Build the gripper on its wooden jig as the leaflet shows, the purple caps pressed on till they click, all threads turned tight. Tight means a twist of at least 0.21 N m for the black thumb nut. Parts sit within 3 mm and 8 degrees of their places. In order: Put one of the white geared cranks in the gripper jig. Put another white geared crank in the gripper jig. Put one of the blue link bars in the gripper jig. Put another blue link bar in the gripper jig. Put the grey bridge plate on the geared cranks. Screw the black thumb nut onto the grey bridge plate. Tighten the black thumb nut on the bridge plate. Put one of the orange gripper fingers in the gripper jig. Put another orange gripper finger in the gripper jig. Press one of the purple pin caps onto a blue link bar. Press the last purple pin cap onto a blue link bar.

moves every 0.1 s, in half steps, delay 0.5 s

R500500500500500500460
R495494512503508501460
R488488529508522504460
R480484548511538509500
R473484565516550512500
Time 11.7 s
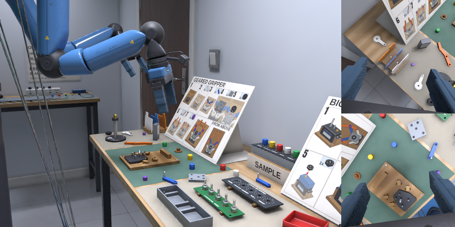C512 R499547504522598503473508404094e409511507 L467530629552582476445510417094e372505602

R471486574519558513460
R470492577518562517460
R468494577516564518470
R470498577516566518500
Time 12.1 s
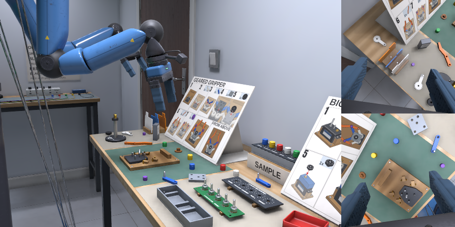C512 R497545509520598504461511409090e409511507 L467530629552582476445510417094e372505602

R470502577515568520500
R469504575514568523500
R469506575514568523500
R469510575512568524500
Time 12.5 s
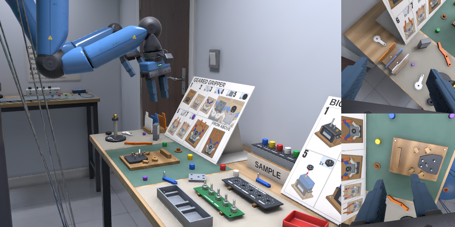C512 R491543523513599508428515432040e410512505 L467530629552582476445510417094e372505602

R471512574508570525500
R471514574508570527500
R469516575507570529500
R470518577503572530500
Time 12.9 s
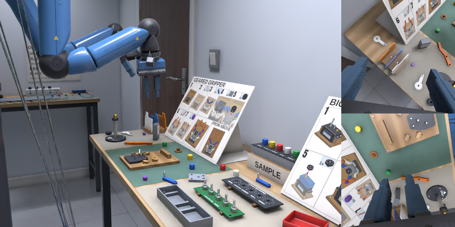C512 R484543540504599514403507478024e412512504 L467530629552582476445510417094e372505602

R472522576501574531500
R471524574502574533500
R471526572501572535500
R470530570497572537500
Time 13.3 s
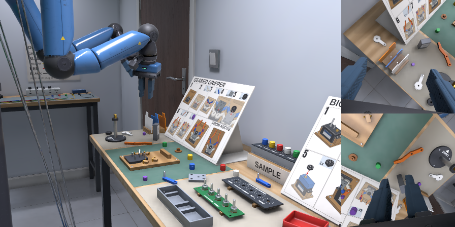C512 R477546559494597522408486537024e415512505 L467530629552582476445510417094e372505602

R472534570495572537500
R473538567493572538500
R476542564491570538500
R477548560490568541500
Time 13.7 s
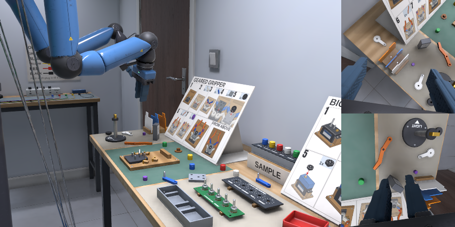C512 R470552575484595528448468579024e420512507 L467530629552582476445510417094e372505602

R478554555488566542500
R480562548487564540500
R484564536489558537500
R491562524489546531500
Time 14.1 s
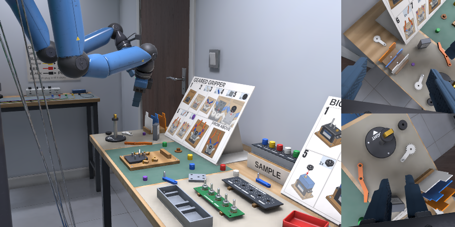C512 R464560590475590534507466594024e424512512 L467530629552582476445510417094e372505602

R492554515492532521500
R493544513495518512500
R494528508497508505500
R497510503
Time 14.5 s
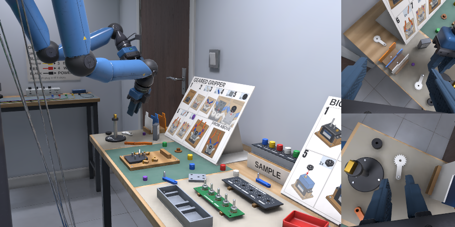C512 R459573602466585540559486580024e428511517 L467530629552582476445510417094e372505602

hold
hold
R501502502
R495516510
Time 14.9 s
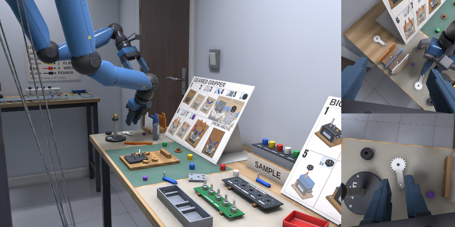C512 R458583605462582543575500567024e431510521 L467530629552582476445510417094e372505602

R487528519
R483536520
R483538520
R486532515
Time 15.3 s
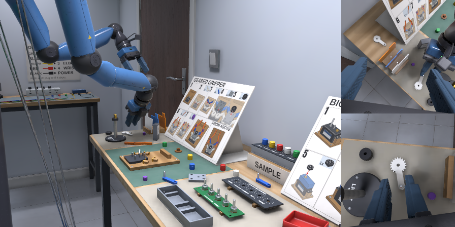C512 R457584606462582543575500566024e431510522 L467530629552582476445510417094e372505602

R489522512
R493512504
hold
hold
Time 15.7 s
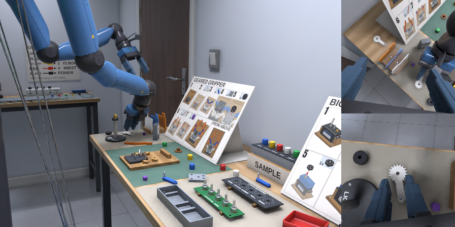C512 R455590609462582543575500566024e433509526 L467530629552582476445510417094e372505602

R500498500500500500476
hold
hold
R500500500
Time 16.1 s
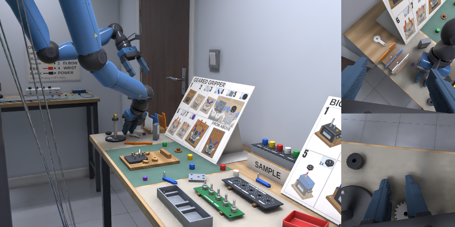C512 R452596612462582543575500566024e435508529 L467530629552582476445510417094e372505602

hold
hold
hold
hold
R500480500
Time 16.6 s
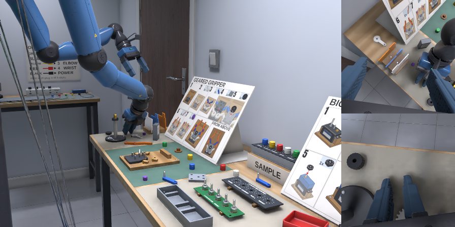C512 R452595612462582543575500566012e435508529 L467530629552582476445510417094e372505602

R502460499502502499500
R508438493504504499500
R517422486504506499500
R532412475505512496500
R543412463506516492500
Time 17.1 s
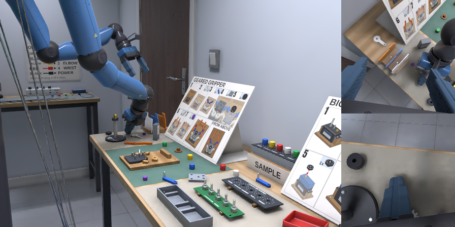C512 R452595612462582543575500566000e435508529 L467530629552582476445510417094e372505602

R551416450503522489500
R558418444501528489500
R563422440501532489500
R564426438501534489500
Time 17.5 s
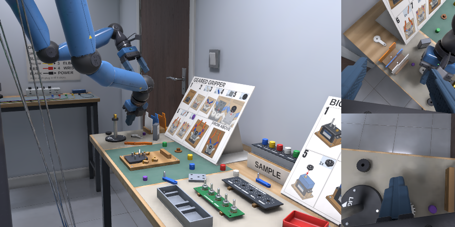C512 R455582610465582546577498563000e430510522 L467530629552582476445510417094e372505602

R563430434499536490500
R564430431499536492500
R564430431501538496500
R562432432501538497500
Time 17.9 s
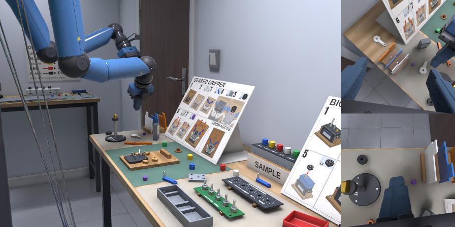C512 R466563600479582553586490550000e423512511 L467530629552582476445510417094e372505602

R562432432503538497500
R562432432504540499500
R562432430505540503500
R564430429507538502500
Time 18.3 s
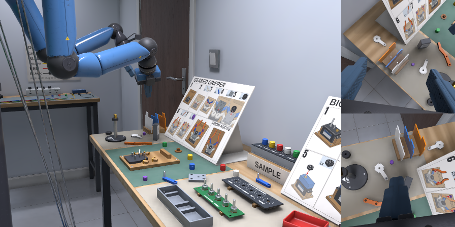C512 R480547585500583556595483525000e417512505 L467530629552582476445510417094e372505602

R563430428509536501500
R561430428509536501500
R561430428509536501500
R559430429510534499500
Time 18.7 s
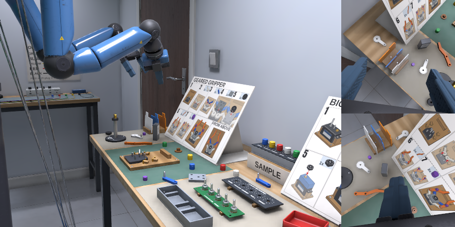C512 R492533572515582556598482500000e416512505 L467530629552582476445510417094e372505602

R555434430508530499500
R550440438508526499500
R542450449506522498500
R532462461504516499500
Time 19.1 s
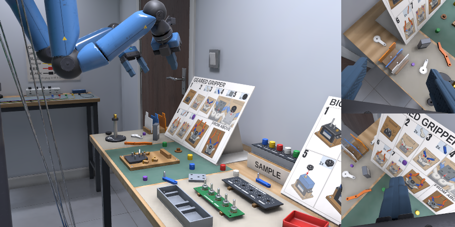C512 R507516554532578554593485467000e422512507 L467530629552582476445510417094e372505602

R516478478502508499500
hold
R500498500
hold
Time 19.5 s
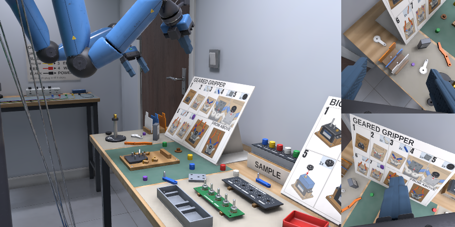C512 R519501539544574551583488446000e433511507 L467530629552582476445510417094e372505602

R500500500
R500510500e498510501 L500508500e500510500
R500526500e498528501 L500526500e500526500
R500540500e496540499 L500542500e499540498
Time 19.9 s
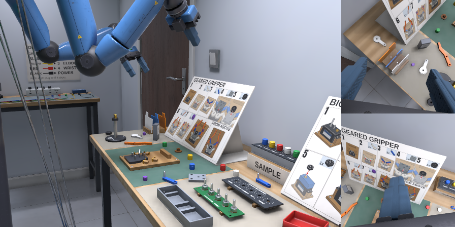C512 R523496534548573549579489439000e439510506 L467530629552582476445510417094e372505602

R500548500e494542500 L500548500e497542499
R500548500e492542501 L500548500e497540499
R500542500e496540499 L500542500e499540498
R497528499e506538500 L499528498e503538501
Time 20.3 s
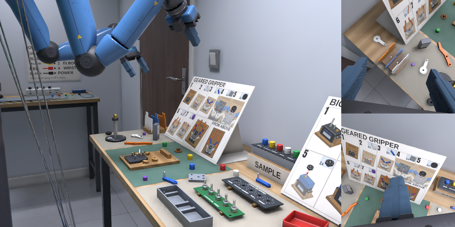C512 R523497534548573549579488439000e438511506 L467531629552582476445510417094e372506602

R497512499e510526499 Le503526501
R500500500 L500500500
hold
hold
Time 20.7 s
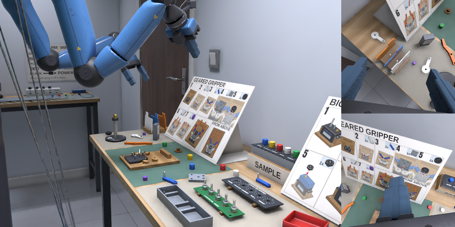C512 R523507534548573549579488439000e437520506 L467541629552582476445510417094e372515602

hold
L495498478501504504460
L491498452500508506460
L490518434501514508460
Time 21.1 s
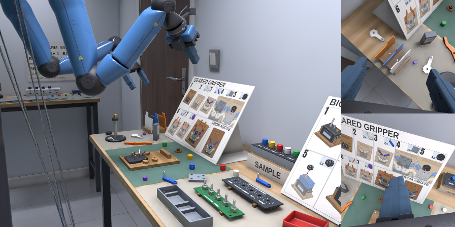C512 R523511534548573549579489439000e439525506 L467545629552582476446511417094e372520602

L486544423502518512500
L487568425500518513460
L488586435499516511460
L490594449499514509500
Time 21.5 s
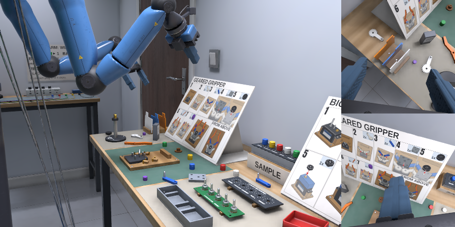C512 R523511534548573549579488439000e439525506 L467545627550583476444510418094e372520601

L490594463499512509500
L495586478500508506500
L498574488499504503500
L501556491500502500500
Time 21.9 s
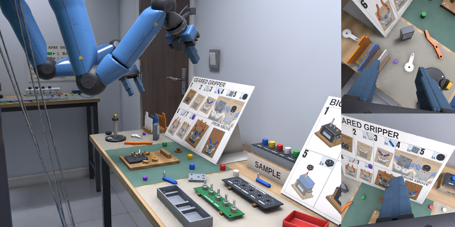C512 R523511534548573549579489439000e439525506 L464554611540587471434505425050e370522596

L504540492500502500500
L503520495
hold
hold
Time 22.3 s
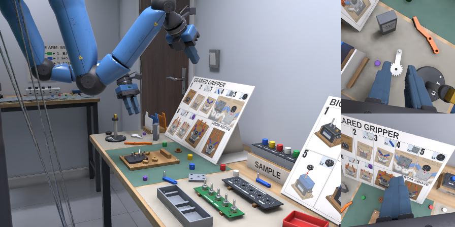C512 R523511534548573549579488439000e439525506 L462574602532589467427500431024e369523593

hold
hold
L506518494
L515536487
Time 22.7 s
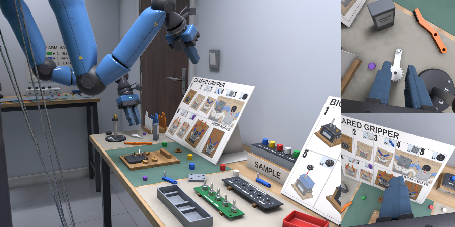C512 R523511534548573549579489439000e439525506 L463584601531589466426500432024e370522593

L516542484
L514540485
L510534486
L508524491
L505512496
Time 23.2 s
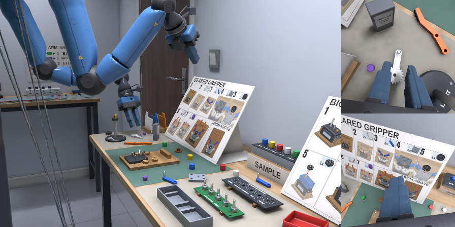C512 R523511534548573549579488439000e439525506 L464587600531589466426500432024e371522593

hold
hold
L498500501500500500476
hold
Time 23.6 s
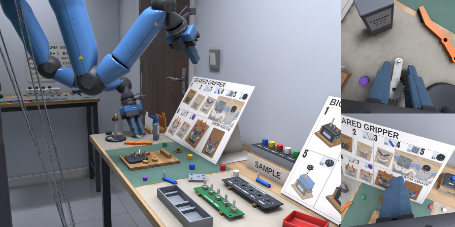C512 R523511534548573549579489439000e439525506 L467595597531589466426500432024e375520593

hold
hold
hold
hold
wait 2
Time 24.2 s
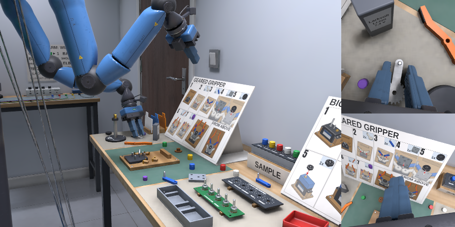C512 R523511534548573549579489439000e439525506 L467596596531589466426500432024e376520594

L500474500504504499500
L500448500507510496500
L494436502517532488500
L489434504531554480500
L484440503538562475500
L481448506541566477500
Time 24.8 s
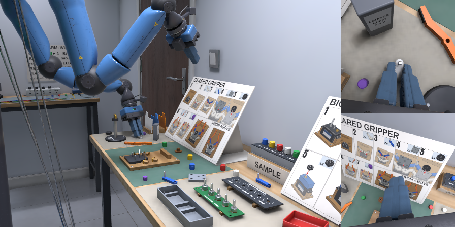C512 R523511534548573549579489439000e439525506 L467596596531589466426500432012e376520594

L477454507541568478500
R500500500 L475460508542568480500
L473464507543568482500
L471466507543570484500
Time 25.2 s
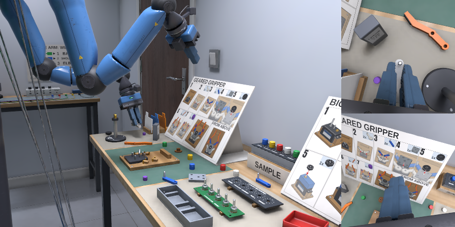C512 R523511534548573549579489439000e439525506 L466581597533591474411520459012e371522591

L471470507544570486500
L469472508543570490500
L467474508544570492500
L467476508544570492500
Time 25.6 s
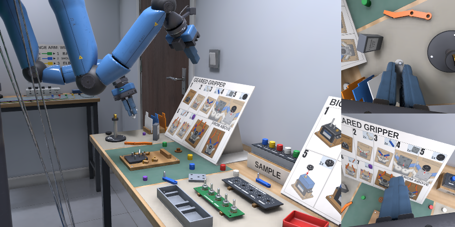C512 R523511534548573549579489439000e439525506 L460571599537592485410540517012e362525588

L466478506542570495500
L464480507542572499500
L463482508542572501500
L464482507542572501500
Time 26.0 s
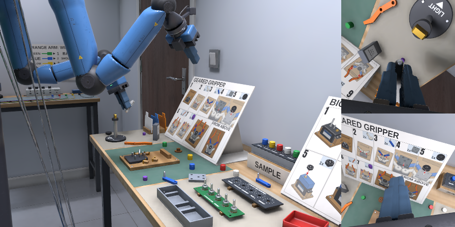C512 R523511534548573549579489439000e439525506 L454565601541591494439532572012e354526586

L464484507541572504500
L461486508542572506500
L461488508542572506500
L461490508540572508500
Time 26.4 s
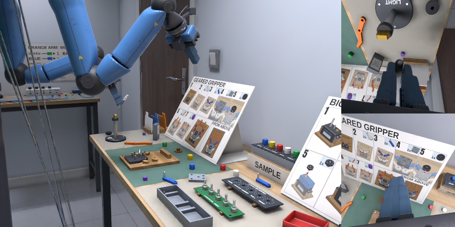C512 R523511534548573549579489439000e439525506 L446560602543590501489504599012e346527584

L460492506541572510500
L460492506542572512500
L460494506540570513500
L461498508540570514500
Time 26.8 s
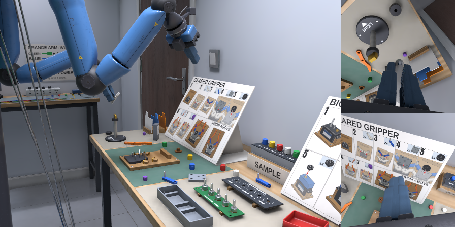C512 R523511534548573549579489439000e439525506 L438557604542590506537477590012e339527582

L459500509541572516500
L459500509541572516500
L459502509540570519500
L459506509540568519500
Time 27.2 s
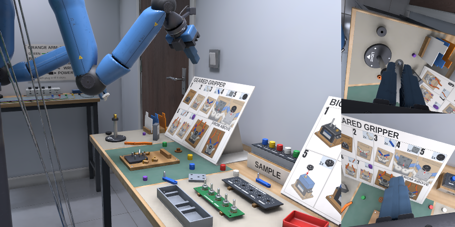C512 R523511534548573549579489439000e439525506 L428555606540591512582458539012e332526580

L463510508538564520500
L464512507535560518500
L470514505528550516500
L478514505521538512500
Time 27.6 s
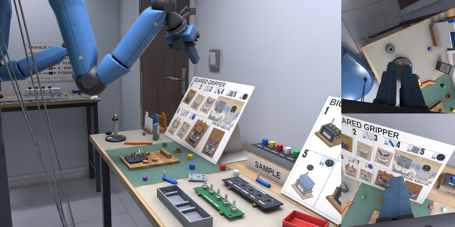C512 R523511534548573549579489439000e439525506 L420554607538591518592464485012e324525578

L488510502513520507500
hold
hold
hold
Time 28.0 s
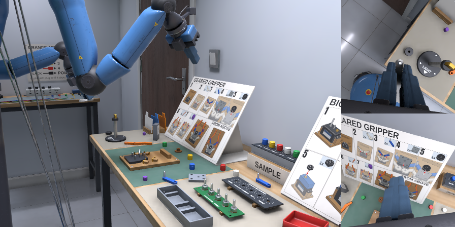C512 R523511534548573549579489439000e439525506 L412556609535590526575489435012e315522577

B500499497
B500498489
B499496477
B498493465
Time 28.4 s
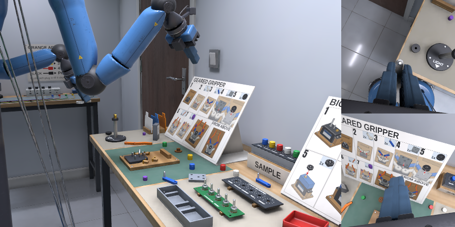C512 R523511534548573549579489439000e439525506 L409559610535589529563501422012e311521576

B498490455
B498488445
B498487437
B497486432
L498498501500502500500 B497486428
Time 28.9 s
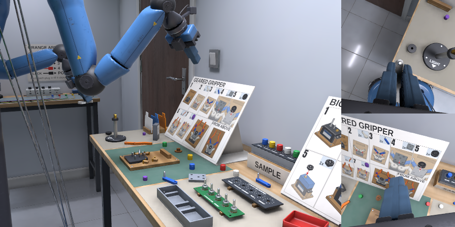C512 R523511528550573547576488437000e438525503 L412559608536589527560500420012e313521578

L498498501 B497485425
B497485425
B496486428
B497487433
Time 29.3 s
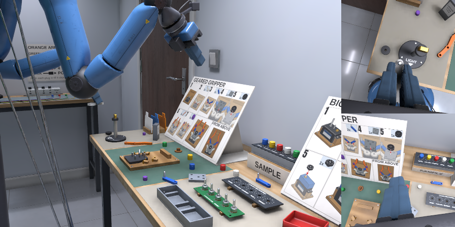C512 R524511497557573538565489425000e435525487 L427559595540589521546500411012e325521581

B498487438
B498489446
B498491455
B499493466
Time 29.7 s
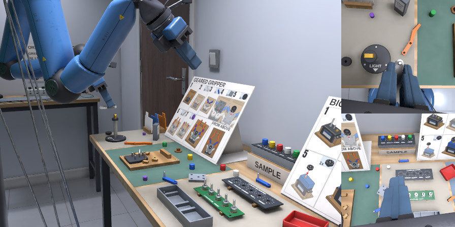C512 R517511462563573526549489413000e427525467 L442558576544589512526500404012e341521584

B499496478
B500498490
B503499491
B507499479
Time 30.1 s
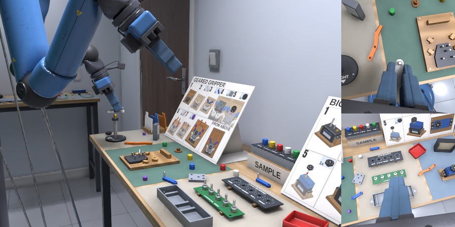C512 R503511427567573513530489405000e416525452 L452558555545589503506500400012e354521583

B513498463
B518497449
B521496440
B521496437
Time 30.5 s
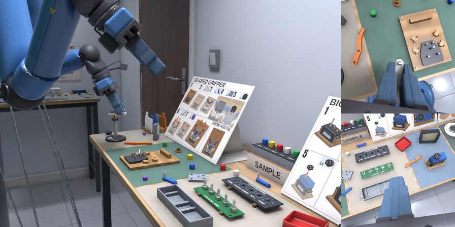C512 R494511413568573506521489403000e412525446 L455558545545589499497501400012e359521582

B521496439
B518497445
B514498457
B509499473
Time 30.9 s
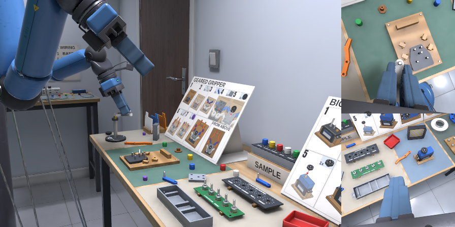C512 R487511401568573499511488401000e410525442 L463558536545589494486500401012e372521582

B504499489
hold
hold
hold
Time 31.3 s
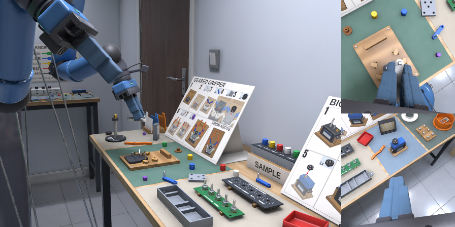C512 R475511379567573486492489401000e406525435 L476559516543589486468500405012e395521580

L500500500
hold
hold
hold
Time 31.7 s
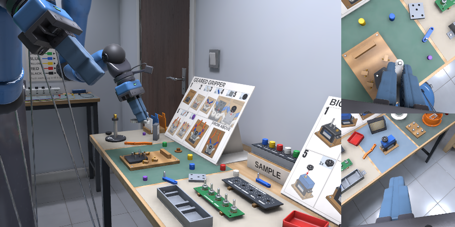C512 R471511374566573483487489401000e404525433 L479559511542589484464500407012e400521578

hold
L498522501
L497548499
L499570498
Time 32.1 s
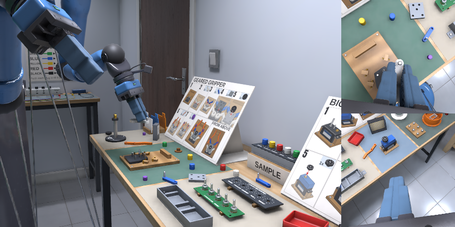C512 R470511374566573483487489401000e404525433 L478558511542589484464500407012e400521579

L500582500
L498580501
L498568501
L500552500
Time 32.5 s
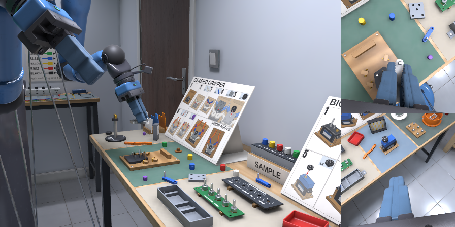C512 R470511374566573483487489401000e404525433 L478561511542589484464500407012e400521579

L500536500
L500518500
hold
hold
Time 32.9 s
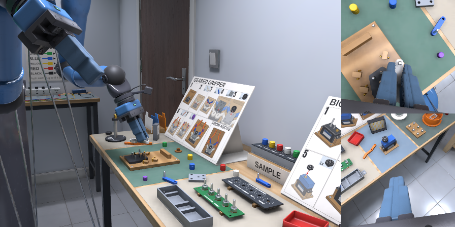C512 R471511374566573483487489401000e404525433 L478575511542589484464501407012e400521580

hold
L498502501
L498506501498502501500
L500506500
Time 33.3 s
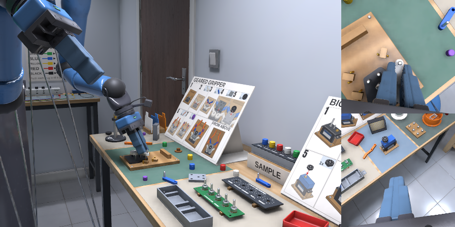C512 R470511374566573483487489401000e404525433 L478586511542589484464500407012e400521579

L500506500500500500500
L500506500
L500506500
L500508500
L498508501
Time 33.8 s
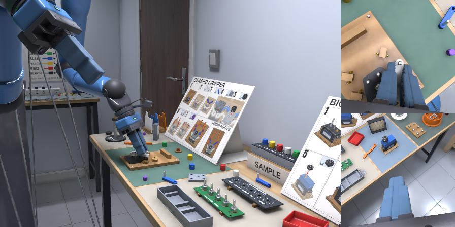C512 R470511374566573483487489401000e404525433 L478587511542589483463500407012e400521579

L500506500
L500508500
L500508500
L498506501
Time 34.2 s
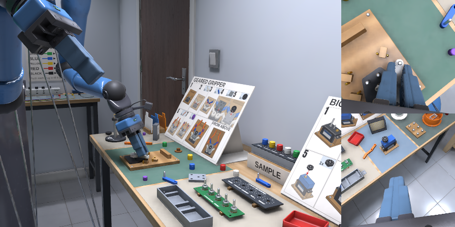C512 R471511374566573483487489401000e404525433 L478589511542589483463500407012e400521579

L500504500
hold
hold
L500502500500500500510
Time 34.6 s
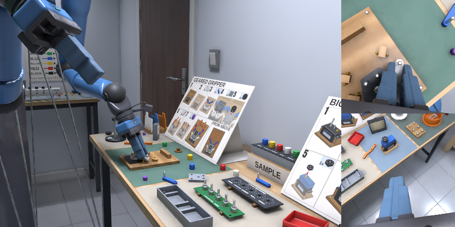C512 R470511374566573483487489401000e404525433 L478591511542589483463500407012e400521578

L500502500500500500504
hold
hold
hold
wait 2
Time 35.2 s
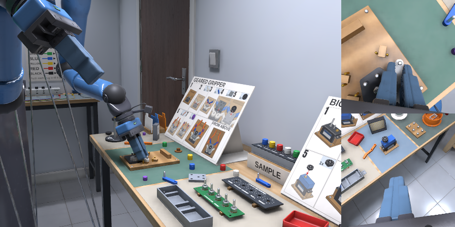C512 R470511374566573483487489401000e404525433 L478591511542589483463500407012e400521578

L498498501
hold
hold
hold
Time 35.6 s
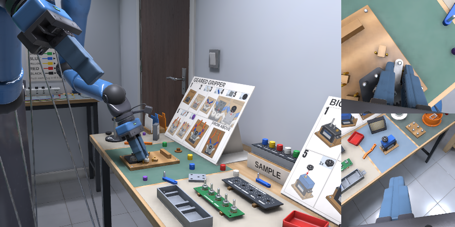C512 R470511374566573483487489401000e404525433 L478592511542589483463500407016e400521578

L500472500
L501444504498496501500
L505430515493478504500
L512426530488458508508
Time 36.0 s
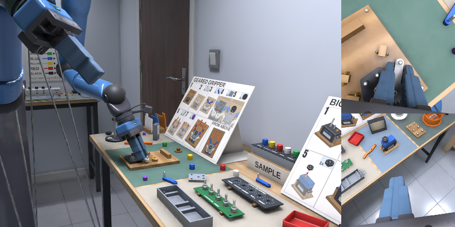C512 R470511374566573483487489401000e404525433 L478591511542589483463500407016e400521578

L517436553488440510500
L520454571490428514500
L524470581492424513500
L525478586493424513500
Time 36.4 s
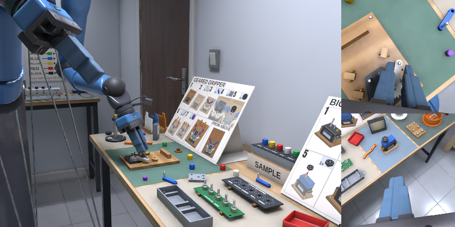C512 R471511374566573483487489401000e404525433 L478583512542589483467498406016e399521579

L524484589495422510500
L522488590497422509500
L520492590496422508500
L520494590496422508500
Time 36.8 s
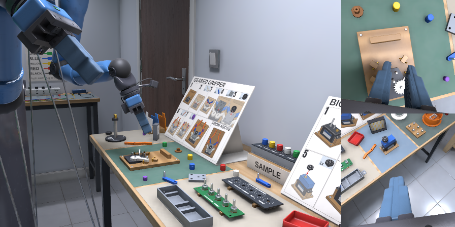C512 R470511374566573483487489401000e404525433 L482570525540592495514488402024e395520576

L518496589495424506500
L518496589495424504500
L516496589493424504500
L514496590492424502500
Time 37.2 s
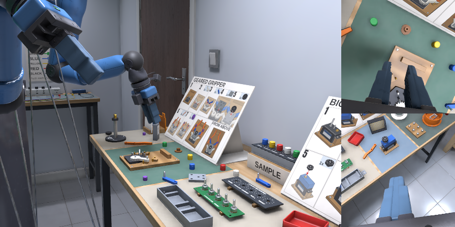C512 R470511374566573483487489401000e404525433 L487567544530595511567487427024e394522566

L512496591493424498500
L511498593492426496500
L510498591490428495500
L510496591489428493500
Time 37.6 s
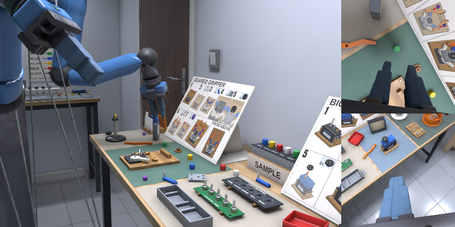C512 R470511374566573483487489401000e404525433 L491566564517597520597488477024e401525556

L509498594490430495500
L511500595488432495500
L515500594486432496500
L516502591486434496500
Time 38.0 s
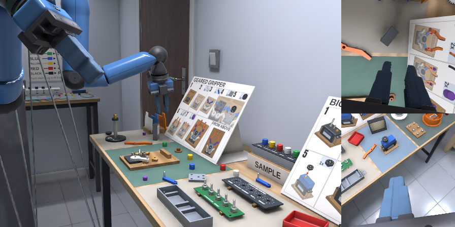C512 R471511374566573483488489401000e404525433 L494565584507598519593487534024e413527553

L522504590485434499500
L527508586481436500500
L534512575478438505500
L539516563478442511500
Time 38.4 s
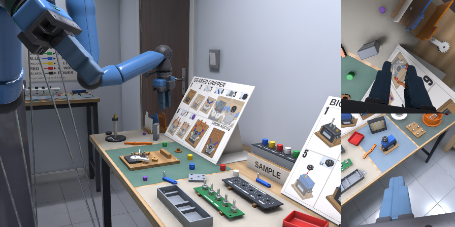C512 R470511374566573483488489401000e404525433 L496565604503599511562489578024e426527557

L540520548481448514500
L538524534487454519500
L532528521493458523500
L524532509500462525500
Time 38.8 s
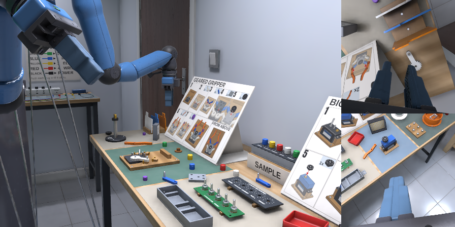C512 R470511374566573483488489401000e404525433 L501566623500600498516502599024e441524570

L515536500507470527500
L505538494510478524500
L498538492509486516500
L494532494507494510500
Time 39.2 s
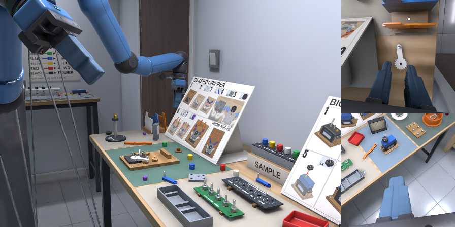C512 R471511375566573483488489401000e404525433 L510572633491598483475514596024e456514587

L494518495
L497506499500500500500
hold
L500498500
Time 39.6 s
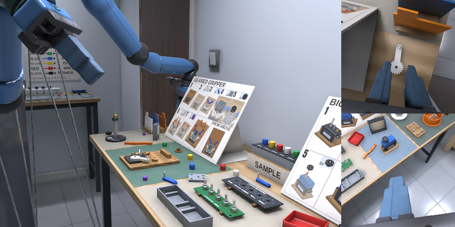C512 R471511374566573483487489401000e404525433 L513580633475596484454503589024e467506593

L499502498
L494518495
L490536495
L487544493
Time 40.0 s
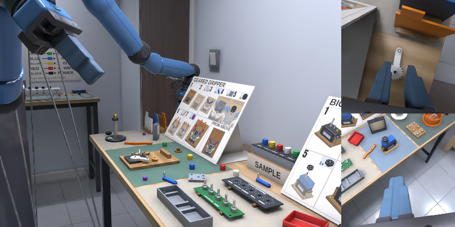C512 R471511374566573483487489401000e404525433 L512584632473595485452500588024e469505592

L489544493
L490536495
L492526496
L495514497
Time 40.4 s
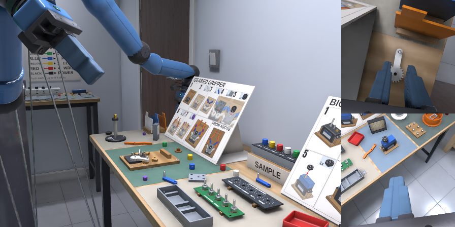C512 R471511374566573483487489401000e404525433 L511585632473595485452500588024e468505592

hold
hold
L500500500500500500476
hold
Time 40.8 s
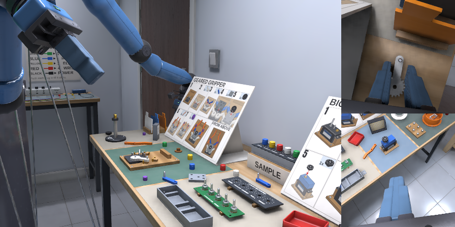C512 R471511375566573483487489401000e404525433 L509595630473595485452500588024e470503594

hold
hold
L500498500
hold
hold
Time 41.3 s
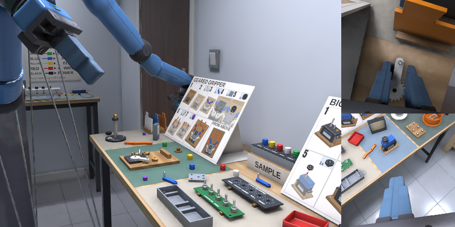C512 R470511374566573483487489401000e404525433 L508597630473595485452500588024e470503594

hold
L500486500
L501472502499500498500
L501458504495500491500
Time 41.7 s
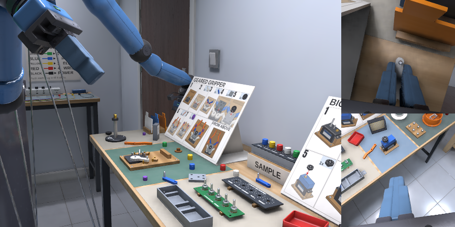C512 R471511375566573483487489401000e404525433 L508596630473595485452500588012e470503594

L502446506492502482500
L501440508496506474500
L500442506499510471500
L497442503505514469500
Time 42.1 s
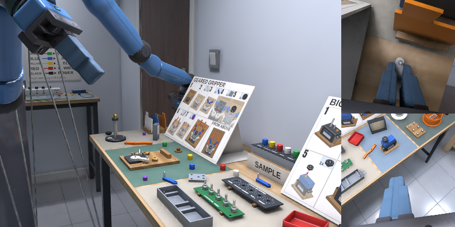C512 R471511375566573483487488401000e404525433 L508594630473595485452500588012e469504593

L494442500511518469500
L486442494518520469500
L477442486523524472500
L466444473526530477500
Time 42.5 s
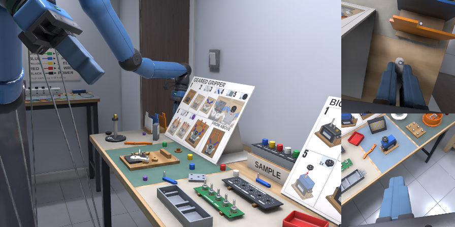C512 R471511375566573483487488401000e404525433 L509582632488598483456510589012e460512589

L457448457527536481500
L457460436528544489500
L463472417527552498500
L477486407522560503500
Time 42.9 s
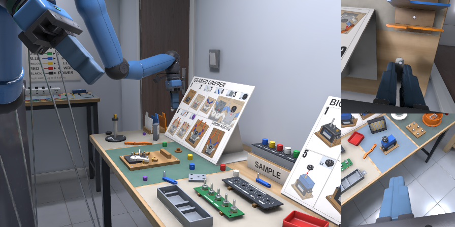C512 R471511375566573483487488401000e404525433 L507569631510599493472509596012e447520580

L489498401517564507500
L500506399514566510500
L505510402514568510500
L507512403512570511500
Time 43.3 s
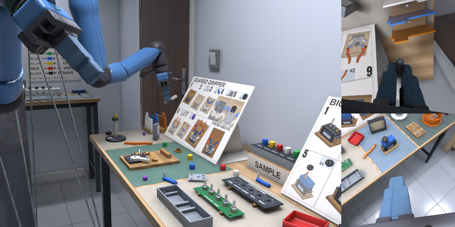C512 R470511375566573483487488401000e404525433 L499560622522597508497493600012e432526564

L509512403512570511500
L508512401512572511500
L509514403511572509500
L507516403511572507500
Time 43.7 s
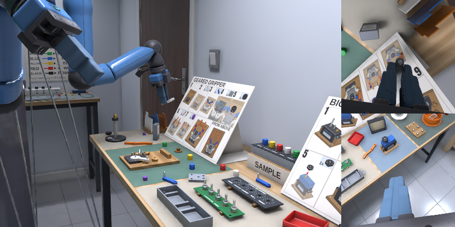C512 R470511374566573483487489401000e404525433 L496559597522597512550479584012e419527553

L507514403511574507500
L507514403510574505500
L507516403510572505500
L505516404512572505500
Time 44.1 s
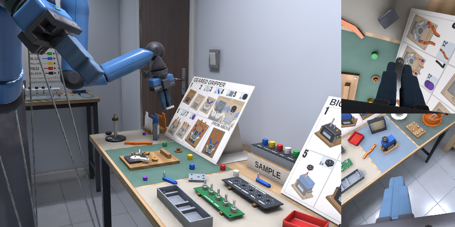C512 R470511374566573483487488401000e404525433 L498561576519598511587478543012e412526552

L507514403513572502500
L506514401513572500500
L506514401513572500500
L506514400513570500500
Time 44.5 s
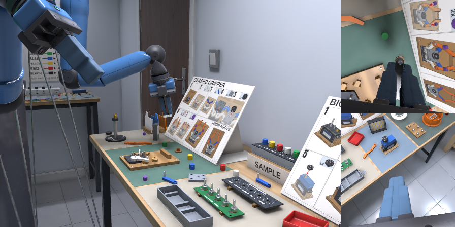C512 R470511374566573483487488401000e404525433 L499564554520598509597481488012e410526555

L506512400514568498500
L505512404514564498500
L503512411512558498500
L504510425510546497500
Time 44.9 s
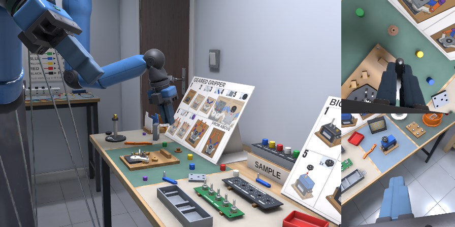C512 R471511374566573483487488401000e404525433 L500568533523597508576487437012e413526558

L501506445508534498500
L501502470504518499500
hold
hold
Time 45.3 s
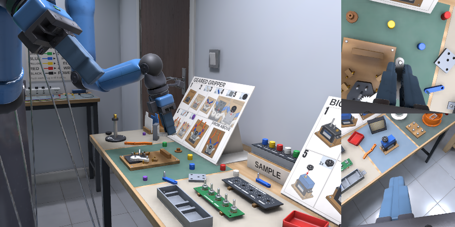C512 R471511374566573483487488401000e404525433 L501570514527596507541495409012e420527556

L501500502500500500500
L500500500
B500497505
B500493513
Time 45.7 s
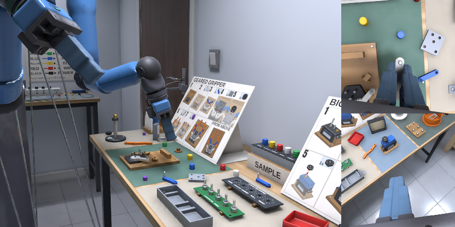C512 R471511374566573483487489401000e404525433 L501571502530595505516500401012e425527552

B500488522
B501484531
B501479540
B501474547
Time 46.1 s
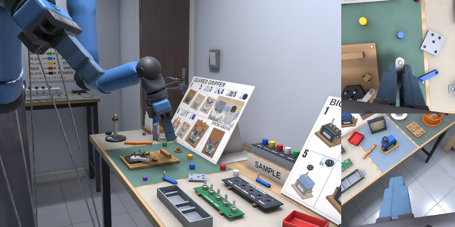C512 R470511375566573483487489401000e404525433 L501572502530595505515500401012e425527552

B501470555
B502468561
B502465567
B503462571
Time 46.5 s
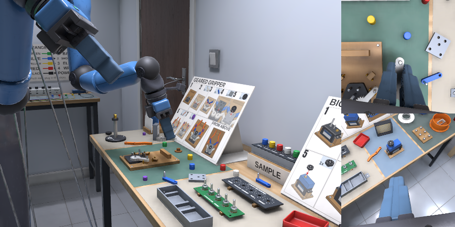C512 R480511376567573488496488401000e408525430 L500571505530595507523500403012e421527550

B503460575
B503459577
B503458579
B503458579
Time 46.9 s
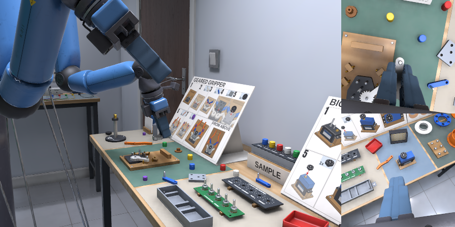C512 R496511379568573499511488401000e418525421 L497571510528595512538500407012e411527542

B503459578
B503460576
B503462573
B503464569
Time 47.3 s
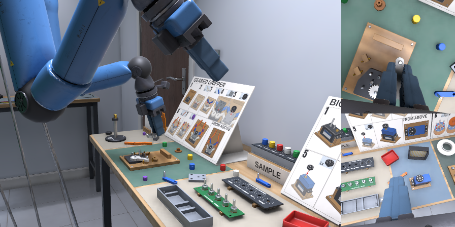C512 R523511392566573517536489407000e435525413 L490571518524595518561500420012e400527529

B502466564
B501469558
B501473551
B501477543
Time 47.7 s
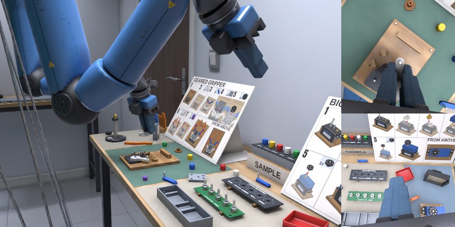C512 R545511409560573532557489419000e454525408 L482571524519595524578500437012e392527512

B501482535
B500486527
B500491518
B500496508
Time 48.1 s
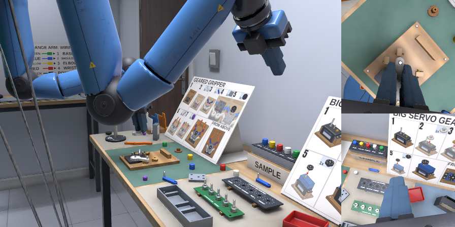C512 R559511426553573543571489431000e470525408 L475572527514595527588500453012e389527498

hold
hold
hold
hold
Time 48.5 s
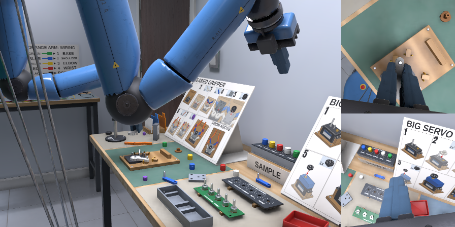C512 R564511436548573548578489439000e479525410 L471572528511595528593500462012e388527489

hold
L500520500
L500540500
L500552500
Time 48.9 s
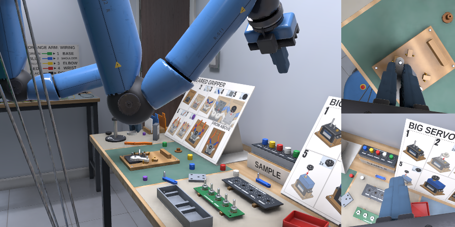C512 R564511437548573548579489439000e480525410 L470572528511595528593500463012e388527488

L500552500
L500544500
L500532500
L499516498
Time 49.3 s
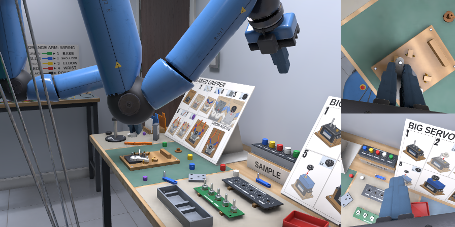C512 R565511437548573548578489439000e480525410 L470575528511595528593500463012e388527488

hold
hold
hold
hold
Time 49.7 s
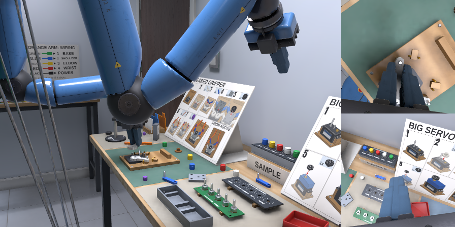C512 R564511437548573548578489439000e480525410 L471585528511595528593500463012e388527488

L498504501500498500500
L498506501
L498506501
L498506501
L500508500
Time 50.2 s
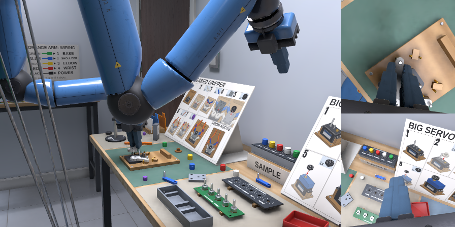C512 R564511437548573548578489439000e480525410 L470586528511595528593500463012e387527488

L500508500
L500508500502500499500
L500506500
L500506500
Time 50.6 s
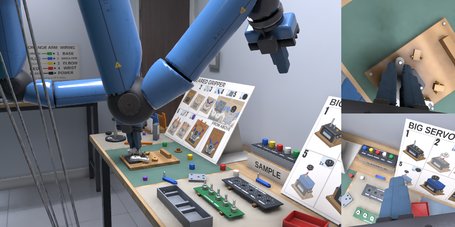C512 R565511437548573548578489439000e480525410 L470588528511595529593500464012e387527488

L500506500
L500508500
L500508500
hold
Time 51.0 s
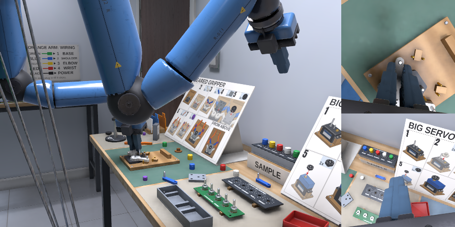C512 R565511437548573548578489439000e480525410 L470590528511595529593500464012e387527488

hold
L498500501500500500510
L498500501500500500504
hold
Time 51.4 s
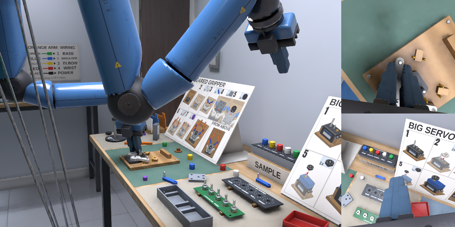C512 R564511437548573548578489439000e480525410 L470591528511595529593500464012e387527488

hold
hold
L500500500
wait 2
R485520511494492500524 L500470500
R466542524487482498500 L500438500500498500500
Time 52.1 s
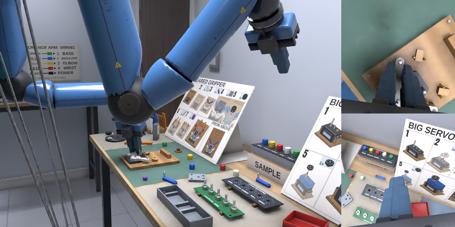C512 R565511437548573548578489439000e480525410 L470592528511595529593500464016e387527488

R448562533482474497500 L493412504501490497500
R435576540479466498500 L483396512503482495500
R428584544476458497500 L468394525501472491500
R426586544479454498500 L453400538503462489500
R426586544482452502500 L439414547505456488500
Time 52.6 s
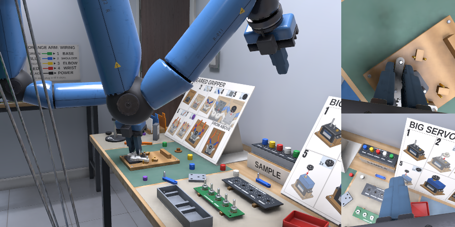C512 R564512437548573548579488440000e478525410 L470591528511595529593500464016e387527488

R426584544484450503500 L429428554507452487500
R426584544489448506500 L419442561510450493500
R426584544492448509500 L411456564512448498500
R425582543496446514500 L413472563513448502500
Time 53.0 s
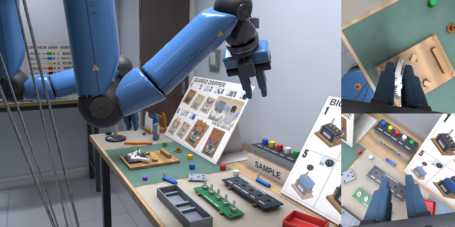C512 R550529447536581546592478466024e463527411 L466568531512594532597496477016e385527487

R425582543499446517500 L418490560514452504500
R427582542502448520500 L432508549511462503500
R429578539505450523500 L450518535511472501500
R438570535505456523500 L473512519
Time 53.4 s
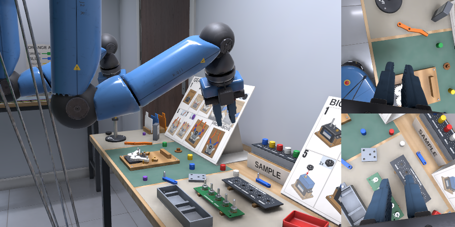C512 R533549457517587546597478506024e452527408 L451551543507591540599487511016e381527485

R449562531504464520500 L492504507503496501500
R464550524504476513500 L498500501
R476538518502488508500
R488520510
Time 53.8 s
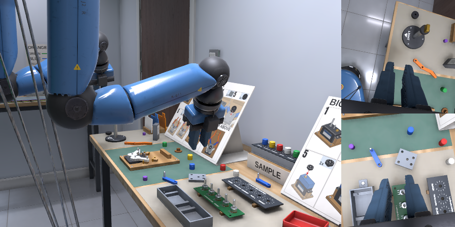C512 R517568467487588546588489546024e452527407 L434548555492588547589485543016e380527483

hold
hold
hold
hold
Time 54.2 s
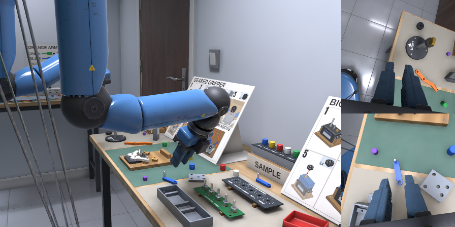C512 R505581473463583542574499567024e458527409 L430550558488586549586484548016e379527482

R492516509
R484532516
R481538519
R483538518
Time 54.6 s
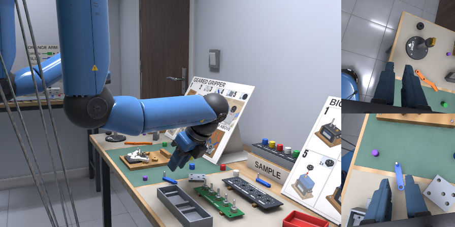C512 R503584475460582541572500570024e459527409 L430550558488586549586484548016e379527482

R486532515
R489522512
R495510506
hold
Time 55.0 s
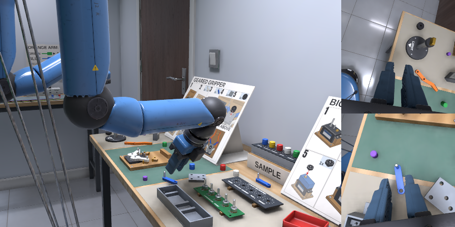C512 R502587476460582541572500569024e459527409 L430550558488586549586484548016e379527482

R500500500
R500500500500500500476
hold
hold
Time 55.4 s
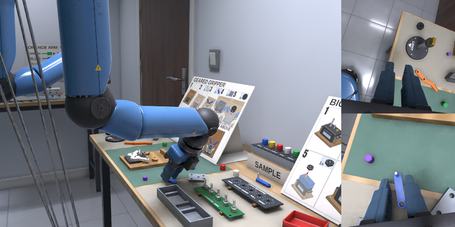C512 R498595480460582541572500569024e460527410 L430550558488586549586484548016e379527482

hold
hold
hold
hold
hold
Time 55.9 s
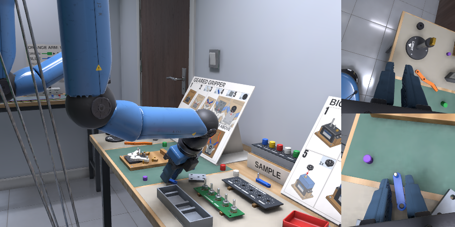C512 R498596480460582541572500569020e460527410 L430550558488586549586484548016e379527482

R500476500503494497500
R498454501506488492500
R497456505514470479500
R497464511524452463500
R497470516527444454500
R494476521527440452500
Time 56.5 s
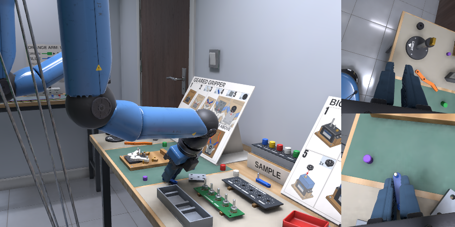C512 R498595480460582541572500570012e460527410 L430550558488586549586484548016e379527482

R493480523524438450500
R493480525522438451500
R491482526520438452500
R492484528518438450500
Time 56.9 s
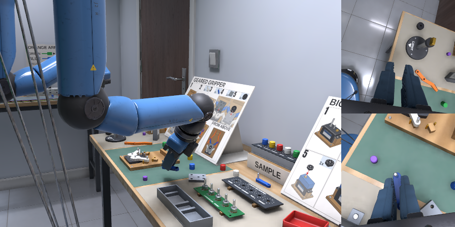C512 R498586482467584542547476585012e457527407 L430550558488586549586484548016e379527482

R491486530516436451500
R489486531514436451500
R489488531512434452500
R488490529510434453500
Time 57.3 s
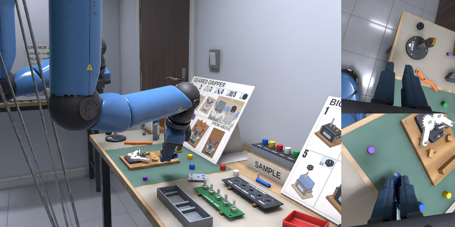C512 R496581487479587545490453587012e454527404 L430550558488586549586484548016e379527482

R487490531508434453500
R487490531506432454500
R487490531506432454500
R486492534504432455500
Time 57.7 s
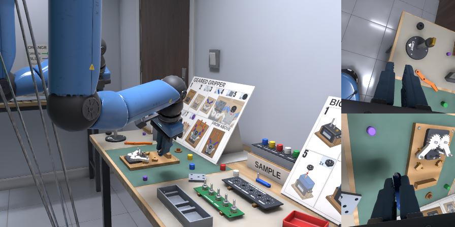C512 R494578493489588547440457567012e454526401 L430550558488586549586484548016e379527482

R486494534503432455500
R488494533503432455500
R485496532503430455500
R485496532501430456500
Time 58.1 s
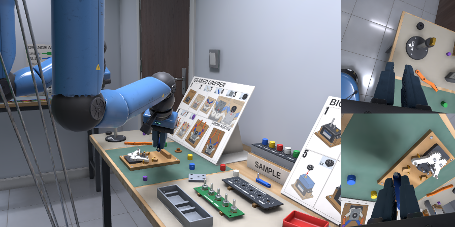C512 R491576501497587549402487516012e456526402 L430550558488586549586484548016e379527482

R487498531500432454500
R485498532500432454500
R485498532498432454500
R487500531496432455500
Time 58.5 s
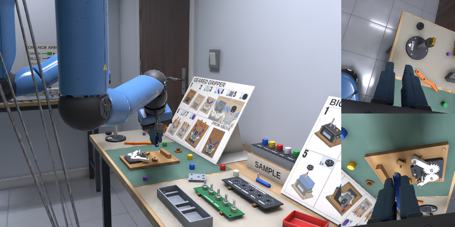C512 R488575509501587550409522464012e458527405 L430550558488586549586484548016e379527482

R487502531496432453500
R488502529498432453500
R488502527496434453500
R488504527493434452500
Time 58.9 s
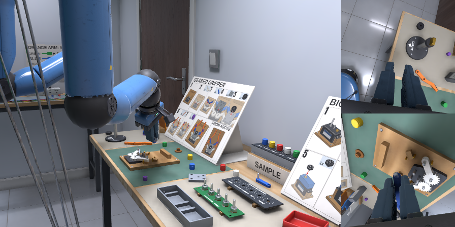C512 R485574516505586551453547426012e460527409 L430550558488586549586484548016e379527482

R490508526492434450500
R491510524492436448500
R492510521492438450500
R493512519491440452500
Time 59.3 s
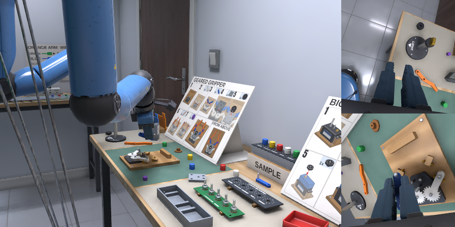C512 R482575523509585552515551415012e461527413 L430550558488586549586484548016e379527482

R497518511490448457500
R497522505492462467500
R499530503495478483500
R500534500
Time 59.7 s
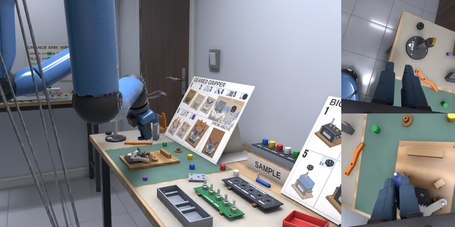C512 R480577528515584552564532430012e461527418 L430550558488586549586484548016e379527482

R502522499
R500508500
hold
hold
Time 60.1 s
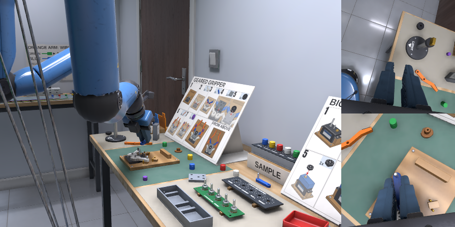C512 R479582531521582553593501462012e461526420 L430550558488586549586484548016e379527482

R499498498
hold
R500502500
R502506499
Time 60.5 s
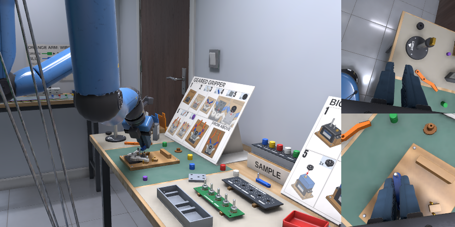C512 R479586531520582553593500464012e461526421 L430550558488586549586484548016e379527482

R502506499
R500506500
R500506500
R500506500
R500506500
R500508500
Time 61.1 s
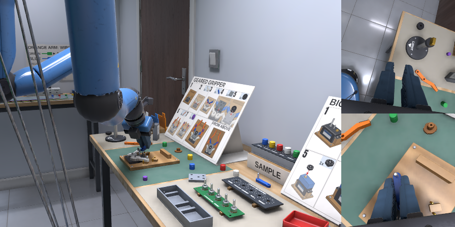C512 R479586531521582553593500464012e461526421 L430550558488586549586484548016e379527482

R500508500499500498500
R500508500
R500506500
R499506498
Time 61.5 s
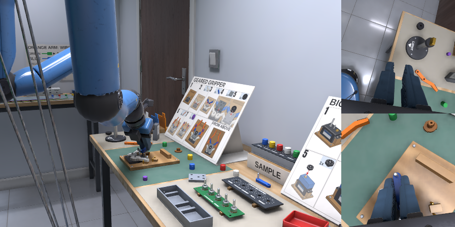C512 R479588531520582553593500464012e461526421 L430550558488586549586484548016e379527482

R499506498
hold
hold
R500500500500500500510
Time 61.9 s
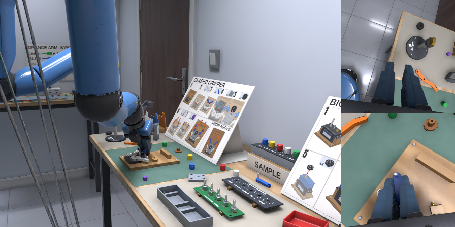C512 R479590531521582553593500464012e461526422 L430550558488586549586484548016e379527482

R500500500500500500504
hold
hold
R500500500
hold
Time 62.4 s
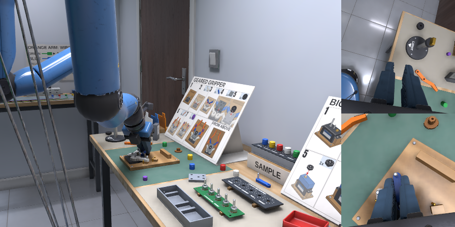C512 R479591531521582553593500464012e461526422 L430550558488586549586484548016e379527482

hold
hold
hold
R500472500
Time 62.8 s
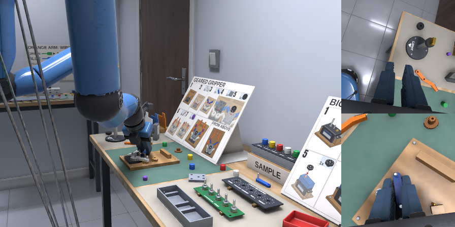C512 R479591531521582553593500464016e461526422 L430550558488586549586484548016e379527482

R502446499501504502500
R515440489497522516500
R535444478495540529508
R559456469498550534500
R575470459502556533500
R587480456509556529500
R590484454514554523500
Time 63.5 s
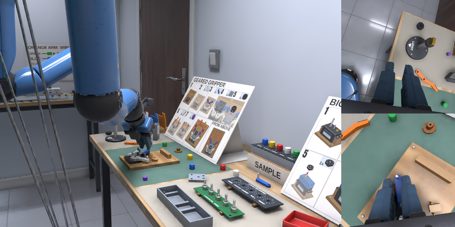C512 R480585531521582553593500462016e461526420 L430550558488586549586484548016e379527482

R592488454516554518500
R592490454517554515500
R594494453515554514500
R596496453512556513500
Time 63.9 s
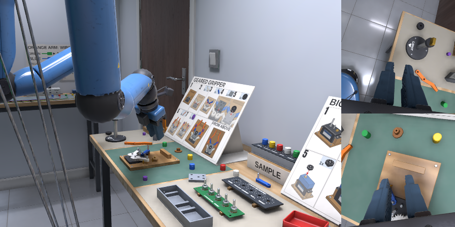C512 R489576525518587546575518437024e462527420 L430550558488586549586484548016e379527482

R596498451509556514500
R596502451503554516500
R593504449495556516500
R590508446486558517500
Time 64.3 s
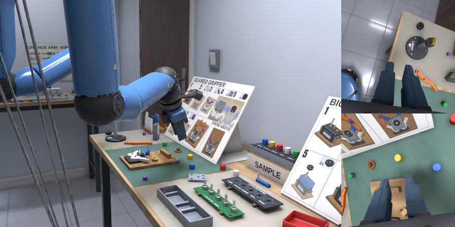C512 R509573515523585547539536415024e462527414 L430550558488586549586484548016e379527482

R586512446478558517500
R582514447470560518500
R574514449464560518500
R565514452459558515500
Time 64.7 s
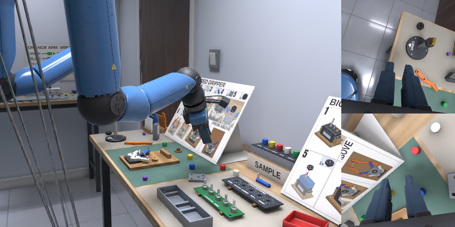C512 R533572503532585541491546412024e465527416 L430550558488586549586484548016e379527482

R552516460461552508500
R540516468466544505500
R526514477471536501500
R515512483479528498500
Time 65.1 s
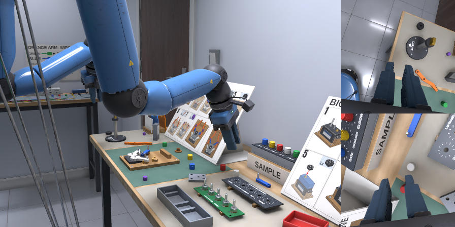C512 R552575491532594513447529420024e477524427 L430550558488586549586484548016e379527482

R508518487489518497500
R505524490494508495500
R503516495
R499504498500502500500
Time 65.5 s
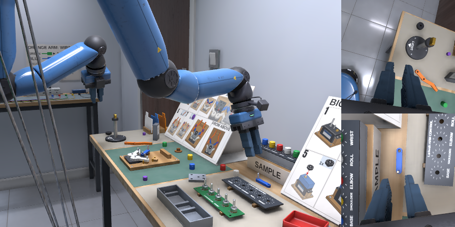C512 R563578482523595479420506441024e494515442 L431550558488586549586484548016e379527482

hold
hold
R504516492
R509534482
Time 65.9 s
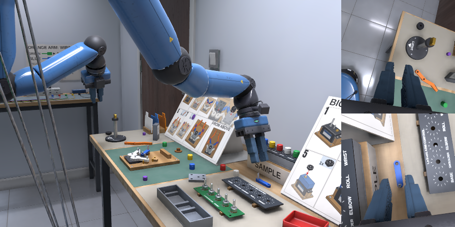C512 R567583478518591462410500457024e500509448 L430550558488586549586484548016e379527482

R510542480502502499500
R510542484
R508536487
R505526490
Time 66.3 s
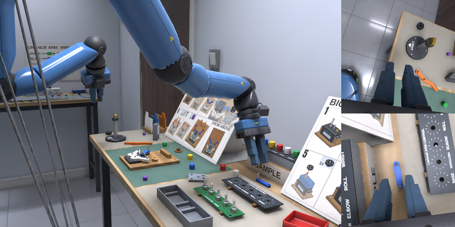C512 R567584478518590461409500458024e500509448 L430550558488586549586484548016e379527482

R502512493
R499502498
hold
R500500500500500500476
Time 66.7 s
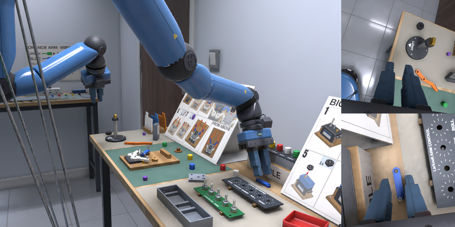C512 R569593474517591462409500458024e504507448 L430550558488586549586484548016e379527482

hold
hold
hold
hold
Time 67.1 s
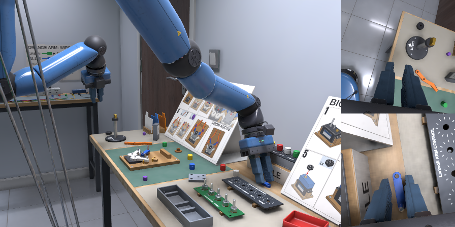C512 R569596472518591462409500458024e505505449 L430550558488586549586484548016e379527482

R498498501
hold
hold
hold
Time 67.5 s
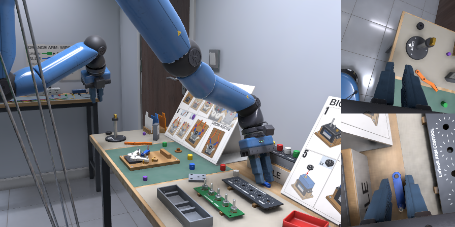C512 R569596472518591462409500458024e506505449 L430550558488586549586484548016e379527482

R500486500
R500472500500502500500
R495464504508510498500
R490458507517520493500
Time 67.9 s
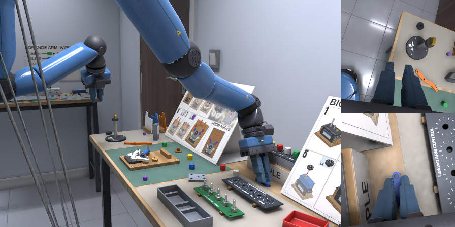C512 R569596473518591462409500458012e505505449 L430550558488586549586484548016e379527482

R479462513526526490500
R471468520536530488500
R460472527544534486500
R452474534551538484500
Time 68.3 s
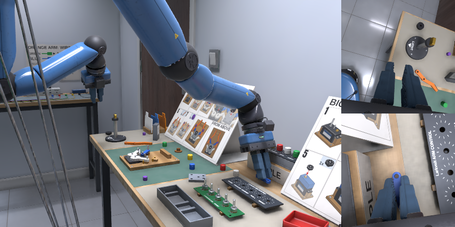C512 R569592473517591462408501460012e504507448 L430550558488586549586485548016e379527482

R442474542558542486500
R434474548563544488500
R428476550563548493500
R423478550561550500500
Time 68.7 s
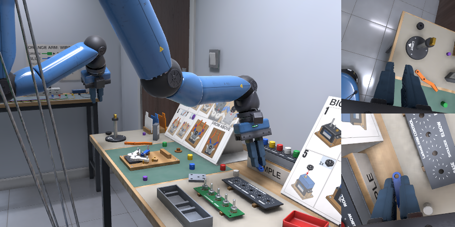C512 R564584477519596481403516482012e494516439 L430550558488586549586485548016e379527482

R418482551555548508500
R413486551549548516500
R411490549540550527500
R408492546530550536500
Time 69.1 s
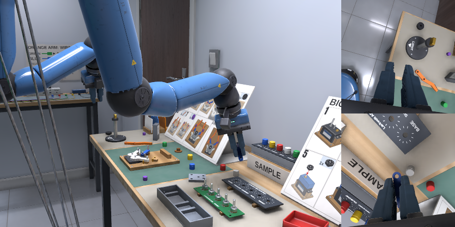C512 R553579485528595511405526517012e477524425 L430550558488586549586485548016e379527482

R405496545518548545500
R405502545508548550500
R408504542499548555500
R409506537490548560500
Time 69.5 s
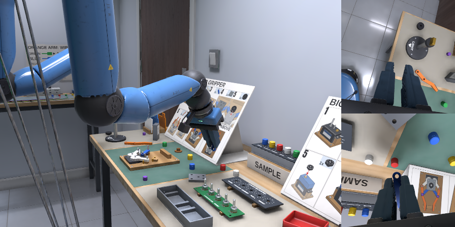C512 R532574497533586539422502563012e463527413 L430550558488586549586484548016e379527482

R410510533480548563500
R414512532474548563500
R421514527471548562500
R428516525470546558500
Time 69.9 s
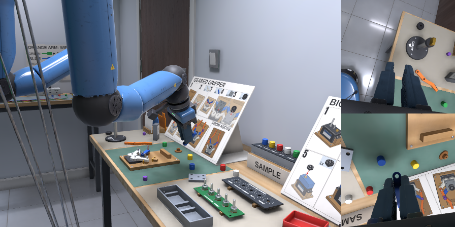C512 R514573506521589540451475583012e462527413 L430550558488586549586484548016e379527482

R445524519475542548500
R464532513482536535500
R483538505491522519500
R496536501
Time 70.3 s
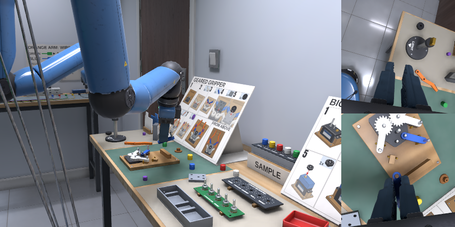C512 R492576514486596523503477597012e467525426 L430550558488586549586484548016e379527482

R499522498
R500506500
hold
hold
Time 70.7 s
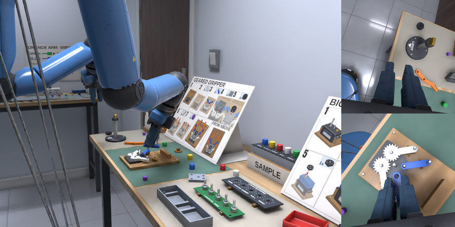C512 R482582518461591515536500593012e472523436 L430550558488586549586485548016e379527482

R500500500
R500504500
R500506500497498499500
R500506500
R500506500
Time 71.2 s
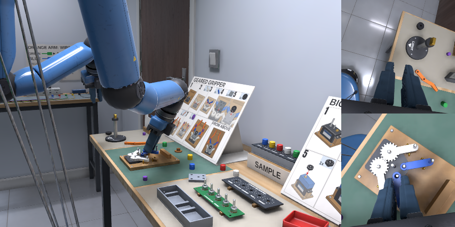C512 R482586518460590516537500593012e472522436 L430550558488586549586484548016e379527482

R500506500
R499506498
R499508498
R500508500
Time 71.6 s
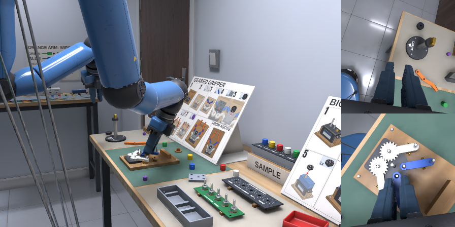C512 R482587518461591515536500593012e472522437 L430550558488586549586484548016e379527482

R500506500
R500506500
R500508500
R500506500
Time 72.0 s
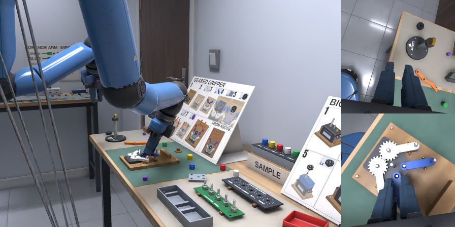C512 R482588518461591515536501593012e472522437 L430550558488586549586484548016e379527482

R500504500
hold
hold
R500502500500500500510
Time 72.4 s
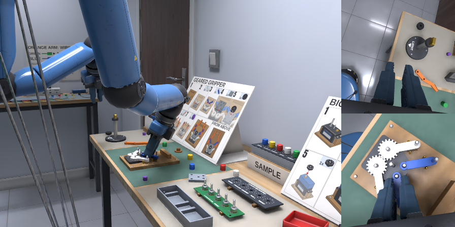C512 R482591518461591515536501593012e473522438 L430550558488586549586484548016e379527482

R500502500500500500504
hold
hold
hold
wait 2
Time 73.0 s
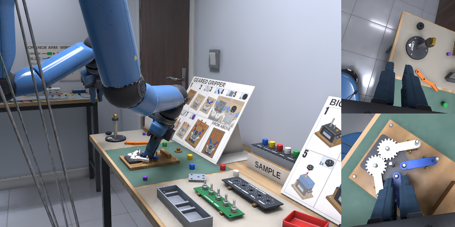C512 R482591518461591515536500593012e473522438 L430550558488586549586484548016e379527482

hold
R500470500
R501444497500504500540
R513438489504518492540
R526446477508536485540
R545458456510552480540
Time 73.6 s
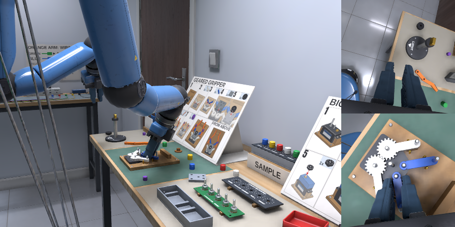C512 R482591518461591515536500593016e473522438 L430550558488586549586485548016e379527482

R562470438514560479540
R569482428514562485539
R572490423512562492500
R573498420511560501500
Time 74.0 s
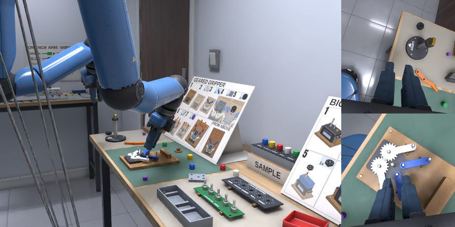C512 R482584518462591517539499592016e471523434 L430550558488586549586485548016e379527482

R573504418509558510500
R569512419512556517500
R564518423513552521500
R553526435515548522500
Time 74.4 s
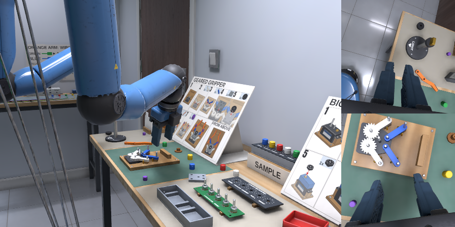C512 R493575507486592535570484569048e462527414 L430550558488586549586484548016e379527482

R540534454517542522500
R525536479513528515500
R512534498506516506500
R504522505503508501500
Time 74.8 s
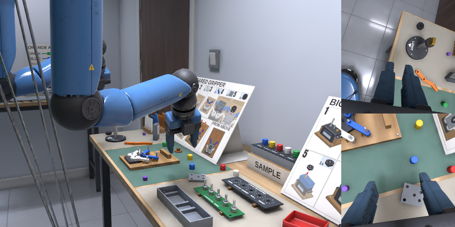C512 R511575487501588547596485525066e453526403 L430550558488586549586484548016e379527482

hold
hold
hold
R501516510
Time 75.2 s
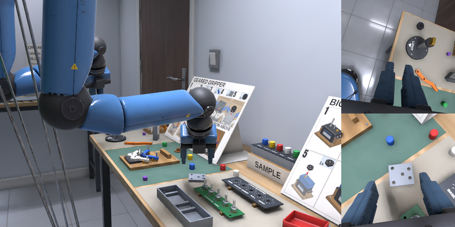C512 R520582477503583556600499495066e449526404 L430550558488586549586484548016e379527482

R503532522
R503538529
R502538527
R503532522
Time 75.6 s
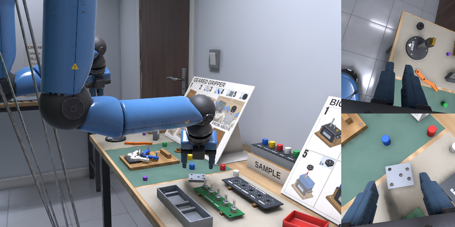C512 R520584478505582557600500492066e449526404 L430550558488586549586484548016e379527482

R500522515
R498512507
hold
hold
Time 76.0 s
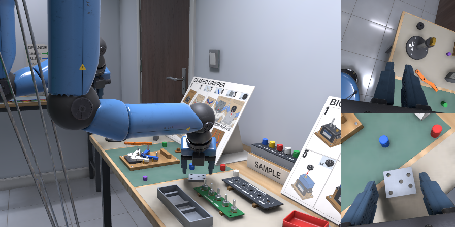C512 R521591483505582557600500492066e452527405 L430550558488586549586484548016e379527482

R500498500500500500460
R500500500500500500460
R500500500500500500460
hold
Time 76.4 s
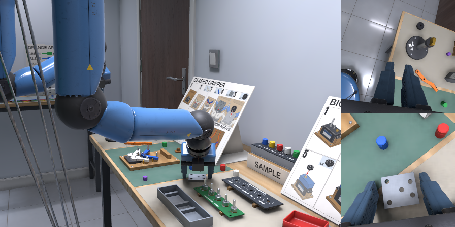C512 R521596486505582557600500492066e455527407 L430550558488586549586484548016e379527482

R500498500500500500460
R500498500500500500490
R500500500500500500490
R500500500500500500490
hold
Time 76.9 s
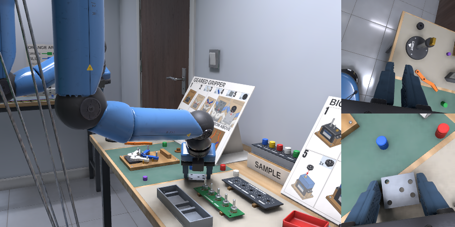C512 R521596486505582557600500492058e455527407 L430550558488586549586484548016e379527482

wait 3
R500472500500498500500
R493442504499496498500
R471428522495490491500
R444426543491484486500
R422440558493482485500
R410456568496480489500
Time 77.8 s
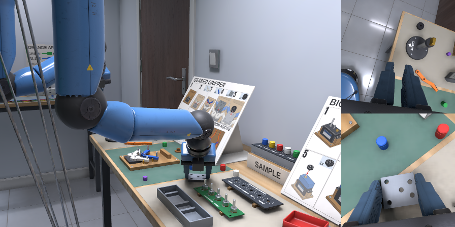C512 R521596486505582557600500492052e456527407 L430550558488586549586484548016e379527482

R402470575499476496500
R398482576501474502500
R398494576503472510500
R401504571503470516500
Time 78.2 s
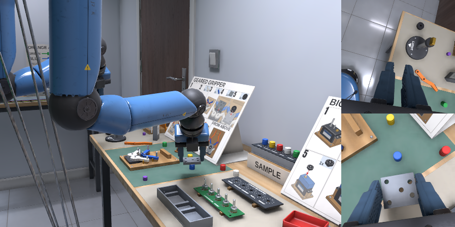C512 R517583489506583555600495497052e453526404 L431550558488586549586485548016e379527482

R414514561504472518500
R433526546503476516500
R460534527503482510500
R483534512502490506500
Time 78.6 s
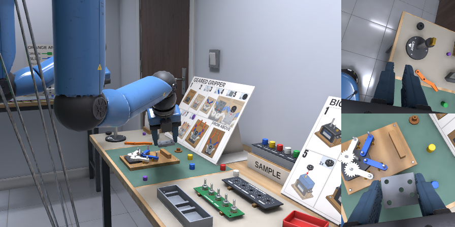C512 R493574507502585553598488516052e457527404 L430550558488586549586484548016e379527482

R496522501
hold
hold
R500500500
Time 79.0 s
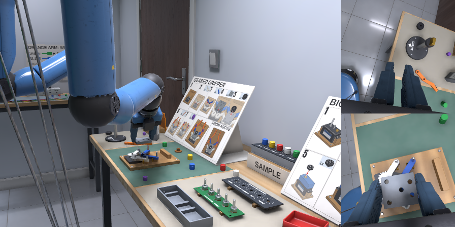C512 R475577520481583553593498536052e461527413 L430550558488586549586484548016e379527482

R500502500
R500506500
R500508500499500498500
R500506500
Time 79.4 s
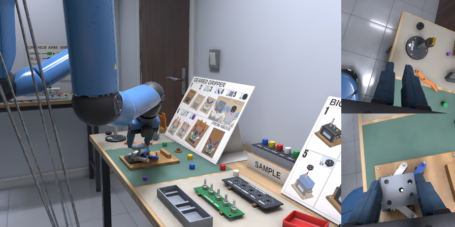C512 R472582521477582553592500540052e462527415 L430550558488586549586484548016e379527482

R500506500
R500506500
R500506500
R500508500
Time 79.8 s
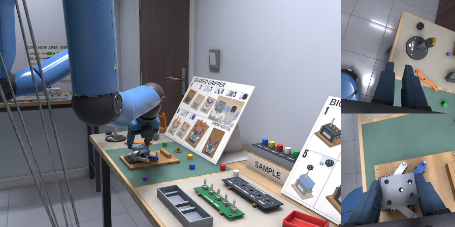C512 R472583521477582552592500540052e462527415 L430550558488586549586484548016e379527482

R500510500
R500510500
R500508500
R500508500
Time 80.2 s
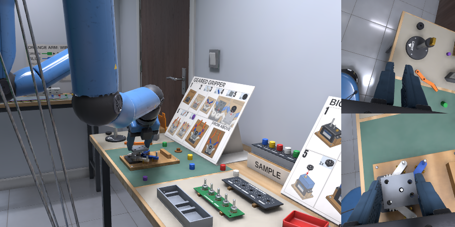C512 R472584521478582552592500540052e462527415 L430550558488586549586484548016e379527482

R500510500
R500510500
R499508498
hold
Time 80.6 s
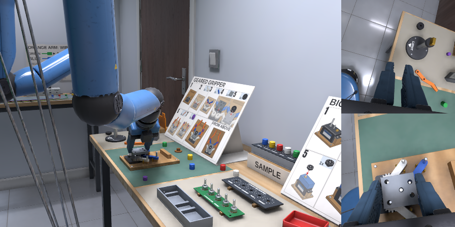C512 R472587521478582552592500540052e462527415 L430550558488586549586484548016e379527482

hold
R500502500500500500510
R500502500500498500503
hold
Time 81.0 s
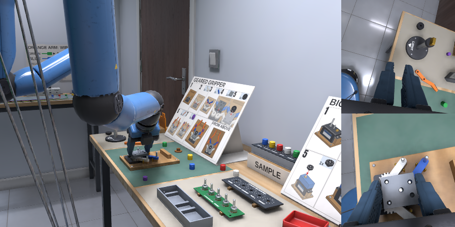C512 R472588521478582552592500540052e462527415 L430550558488586549586484548016e379527482

hold
hold
hold
hold
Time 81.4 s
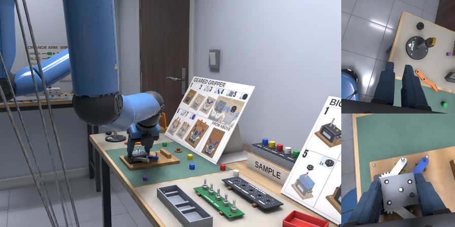C512 R472589521478582553592500540052e462527415 L430550558488586549586484548016e379527482

hold
R500470500 L501488523496500495525
R501440497499502498500 L502478552491500490500
R512418490496512495500 L505482580487500485500
R524404478495520491500 L505494601485498480500
R540404460496526489500 L504510612485498480500
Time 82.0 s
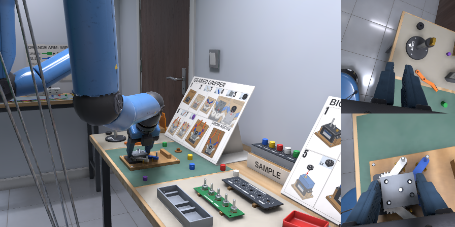C512 R472589521477582552591500540055e462527416 L430550558488586549586485548016e379527482

R554414445497532484500 L503526615486496483500
R564424431496534482500 L501542609482494491500
R570434423499536484500 L501554596479494498500
R575444419500536485500 L501562575476496503500
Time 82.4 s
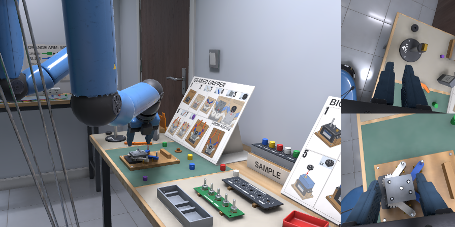C512 R474577520481583553593498537055e461527413 L431547568494590544585482549022e386527489

R578450416498534486500 L499564557474496504500
R581456411496532489500 L499566544474496504500
R580464408498532492500 L501568531476496503500
R579468406496532495500 L499566517482498502500
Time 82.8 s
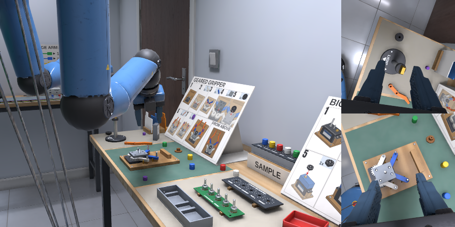C512 R485558509502585553598488515055e458527404 L432552593504595531581478555041e395524508

R581474405495532497500 L501562508485498500500
R577480406498528501500 L501554502
R574484409499526504500 L502544499498500501500
R570488415502524508500 L501526497
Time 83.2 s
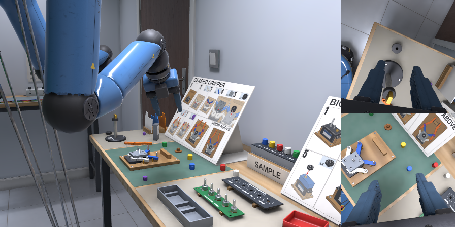C512 R502546490524584549597479490055e453526396 L431567608501599512579492560041e401516527

R565494421506522511500 L500506500500500500500
R564500423508520512500
R564502425512518511500
R563506428516516510500
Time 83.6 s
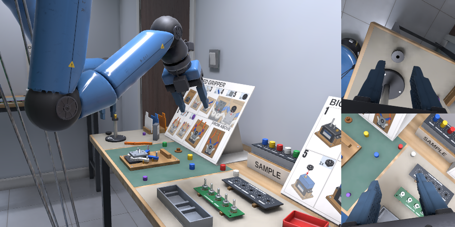C512 R519540469535584541592478468055e445525397 L431580611500600500578500562041e403511536

R560512431516516510500
R550516440513514507500
R540518454509512501500
R521512474
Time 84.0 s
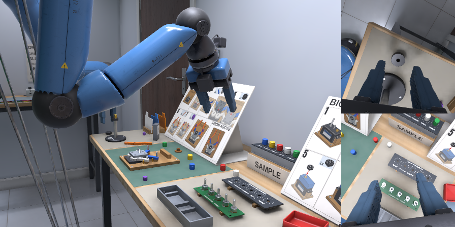C512 R532538454535585539587485454055e447526406 L431584610500600500578500562041e404510537

R506504492 L500500500
R500500500500502500500
hold
hold
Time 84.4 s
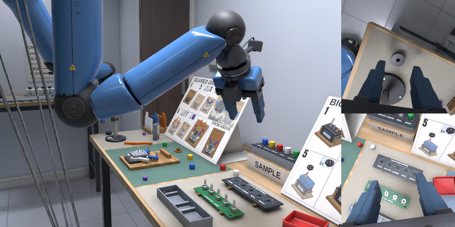C512 R545540438533583545582498443055e455527410 L431584610500600500578500562041e404510537

L500518500
L502538499
L501548497
L500548500
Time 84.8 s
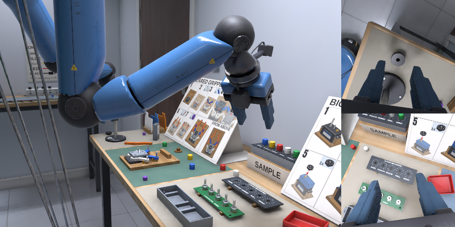C512 R549542433535582546579500439055e456527411 L431584610500600500578500562041e404510537

L500538500
L500526500
L500514500
hold
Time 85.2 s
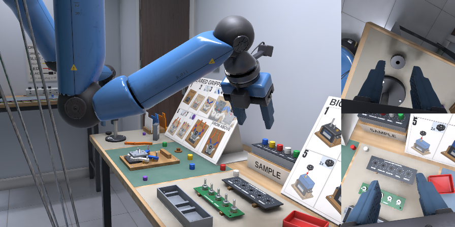C512 R549542433535582546579500439055e456527411 L432588610500600500578500562041e404509538

hold
L499500498500500500460
hold
hold
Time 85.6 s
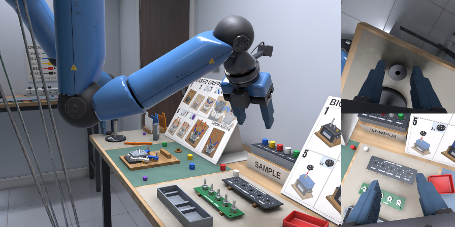C512 R549542434535582545579500439055e456527411 L432597610500600500578500562041e406506542

hold
hold
hold
hold
hold
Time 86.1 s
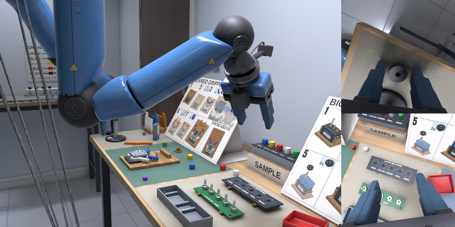C512 R549542433535582546579500439055e456527411 L432597610500600500578500562041e406506542

L500482500
L500462500500498500500
L501442497502486499500
L505426494504474499500
L512416490507462496500
L519414486512452492500
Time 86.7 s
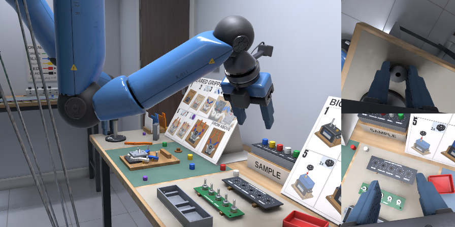C512 R549542433535582546579500439055e456527411 L432597610500600500578500562027e406506542

L529418478517444486500
L535422472519436479500
L542430466519432473500
L547436462518430469500
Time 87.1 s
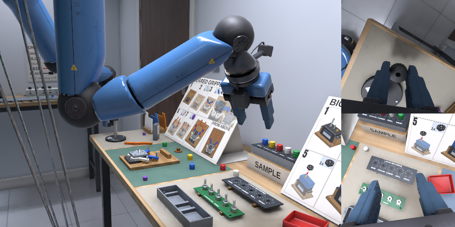C512 R549542434535582545579500439055e456527411 L432585610500600502571498570027e404511535

L549444457513430462500
L550450453509430457500
L550458446504430455500
L549464443498432453500
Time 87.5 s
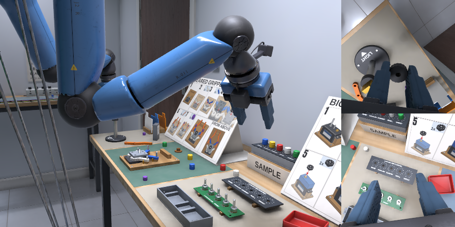C512 R549542434535582545579500439055e456527411 L437569606506599514542485590027e401518524

L547472437489434451500
L546478433482436451500
L543484430475436453500
L540490427468436458500
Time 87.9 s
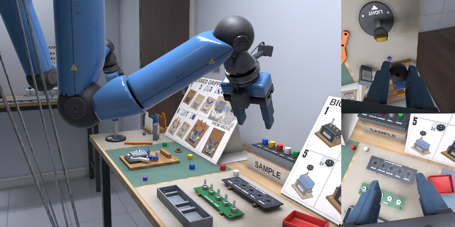C512 R549542433535582545579500439055e456527411 L448554596520592534477471593027e398523510

L536498421463436463500
L533504418459436469500
L528510418454436475500
L524514417452436482500
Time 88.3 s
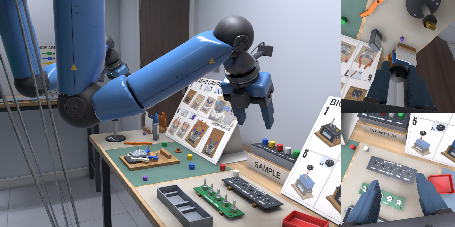C512 R549542433535582545579500439055e456527411 L457548584531586541432490572027e394526499

L520522418452434488500
L518528417453434496500
L516534417455432504500
L513540420459432509500
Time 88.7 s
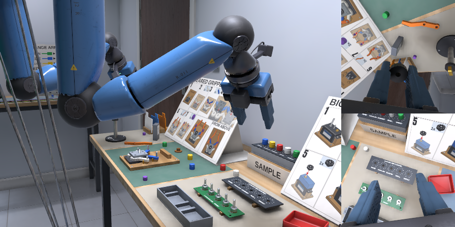C512 R549542433535582545579500439055e456527411 L467546564537586536407531521027e391527493

L507550424464432513500
L505558429468430519500
L503566438477432520500
L503574449483438518500
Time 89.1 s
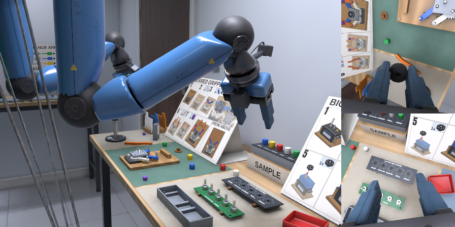C512 R549542433535582545579500439055e456527411 L471551546530593521415536462027e392527492

L501574464489448512500
L500568479494460506500
L499554490497474503500
L499540496500486500500
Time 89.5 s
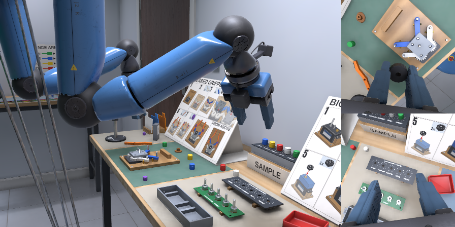C512 R549542433535582545579500439055e456527411 L474562529513599506446512417027e397526493

L500520500
L500506500500500500500
hold
hold
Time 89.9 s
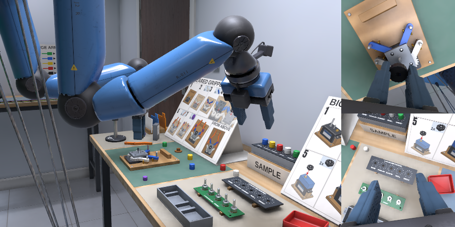C512 R549542433535582545579500439055e456527411 L474576521501600500479501402027e399526493

hold
L500502500
L497506499
L497508499
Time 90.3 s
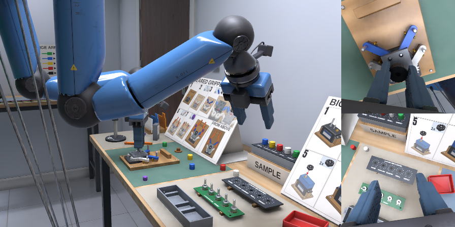C512 R549542433535582546579500439055e456527411 L474584520500600500489500401027e399526492

L500506500
L500506500
L500508500
L500508500
L500506500
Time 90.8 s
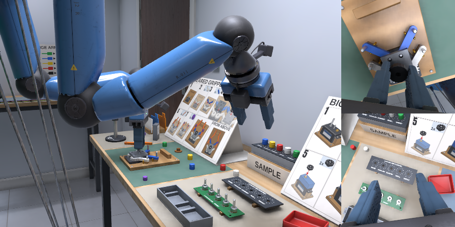C512 R549542433535582546579500439055e456527411 L474584520500600500489500401027e399526492

L500504500
L500506500
hold
hold
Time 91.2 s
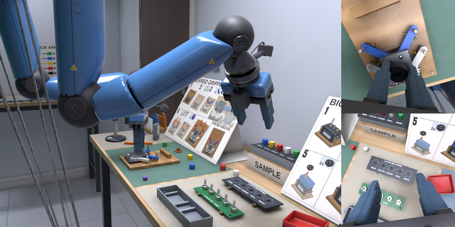C512 R549542433535582546579500439055e456527411 L474586520500600500489500401027e399526492

hold
L500504500500544500500
L500504500500588500500
L500504500500600500500
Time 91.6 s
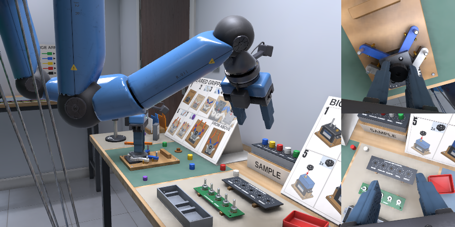C512 R549542433535582546579500439055e456527411 L474587520500600500489500401027e399526492

L500504500500602500500
L500504500502604499500
L500504500502604499500
L499504498500602500500
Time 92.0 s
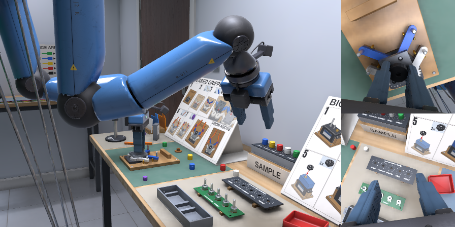C512 R549542433535582546579500439055e456527411 L474587520500600500484500401027e399526492

L499504498500602500500
L499504498501604502500
L499504498501604502500
L499504498500604500500
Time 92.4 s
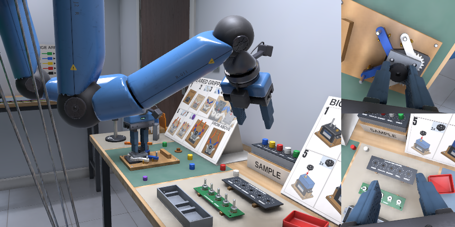C512 R549542433535582546579500439055e456527411 L474587520500600500414500449027e399526492

L499504498500602500500
L499504498500602500500
L499504498500604500500
L499504498501604502500
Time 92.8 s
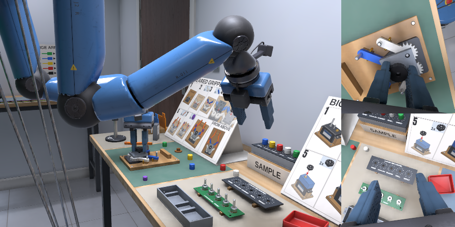C512 R549542433535582546579500439055e456527411 L474587520500600500403500524027e399526492

L497504499501602502500
L498504501500602500500
L498504501500604500500
L498504501500604500500
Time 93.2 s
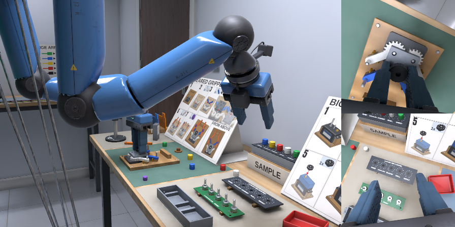C512 R549542433535582546579500439055e456527411 L474587520501600500448500586027e399526492

L500504500500602500500
L500504500502602499500
L500504500502604499500
L498504501500604500500
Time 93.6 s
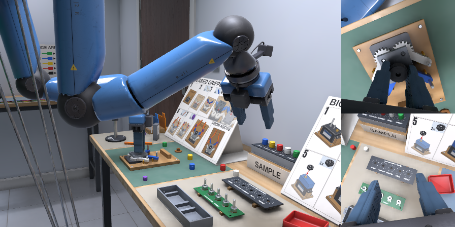C512 R549542433535582546579500439055e456527411 L474587520500600500524500597027e399526492

L498504501500602500500
L500504500502602499500
L500504500502604499500
L500504500500604500500
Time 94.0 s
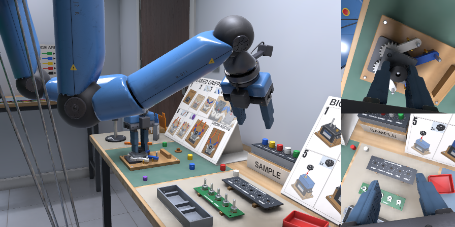C512 R549542433535582546579500439055e456527411 L474587520500600500586500552027e399526492

L500504500500596500510
L500504500500558500509
L500504500500520500500
hold
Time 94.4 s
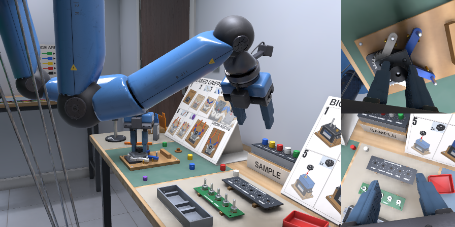C512 R549542433535582546579500439055e456527411 L474588520500600500599500485027e399526492

hold
hold
R500498500 L500498500500494500500
L500498500500456500500
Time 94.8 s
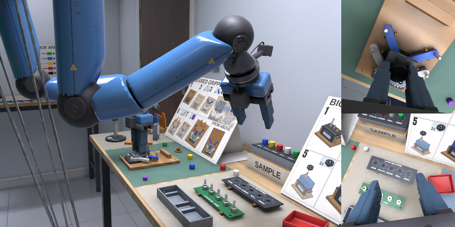C512 R549542433535582546579500439055e456527411 L474588520500600500563500422027e399526492

L500500500500416500500
L500500500500398500500
L500500500500396500500
L500500500500396500500
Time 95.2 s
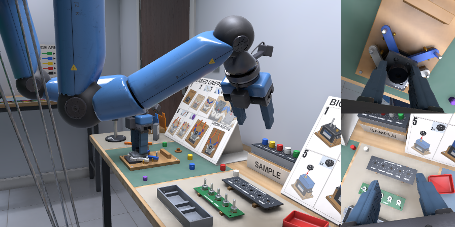C512 R549542434535582546579500439055e456527411 L474588520500600500562500421036e399526492

L500500500500396500500
L500500500500394500500
L497498499500394500500
L500498500500396500500
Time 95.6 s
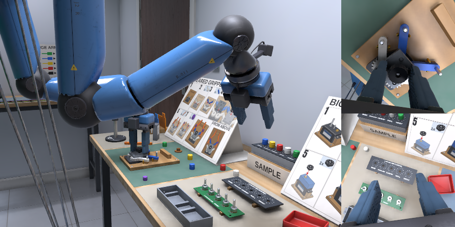C512 R549542433535582546579500439055e456527411 L474588520500600500589500455036e399526492

L500500500500396500500
L500500500500396500500
L500500500500396500500
L500500500499396498500
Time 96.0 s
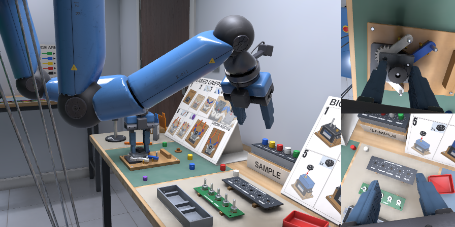C512 R549542433535582546579500439055e456527411 L474588520500600500590500543036e399526492

L500500500499396498500
L500500500498396501500
L500498500498394501500
L500498500500396500500
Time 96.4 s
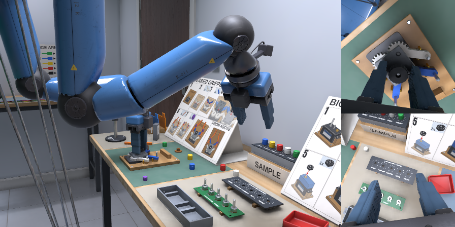C512 R549542433535582546579500439055e456527411 L474588520500600500531500595036e399526492

L500500500500396500500
L500500500500394500500
L498500501500396500500
L497500499500396500500
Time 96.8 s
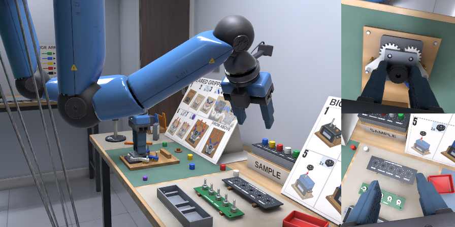C512 R549542433535582546579500439055e456527411 L474588520500600500453500588036e399526492

L499500498500396500500
L500500500500396500500
L500500500500396500500
L500498500499396498500
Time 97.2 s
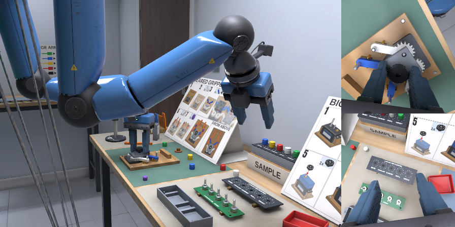C512 R549542433535582546579500439055e456527411 L474588520500600500404500527036e399526492

L500498500499396498500
L500500500500396500500
L500500500500402500500
L500500500500440500500
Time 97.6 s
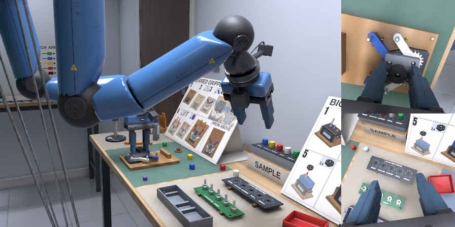C512 R549542433535582546579500439055e456527411 L474588520500600500414500449036e399526492

L500500500500480500500
hold
L500500500500500500483
hold
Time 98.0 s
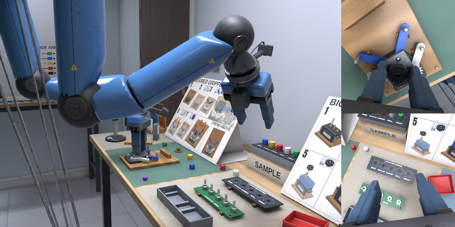C512 R549542433535582546579500439055e456527411 L474588520500600500467500406036e399526492

hold
hold
hold
hold
L500498500500500500491
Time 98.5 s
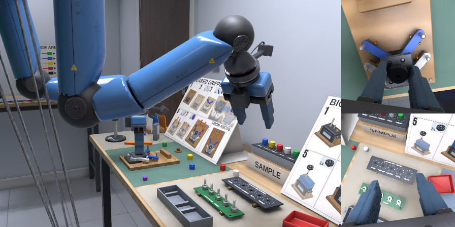C512 R549542433535582546579500439055e456527411 L474588520500600500504500400036e399526492

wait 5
L500496500
hold
hold
L500496500500544500500
L500496500500590500500
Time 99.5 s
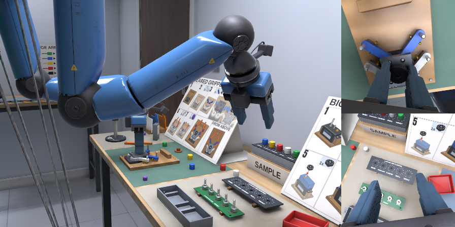C512 R549542433535582546579500439055e456527411 L474588520500600500504500400027e399526492

L500496500500604500500
L500496500500604500500
L500496500500604500500
L500496500500604500500
L500496500500604500500
L500496500502606499500
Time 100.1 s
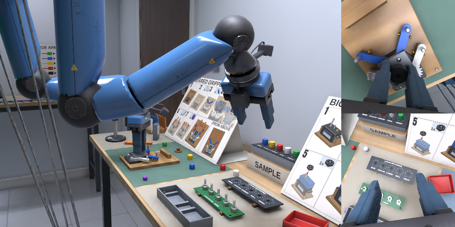C512 R549542434535582546579500439055e456527411 L474588520500600500461500408027e399526492

L500496500502606499500
L500496500500604500500
L500496500500604500500
L499496498500604500500
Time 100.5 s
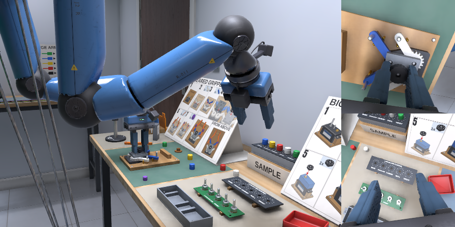C512 R549542434535582546579500439055e456527411 L474588520500600500411500455027e399526492

L499496498500604500500
L500496500500606500500
L500496500500606500500
L500496500500604500500
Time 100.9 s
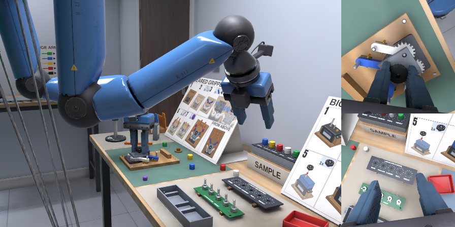C512 R549542434535582546579500439055e456527411 L474588520500600500410500543027e399526492

L500496500500604500500
L500496500500604500500
L500496500502604499500
L500496500502604499500
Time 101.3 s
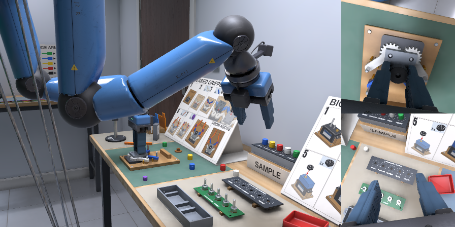C512 R549542434535582545579500439055e456527411 L474588520500600500469500595027e399526492

L498496501500606500500
L498496501500606500500
L500496500502604499500
L500496500502604499500
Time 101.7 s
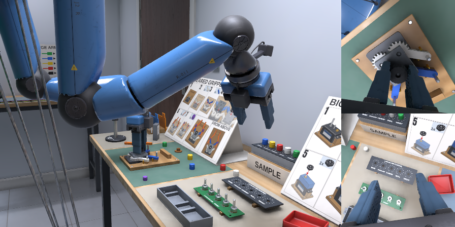C512 R549542434535582546579500439055e456527411 L474588520500600499547500588027e399526492

L500496500500604500500
L500496500500604500500
L500496500502606499500
L500496500502598499510
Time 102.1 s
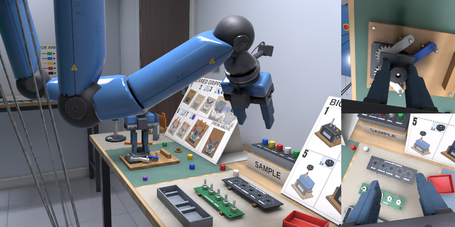C512 R549542433535582546579500439055e456527411 L474588520500600499593500536027e399526492

L500496500500560500509
L500496500500520500500
hold
L497500499500492500500
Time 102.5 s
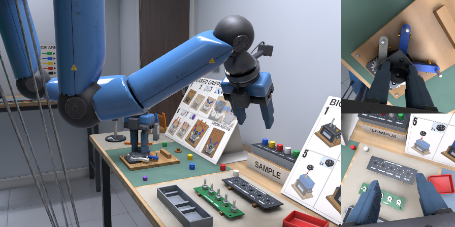C512 R549542434535582546579500439055e456527411 L474588520500600500586500449027e399526493

L497500499500454500500
L498500501500416500500
L500500500500400500500
L500500500500396500500
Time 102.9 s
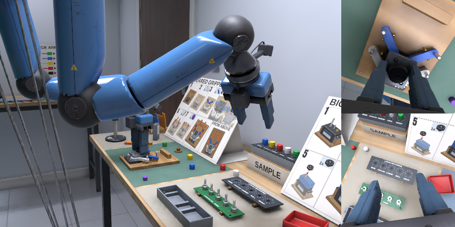C512 R549542433535582546579500439055e456527411 L474588520500600500561500421035e399526492

L500500500500394500500
L500500500498394501500
L500500500500396500500
L499500498500396500500
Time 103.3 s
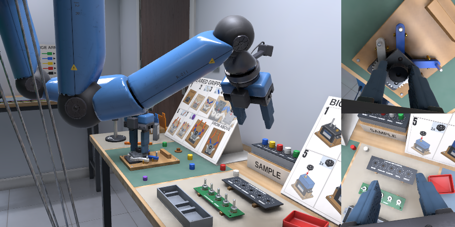C512 R549542433535582546579500439055e456527411 L474588520500600500589500455036e399526492

L499500498500396500500
L500498500500396500500
L500498500500396500500
L500500500499396498500
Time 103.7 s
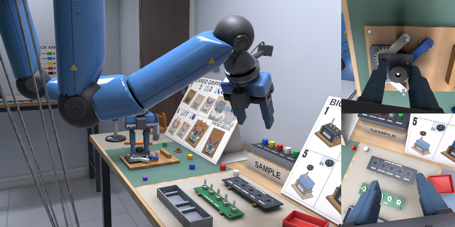C512 R549542433535582546579500439055e456527411 L474588520500600500594500533036e399526492

L500500500499396498500
L498500501500394500500
L500498500500396500500
L500498500500396500500
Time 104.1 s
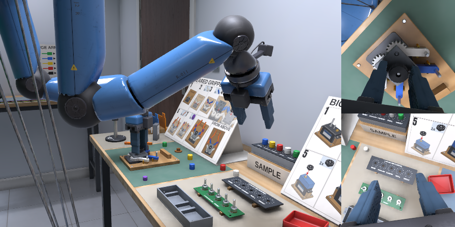C512 R549542433535582546579500439055e456527411 L474588520500600500541500591036e399526492

L500500500498396501500
L500500500498396501500
L500500500500394500500
L500500500502394499500
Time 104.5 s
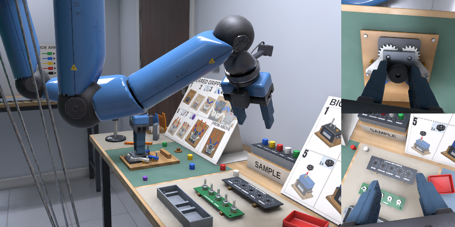C512 R549542433535582546579500439055e456527411 L474588520500600500462500593036e399526492

L498500501500396500500
L500498500499396498500
L500498500499396498500
L499500498500396500500
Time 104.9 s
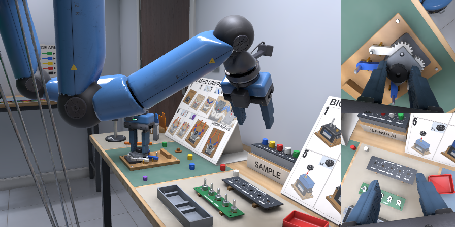C512 R549542433535582546579500439055e456527411 L474588520500600500407500537036e399526492

L500500500500396500500
L500500500500396500500
L500500500500396500500
L500500500500402500500
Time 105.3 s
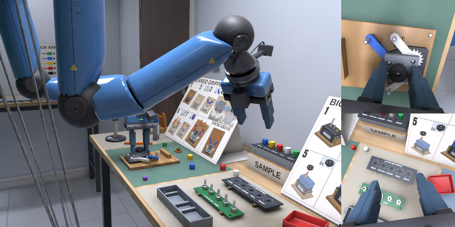C512 R549542433535582546579500439055e456527411 L474588520500600500409500458036e399526492

L500498500500440500500
L500498500500480500500
hold
L500500500500500500484
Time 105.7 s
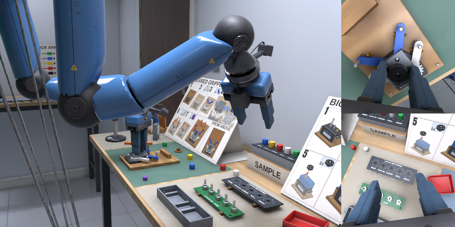C512 R549542433535582546579500439055e456527411 L474588520500600500467500406036e399526492

hold
hold
hold
hold
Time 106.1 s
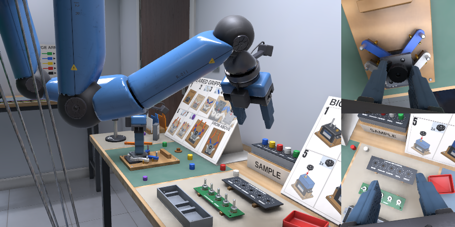C512 R549542433535582546579500439055e456527411 L474588520500600500504500400036e399526492

hold
L498500501500502500491
hold
hold
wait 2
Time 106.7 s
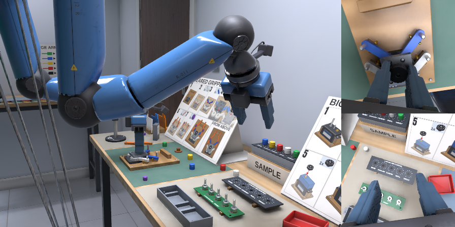C512 R549542433535582546579500439055e456527411 L474588520500600500504500400027e399526492

L500500500500544500500
L498500501500590500500
L498500501500604500500
L498500501500604500500
L498500501500604500500
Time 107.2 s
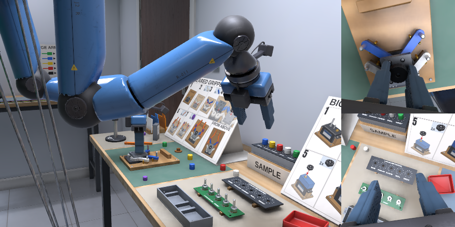C512 R549542433535582546579500439055e456527411 L474588520500600500503500400027e399526492

L498500501500604500500
L498500501500604500500
L498500501500604500500
L500500500500604500500
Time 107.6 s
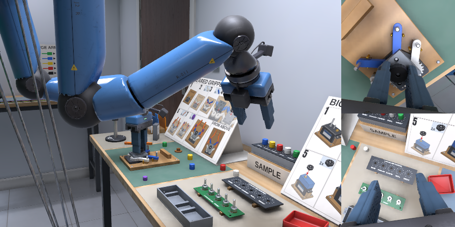C512 R549542433535582546579500439055e456527411 L474588520500600500443500418027e399526492

L500500500500604500500
L500500500500604500500
L498500501500606500500
L498500501500606500500
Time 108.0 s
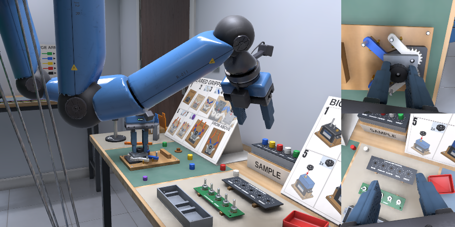C512 R549542433535582546579500439055e456527411 L474588520500600500403500475027e399526492

L500500500500604500500
L500500500500604500500
L500500500500604500500
L500500500500604500500
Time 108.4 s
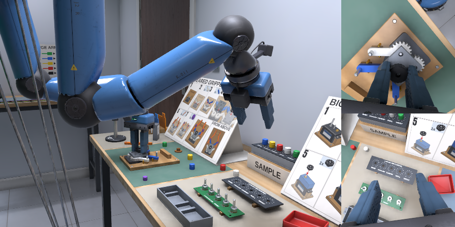C512 R549542433535582546579500439055e456527411 L474588520500600500415500552027e399526492

L500500500500604500500
L500500500500606500500
L500500500500606500500
L500500500500604500500
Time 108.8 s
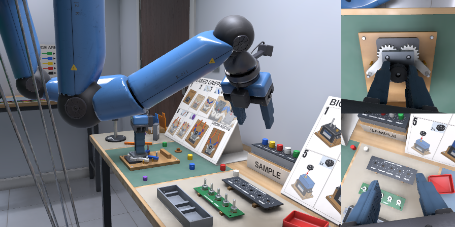C512 R549542433535582546579500439055e456527411 L474588520500600500489500599027e399526492

L500500500500604500500
L499500498500604500500
L499500498500604500500
L499500498500604500500
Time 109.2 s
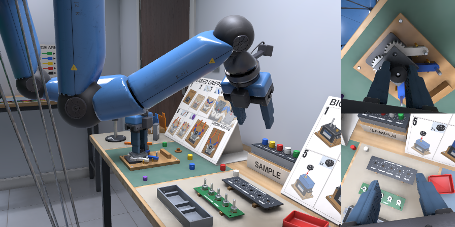C512 R549542433535582546579500439055e456527411 L474588520500600500564500577027e399526492

L497500499500604500500
L498500501500606500500
L498500501500598500510
L499500498500560500509
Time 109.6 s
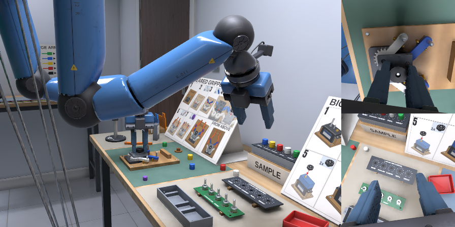C512 R549542434535582546579500439055e456527411 L474588520500600500600500507027e399526492

hold
L497500499500502500500
L500500500
hold
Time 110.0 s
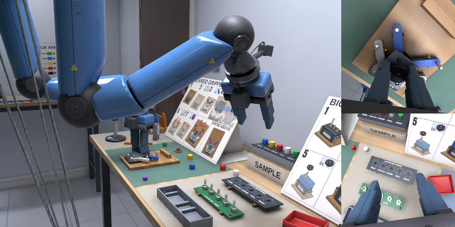C512 R549542433535582546579500439055e456527411 L474588520500600500580500440027e399526492

L500500500500492500500
L500500500500456500500
L500500500500416500500
L500498500500398500500
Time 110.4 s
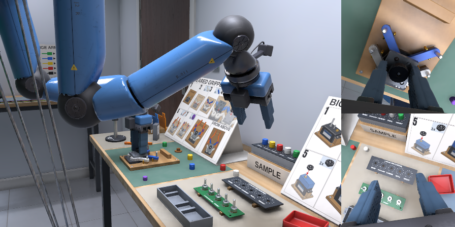C512 R549542434535582546579500439055e456527411 L474588520500600500561500421036e399526492

L500498500500396500500
L500500500500396500500
L500500500500396500500
L500500500500394500500
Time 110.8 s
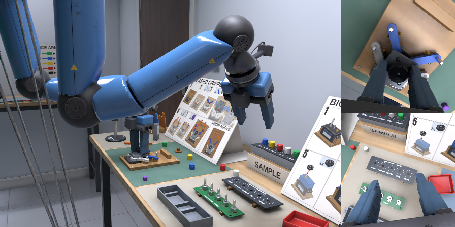C512 R549542433535582546579500439055e456527411 L474588520500600500579500438036e399526492

L500500500500394500500
L500500500500396500500
L500498500500396500500
L500498500500396500500
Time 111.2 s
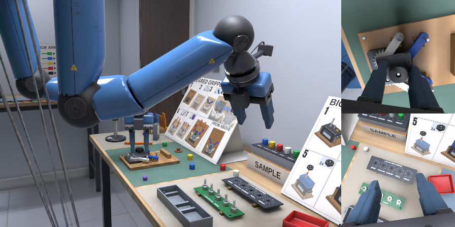C512 R549542433535582546579500439055e456527411 L474588520500600500600500503036e399526492

L500500500500396500500
L500500500500396500500
L500500500500396500500
L500500500499396498500
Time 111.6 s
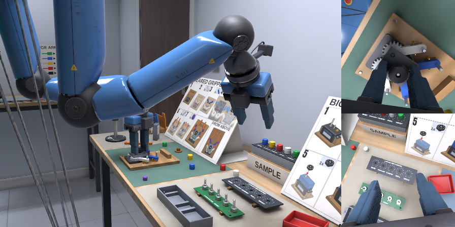C512 R549542433535582546579500439055e456527411 L474588520500600500566500575036e399526492

L498500501499396498500
L497498499500394500500
L499498498500394500500
L502500499500396500500
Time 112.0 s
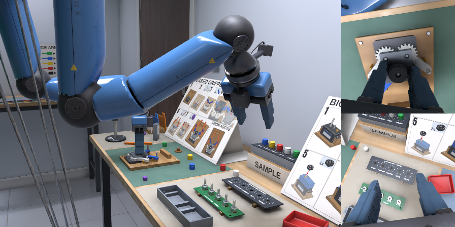C512 R549542433535582546579500439055e456527411 L474588520500600500482500598036e399526492

L500500500500396500500
L500500500499396498500
L500500500499396498500
L500500500500396500500
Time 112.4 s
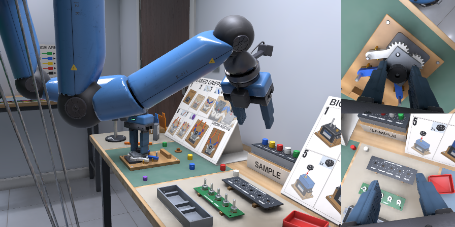C512 R549542433535582546579500439055e456527411 L474588520500600500422500563036e399526492

L500498500500396500500
L500498500500396500500
L500500500500396500500
L500500500499396498500
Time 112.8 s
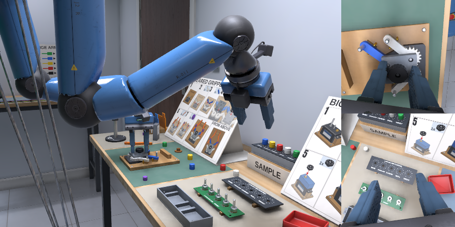C512 R549542433535582546579500439055e456527411 L474588520500600500403500477036e399526492

L498500501499402498500
L498500501500440500500
L500500500500480500500
hold
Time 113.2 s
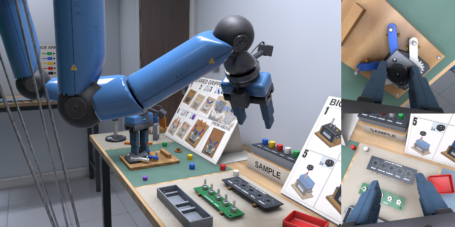C512 R549542433535582546579500439055e456527411 L474588520500600500441500420036e399526492

L500500500500500500484
hold
hold
hold
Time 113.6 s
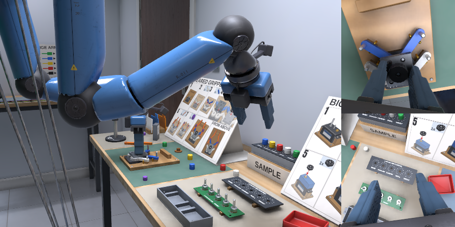C512 R549542433535582546579500439055e456527411 L474588520500600500503500400036e399526492

hold
hold
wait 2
L500498500500546500490
L500498500500590500500
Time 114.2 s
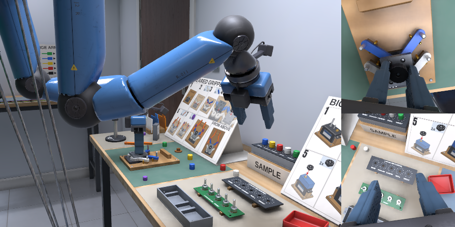C512 R549542433535582546579500439055e456527411 L474588520500600500504500400027e399526492

L500498500500602500500
L500498500500604500500
L500498500500604500500
L500498500500604500500
L499498498502606499500
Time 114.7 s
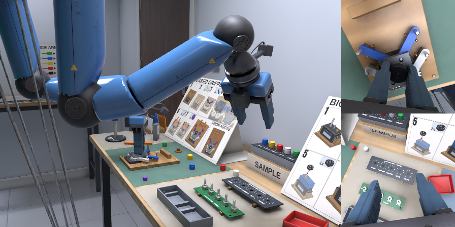C512 R549542434535582546579500439055e456527411 L474588520500600500479500402027e399526492

L499498498502606499500
L499498498500604500500
L499498498500604500500
L499498498500604500500
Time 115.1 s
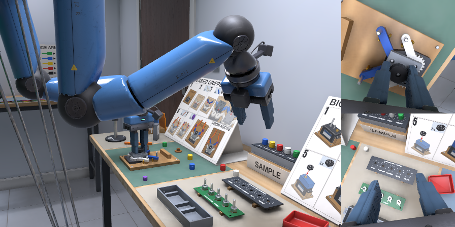C512 R549542434535582546579500439055e456527411 L474588520500600500416500446027e399526492

L499498498501604502500
L499498498501606502500
L499498498500606500500
L497498499500604500500
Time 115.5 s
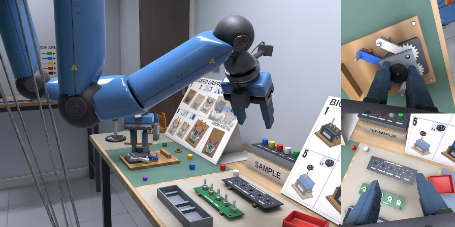C512 R549542434535582545579500439055e456527411 L474588520500600500401500514027e399526492

L497498499500604500500
L497498499500606500500
L497498499500606500500
L498498501502604499500
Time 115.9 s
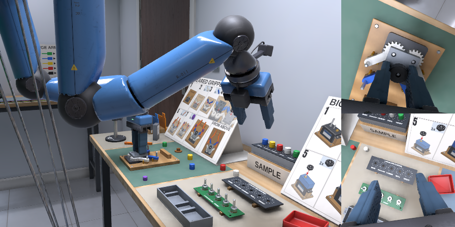C512 R549542434535582545579500439055e456527411 L474589520500600500451500587027e399526492

L498498501502604499500
L498498501502604499500
L498498501500604500500
L498498501500604500500
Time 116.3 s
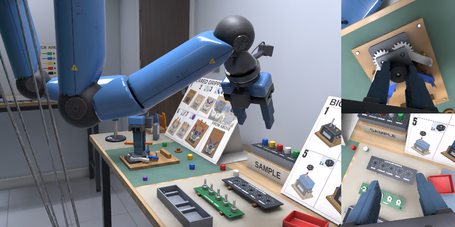C512 R549542434535582546579500439055e456527411 L474589520500600499529500596027e399526492

L498498501502604499500
L500498500502606499500
L500498500502606499500
L500498500500604500500
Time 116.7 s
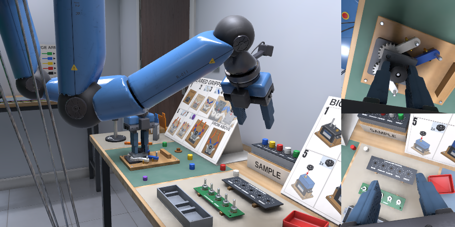C512 R549542433535582546579500439055e456527411 L474589520500600499589500546027e399526492

L500498500500596500510
L500498500500560500509
L500498500500520500500
hold
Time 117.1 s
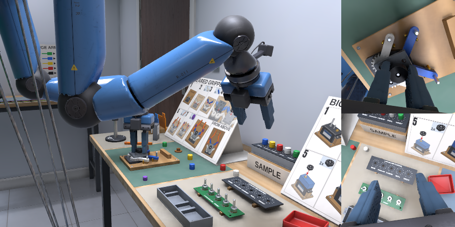C512 R549542434535582546579500439055e456527411 L474589520500600500594500467027e399526492

L500498500500492500500
L500500500500456500500
L500500500500418500500
L498500501500402500500
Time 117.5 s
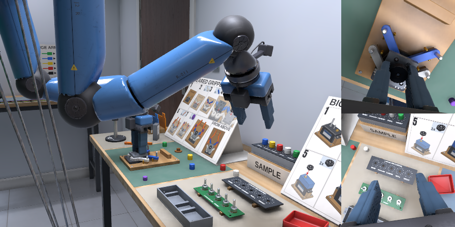C512 R549542434535582546579500439055e456527411 L474589520500600500562500421035e399526492

L498500501500400500500
L500500500500400500500
L500498500500400500500
L500498500500400500500
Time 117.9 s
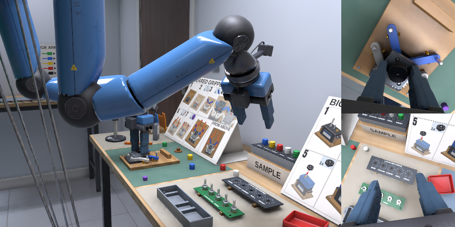C512 R549542433535582546579500439055e456527411 L474588520500600500578500438036e399526492

L499500498500400500500
L499500498500400500500
L500500500500400500500
L500500500500400500500
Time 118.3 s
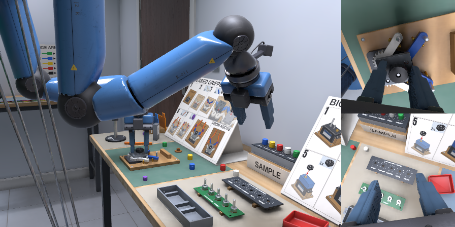C512 R549542433535582546579500439055e456527411 L474588520500600500599500510036e399526492

L500500500500400500500
L500498500500398500500
L500498500499398498500
L500500500499400498500
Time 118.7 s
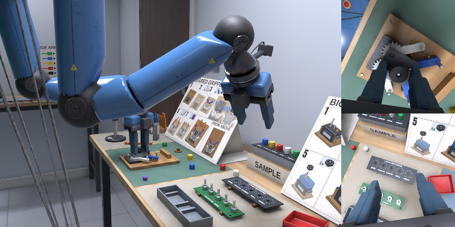C512 R549542433535582546579500439055e456527411 L474588520500600500564500577036e399526492

L500500500498400501500
L500500500498400501500
L500500500500400500500
L500500500500398500500
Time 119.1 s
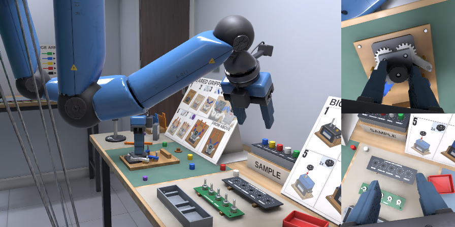C512 R549542433535582546579500439055e456527411 L474588520500600500491500600036e399526492

L500498500500398500500
L500498500500400500500
L500500500500400500500
L500500500500400500500
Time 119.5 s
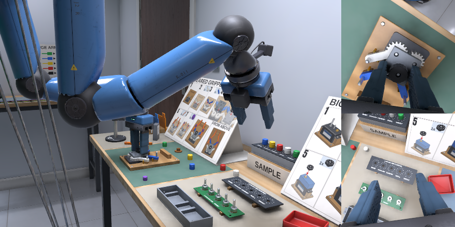C512 R549542433535582546579500439055e456527411 L474588520500600500424500565036e399526492

L500500500499406498500
L498500501500442500500
L498500501500482500500
hold
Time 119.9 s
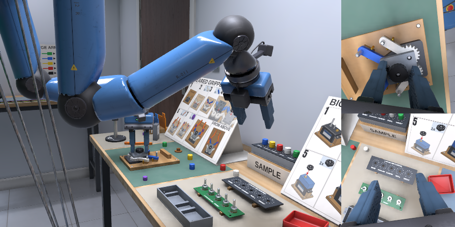C512 R549542433535582546579500439055e456527411 L474588520500600500400500493036e399526492

L499498498500500500464
hold
L500500500
hold
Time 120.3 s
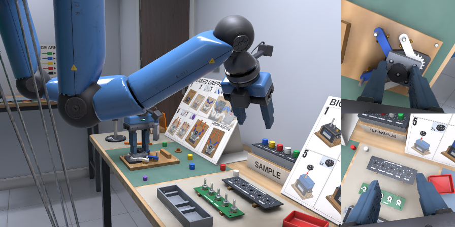C512 R549542433535582546579500439055e456527411 L474588520500600500419500442036e399526492

hold
hold
hold
hold
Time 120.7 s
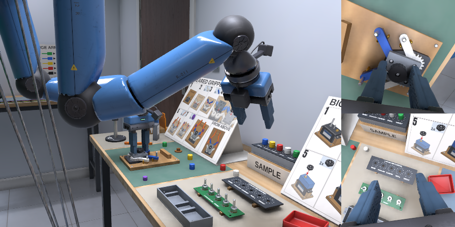C512 R549542433535582546579500439055e456527411 L474588520500600500419500442036e399526492

hold
hold
L498502501
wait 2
L498502501500544500500
L498504501500586500500
L498504501502600499500
L498504501502602499500
L498502501500602500500
L498502501500602500500
L498502501500602500500
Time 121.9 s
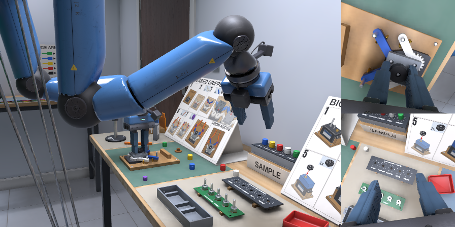C512 R549542433535582546579500439055e456527411 L474588520500600500416500446027e399526492

L498502501501602502500
L498502501501602502500
L498502501500600500500
L498502501500600500500
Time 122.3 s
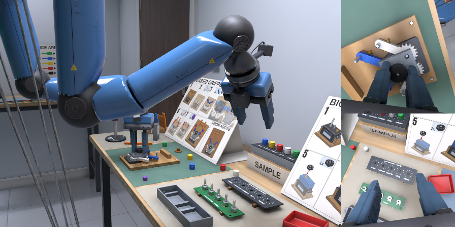C512 R549542433535582546579500439055e456527411 L474588520500600500402500519027e399526492

L498502501501602502500
L498502501501602502500
L498502501500602500500
L497502499500602500500
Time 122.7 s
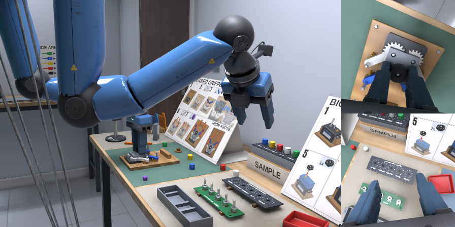C512 R549542433535582546579500439055e456527411 L474588520500600500443500582027e399526492

L497502499502594499500
L497502499500558500500
L499502498500522500500
hold
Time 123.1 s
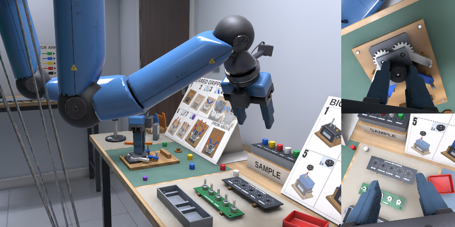C512 R549542433535582546579500439055e456527411 L474588520500600499526501596027e399526492

hold
L499502498500530500500
L499502498500556500500
L499500498500540500500
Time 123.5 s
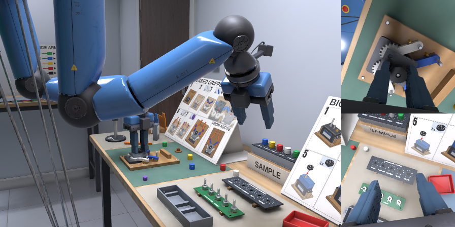C512 R549542434535582546579500439055e456527411 L474588520500600500577500564027e399526492

hold
L497500499500504500500
hold
hold
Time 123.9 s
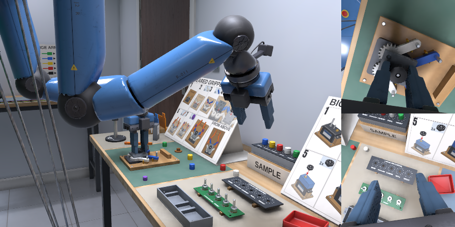C512 R549542434535582546579500439055e456527411 L474589520500600500585500553027e399526492

L499500498501532502500
L499500498501558502500
L499500498498542501500
L497500499498516501500
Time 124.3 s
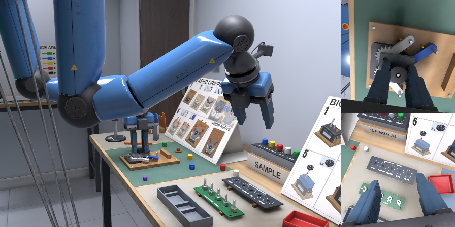C512 R549542434535582546579500439055e456527411 L474589520500600500593500537026e399526492

hold
hold
L497500499500532500500
L497500499500558500500
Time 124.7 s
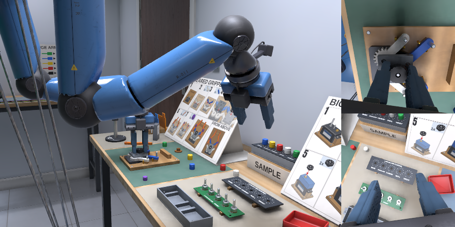C512 R549542434535582546579500439055e456527411 L474589520500600500598500522027e399526492

L497500499500544500500
hold
hold
hold
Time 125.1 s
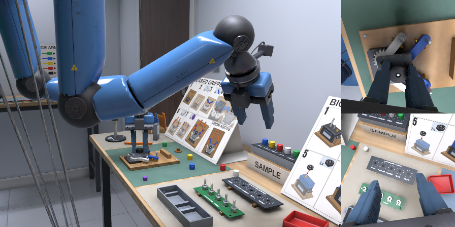C512 R549542433535582546579500439055e456527411 L474589520500600500600500510026e399526492

L498500501500502500510
L498500501500502500509
hold
hold
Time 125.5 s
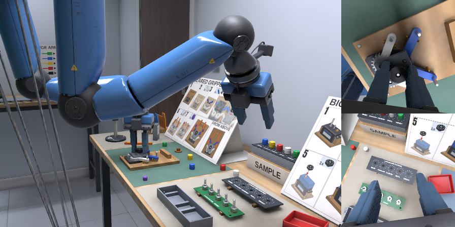C512 R549542433535582546579500439055e456527411 L474589520500600500598500482027e399526492

hold
hold
hold
hold
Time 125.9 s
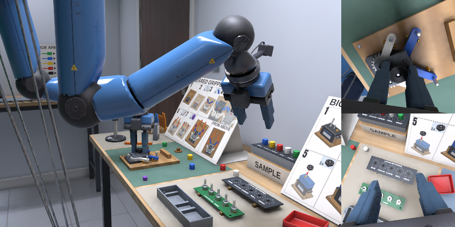C512 R549542433535582546579500439055e456527411 L474589520500600500598500481027e399526492

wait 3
L500500500500526500500
L502500499500550500464
L502500499500538500500
hold
hold
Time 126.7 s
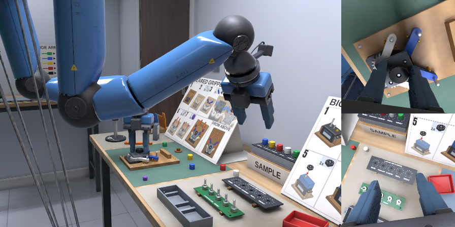C512 R549542433535582546579500439055e456527411 L474589520500600500598500481036e399526492

hold
hold
hold
hold
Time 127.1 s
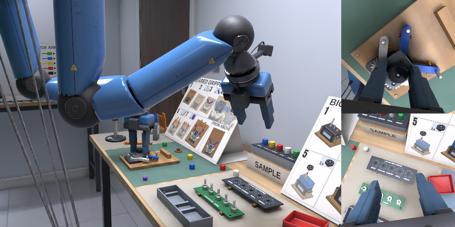C512 R549542433535582546579500439055e456527411 L474589520500600500591500459036e399526492

L500500500500512500500
L500500500500524500500
L500500500500520500500
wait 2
L499500498502502499510
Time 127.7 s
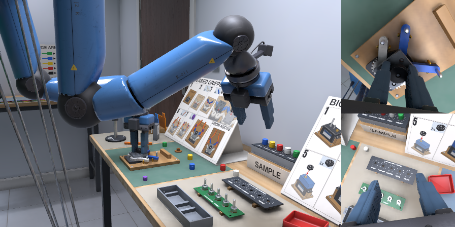C512 R549542433535582546579500439055e456527411 L474589520500600500590500456026e399526492

L499500498502502499509
hold
hold
hold
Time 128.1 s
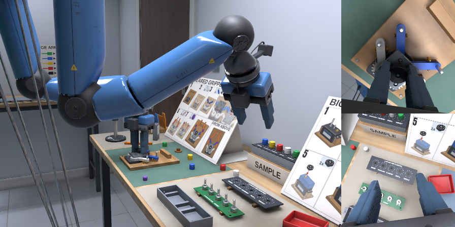C512 R549542433535582546579500439055e456527411 L474589520500600500585500448027e399526493

hold
hold
L499478503500494500500
L499458503499484498500
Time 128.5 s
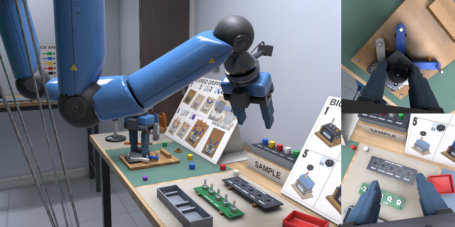C512 R549542434535582546579500439055e456527411 L474589520500600500585500447036e399526492

L500462506500460494500
L499474511499434490500
L499482517498422486500
L497484522497420484487
L495486525497420484500
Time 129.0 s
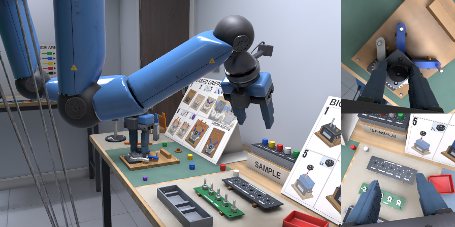C512 R549542433535582546579500439055e456527411 L474587520500600501586500448036e399526492

L496488528495418483500
L496490528492418482500
L495492529490420482500
L493492530488420483500
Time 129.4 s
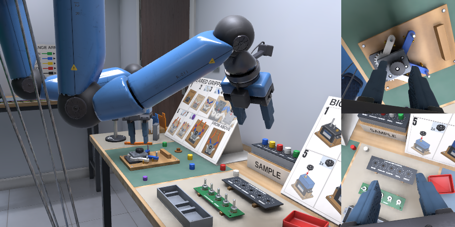C512 R549542433535582546579500439055e456527411 L474580522507600501599493490036e395526492

L493492532486420483500
L494494533484420482500
L494496533482420483500
L493496532480422483500
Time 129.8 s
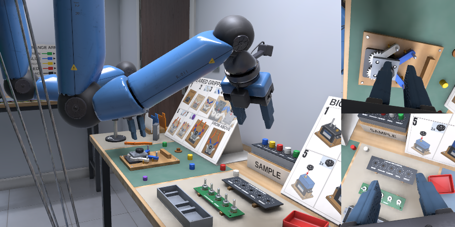C512 R549542433535582546579500439055e456527411 L473578528519598505584481551023e391527490

L491496532480422483500
L492496534478422484500
L492498534476422484500
L491498532474422485500
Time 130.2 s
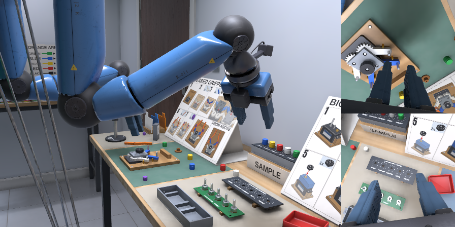C512 R549542433535582546579500439055e456527411 L472576535527596509536481592023e387527489

L492498534474422483500
L492500534474424483500
L491500532472424484500
L491500532469424482500
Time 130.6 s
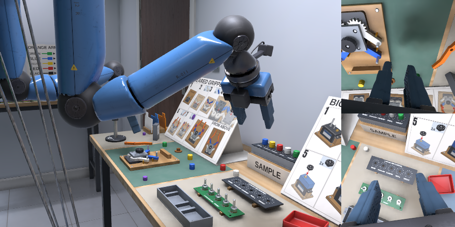C512 R549542433535582546579500439055e456527411 L470575543533594512475496597023e386527488

L491502532469426482500
L491504530467426483500
L493504530465426484500
L493504530465428482500
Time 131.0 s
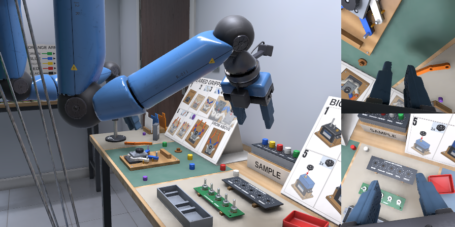C512 R549542433535582546579500439055e456527411 L468575549536592514430517570023e387527489

L493504530465428482500
L493504530463428482500
L492506528460428481500
L493508525459430482500
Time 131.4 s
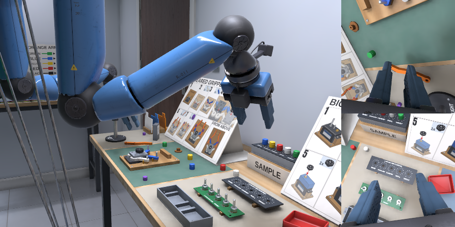C512 R549542433535582546579500439055e456527411 L466576556540591514409538514023e388527491

L495510525459432482500
L497510522459432482500
L495512518457434482500
L496514514462442485500
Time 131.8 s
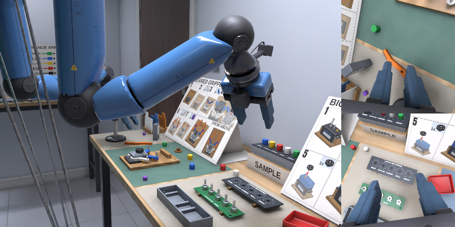C512 R549542433535582546579500439055e456527411 L465577564545588512428544446023e389527493

L499516511469452487500
L506518506478466490500
L509520503488482495500
L506514500496492499500
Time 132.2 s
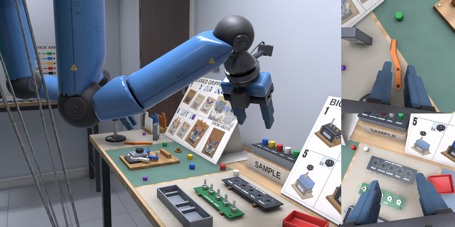C512 R549542434535582546579500439055e456527411 L464579570552585510475526407023e390526496

hold
hold
hold
L513516502
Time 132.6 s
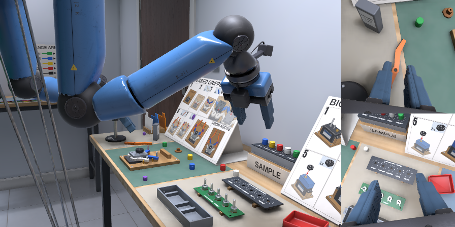C512 R549542433535582546579500439055e456527411 L464583572556582509513502401023e391526498

L525532505
L530538507
L527538506
L522532503
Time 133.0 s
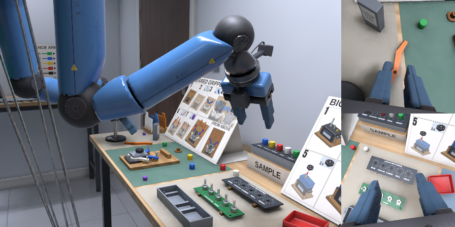C512 R549542433535582546579500439055e456527411 L465585572556582510516500401023e391526498

L515522501
L507510502
hold
hold
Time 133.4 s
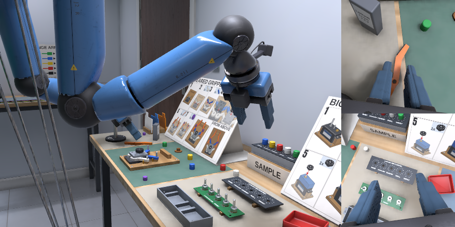C512 R549542433535582546579500439055e456527411 L470592573556582509516500401023e394525502

L500500500500500500477
hold
hold
hold
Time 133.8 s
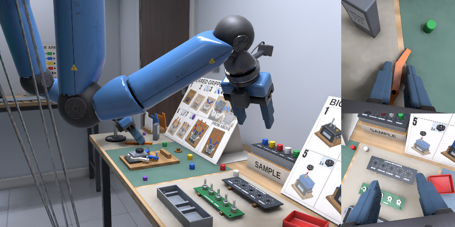C512 R549542433535582546579500439055e456527411 L473596574556582509516500401023e397525505

hold
hold
hold
hold
L500476500502504499500
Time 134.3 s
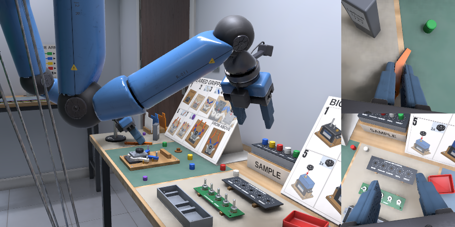C512 R549542433535582546579500439055e456527411 L473596574556582510516500401015e397525505

L499456498509512501500
L500456494525530507500
L503462491541550510500
L506468486547560515500
L509472482549560516500
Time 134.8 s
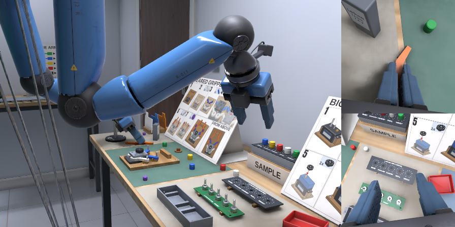C512 R549542433535582546579500439055e456527411 L473596574556582510516500401010e397525505

L510476478550562518500
L509480476548564520500
L511482475548564518500
L510484474546564519500
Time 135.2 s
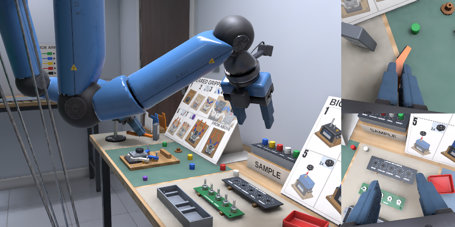C512 R549542433535582546579500439055e456527411 L473587573555582512493519402010e395525501

L510486472545564522500
L512486471545564522500
L513488469544566520500
L513488469542566520500
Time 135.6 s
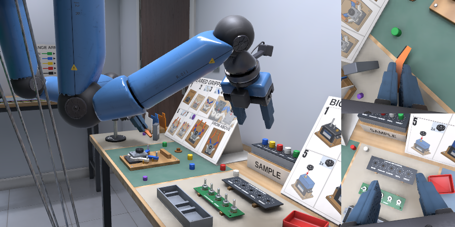C512 R549542434535582546579500439055e456527411 L475581568551584518446548431010e393526497

L513490469541566523500
L513490469541566523500
L513492469541568523500
L513492469539568523500
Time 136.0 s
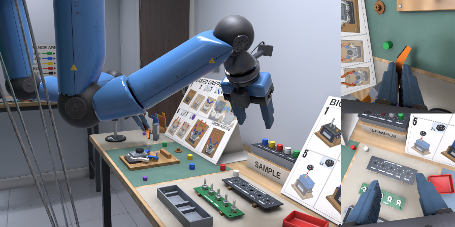C512 R549542433535582546579500439055e456527411 L478578561548584524414551493010e391527493

L514494466539568523500
L514494466539568523500
L514496466538568521500
L512496467536568522500
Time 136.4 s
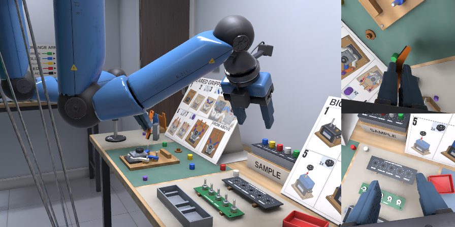C512 R549542433535582546579500439055e456527411 L481576554547584527419529551010e389527491

L512496467539568523500
L514498466539568525500
L514500466539568525500
L513500469539566525500
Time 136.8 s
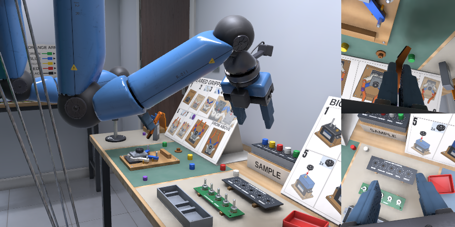C512 R549542433535582546579500439055e456527411 L484574546546584528455495589010e388527489

L513500469539566525500
L513500469538566526500
L512502471540566527500
L512504471541566529500
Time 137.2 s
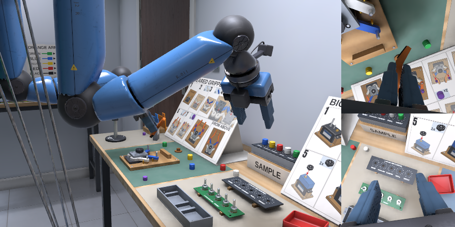C512 R549542433535582546579500439055e456527411 L487574539546584529509463593010e387527489

L512504471539564532500
L510506474539564532500
L509508476539564532500
L509510476540562533500
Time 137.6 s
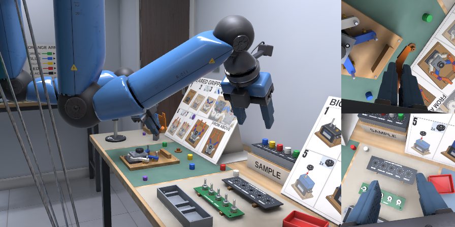C512 R549542433535582546579500439055e456527411 L490574532544584531559446560010e388527488

L508510479538560534500
L507512483536558533500
L505514488531552530500
L501516491525542526500
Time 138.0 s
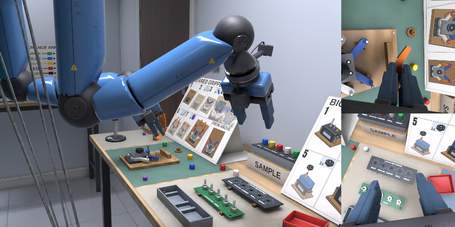C512 R549542433535582546579500439055e456527411 L492575526541584536589454505010e389527488

L501520496516528518500
L499522498509516510500
L500514500
hold
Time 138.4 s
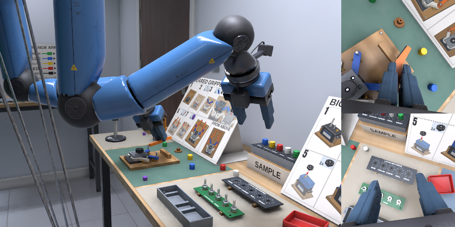C512 R549542433535582546579500439055e456527411 L494578521538582542587484454010e392527488

L500498500500500500500
hold
L500500500
L499504498498500501500
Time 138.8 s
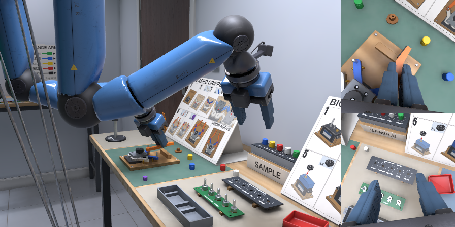C512 R549542433535582546579500439055e456527411 L494582521536582545578500438010e393527488

L499508498499502503500
L499508498
L500506500500500500500
L500506500
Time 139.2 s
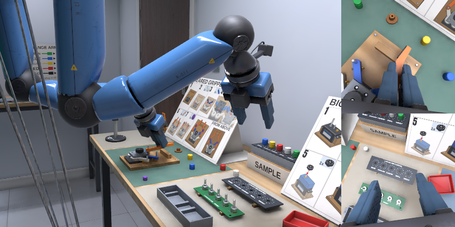C512 R549542433535582546579500439055e456527411 L494582521536582545578500437010e393527488

L500506500
L497510499
L498514501
L498516501
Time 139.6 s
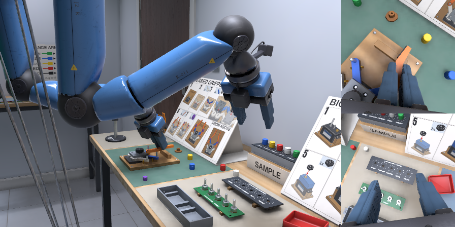C512 R549542433535582546579500439055e456527411 L494584520536582544577501436010e394527488

L500498500
hold
hold
hold
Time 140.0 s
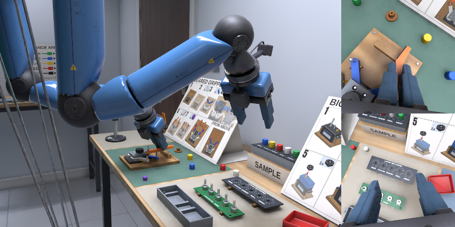C512 R549542433535582546579500439055e456527411 L494585520536582544577500436010e394526488

hold
hold
L497494499
L497488499
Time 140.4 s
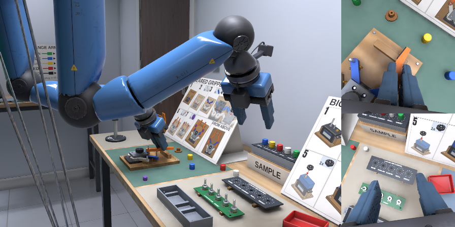C512 R549542434535582546579500439055e456527411 L494585520536582544577500436010e394527488

hold
hold
hold
hold
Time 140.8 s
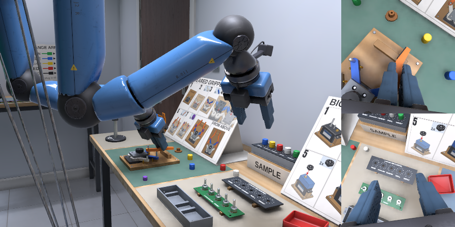C512 R549542433535582546579500439055e456527411 L494585520536582544577500436010e394527488

L498502501497498503500
L498504501497498505500
L498506501
L499506498
L500506500
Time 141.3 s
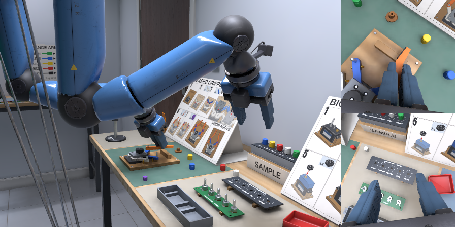C512 R549542433535582546579500439055e456527411 L494583520536582544577500436010e394527488

L500506500
L500508500
L500508500
L500508500
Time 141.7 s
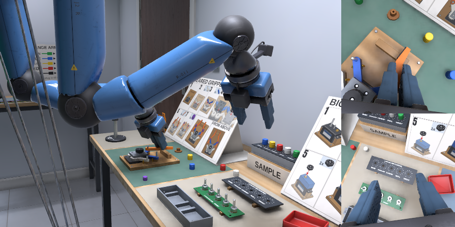C512 R549542433535582546579500439055e456527411 L494584520534584543578501437010e395526488

L500508500
L500508500
L500508500
L501510502
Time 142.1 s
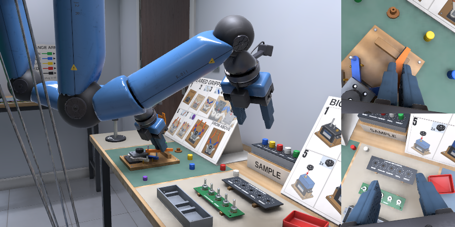C512 R549542433535582546579500439055e456527411 L494586520534584543578501437010e395526488

L500500500
hold
hold
hold
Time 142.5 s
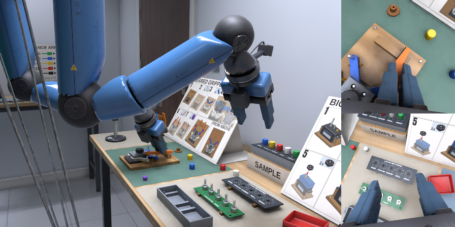C512 R549542433535582546579500439055e456527411 L494588520534583544578501437010e395526488

hold
hold
L501490502
L501482502
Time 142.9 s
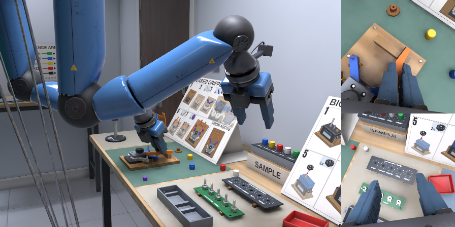C512 R549542433535582546579500439055e456527411 L494588520534583544578501437010e395526488

L500480500
L498482501
L498488501
hold
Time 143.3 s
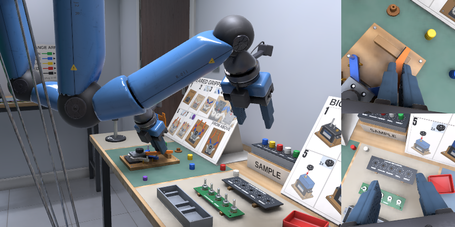C512 R549542433535582546579500439055e456527411 L494588520534583543578501437010e395526488

hold
hold
hold
L502502499501498497500
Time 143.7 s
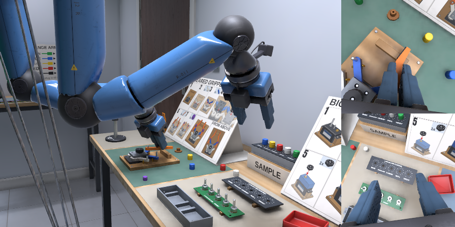C512 R549542433535582546579500439055e456527411 L494583520534584543578501437010e394526488

L503504501
L502504499
L500506500
L500508500
L500508500
L500508500
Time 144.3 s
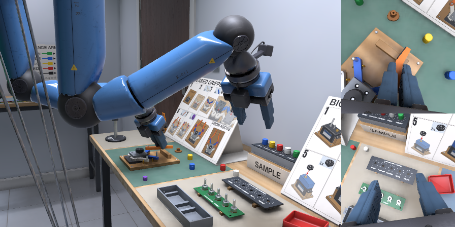C512 R549542433535582546579500439055e456527411 L494584520534583544578501438010e394527488

L500508500
L500500500
hold
hold
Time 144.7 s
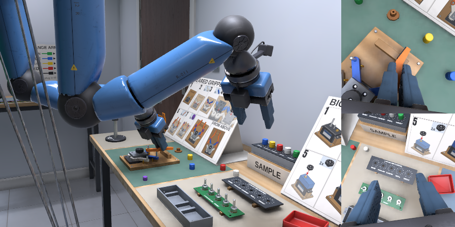C512 R549542433535582546579500439055e456527411 L494585520534583544578501438010e395526488

hold
hold
hold
L501490502
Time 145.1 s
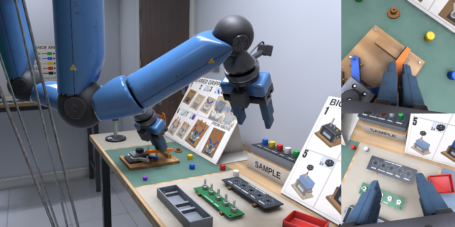C512 R549542433535582546579500439055e456527411 L494586520534583544578501438010e395526488

L500482500
hold
hold
hold
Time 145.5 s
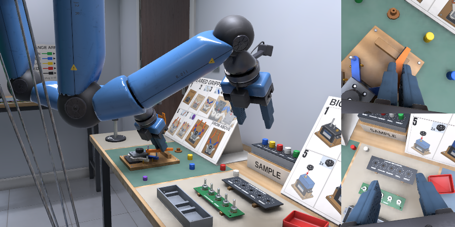C512 R549542433535582546579500439055e456527411 L494586520534583544578501438010e395526488

L500498500
hold
L500500500
L500502500501500497500
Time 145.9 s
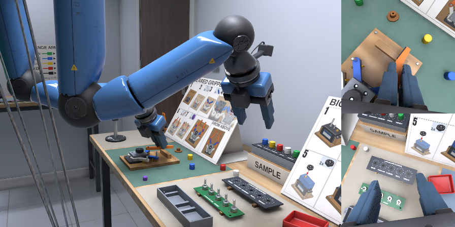C512 R549542433535582546579500439055e456527411 L494583520534583544578501438010e394527488

L500504500
L500506500
L500506500
L500506500
L500508500
L500508500
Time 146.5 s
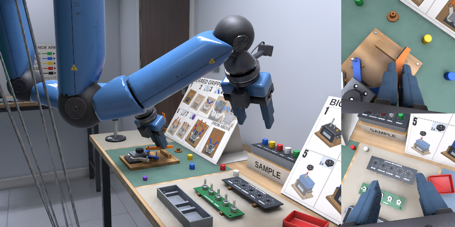C512 R549542433535582546579500439055e456527411 L494583520535582545578500438010e394527488

L500500500
L500498500
hold
hold
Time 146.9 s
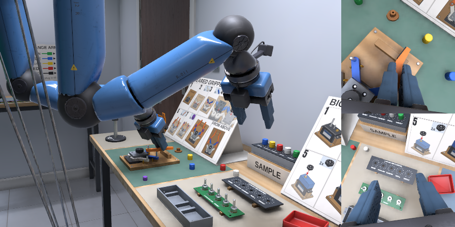C512 R549542433535582546579500439055e456527411 L494585520535582545578500438010e394527488

hold
hold
hold
L500492500
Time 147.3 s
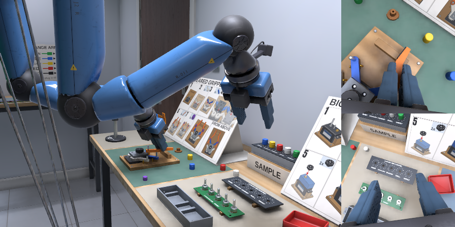C512 R549542433535582546579500439055e456527411 L494585520535582545578500438010e394527488

L500486500
L498490501
L498496501
hold
hold
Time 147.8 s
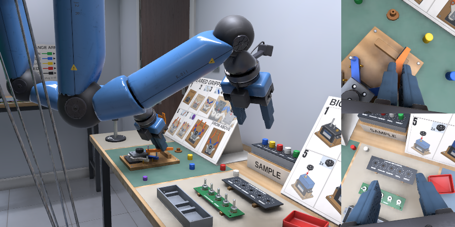C512 R549542433535582546579500439055e456527411 L494585520535582545578500438010e394527488

hold
hold
L502498499
hold
hold
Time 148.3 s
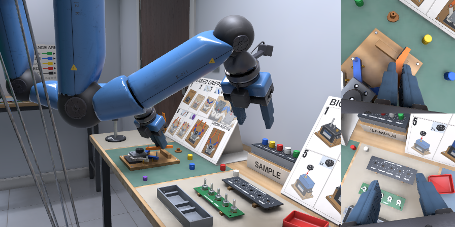C512 R549542433535582546579500439055e456527411 L494583520535582545578500438010e394527488

L500500500
hold
L500500500502500499500
L497500499512500492500
L492500496520502483500
L494498495515502487500
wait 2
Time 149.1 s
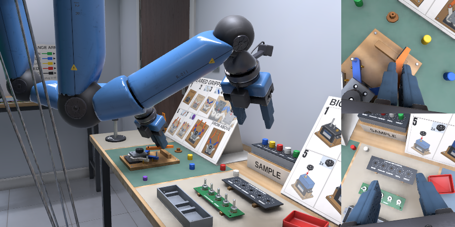C512 R549542433535582546579500439055e456527411 L494583520535582545578500438010e394527488

hold
hold
hold
L500502500498500501500
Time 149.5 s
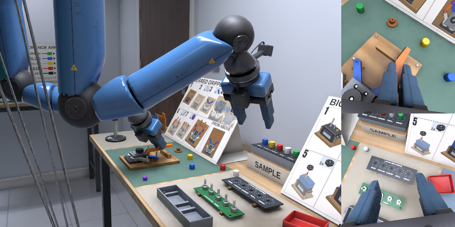C512 R549542433535582546579500439055e456527411 L493583520542574552578500437010e390527487

hold
L500502500
L500504500
L500506500
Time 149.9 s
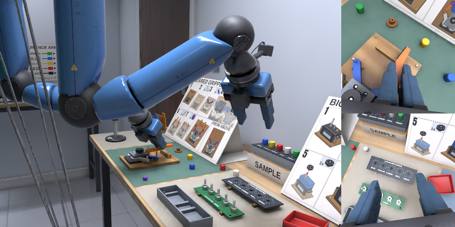C512 R549542434535582546579500439055e456527411 L493583520542574552578500437010e390527487

L500506500
L500506500
L500506500
L500506500
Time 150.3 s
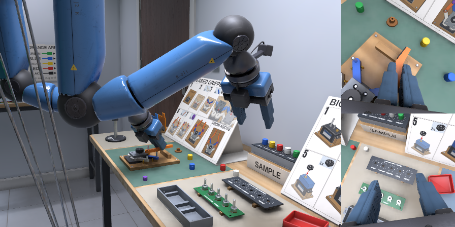C512 R549542433535582546579500439055e456527411 L493584520542575552578500437010e390527487

L500508500
L500508500
L500508500
L500508500
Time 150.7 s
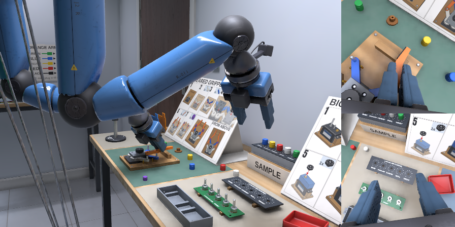C512 R549542433535582546579500439055e456527411 L493585520541575552578500437010e390527487

L500508500
L500510500
hold
hold
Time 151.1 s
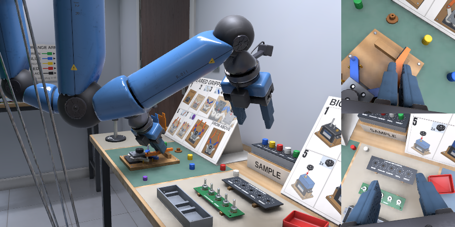C512 R549542433535582546579500439055e456527411 L493587520541575552578500437010e391527487

hold
hold
hold
hold
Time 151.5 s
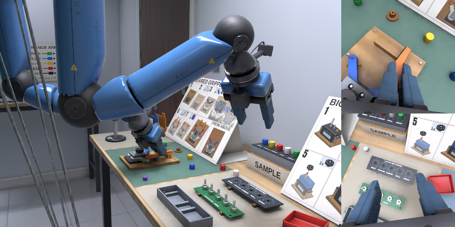C512 R549542433535582546579500439055e456527411 L493589520542575552578500437010e391527487

hold
hold
L500500500500500500510
L500500500500500500505
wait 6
R498498494491486492467 L498474501
R498496488481470485500 L498446501499498498500
R498494482473458481500 L492426502493492498500
R497498478466446477500 L485412507485484499500
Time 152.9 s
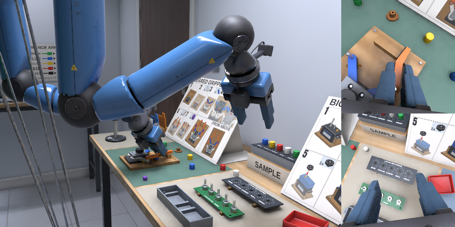C512 R549542433535582546579500439055e456527411 L493589520542575552578500437015e391527487

R497502478461438475500 L471410515475476495500
R497504478461436475500 L460414525470470491500
R495506478461434477500 L448422533469466489500
R495508478460432481500 L439432538471464488500
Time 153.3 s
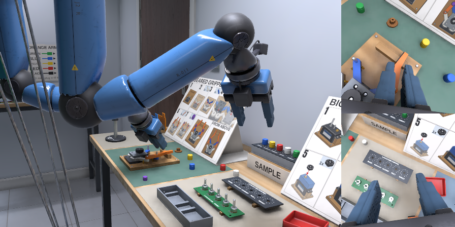C512 R549541432535584543587488452055e456527411 L493581520541575552579499438015e390527487

R497510478460430481500 L430442543475460487500
R497512478463430482500 L425450549480456490500
R495514478462430487500 L418460553488452495500
R497514478462430487500 L415468556494448502500
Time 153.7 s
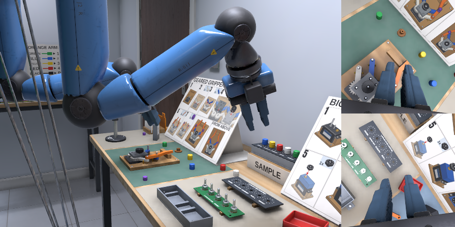C512 R548542427533588533593464504022e458527410 L486561524537582544588484456015e387527488

R497516478463430489500 L411478558499446509500
R498518480463428491500 L411490558502446514500
R498518480465428494500 L416502554503450516500
R496518480465428496500 L425510547504456518500
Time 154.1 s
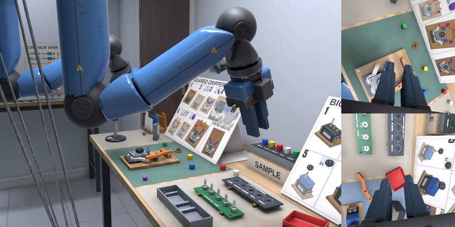C512 R547544422530592523570462561022e459527410 L470549534531586539595471489015e382527486

R496520480466426498500 L438518536504464513500
R498522480466426498500 L454522527504474507500
R498524480466426500500 L475514514501486504500
R496526480466426505500 L493504504
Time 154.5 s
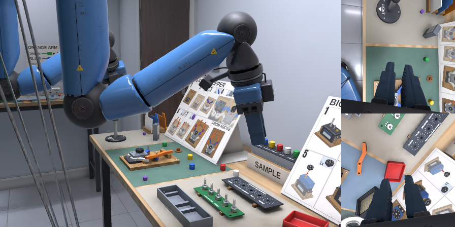C512 R547548417528595513523481596022e458527410 L451545546509588547594477527015e381527486

R496526480466426506500
R496528482469428508500
R496532482470428510500
R498534482468426512500
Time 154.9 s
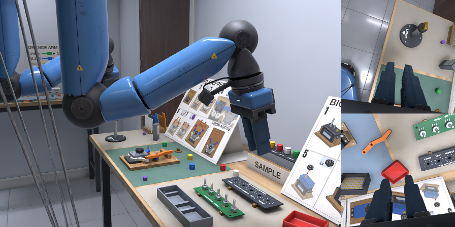C512 R546552413525597503474504596022e458527410 L440549553491587548587483546015e382527485

R496536482469426514500
R497540484469426516500
R497546484472428517500
R498550486473430519500
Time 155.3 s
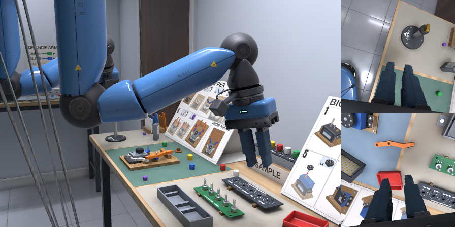C512 R545559409522597492426522563022e457527410 L439549554490587548586483548015e382527485

R497550490474438519500
R498550492480450517500
R500546494489466512500
R504536492494482506500
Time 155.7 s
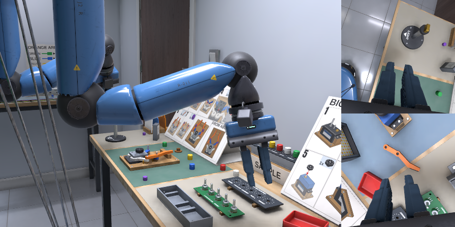C512 R545567405519596480402521507022e456527410 L439549554490587548586483548015e382527485

R503520495
hold
hold
hold
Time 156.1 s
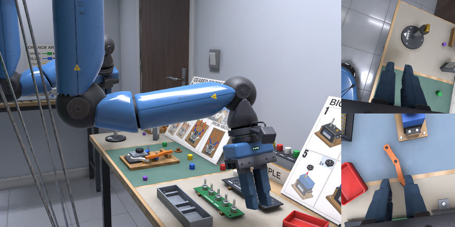C512 R544580402516594471410502456022e455527410 L439549554490587548586483548015e382527485

hold
R503518495
R507538487
R510544484500498500500
R508542487
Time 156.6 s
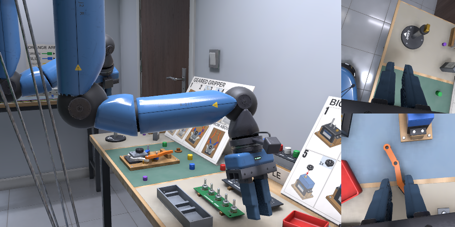C512 R545584401516594470412500452022e456527410 L439549554490587548586483548015e382527485

R507536489
R504526492
R501512496
hold
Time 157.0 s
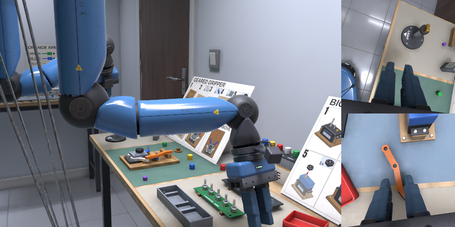C512 R546589400516594470412500452022e456527410 L439549554490587548586483548015e382527485

R500500500
R500500500500500500477
hold
hold
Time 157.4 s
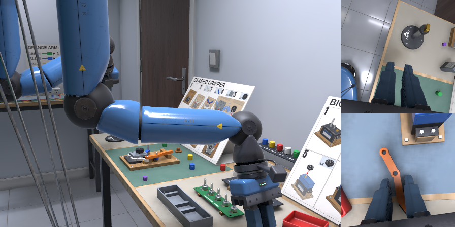C512 R547596397516594470413500451022e459527410 L439549554490587548586483548015e382527485

hold
hold
hold
hold
hold
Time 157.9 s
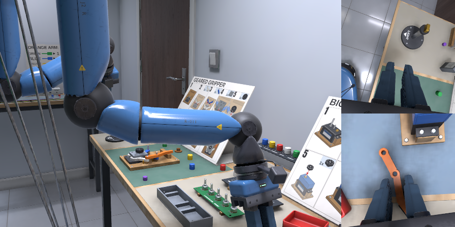C512 R547596397516594470413500451022e459527410 L439549554490587548586483548015e382527485

R501474502502504499500
R501446508503508497500
R499436536512520492500
R496438566522532485500
R497448589529536480500
R497458604533534477500
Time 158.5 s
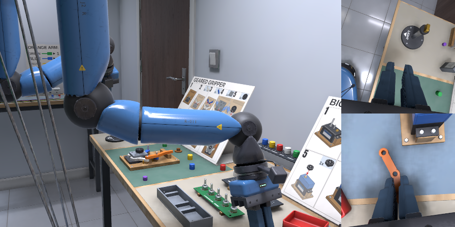C512 R547596397516594470413500451010e459527410 L439549554490587548586483548015e382527485

R496466613537532478500
R495472615541530478500
R490476614543528482500
R488478615546528485500
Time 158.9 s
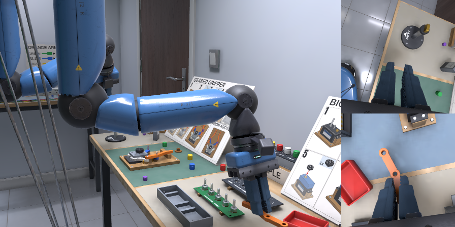C512 R547583405519595476407510465010e456527410 L439549554490587548586483548015e382527485

R484482616548528491500
R481484617547526496500
R476484617544526501500
R471484614544528505500
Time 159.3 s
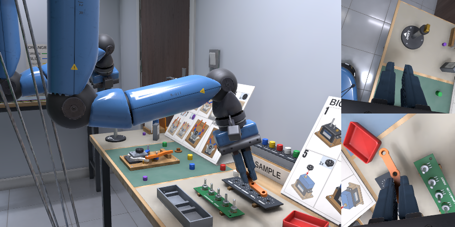C512 R546575432534594498406533499010e451527407 L439549554490587548586483548015e382527485

R467488613542528512500
R460490613537528518500
R453494609531528524500
R448496607524528530500
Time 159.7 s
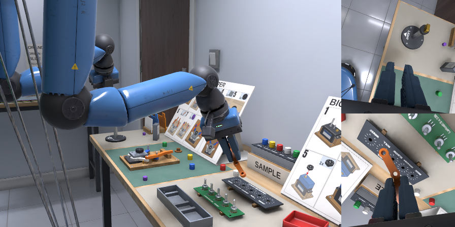C512 R542571458541589521411534530010e450526404 L439549554490587548586483548015e382527485

R442498600518530536500
R438502595511532541500
R432506591503534543500
R429506586496534545500
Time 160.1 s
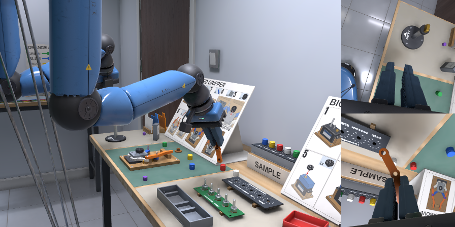C512 R534568482539584537419513557010e454527404 L439549554490587548586483548015e382527485

R424508579488534548500
R422512571482534550500
R420516565475536548500
R418518560471538547500
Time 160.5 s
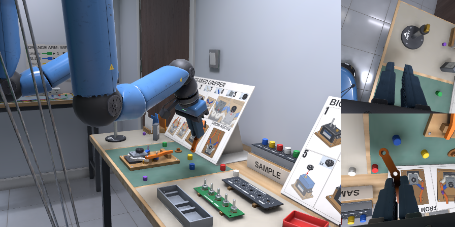C512 R523568502527588539432488573010e462527413 L439549554490587548586483548015e382527485

R424522551470536543500
R432526543470534539500
R449528531476532531500
R465530522482528523500
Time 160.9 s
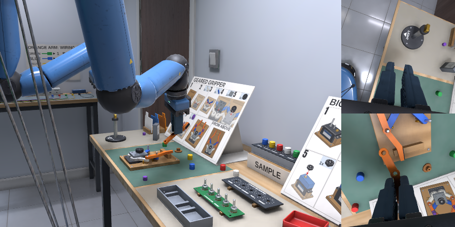C512 R504571521500597525465477591010e470524431 L439549554490587548586483548015e382527485

R481532512490518514500
R493530504495510506500
R500518500
R500504500500502500500
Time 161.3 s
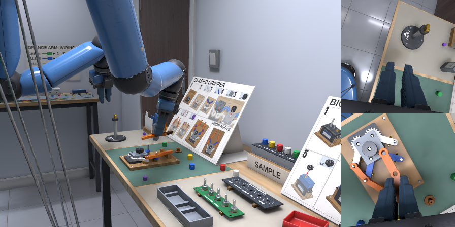C512 R488576532474596506497493600010e476516451 L439549554490587548586483548015e382527485

R500500500
hold
hold
R502502499
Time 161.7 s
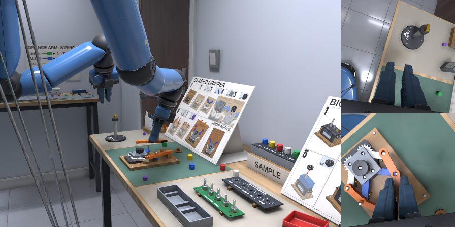C512 R485583534466594503509501600010e478511459 L439549554490587548586483548015e382527485

R502504499502500499500
R502506499
R500508500
R500506500
R500506500
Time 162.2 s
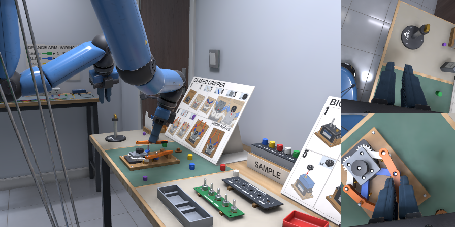C512 R485583534466594503510500600010e478511459 L439549554490587548586483548015e382527485

R500508500
R500508500
R500508500
R500508500
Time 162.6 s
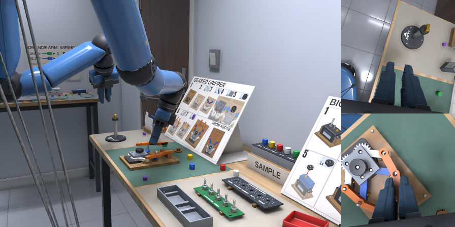C512 R485585534466594504510500600010e478511459 L439549554490587548586483548015e382527485

R500508500
R500508500
R500506500
R500506500
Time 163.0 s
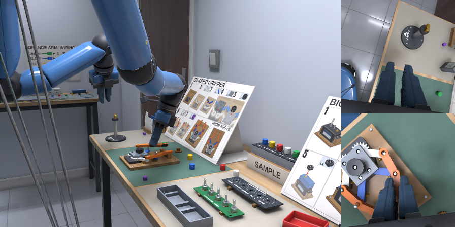C512 R485587534466594504510500600010e478511459 L439549554490587548586483548015e382527485

hold
hold
hold
R498500501500500500510
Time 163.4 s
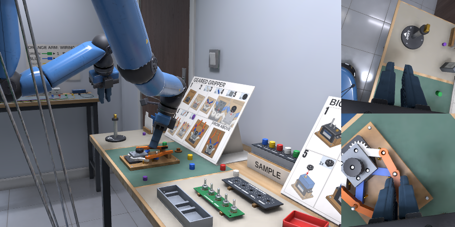C512 R485588534466594504510500600010e478510460 L439549554490587548586483548015e382527485

R498500501500500500505
hold
hold
hold
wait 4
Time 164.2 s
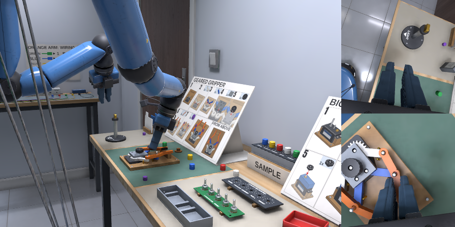C512 R485589534466594504510500600010e479510460 L439549554490587548586483548015e382527485

hold
R501478497
R501458497500502500500
R501454496503510497500
R498458488506520494510
R499468477510526491500
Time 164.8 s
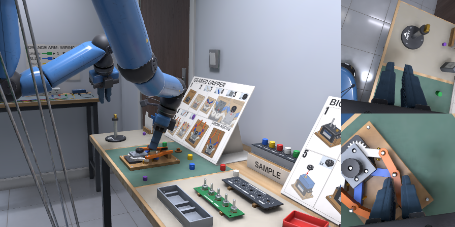C512 R485590534466594504510500600015e479510460 L439549554490587548586483548015e382527485

R500476468513530488500
R501480456517534488500
R500484446519540488500
R499486431518546492500
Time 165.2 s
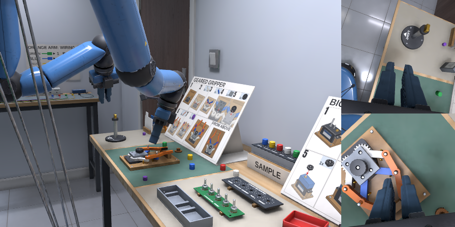C512 R485582534467594506513498599015e477513456 L439549554490587548586483548015e382527485

R499488416518550496500
R498492406515552501500
R494496401511550509500
R494504401507548517500
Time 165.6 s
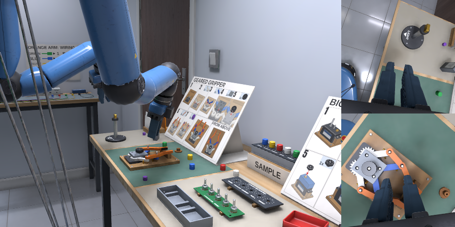C512 R485577528477595519532489594020e471522439 L439549554490587548586483548015e382527485

R492510402505548523500
R491516404505546528500
R491520413507544529500
R493528431508540527500
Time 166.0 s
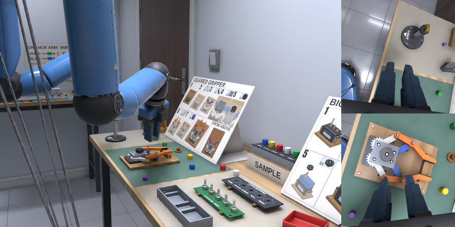C512 R485573509493592539565474571025e461527412 L439549554490587548586483548015e382527485

R495532451509534522500
R497534478507524515500
R497534499502512508500
R497520505501504502500 L501500502
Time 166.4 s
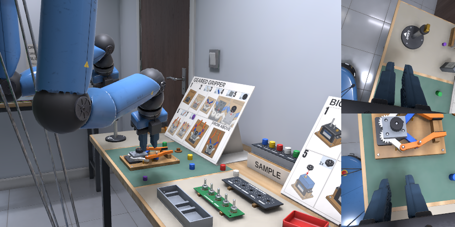C512 R483575487494589546590485542025e450524390 L439549554490587548586483548015e382527485

hold
R500500500500500500500
hold
R500502500
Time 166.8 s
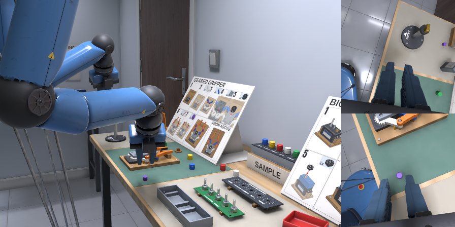C512 R482582476492584554599499517025e439520382 L439549553490587548586483548015e382527485

R499516511
R498532521
R498540526
R497540524
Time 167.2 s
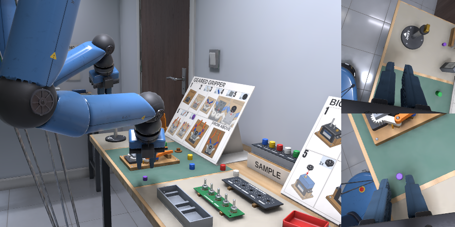C512 R482584477492584554599500515025e440520382 L439549554490587548586483548015e382527485

R498532520
R498522513
R498510507
hold
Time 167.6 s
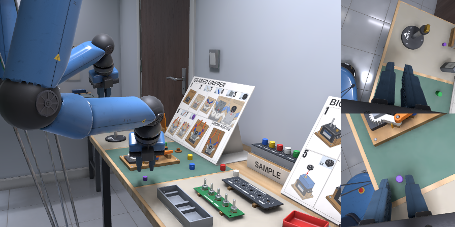C512 R481588479492584554599500515025e442521384 L439549554490587548586483548015e382527485

hold
R500500500500500500475
R500500500
hold
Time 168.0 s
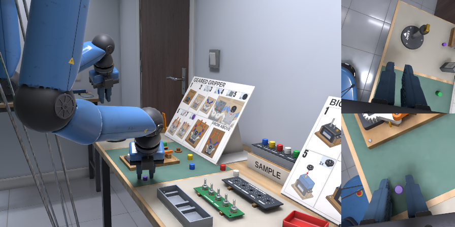C512 R481595484492584554599500515025e446523387 L439549554490587548586483548015e382527485

hold
hold
hold
hold
hold
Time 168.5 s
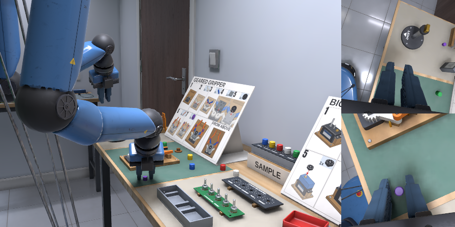C512 R481596484492584554599500515021e446523387 L439549554490587548586483548015e382527485

R500472500500498500500
R500444506499496498500
R498432534498488494500
R498430566497480490500
R501442594498476488500
R502458611499476490500
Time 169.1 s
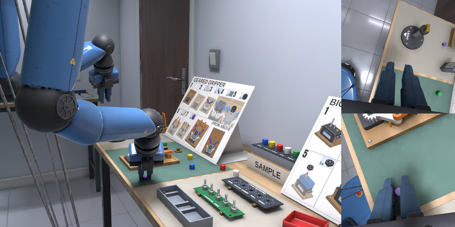C512 R481595484492584554599500515013e446523387 L439549554490587548586483548015e382527485

R499472616498474494500
R497484616499472498500
R495496611499470504500
R492504601499470511500
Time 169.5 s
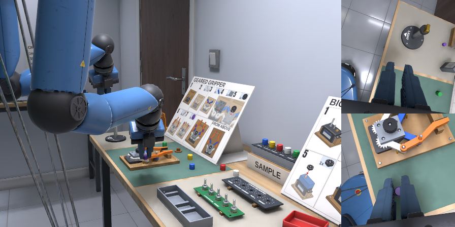C512 R481580494491585552597495526013e450524390 L439549553490587548586483548015e382527485

R495514577500474513500
R497522549500480513500
R497528524501488508500
R499528509501494502500
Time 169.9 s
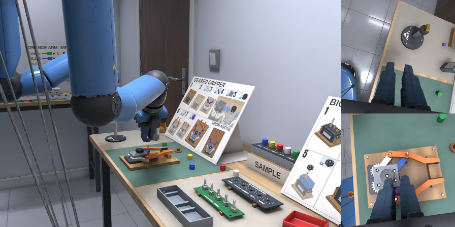C512 R481575517485586549590491542013e461527413 L439549554490587548586483548015e382527485

R500518500500496500500
hold
hold
hold
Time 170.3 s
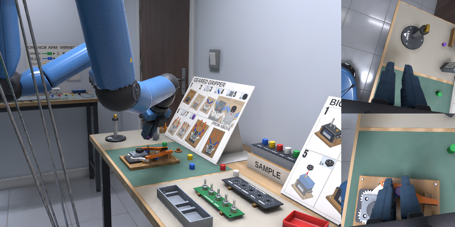C512 R479579535468584544580499560013e469523434 L439549554490587548586483548015e382527485

R500502500
R500504500
R500506500
R500506500
R500506500
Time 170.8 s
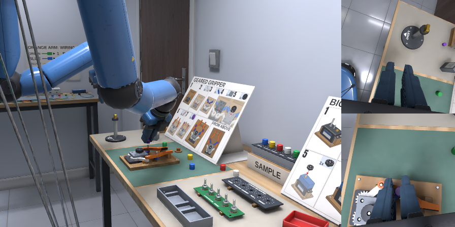C512 R479582536466584542578500563013e471522437 L439549554490587548586483548015e382527485

R500506500
R500508500
R499508498
R499508498
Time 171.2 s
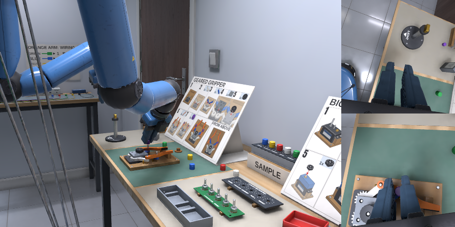C512 R479583536466584542578500563013e471522437 L439549554490587548586483548015e382527485

R500508500
R500506500
hold
hold
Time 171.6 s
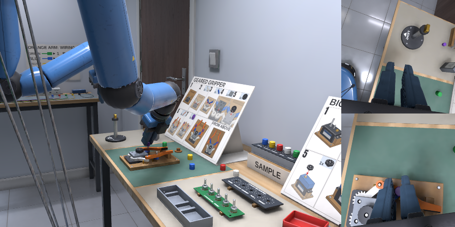C512 R479585536466584542578500563013e471522437 L439549554490587548586483548015e382527485

R500512500
R499516498
R499520498
R499522498
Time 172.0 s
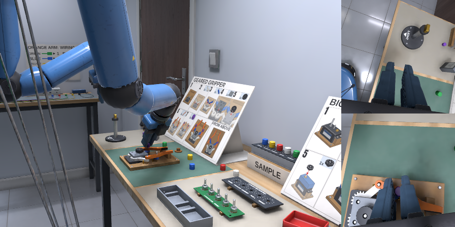C512 R479586536466584543578500563013e471522438 L439549554490587548586483548015e382527485

R499522498
R499518498
R499510498
R499504498
R499500498
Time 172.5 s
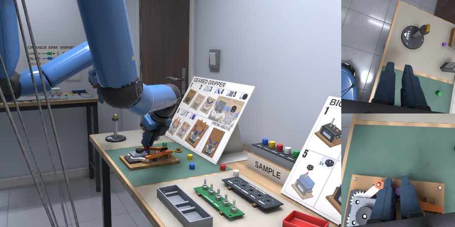C512 R479586536466583543578500562013e471522438 L439549553490587548586483548015e382527485

R499496498
hold
hold
R499498498
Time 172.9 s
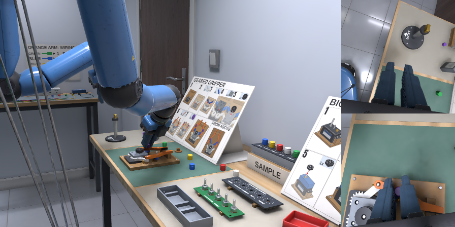C512 R479587536466583543578500562013e471522438 L439549553490587548586483548015e382527485

hold
hold
hold
R500500500
hold
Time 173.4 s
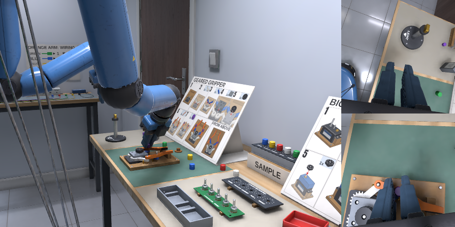C512 R479587536466584543578500562013e471522438 L439549554490587548586483548015e382527486

hold
hold
R499498498500500500510
R499498498500500500504
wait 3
R500500500
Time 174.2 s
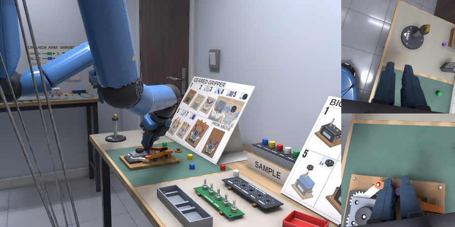C512 R479587536466584543578500562013e471522438 L439549554490587548586483548015e382527485

hold
hold
R500496500 L501498502502496499505
R500472500500502500500 L505492509501484489500
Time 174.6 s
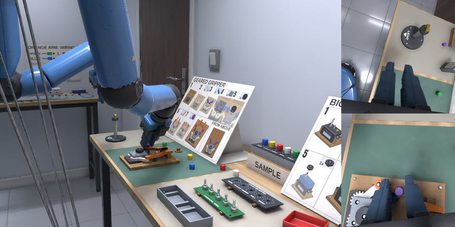C512 R479587536466584543578500562022e471522437 L439549554490587548586483548015e382527485

R503444497499504498500 L510486520502470479500
R509422489500510494500 L515484529500454466500
R517412480500518487500 L520484536499442456500
R529414466502526480500 L522488537499436452500
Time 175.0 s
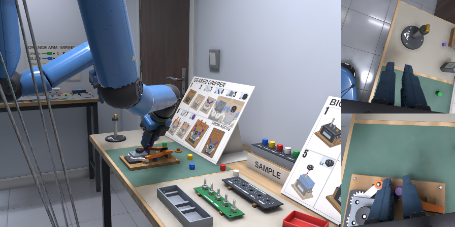C512 R479587536466584543578500562017e471522438 L439549554490587548586483549015e382527485

R541416451503530478500 L522490537497434451500
R551424436503534478500 L522494537494434449500
R556434426502536480500 L522496535493432452500
R560444418502534487500 L522500535491432452500
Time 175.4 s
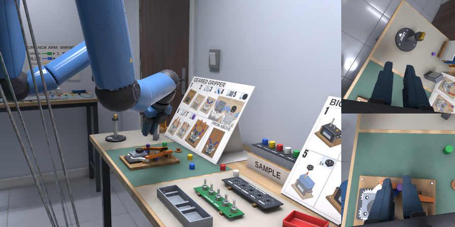C512 R480576535470585544581498559017e469523434 L441547558493588547569471566020e386527488

R563452413503532495500 L522502537491430452500
R563462407501532504500 L520504538490430455500
R564472404501530510500 L520504536489430457500
R562482405503528516500 L519506534487428458500
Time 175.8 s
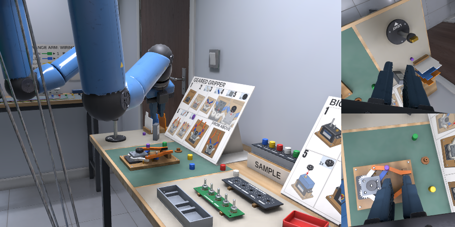C512 R490555522497586550591481536017e465526422 L447545567505590543506457590020e391527493

R559492408504524520500 L519508534485428459500
R552502419506520519500 L519510534483428461500
R545512429507518517500 L518512536483428461500
R536520442508516512500 L517514534482428462500
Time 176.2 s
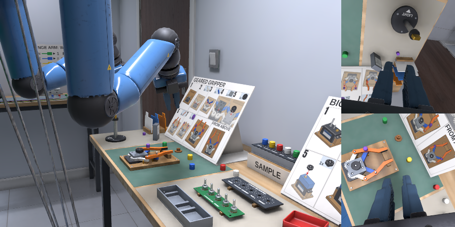C512 R504545502511585551597480513017e460527410 L452546576514590541446472579020e394526497

R528524457507512508500 L517514532480426464500
R516516476 L517516532481426466500
R506506492500502500500 L517520532479426467500
L517522532479426467500
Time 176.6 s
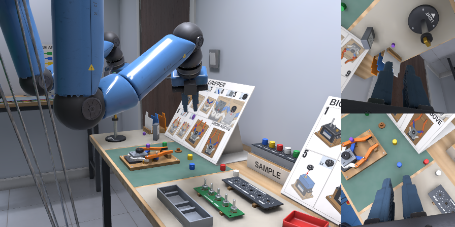C512 R515543485508585553600492497017e455527406 L455547582519590540410499544020e397525502

L514522531479426467500
L513524529478426469500
L515526529476424470500
L514530525474424471500
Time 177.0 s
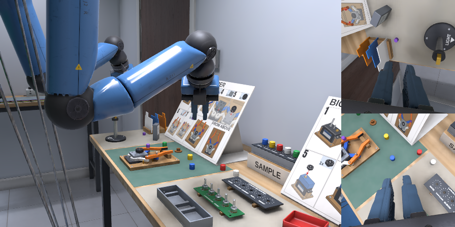C512 R521547475507582556599500488017e451526405 L459551590521590538405528488020e401523508

L512534525474426472500
L512538525474426472500
L513542521473426473500
L510546520471426476500
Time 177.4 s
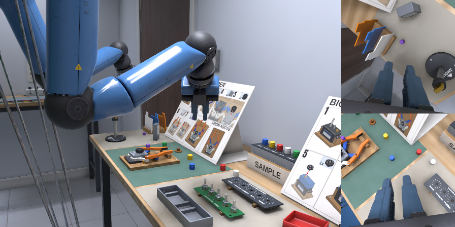C512 R521548475507583556599499488017e451526405 L463557598522591534443541429020e404521514

L510550518473428475500
L508554512476436478500
L504554507480446483500
L506544505488466489500
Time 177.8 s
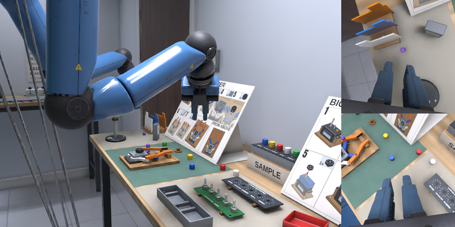C512 R521548475507583556599499488017e451526405 L467566604523593529501529404020e407518520

L505534503494484495500
L503516501
L502504499
hold
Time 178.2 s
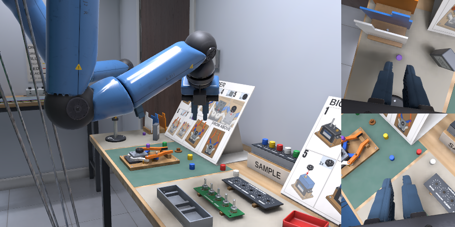C512 R521548475507583556599499488017e451526405 L469577607526594522553505415020e410514527

hold
L506518505
L511538509
L514544510
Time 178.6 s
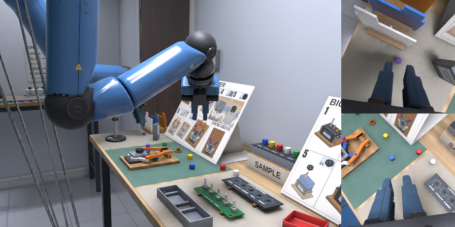C512 R521548475507583556599499488017e451526405 L469584608527594521563500422020e412512529

L514544510
L511536509
L506524506
L503512501
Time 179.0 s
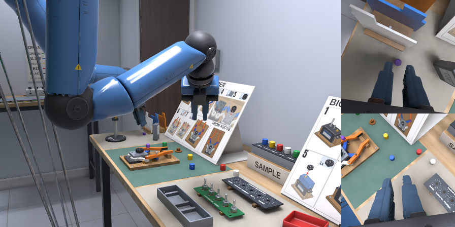C512 R521548475508583556599499488017e451526405 L470587608526594521562500422020e412511530

hold
hold
L498500501500500500480
hold
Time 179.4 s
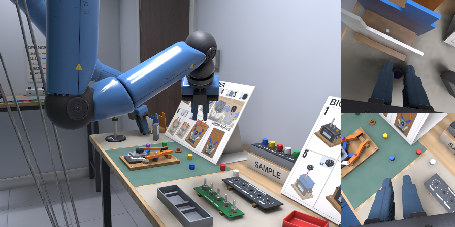C512 R521548475507583556599499488017e451526405 L473596611526594521562500422020e418504538

hold
hold
hold
hold
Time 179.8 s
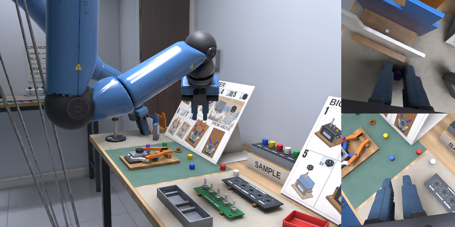C512 R521548475507583556599499488017e451526405 L473596611527594521562500422020e420502540

L500490500
L502476499
L501458496502504499500
L501444491502508499500
L503438482504512501500
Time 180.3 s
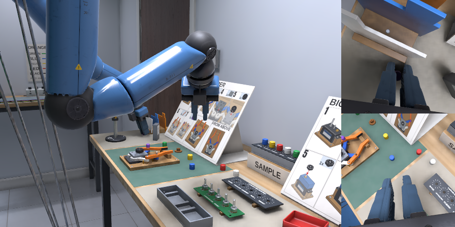C512 R521548475507583556599499488017e451526405 L473597611527594521562500422013e420501540

L505438471507518502500
L509442457511522503500
L513444443515524501500
L517448429521526500500
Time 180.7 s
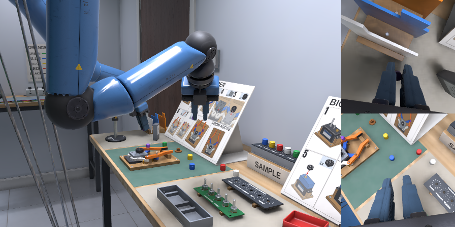C512 R521548475507583556599499488017e451526405 L473590610527594521561501420013e417506536

L520452416525530498500
L520458405525532498500
L522464398523532499500
L525474393519534500500
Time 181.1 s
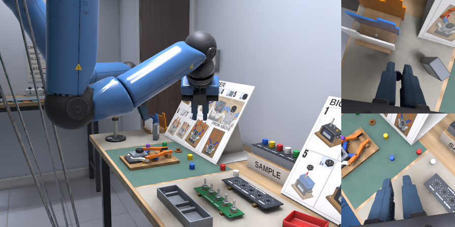C512 R521548475507583556599499488017e451526405 L475576603529593524549508413013e412514526

L526482389515536500500
L525490387507536502500
L524496385502536506500
L522504384494538508500
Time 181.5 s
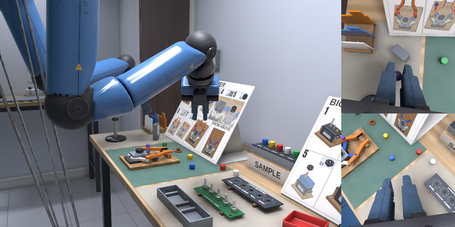C512 R521548475507583556599499488017e451526405 L479566584536587533529524407013e404522508

L519512383487540512500
L520520385482542516500
L517528390476542518500
L515538396474542519500
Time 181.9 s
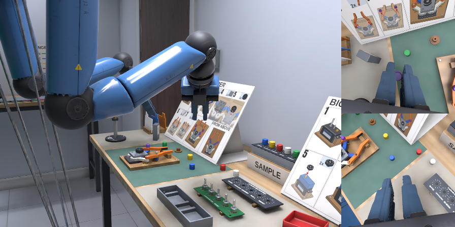C512 R521548475507583556599499488017e451526405 L483562562543584532507532406013e395526495

L512548406474540517500
L509556430478534511500
L506556454483528507500
L502550474490518503500
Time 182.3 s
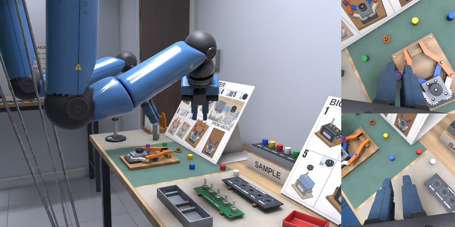C512 R521548475508583556599499488017e451526405 L488565534541591509472522407013e394526492

L499538492498508501500
L499520498500504500500
L500506500
hold
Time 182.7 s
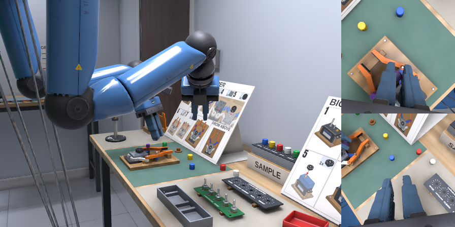C512 R521548475507583556599499488017e451526405 L490575517531594486448504415013e399526493

hold
hold
L500502500
L500506500
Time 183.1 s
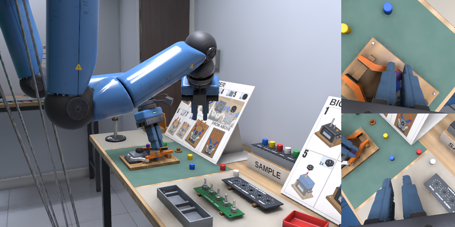C512 R521548475507583556599499488017e451526405 L490583514528594479440500420013e401525494

L500508500
L499506498
L499506498
L500508500
L500508500
L500508500
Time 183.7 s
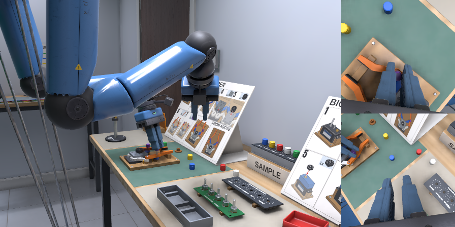C512 R521548475507583556599499488017e451526405 L490584514527594479440500420013e401525494

L500508500
L500508500
hold
hold
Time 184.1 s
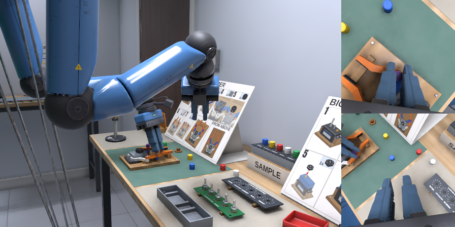C512 R521548475507583556599499488017e451526405 L490586514527594479440500420013e401525494

hold
L498512501
L498516501
L498520501
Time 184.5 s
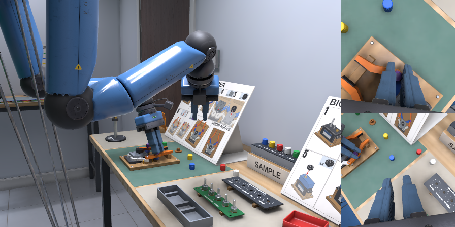C512 R521548475507583556599499488017e451526405 L490587514528594479440500420013e401525494

L499522498
hold
hold
L498510501
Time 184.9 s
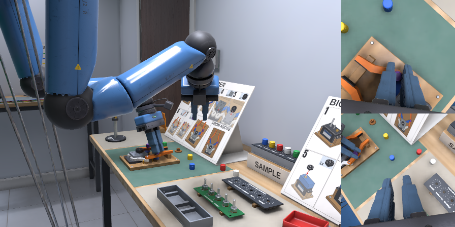C512 R521548475508583556599499488017e451526405 L490587514528594479440500420013e401525494

L498502501
L500498500
L500496500
L500494500
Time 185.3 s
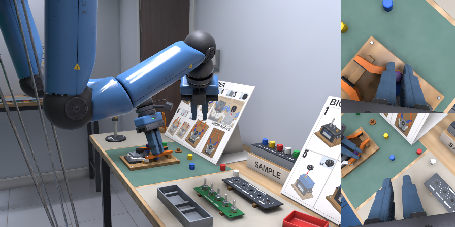C512 R520547475508582556599499488017e451526405 L490588514528594480440500420013e401525494

hold
hold
L500498500
hold
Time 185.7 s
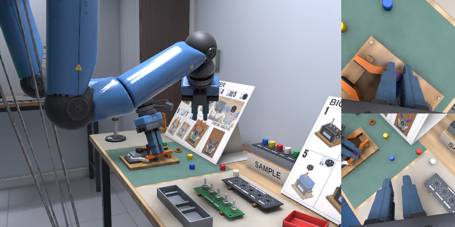C512 R521548475507583556599499488017e451527405 L490588514527594479440500420013e401525494

hold
hold
L500500500
hold
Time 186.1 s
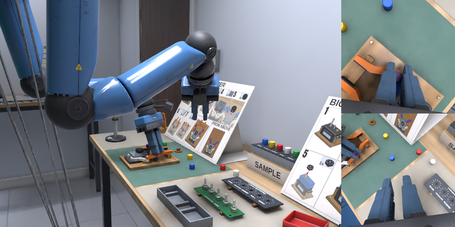C512 R521548475507583556599499488017e451526405 L490588514528594479440500420013e401525494

hold
hold
L500500500500500500510
L500500500500500500504
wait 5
L497472499
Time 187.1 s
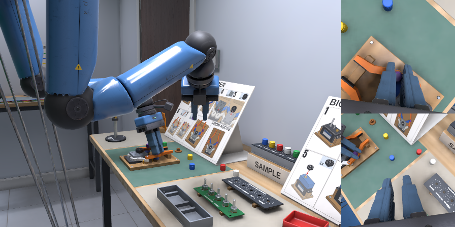C512 R521548475507583556599499488017e451526405 L490588514528594479440500420013e401525494

L498442501499500498540
L494422506496500495540
L486408515493500492540
L476408529489500487540
L465418541486500483540
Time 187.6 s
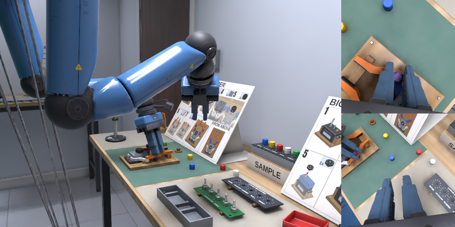C512 R521548475507583556599499488017e451526405 L490587514527594479440500420017e401525494

L460438544486500483540
L461458544489500485539
L467482536489500487500
L475498527493500490500
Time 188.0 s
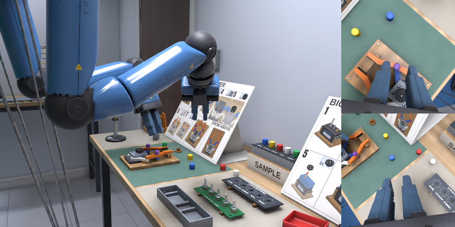C512 R521548475507583556599499488017e451526405 L488569516533591476440501420034e399526494

L488504514
hold
L500500500
hold
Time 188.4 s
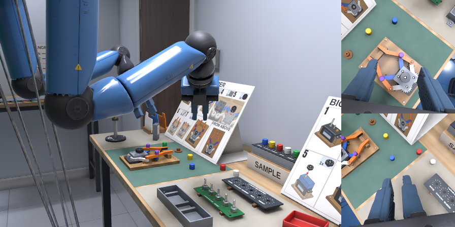C512 R521548475507583556599499488017e451526405 L481557525543585469441500419064e395526495

hold
hold
hold
hold
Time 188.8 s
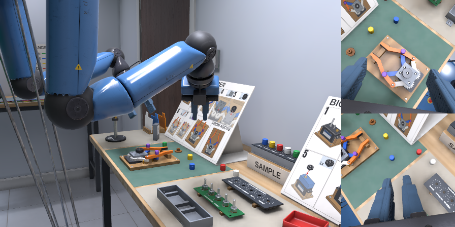C512 R521548475507583556599499488017e451526405 L477557528547582466441500420094e393526495

hold
hold
hold
hold
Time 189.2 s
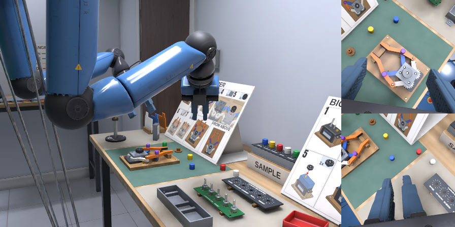C512 R521548475507583556599499488017e451526405 L477557528546582466441500419094e393526495

hold
hold
hold
hold
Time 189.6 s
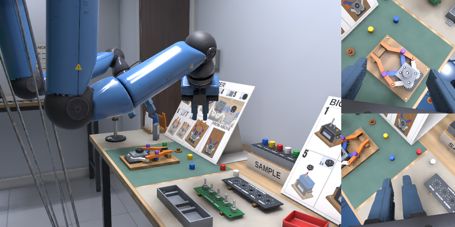C512 R521548475507583556599499488017e451526405 L477557528546582466441500419094e393526495

done
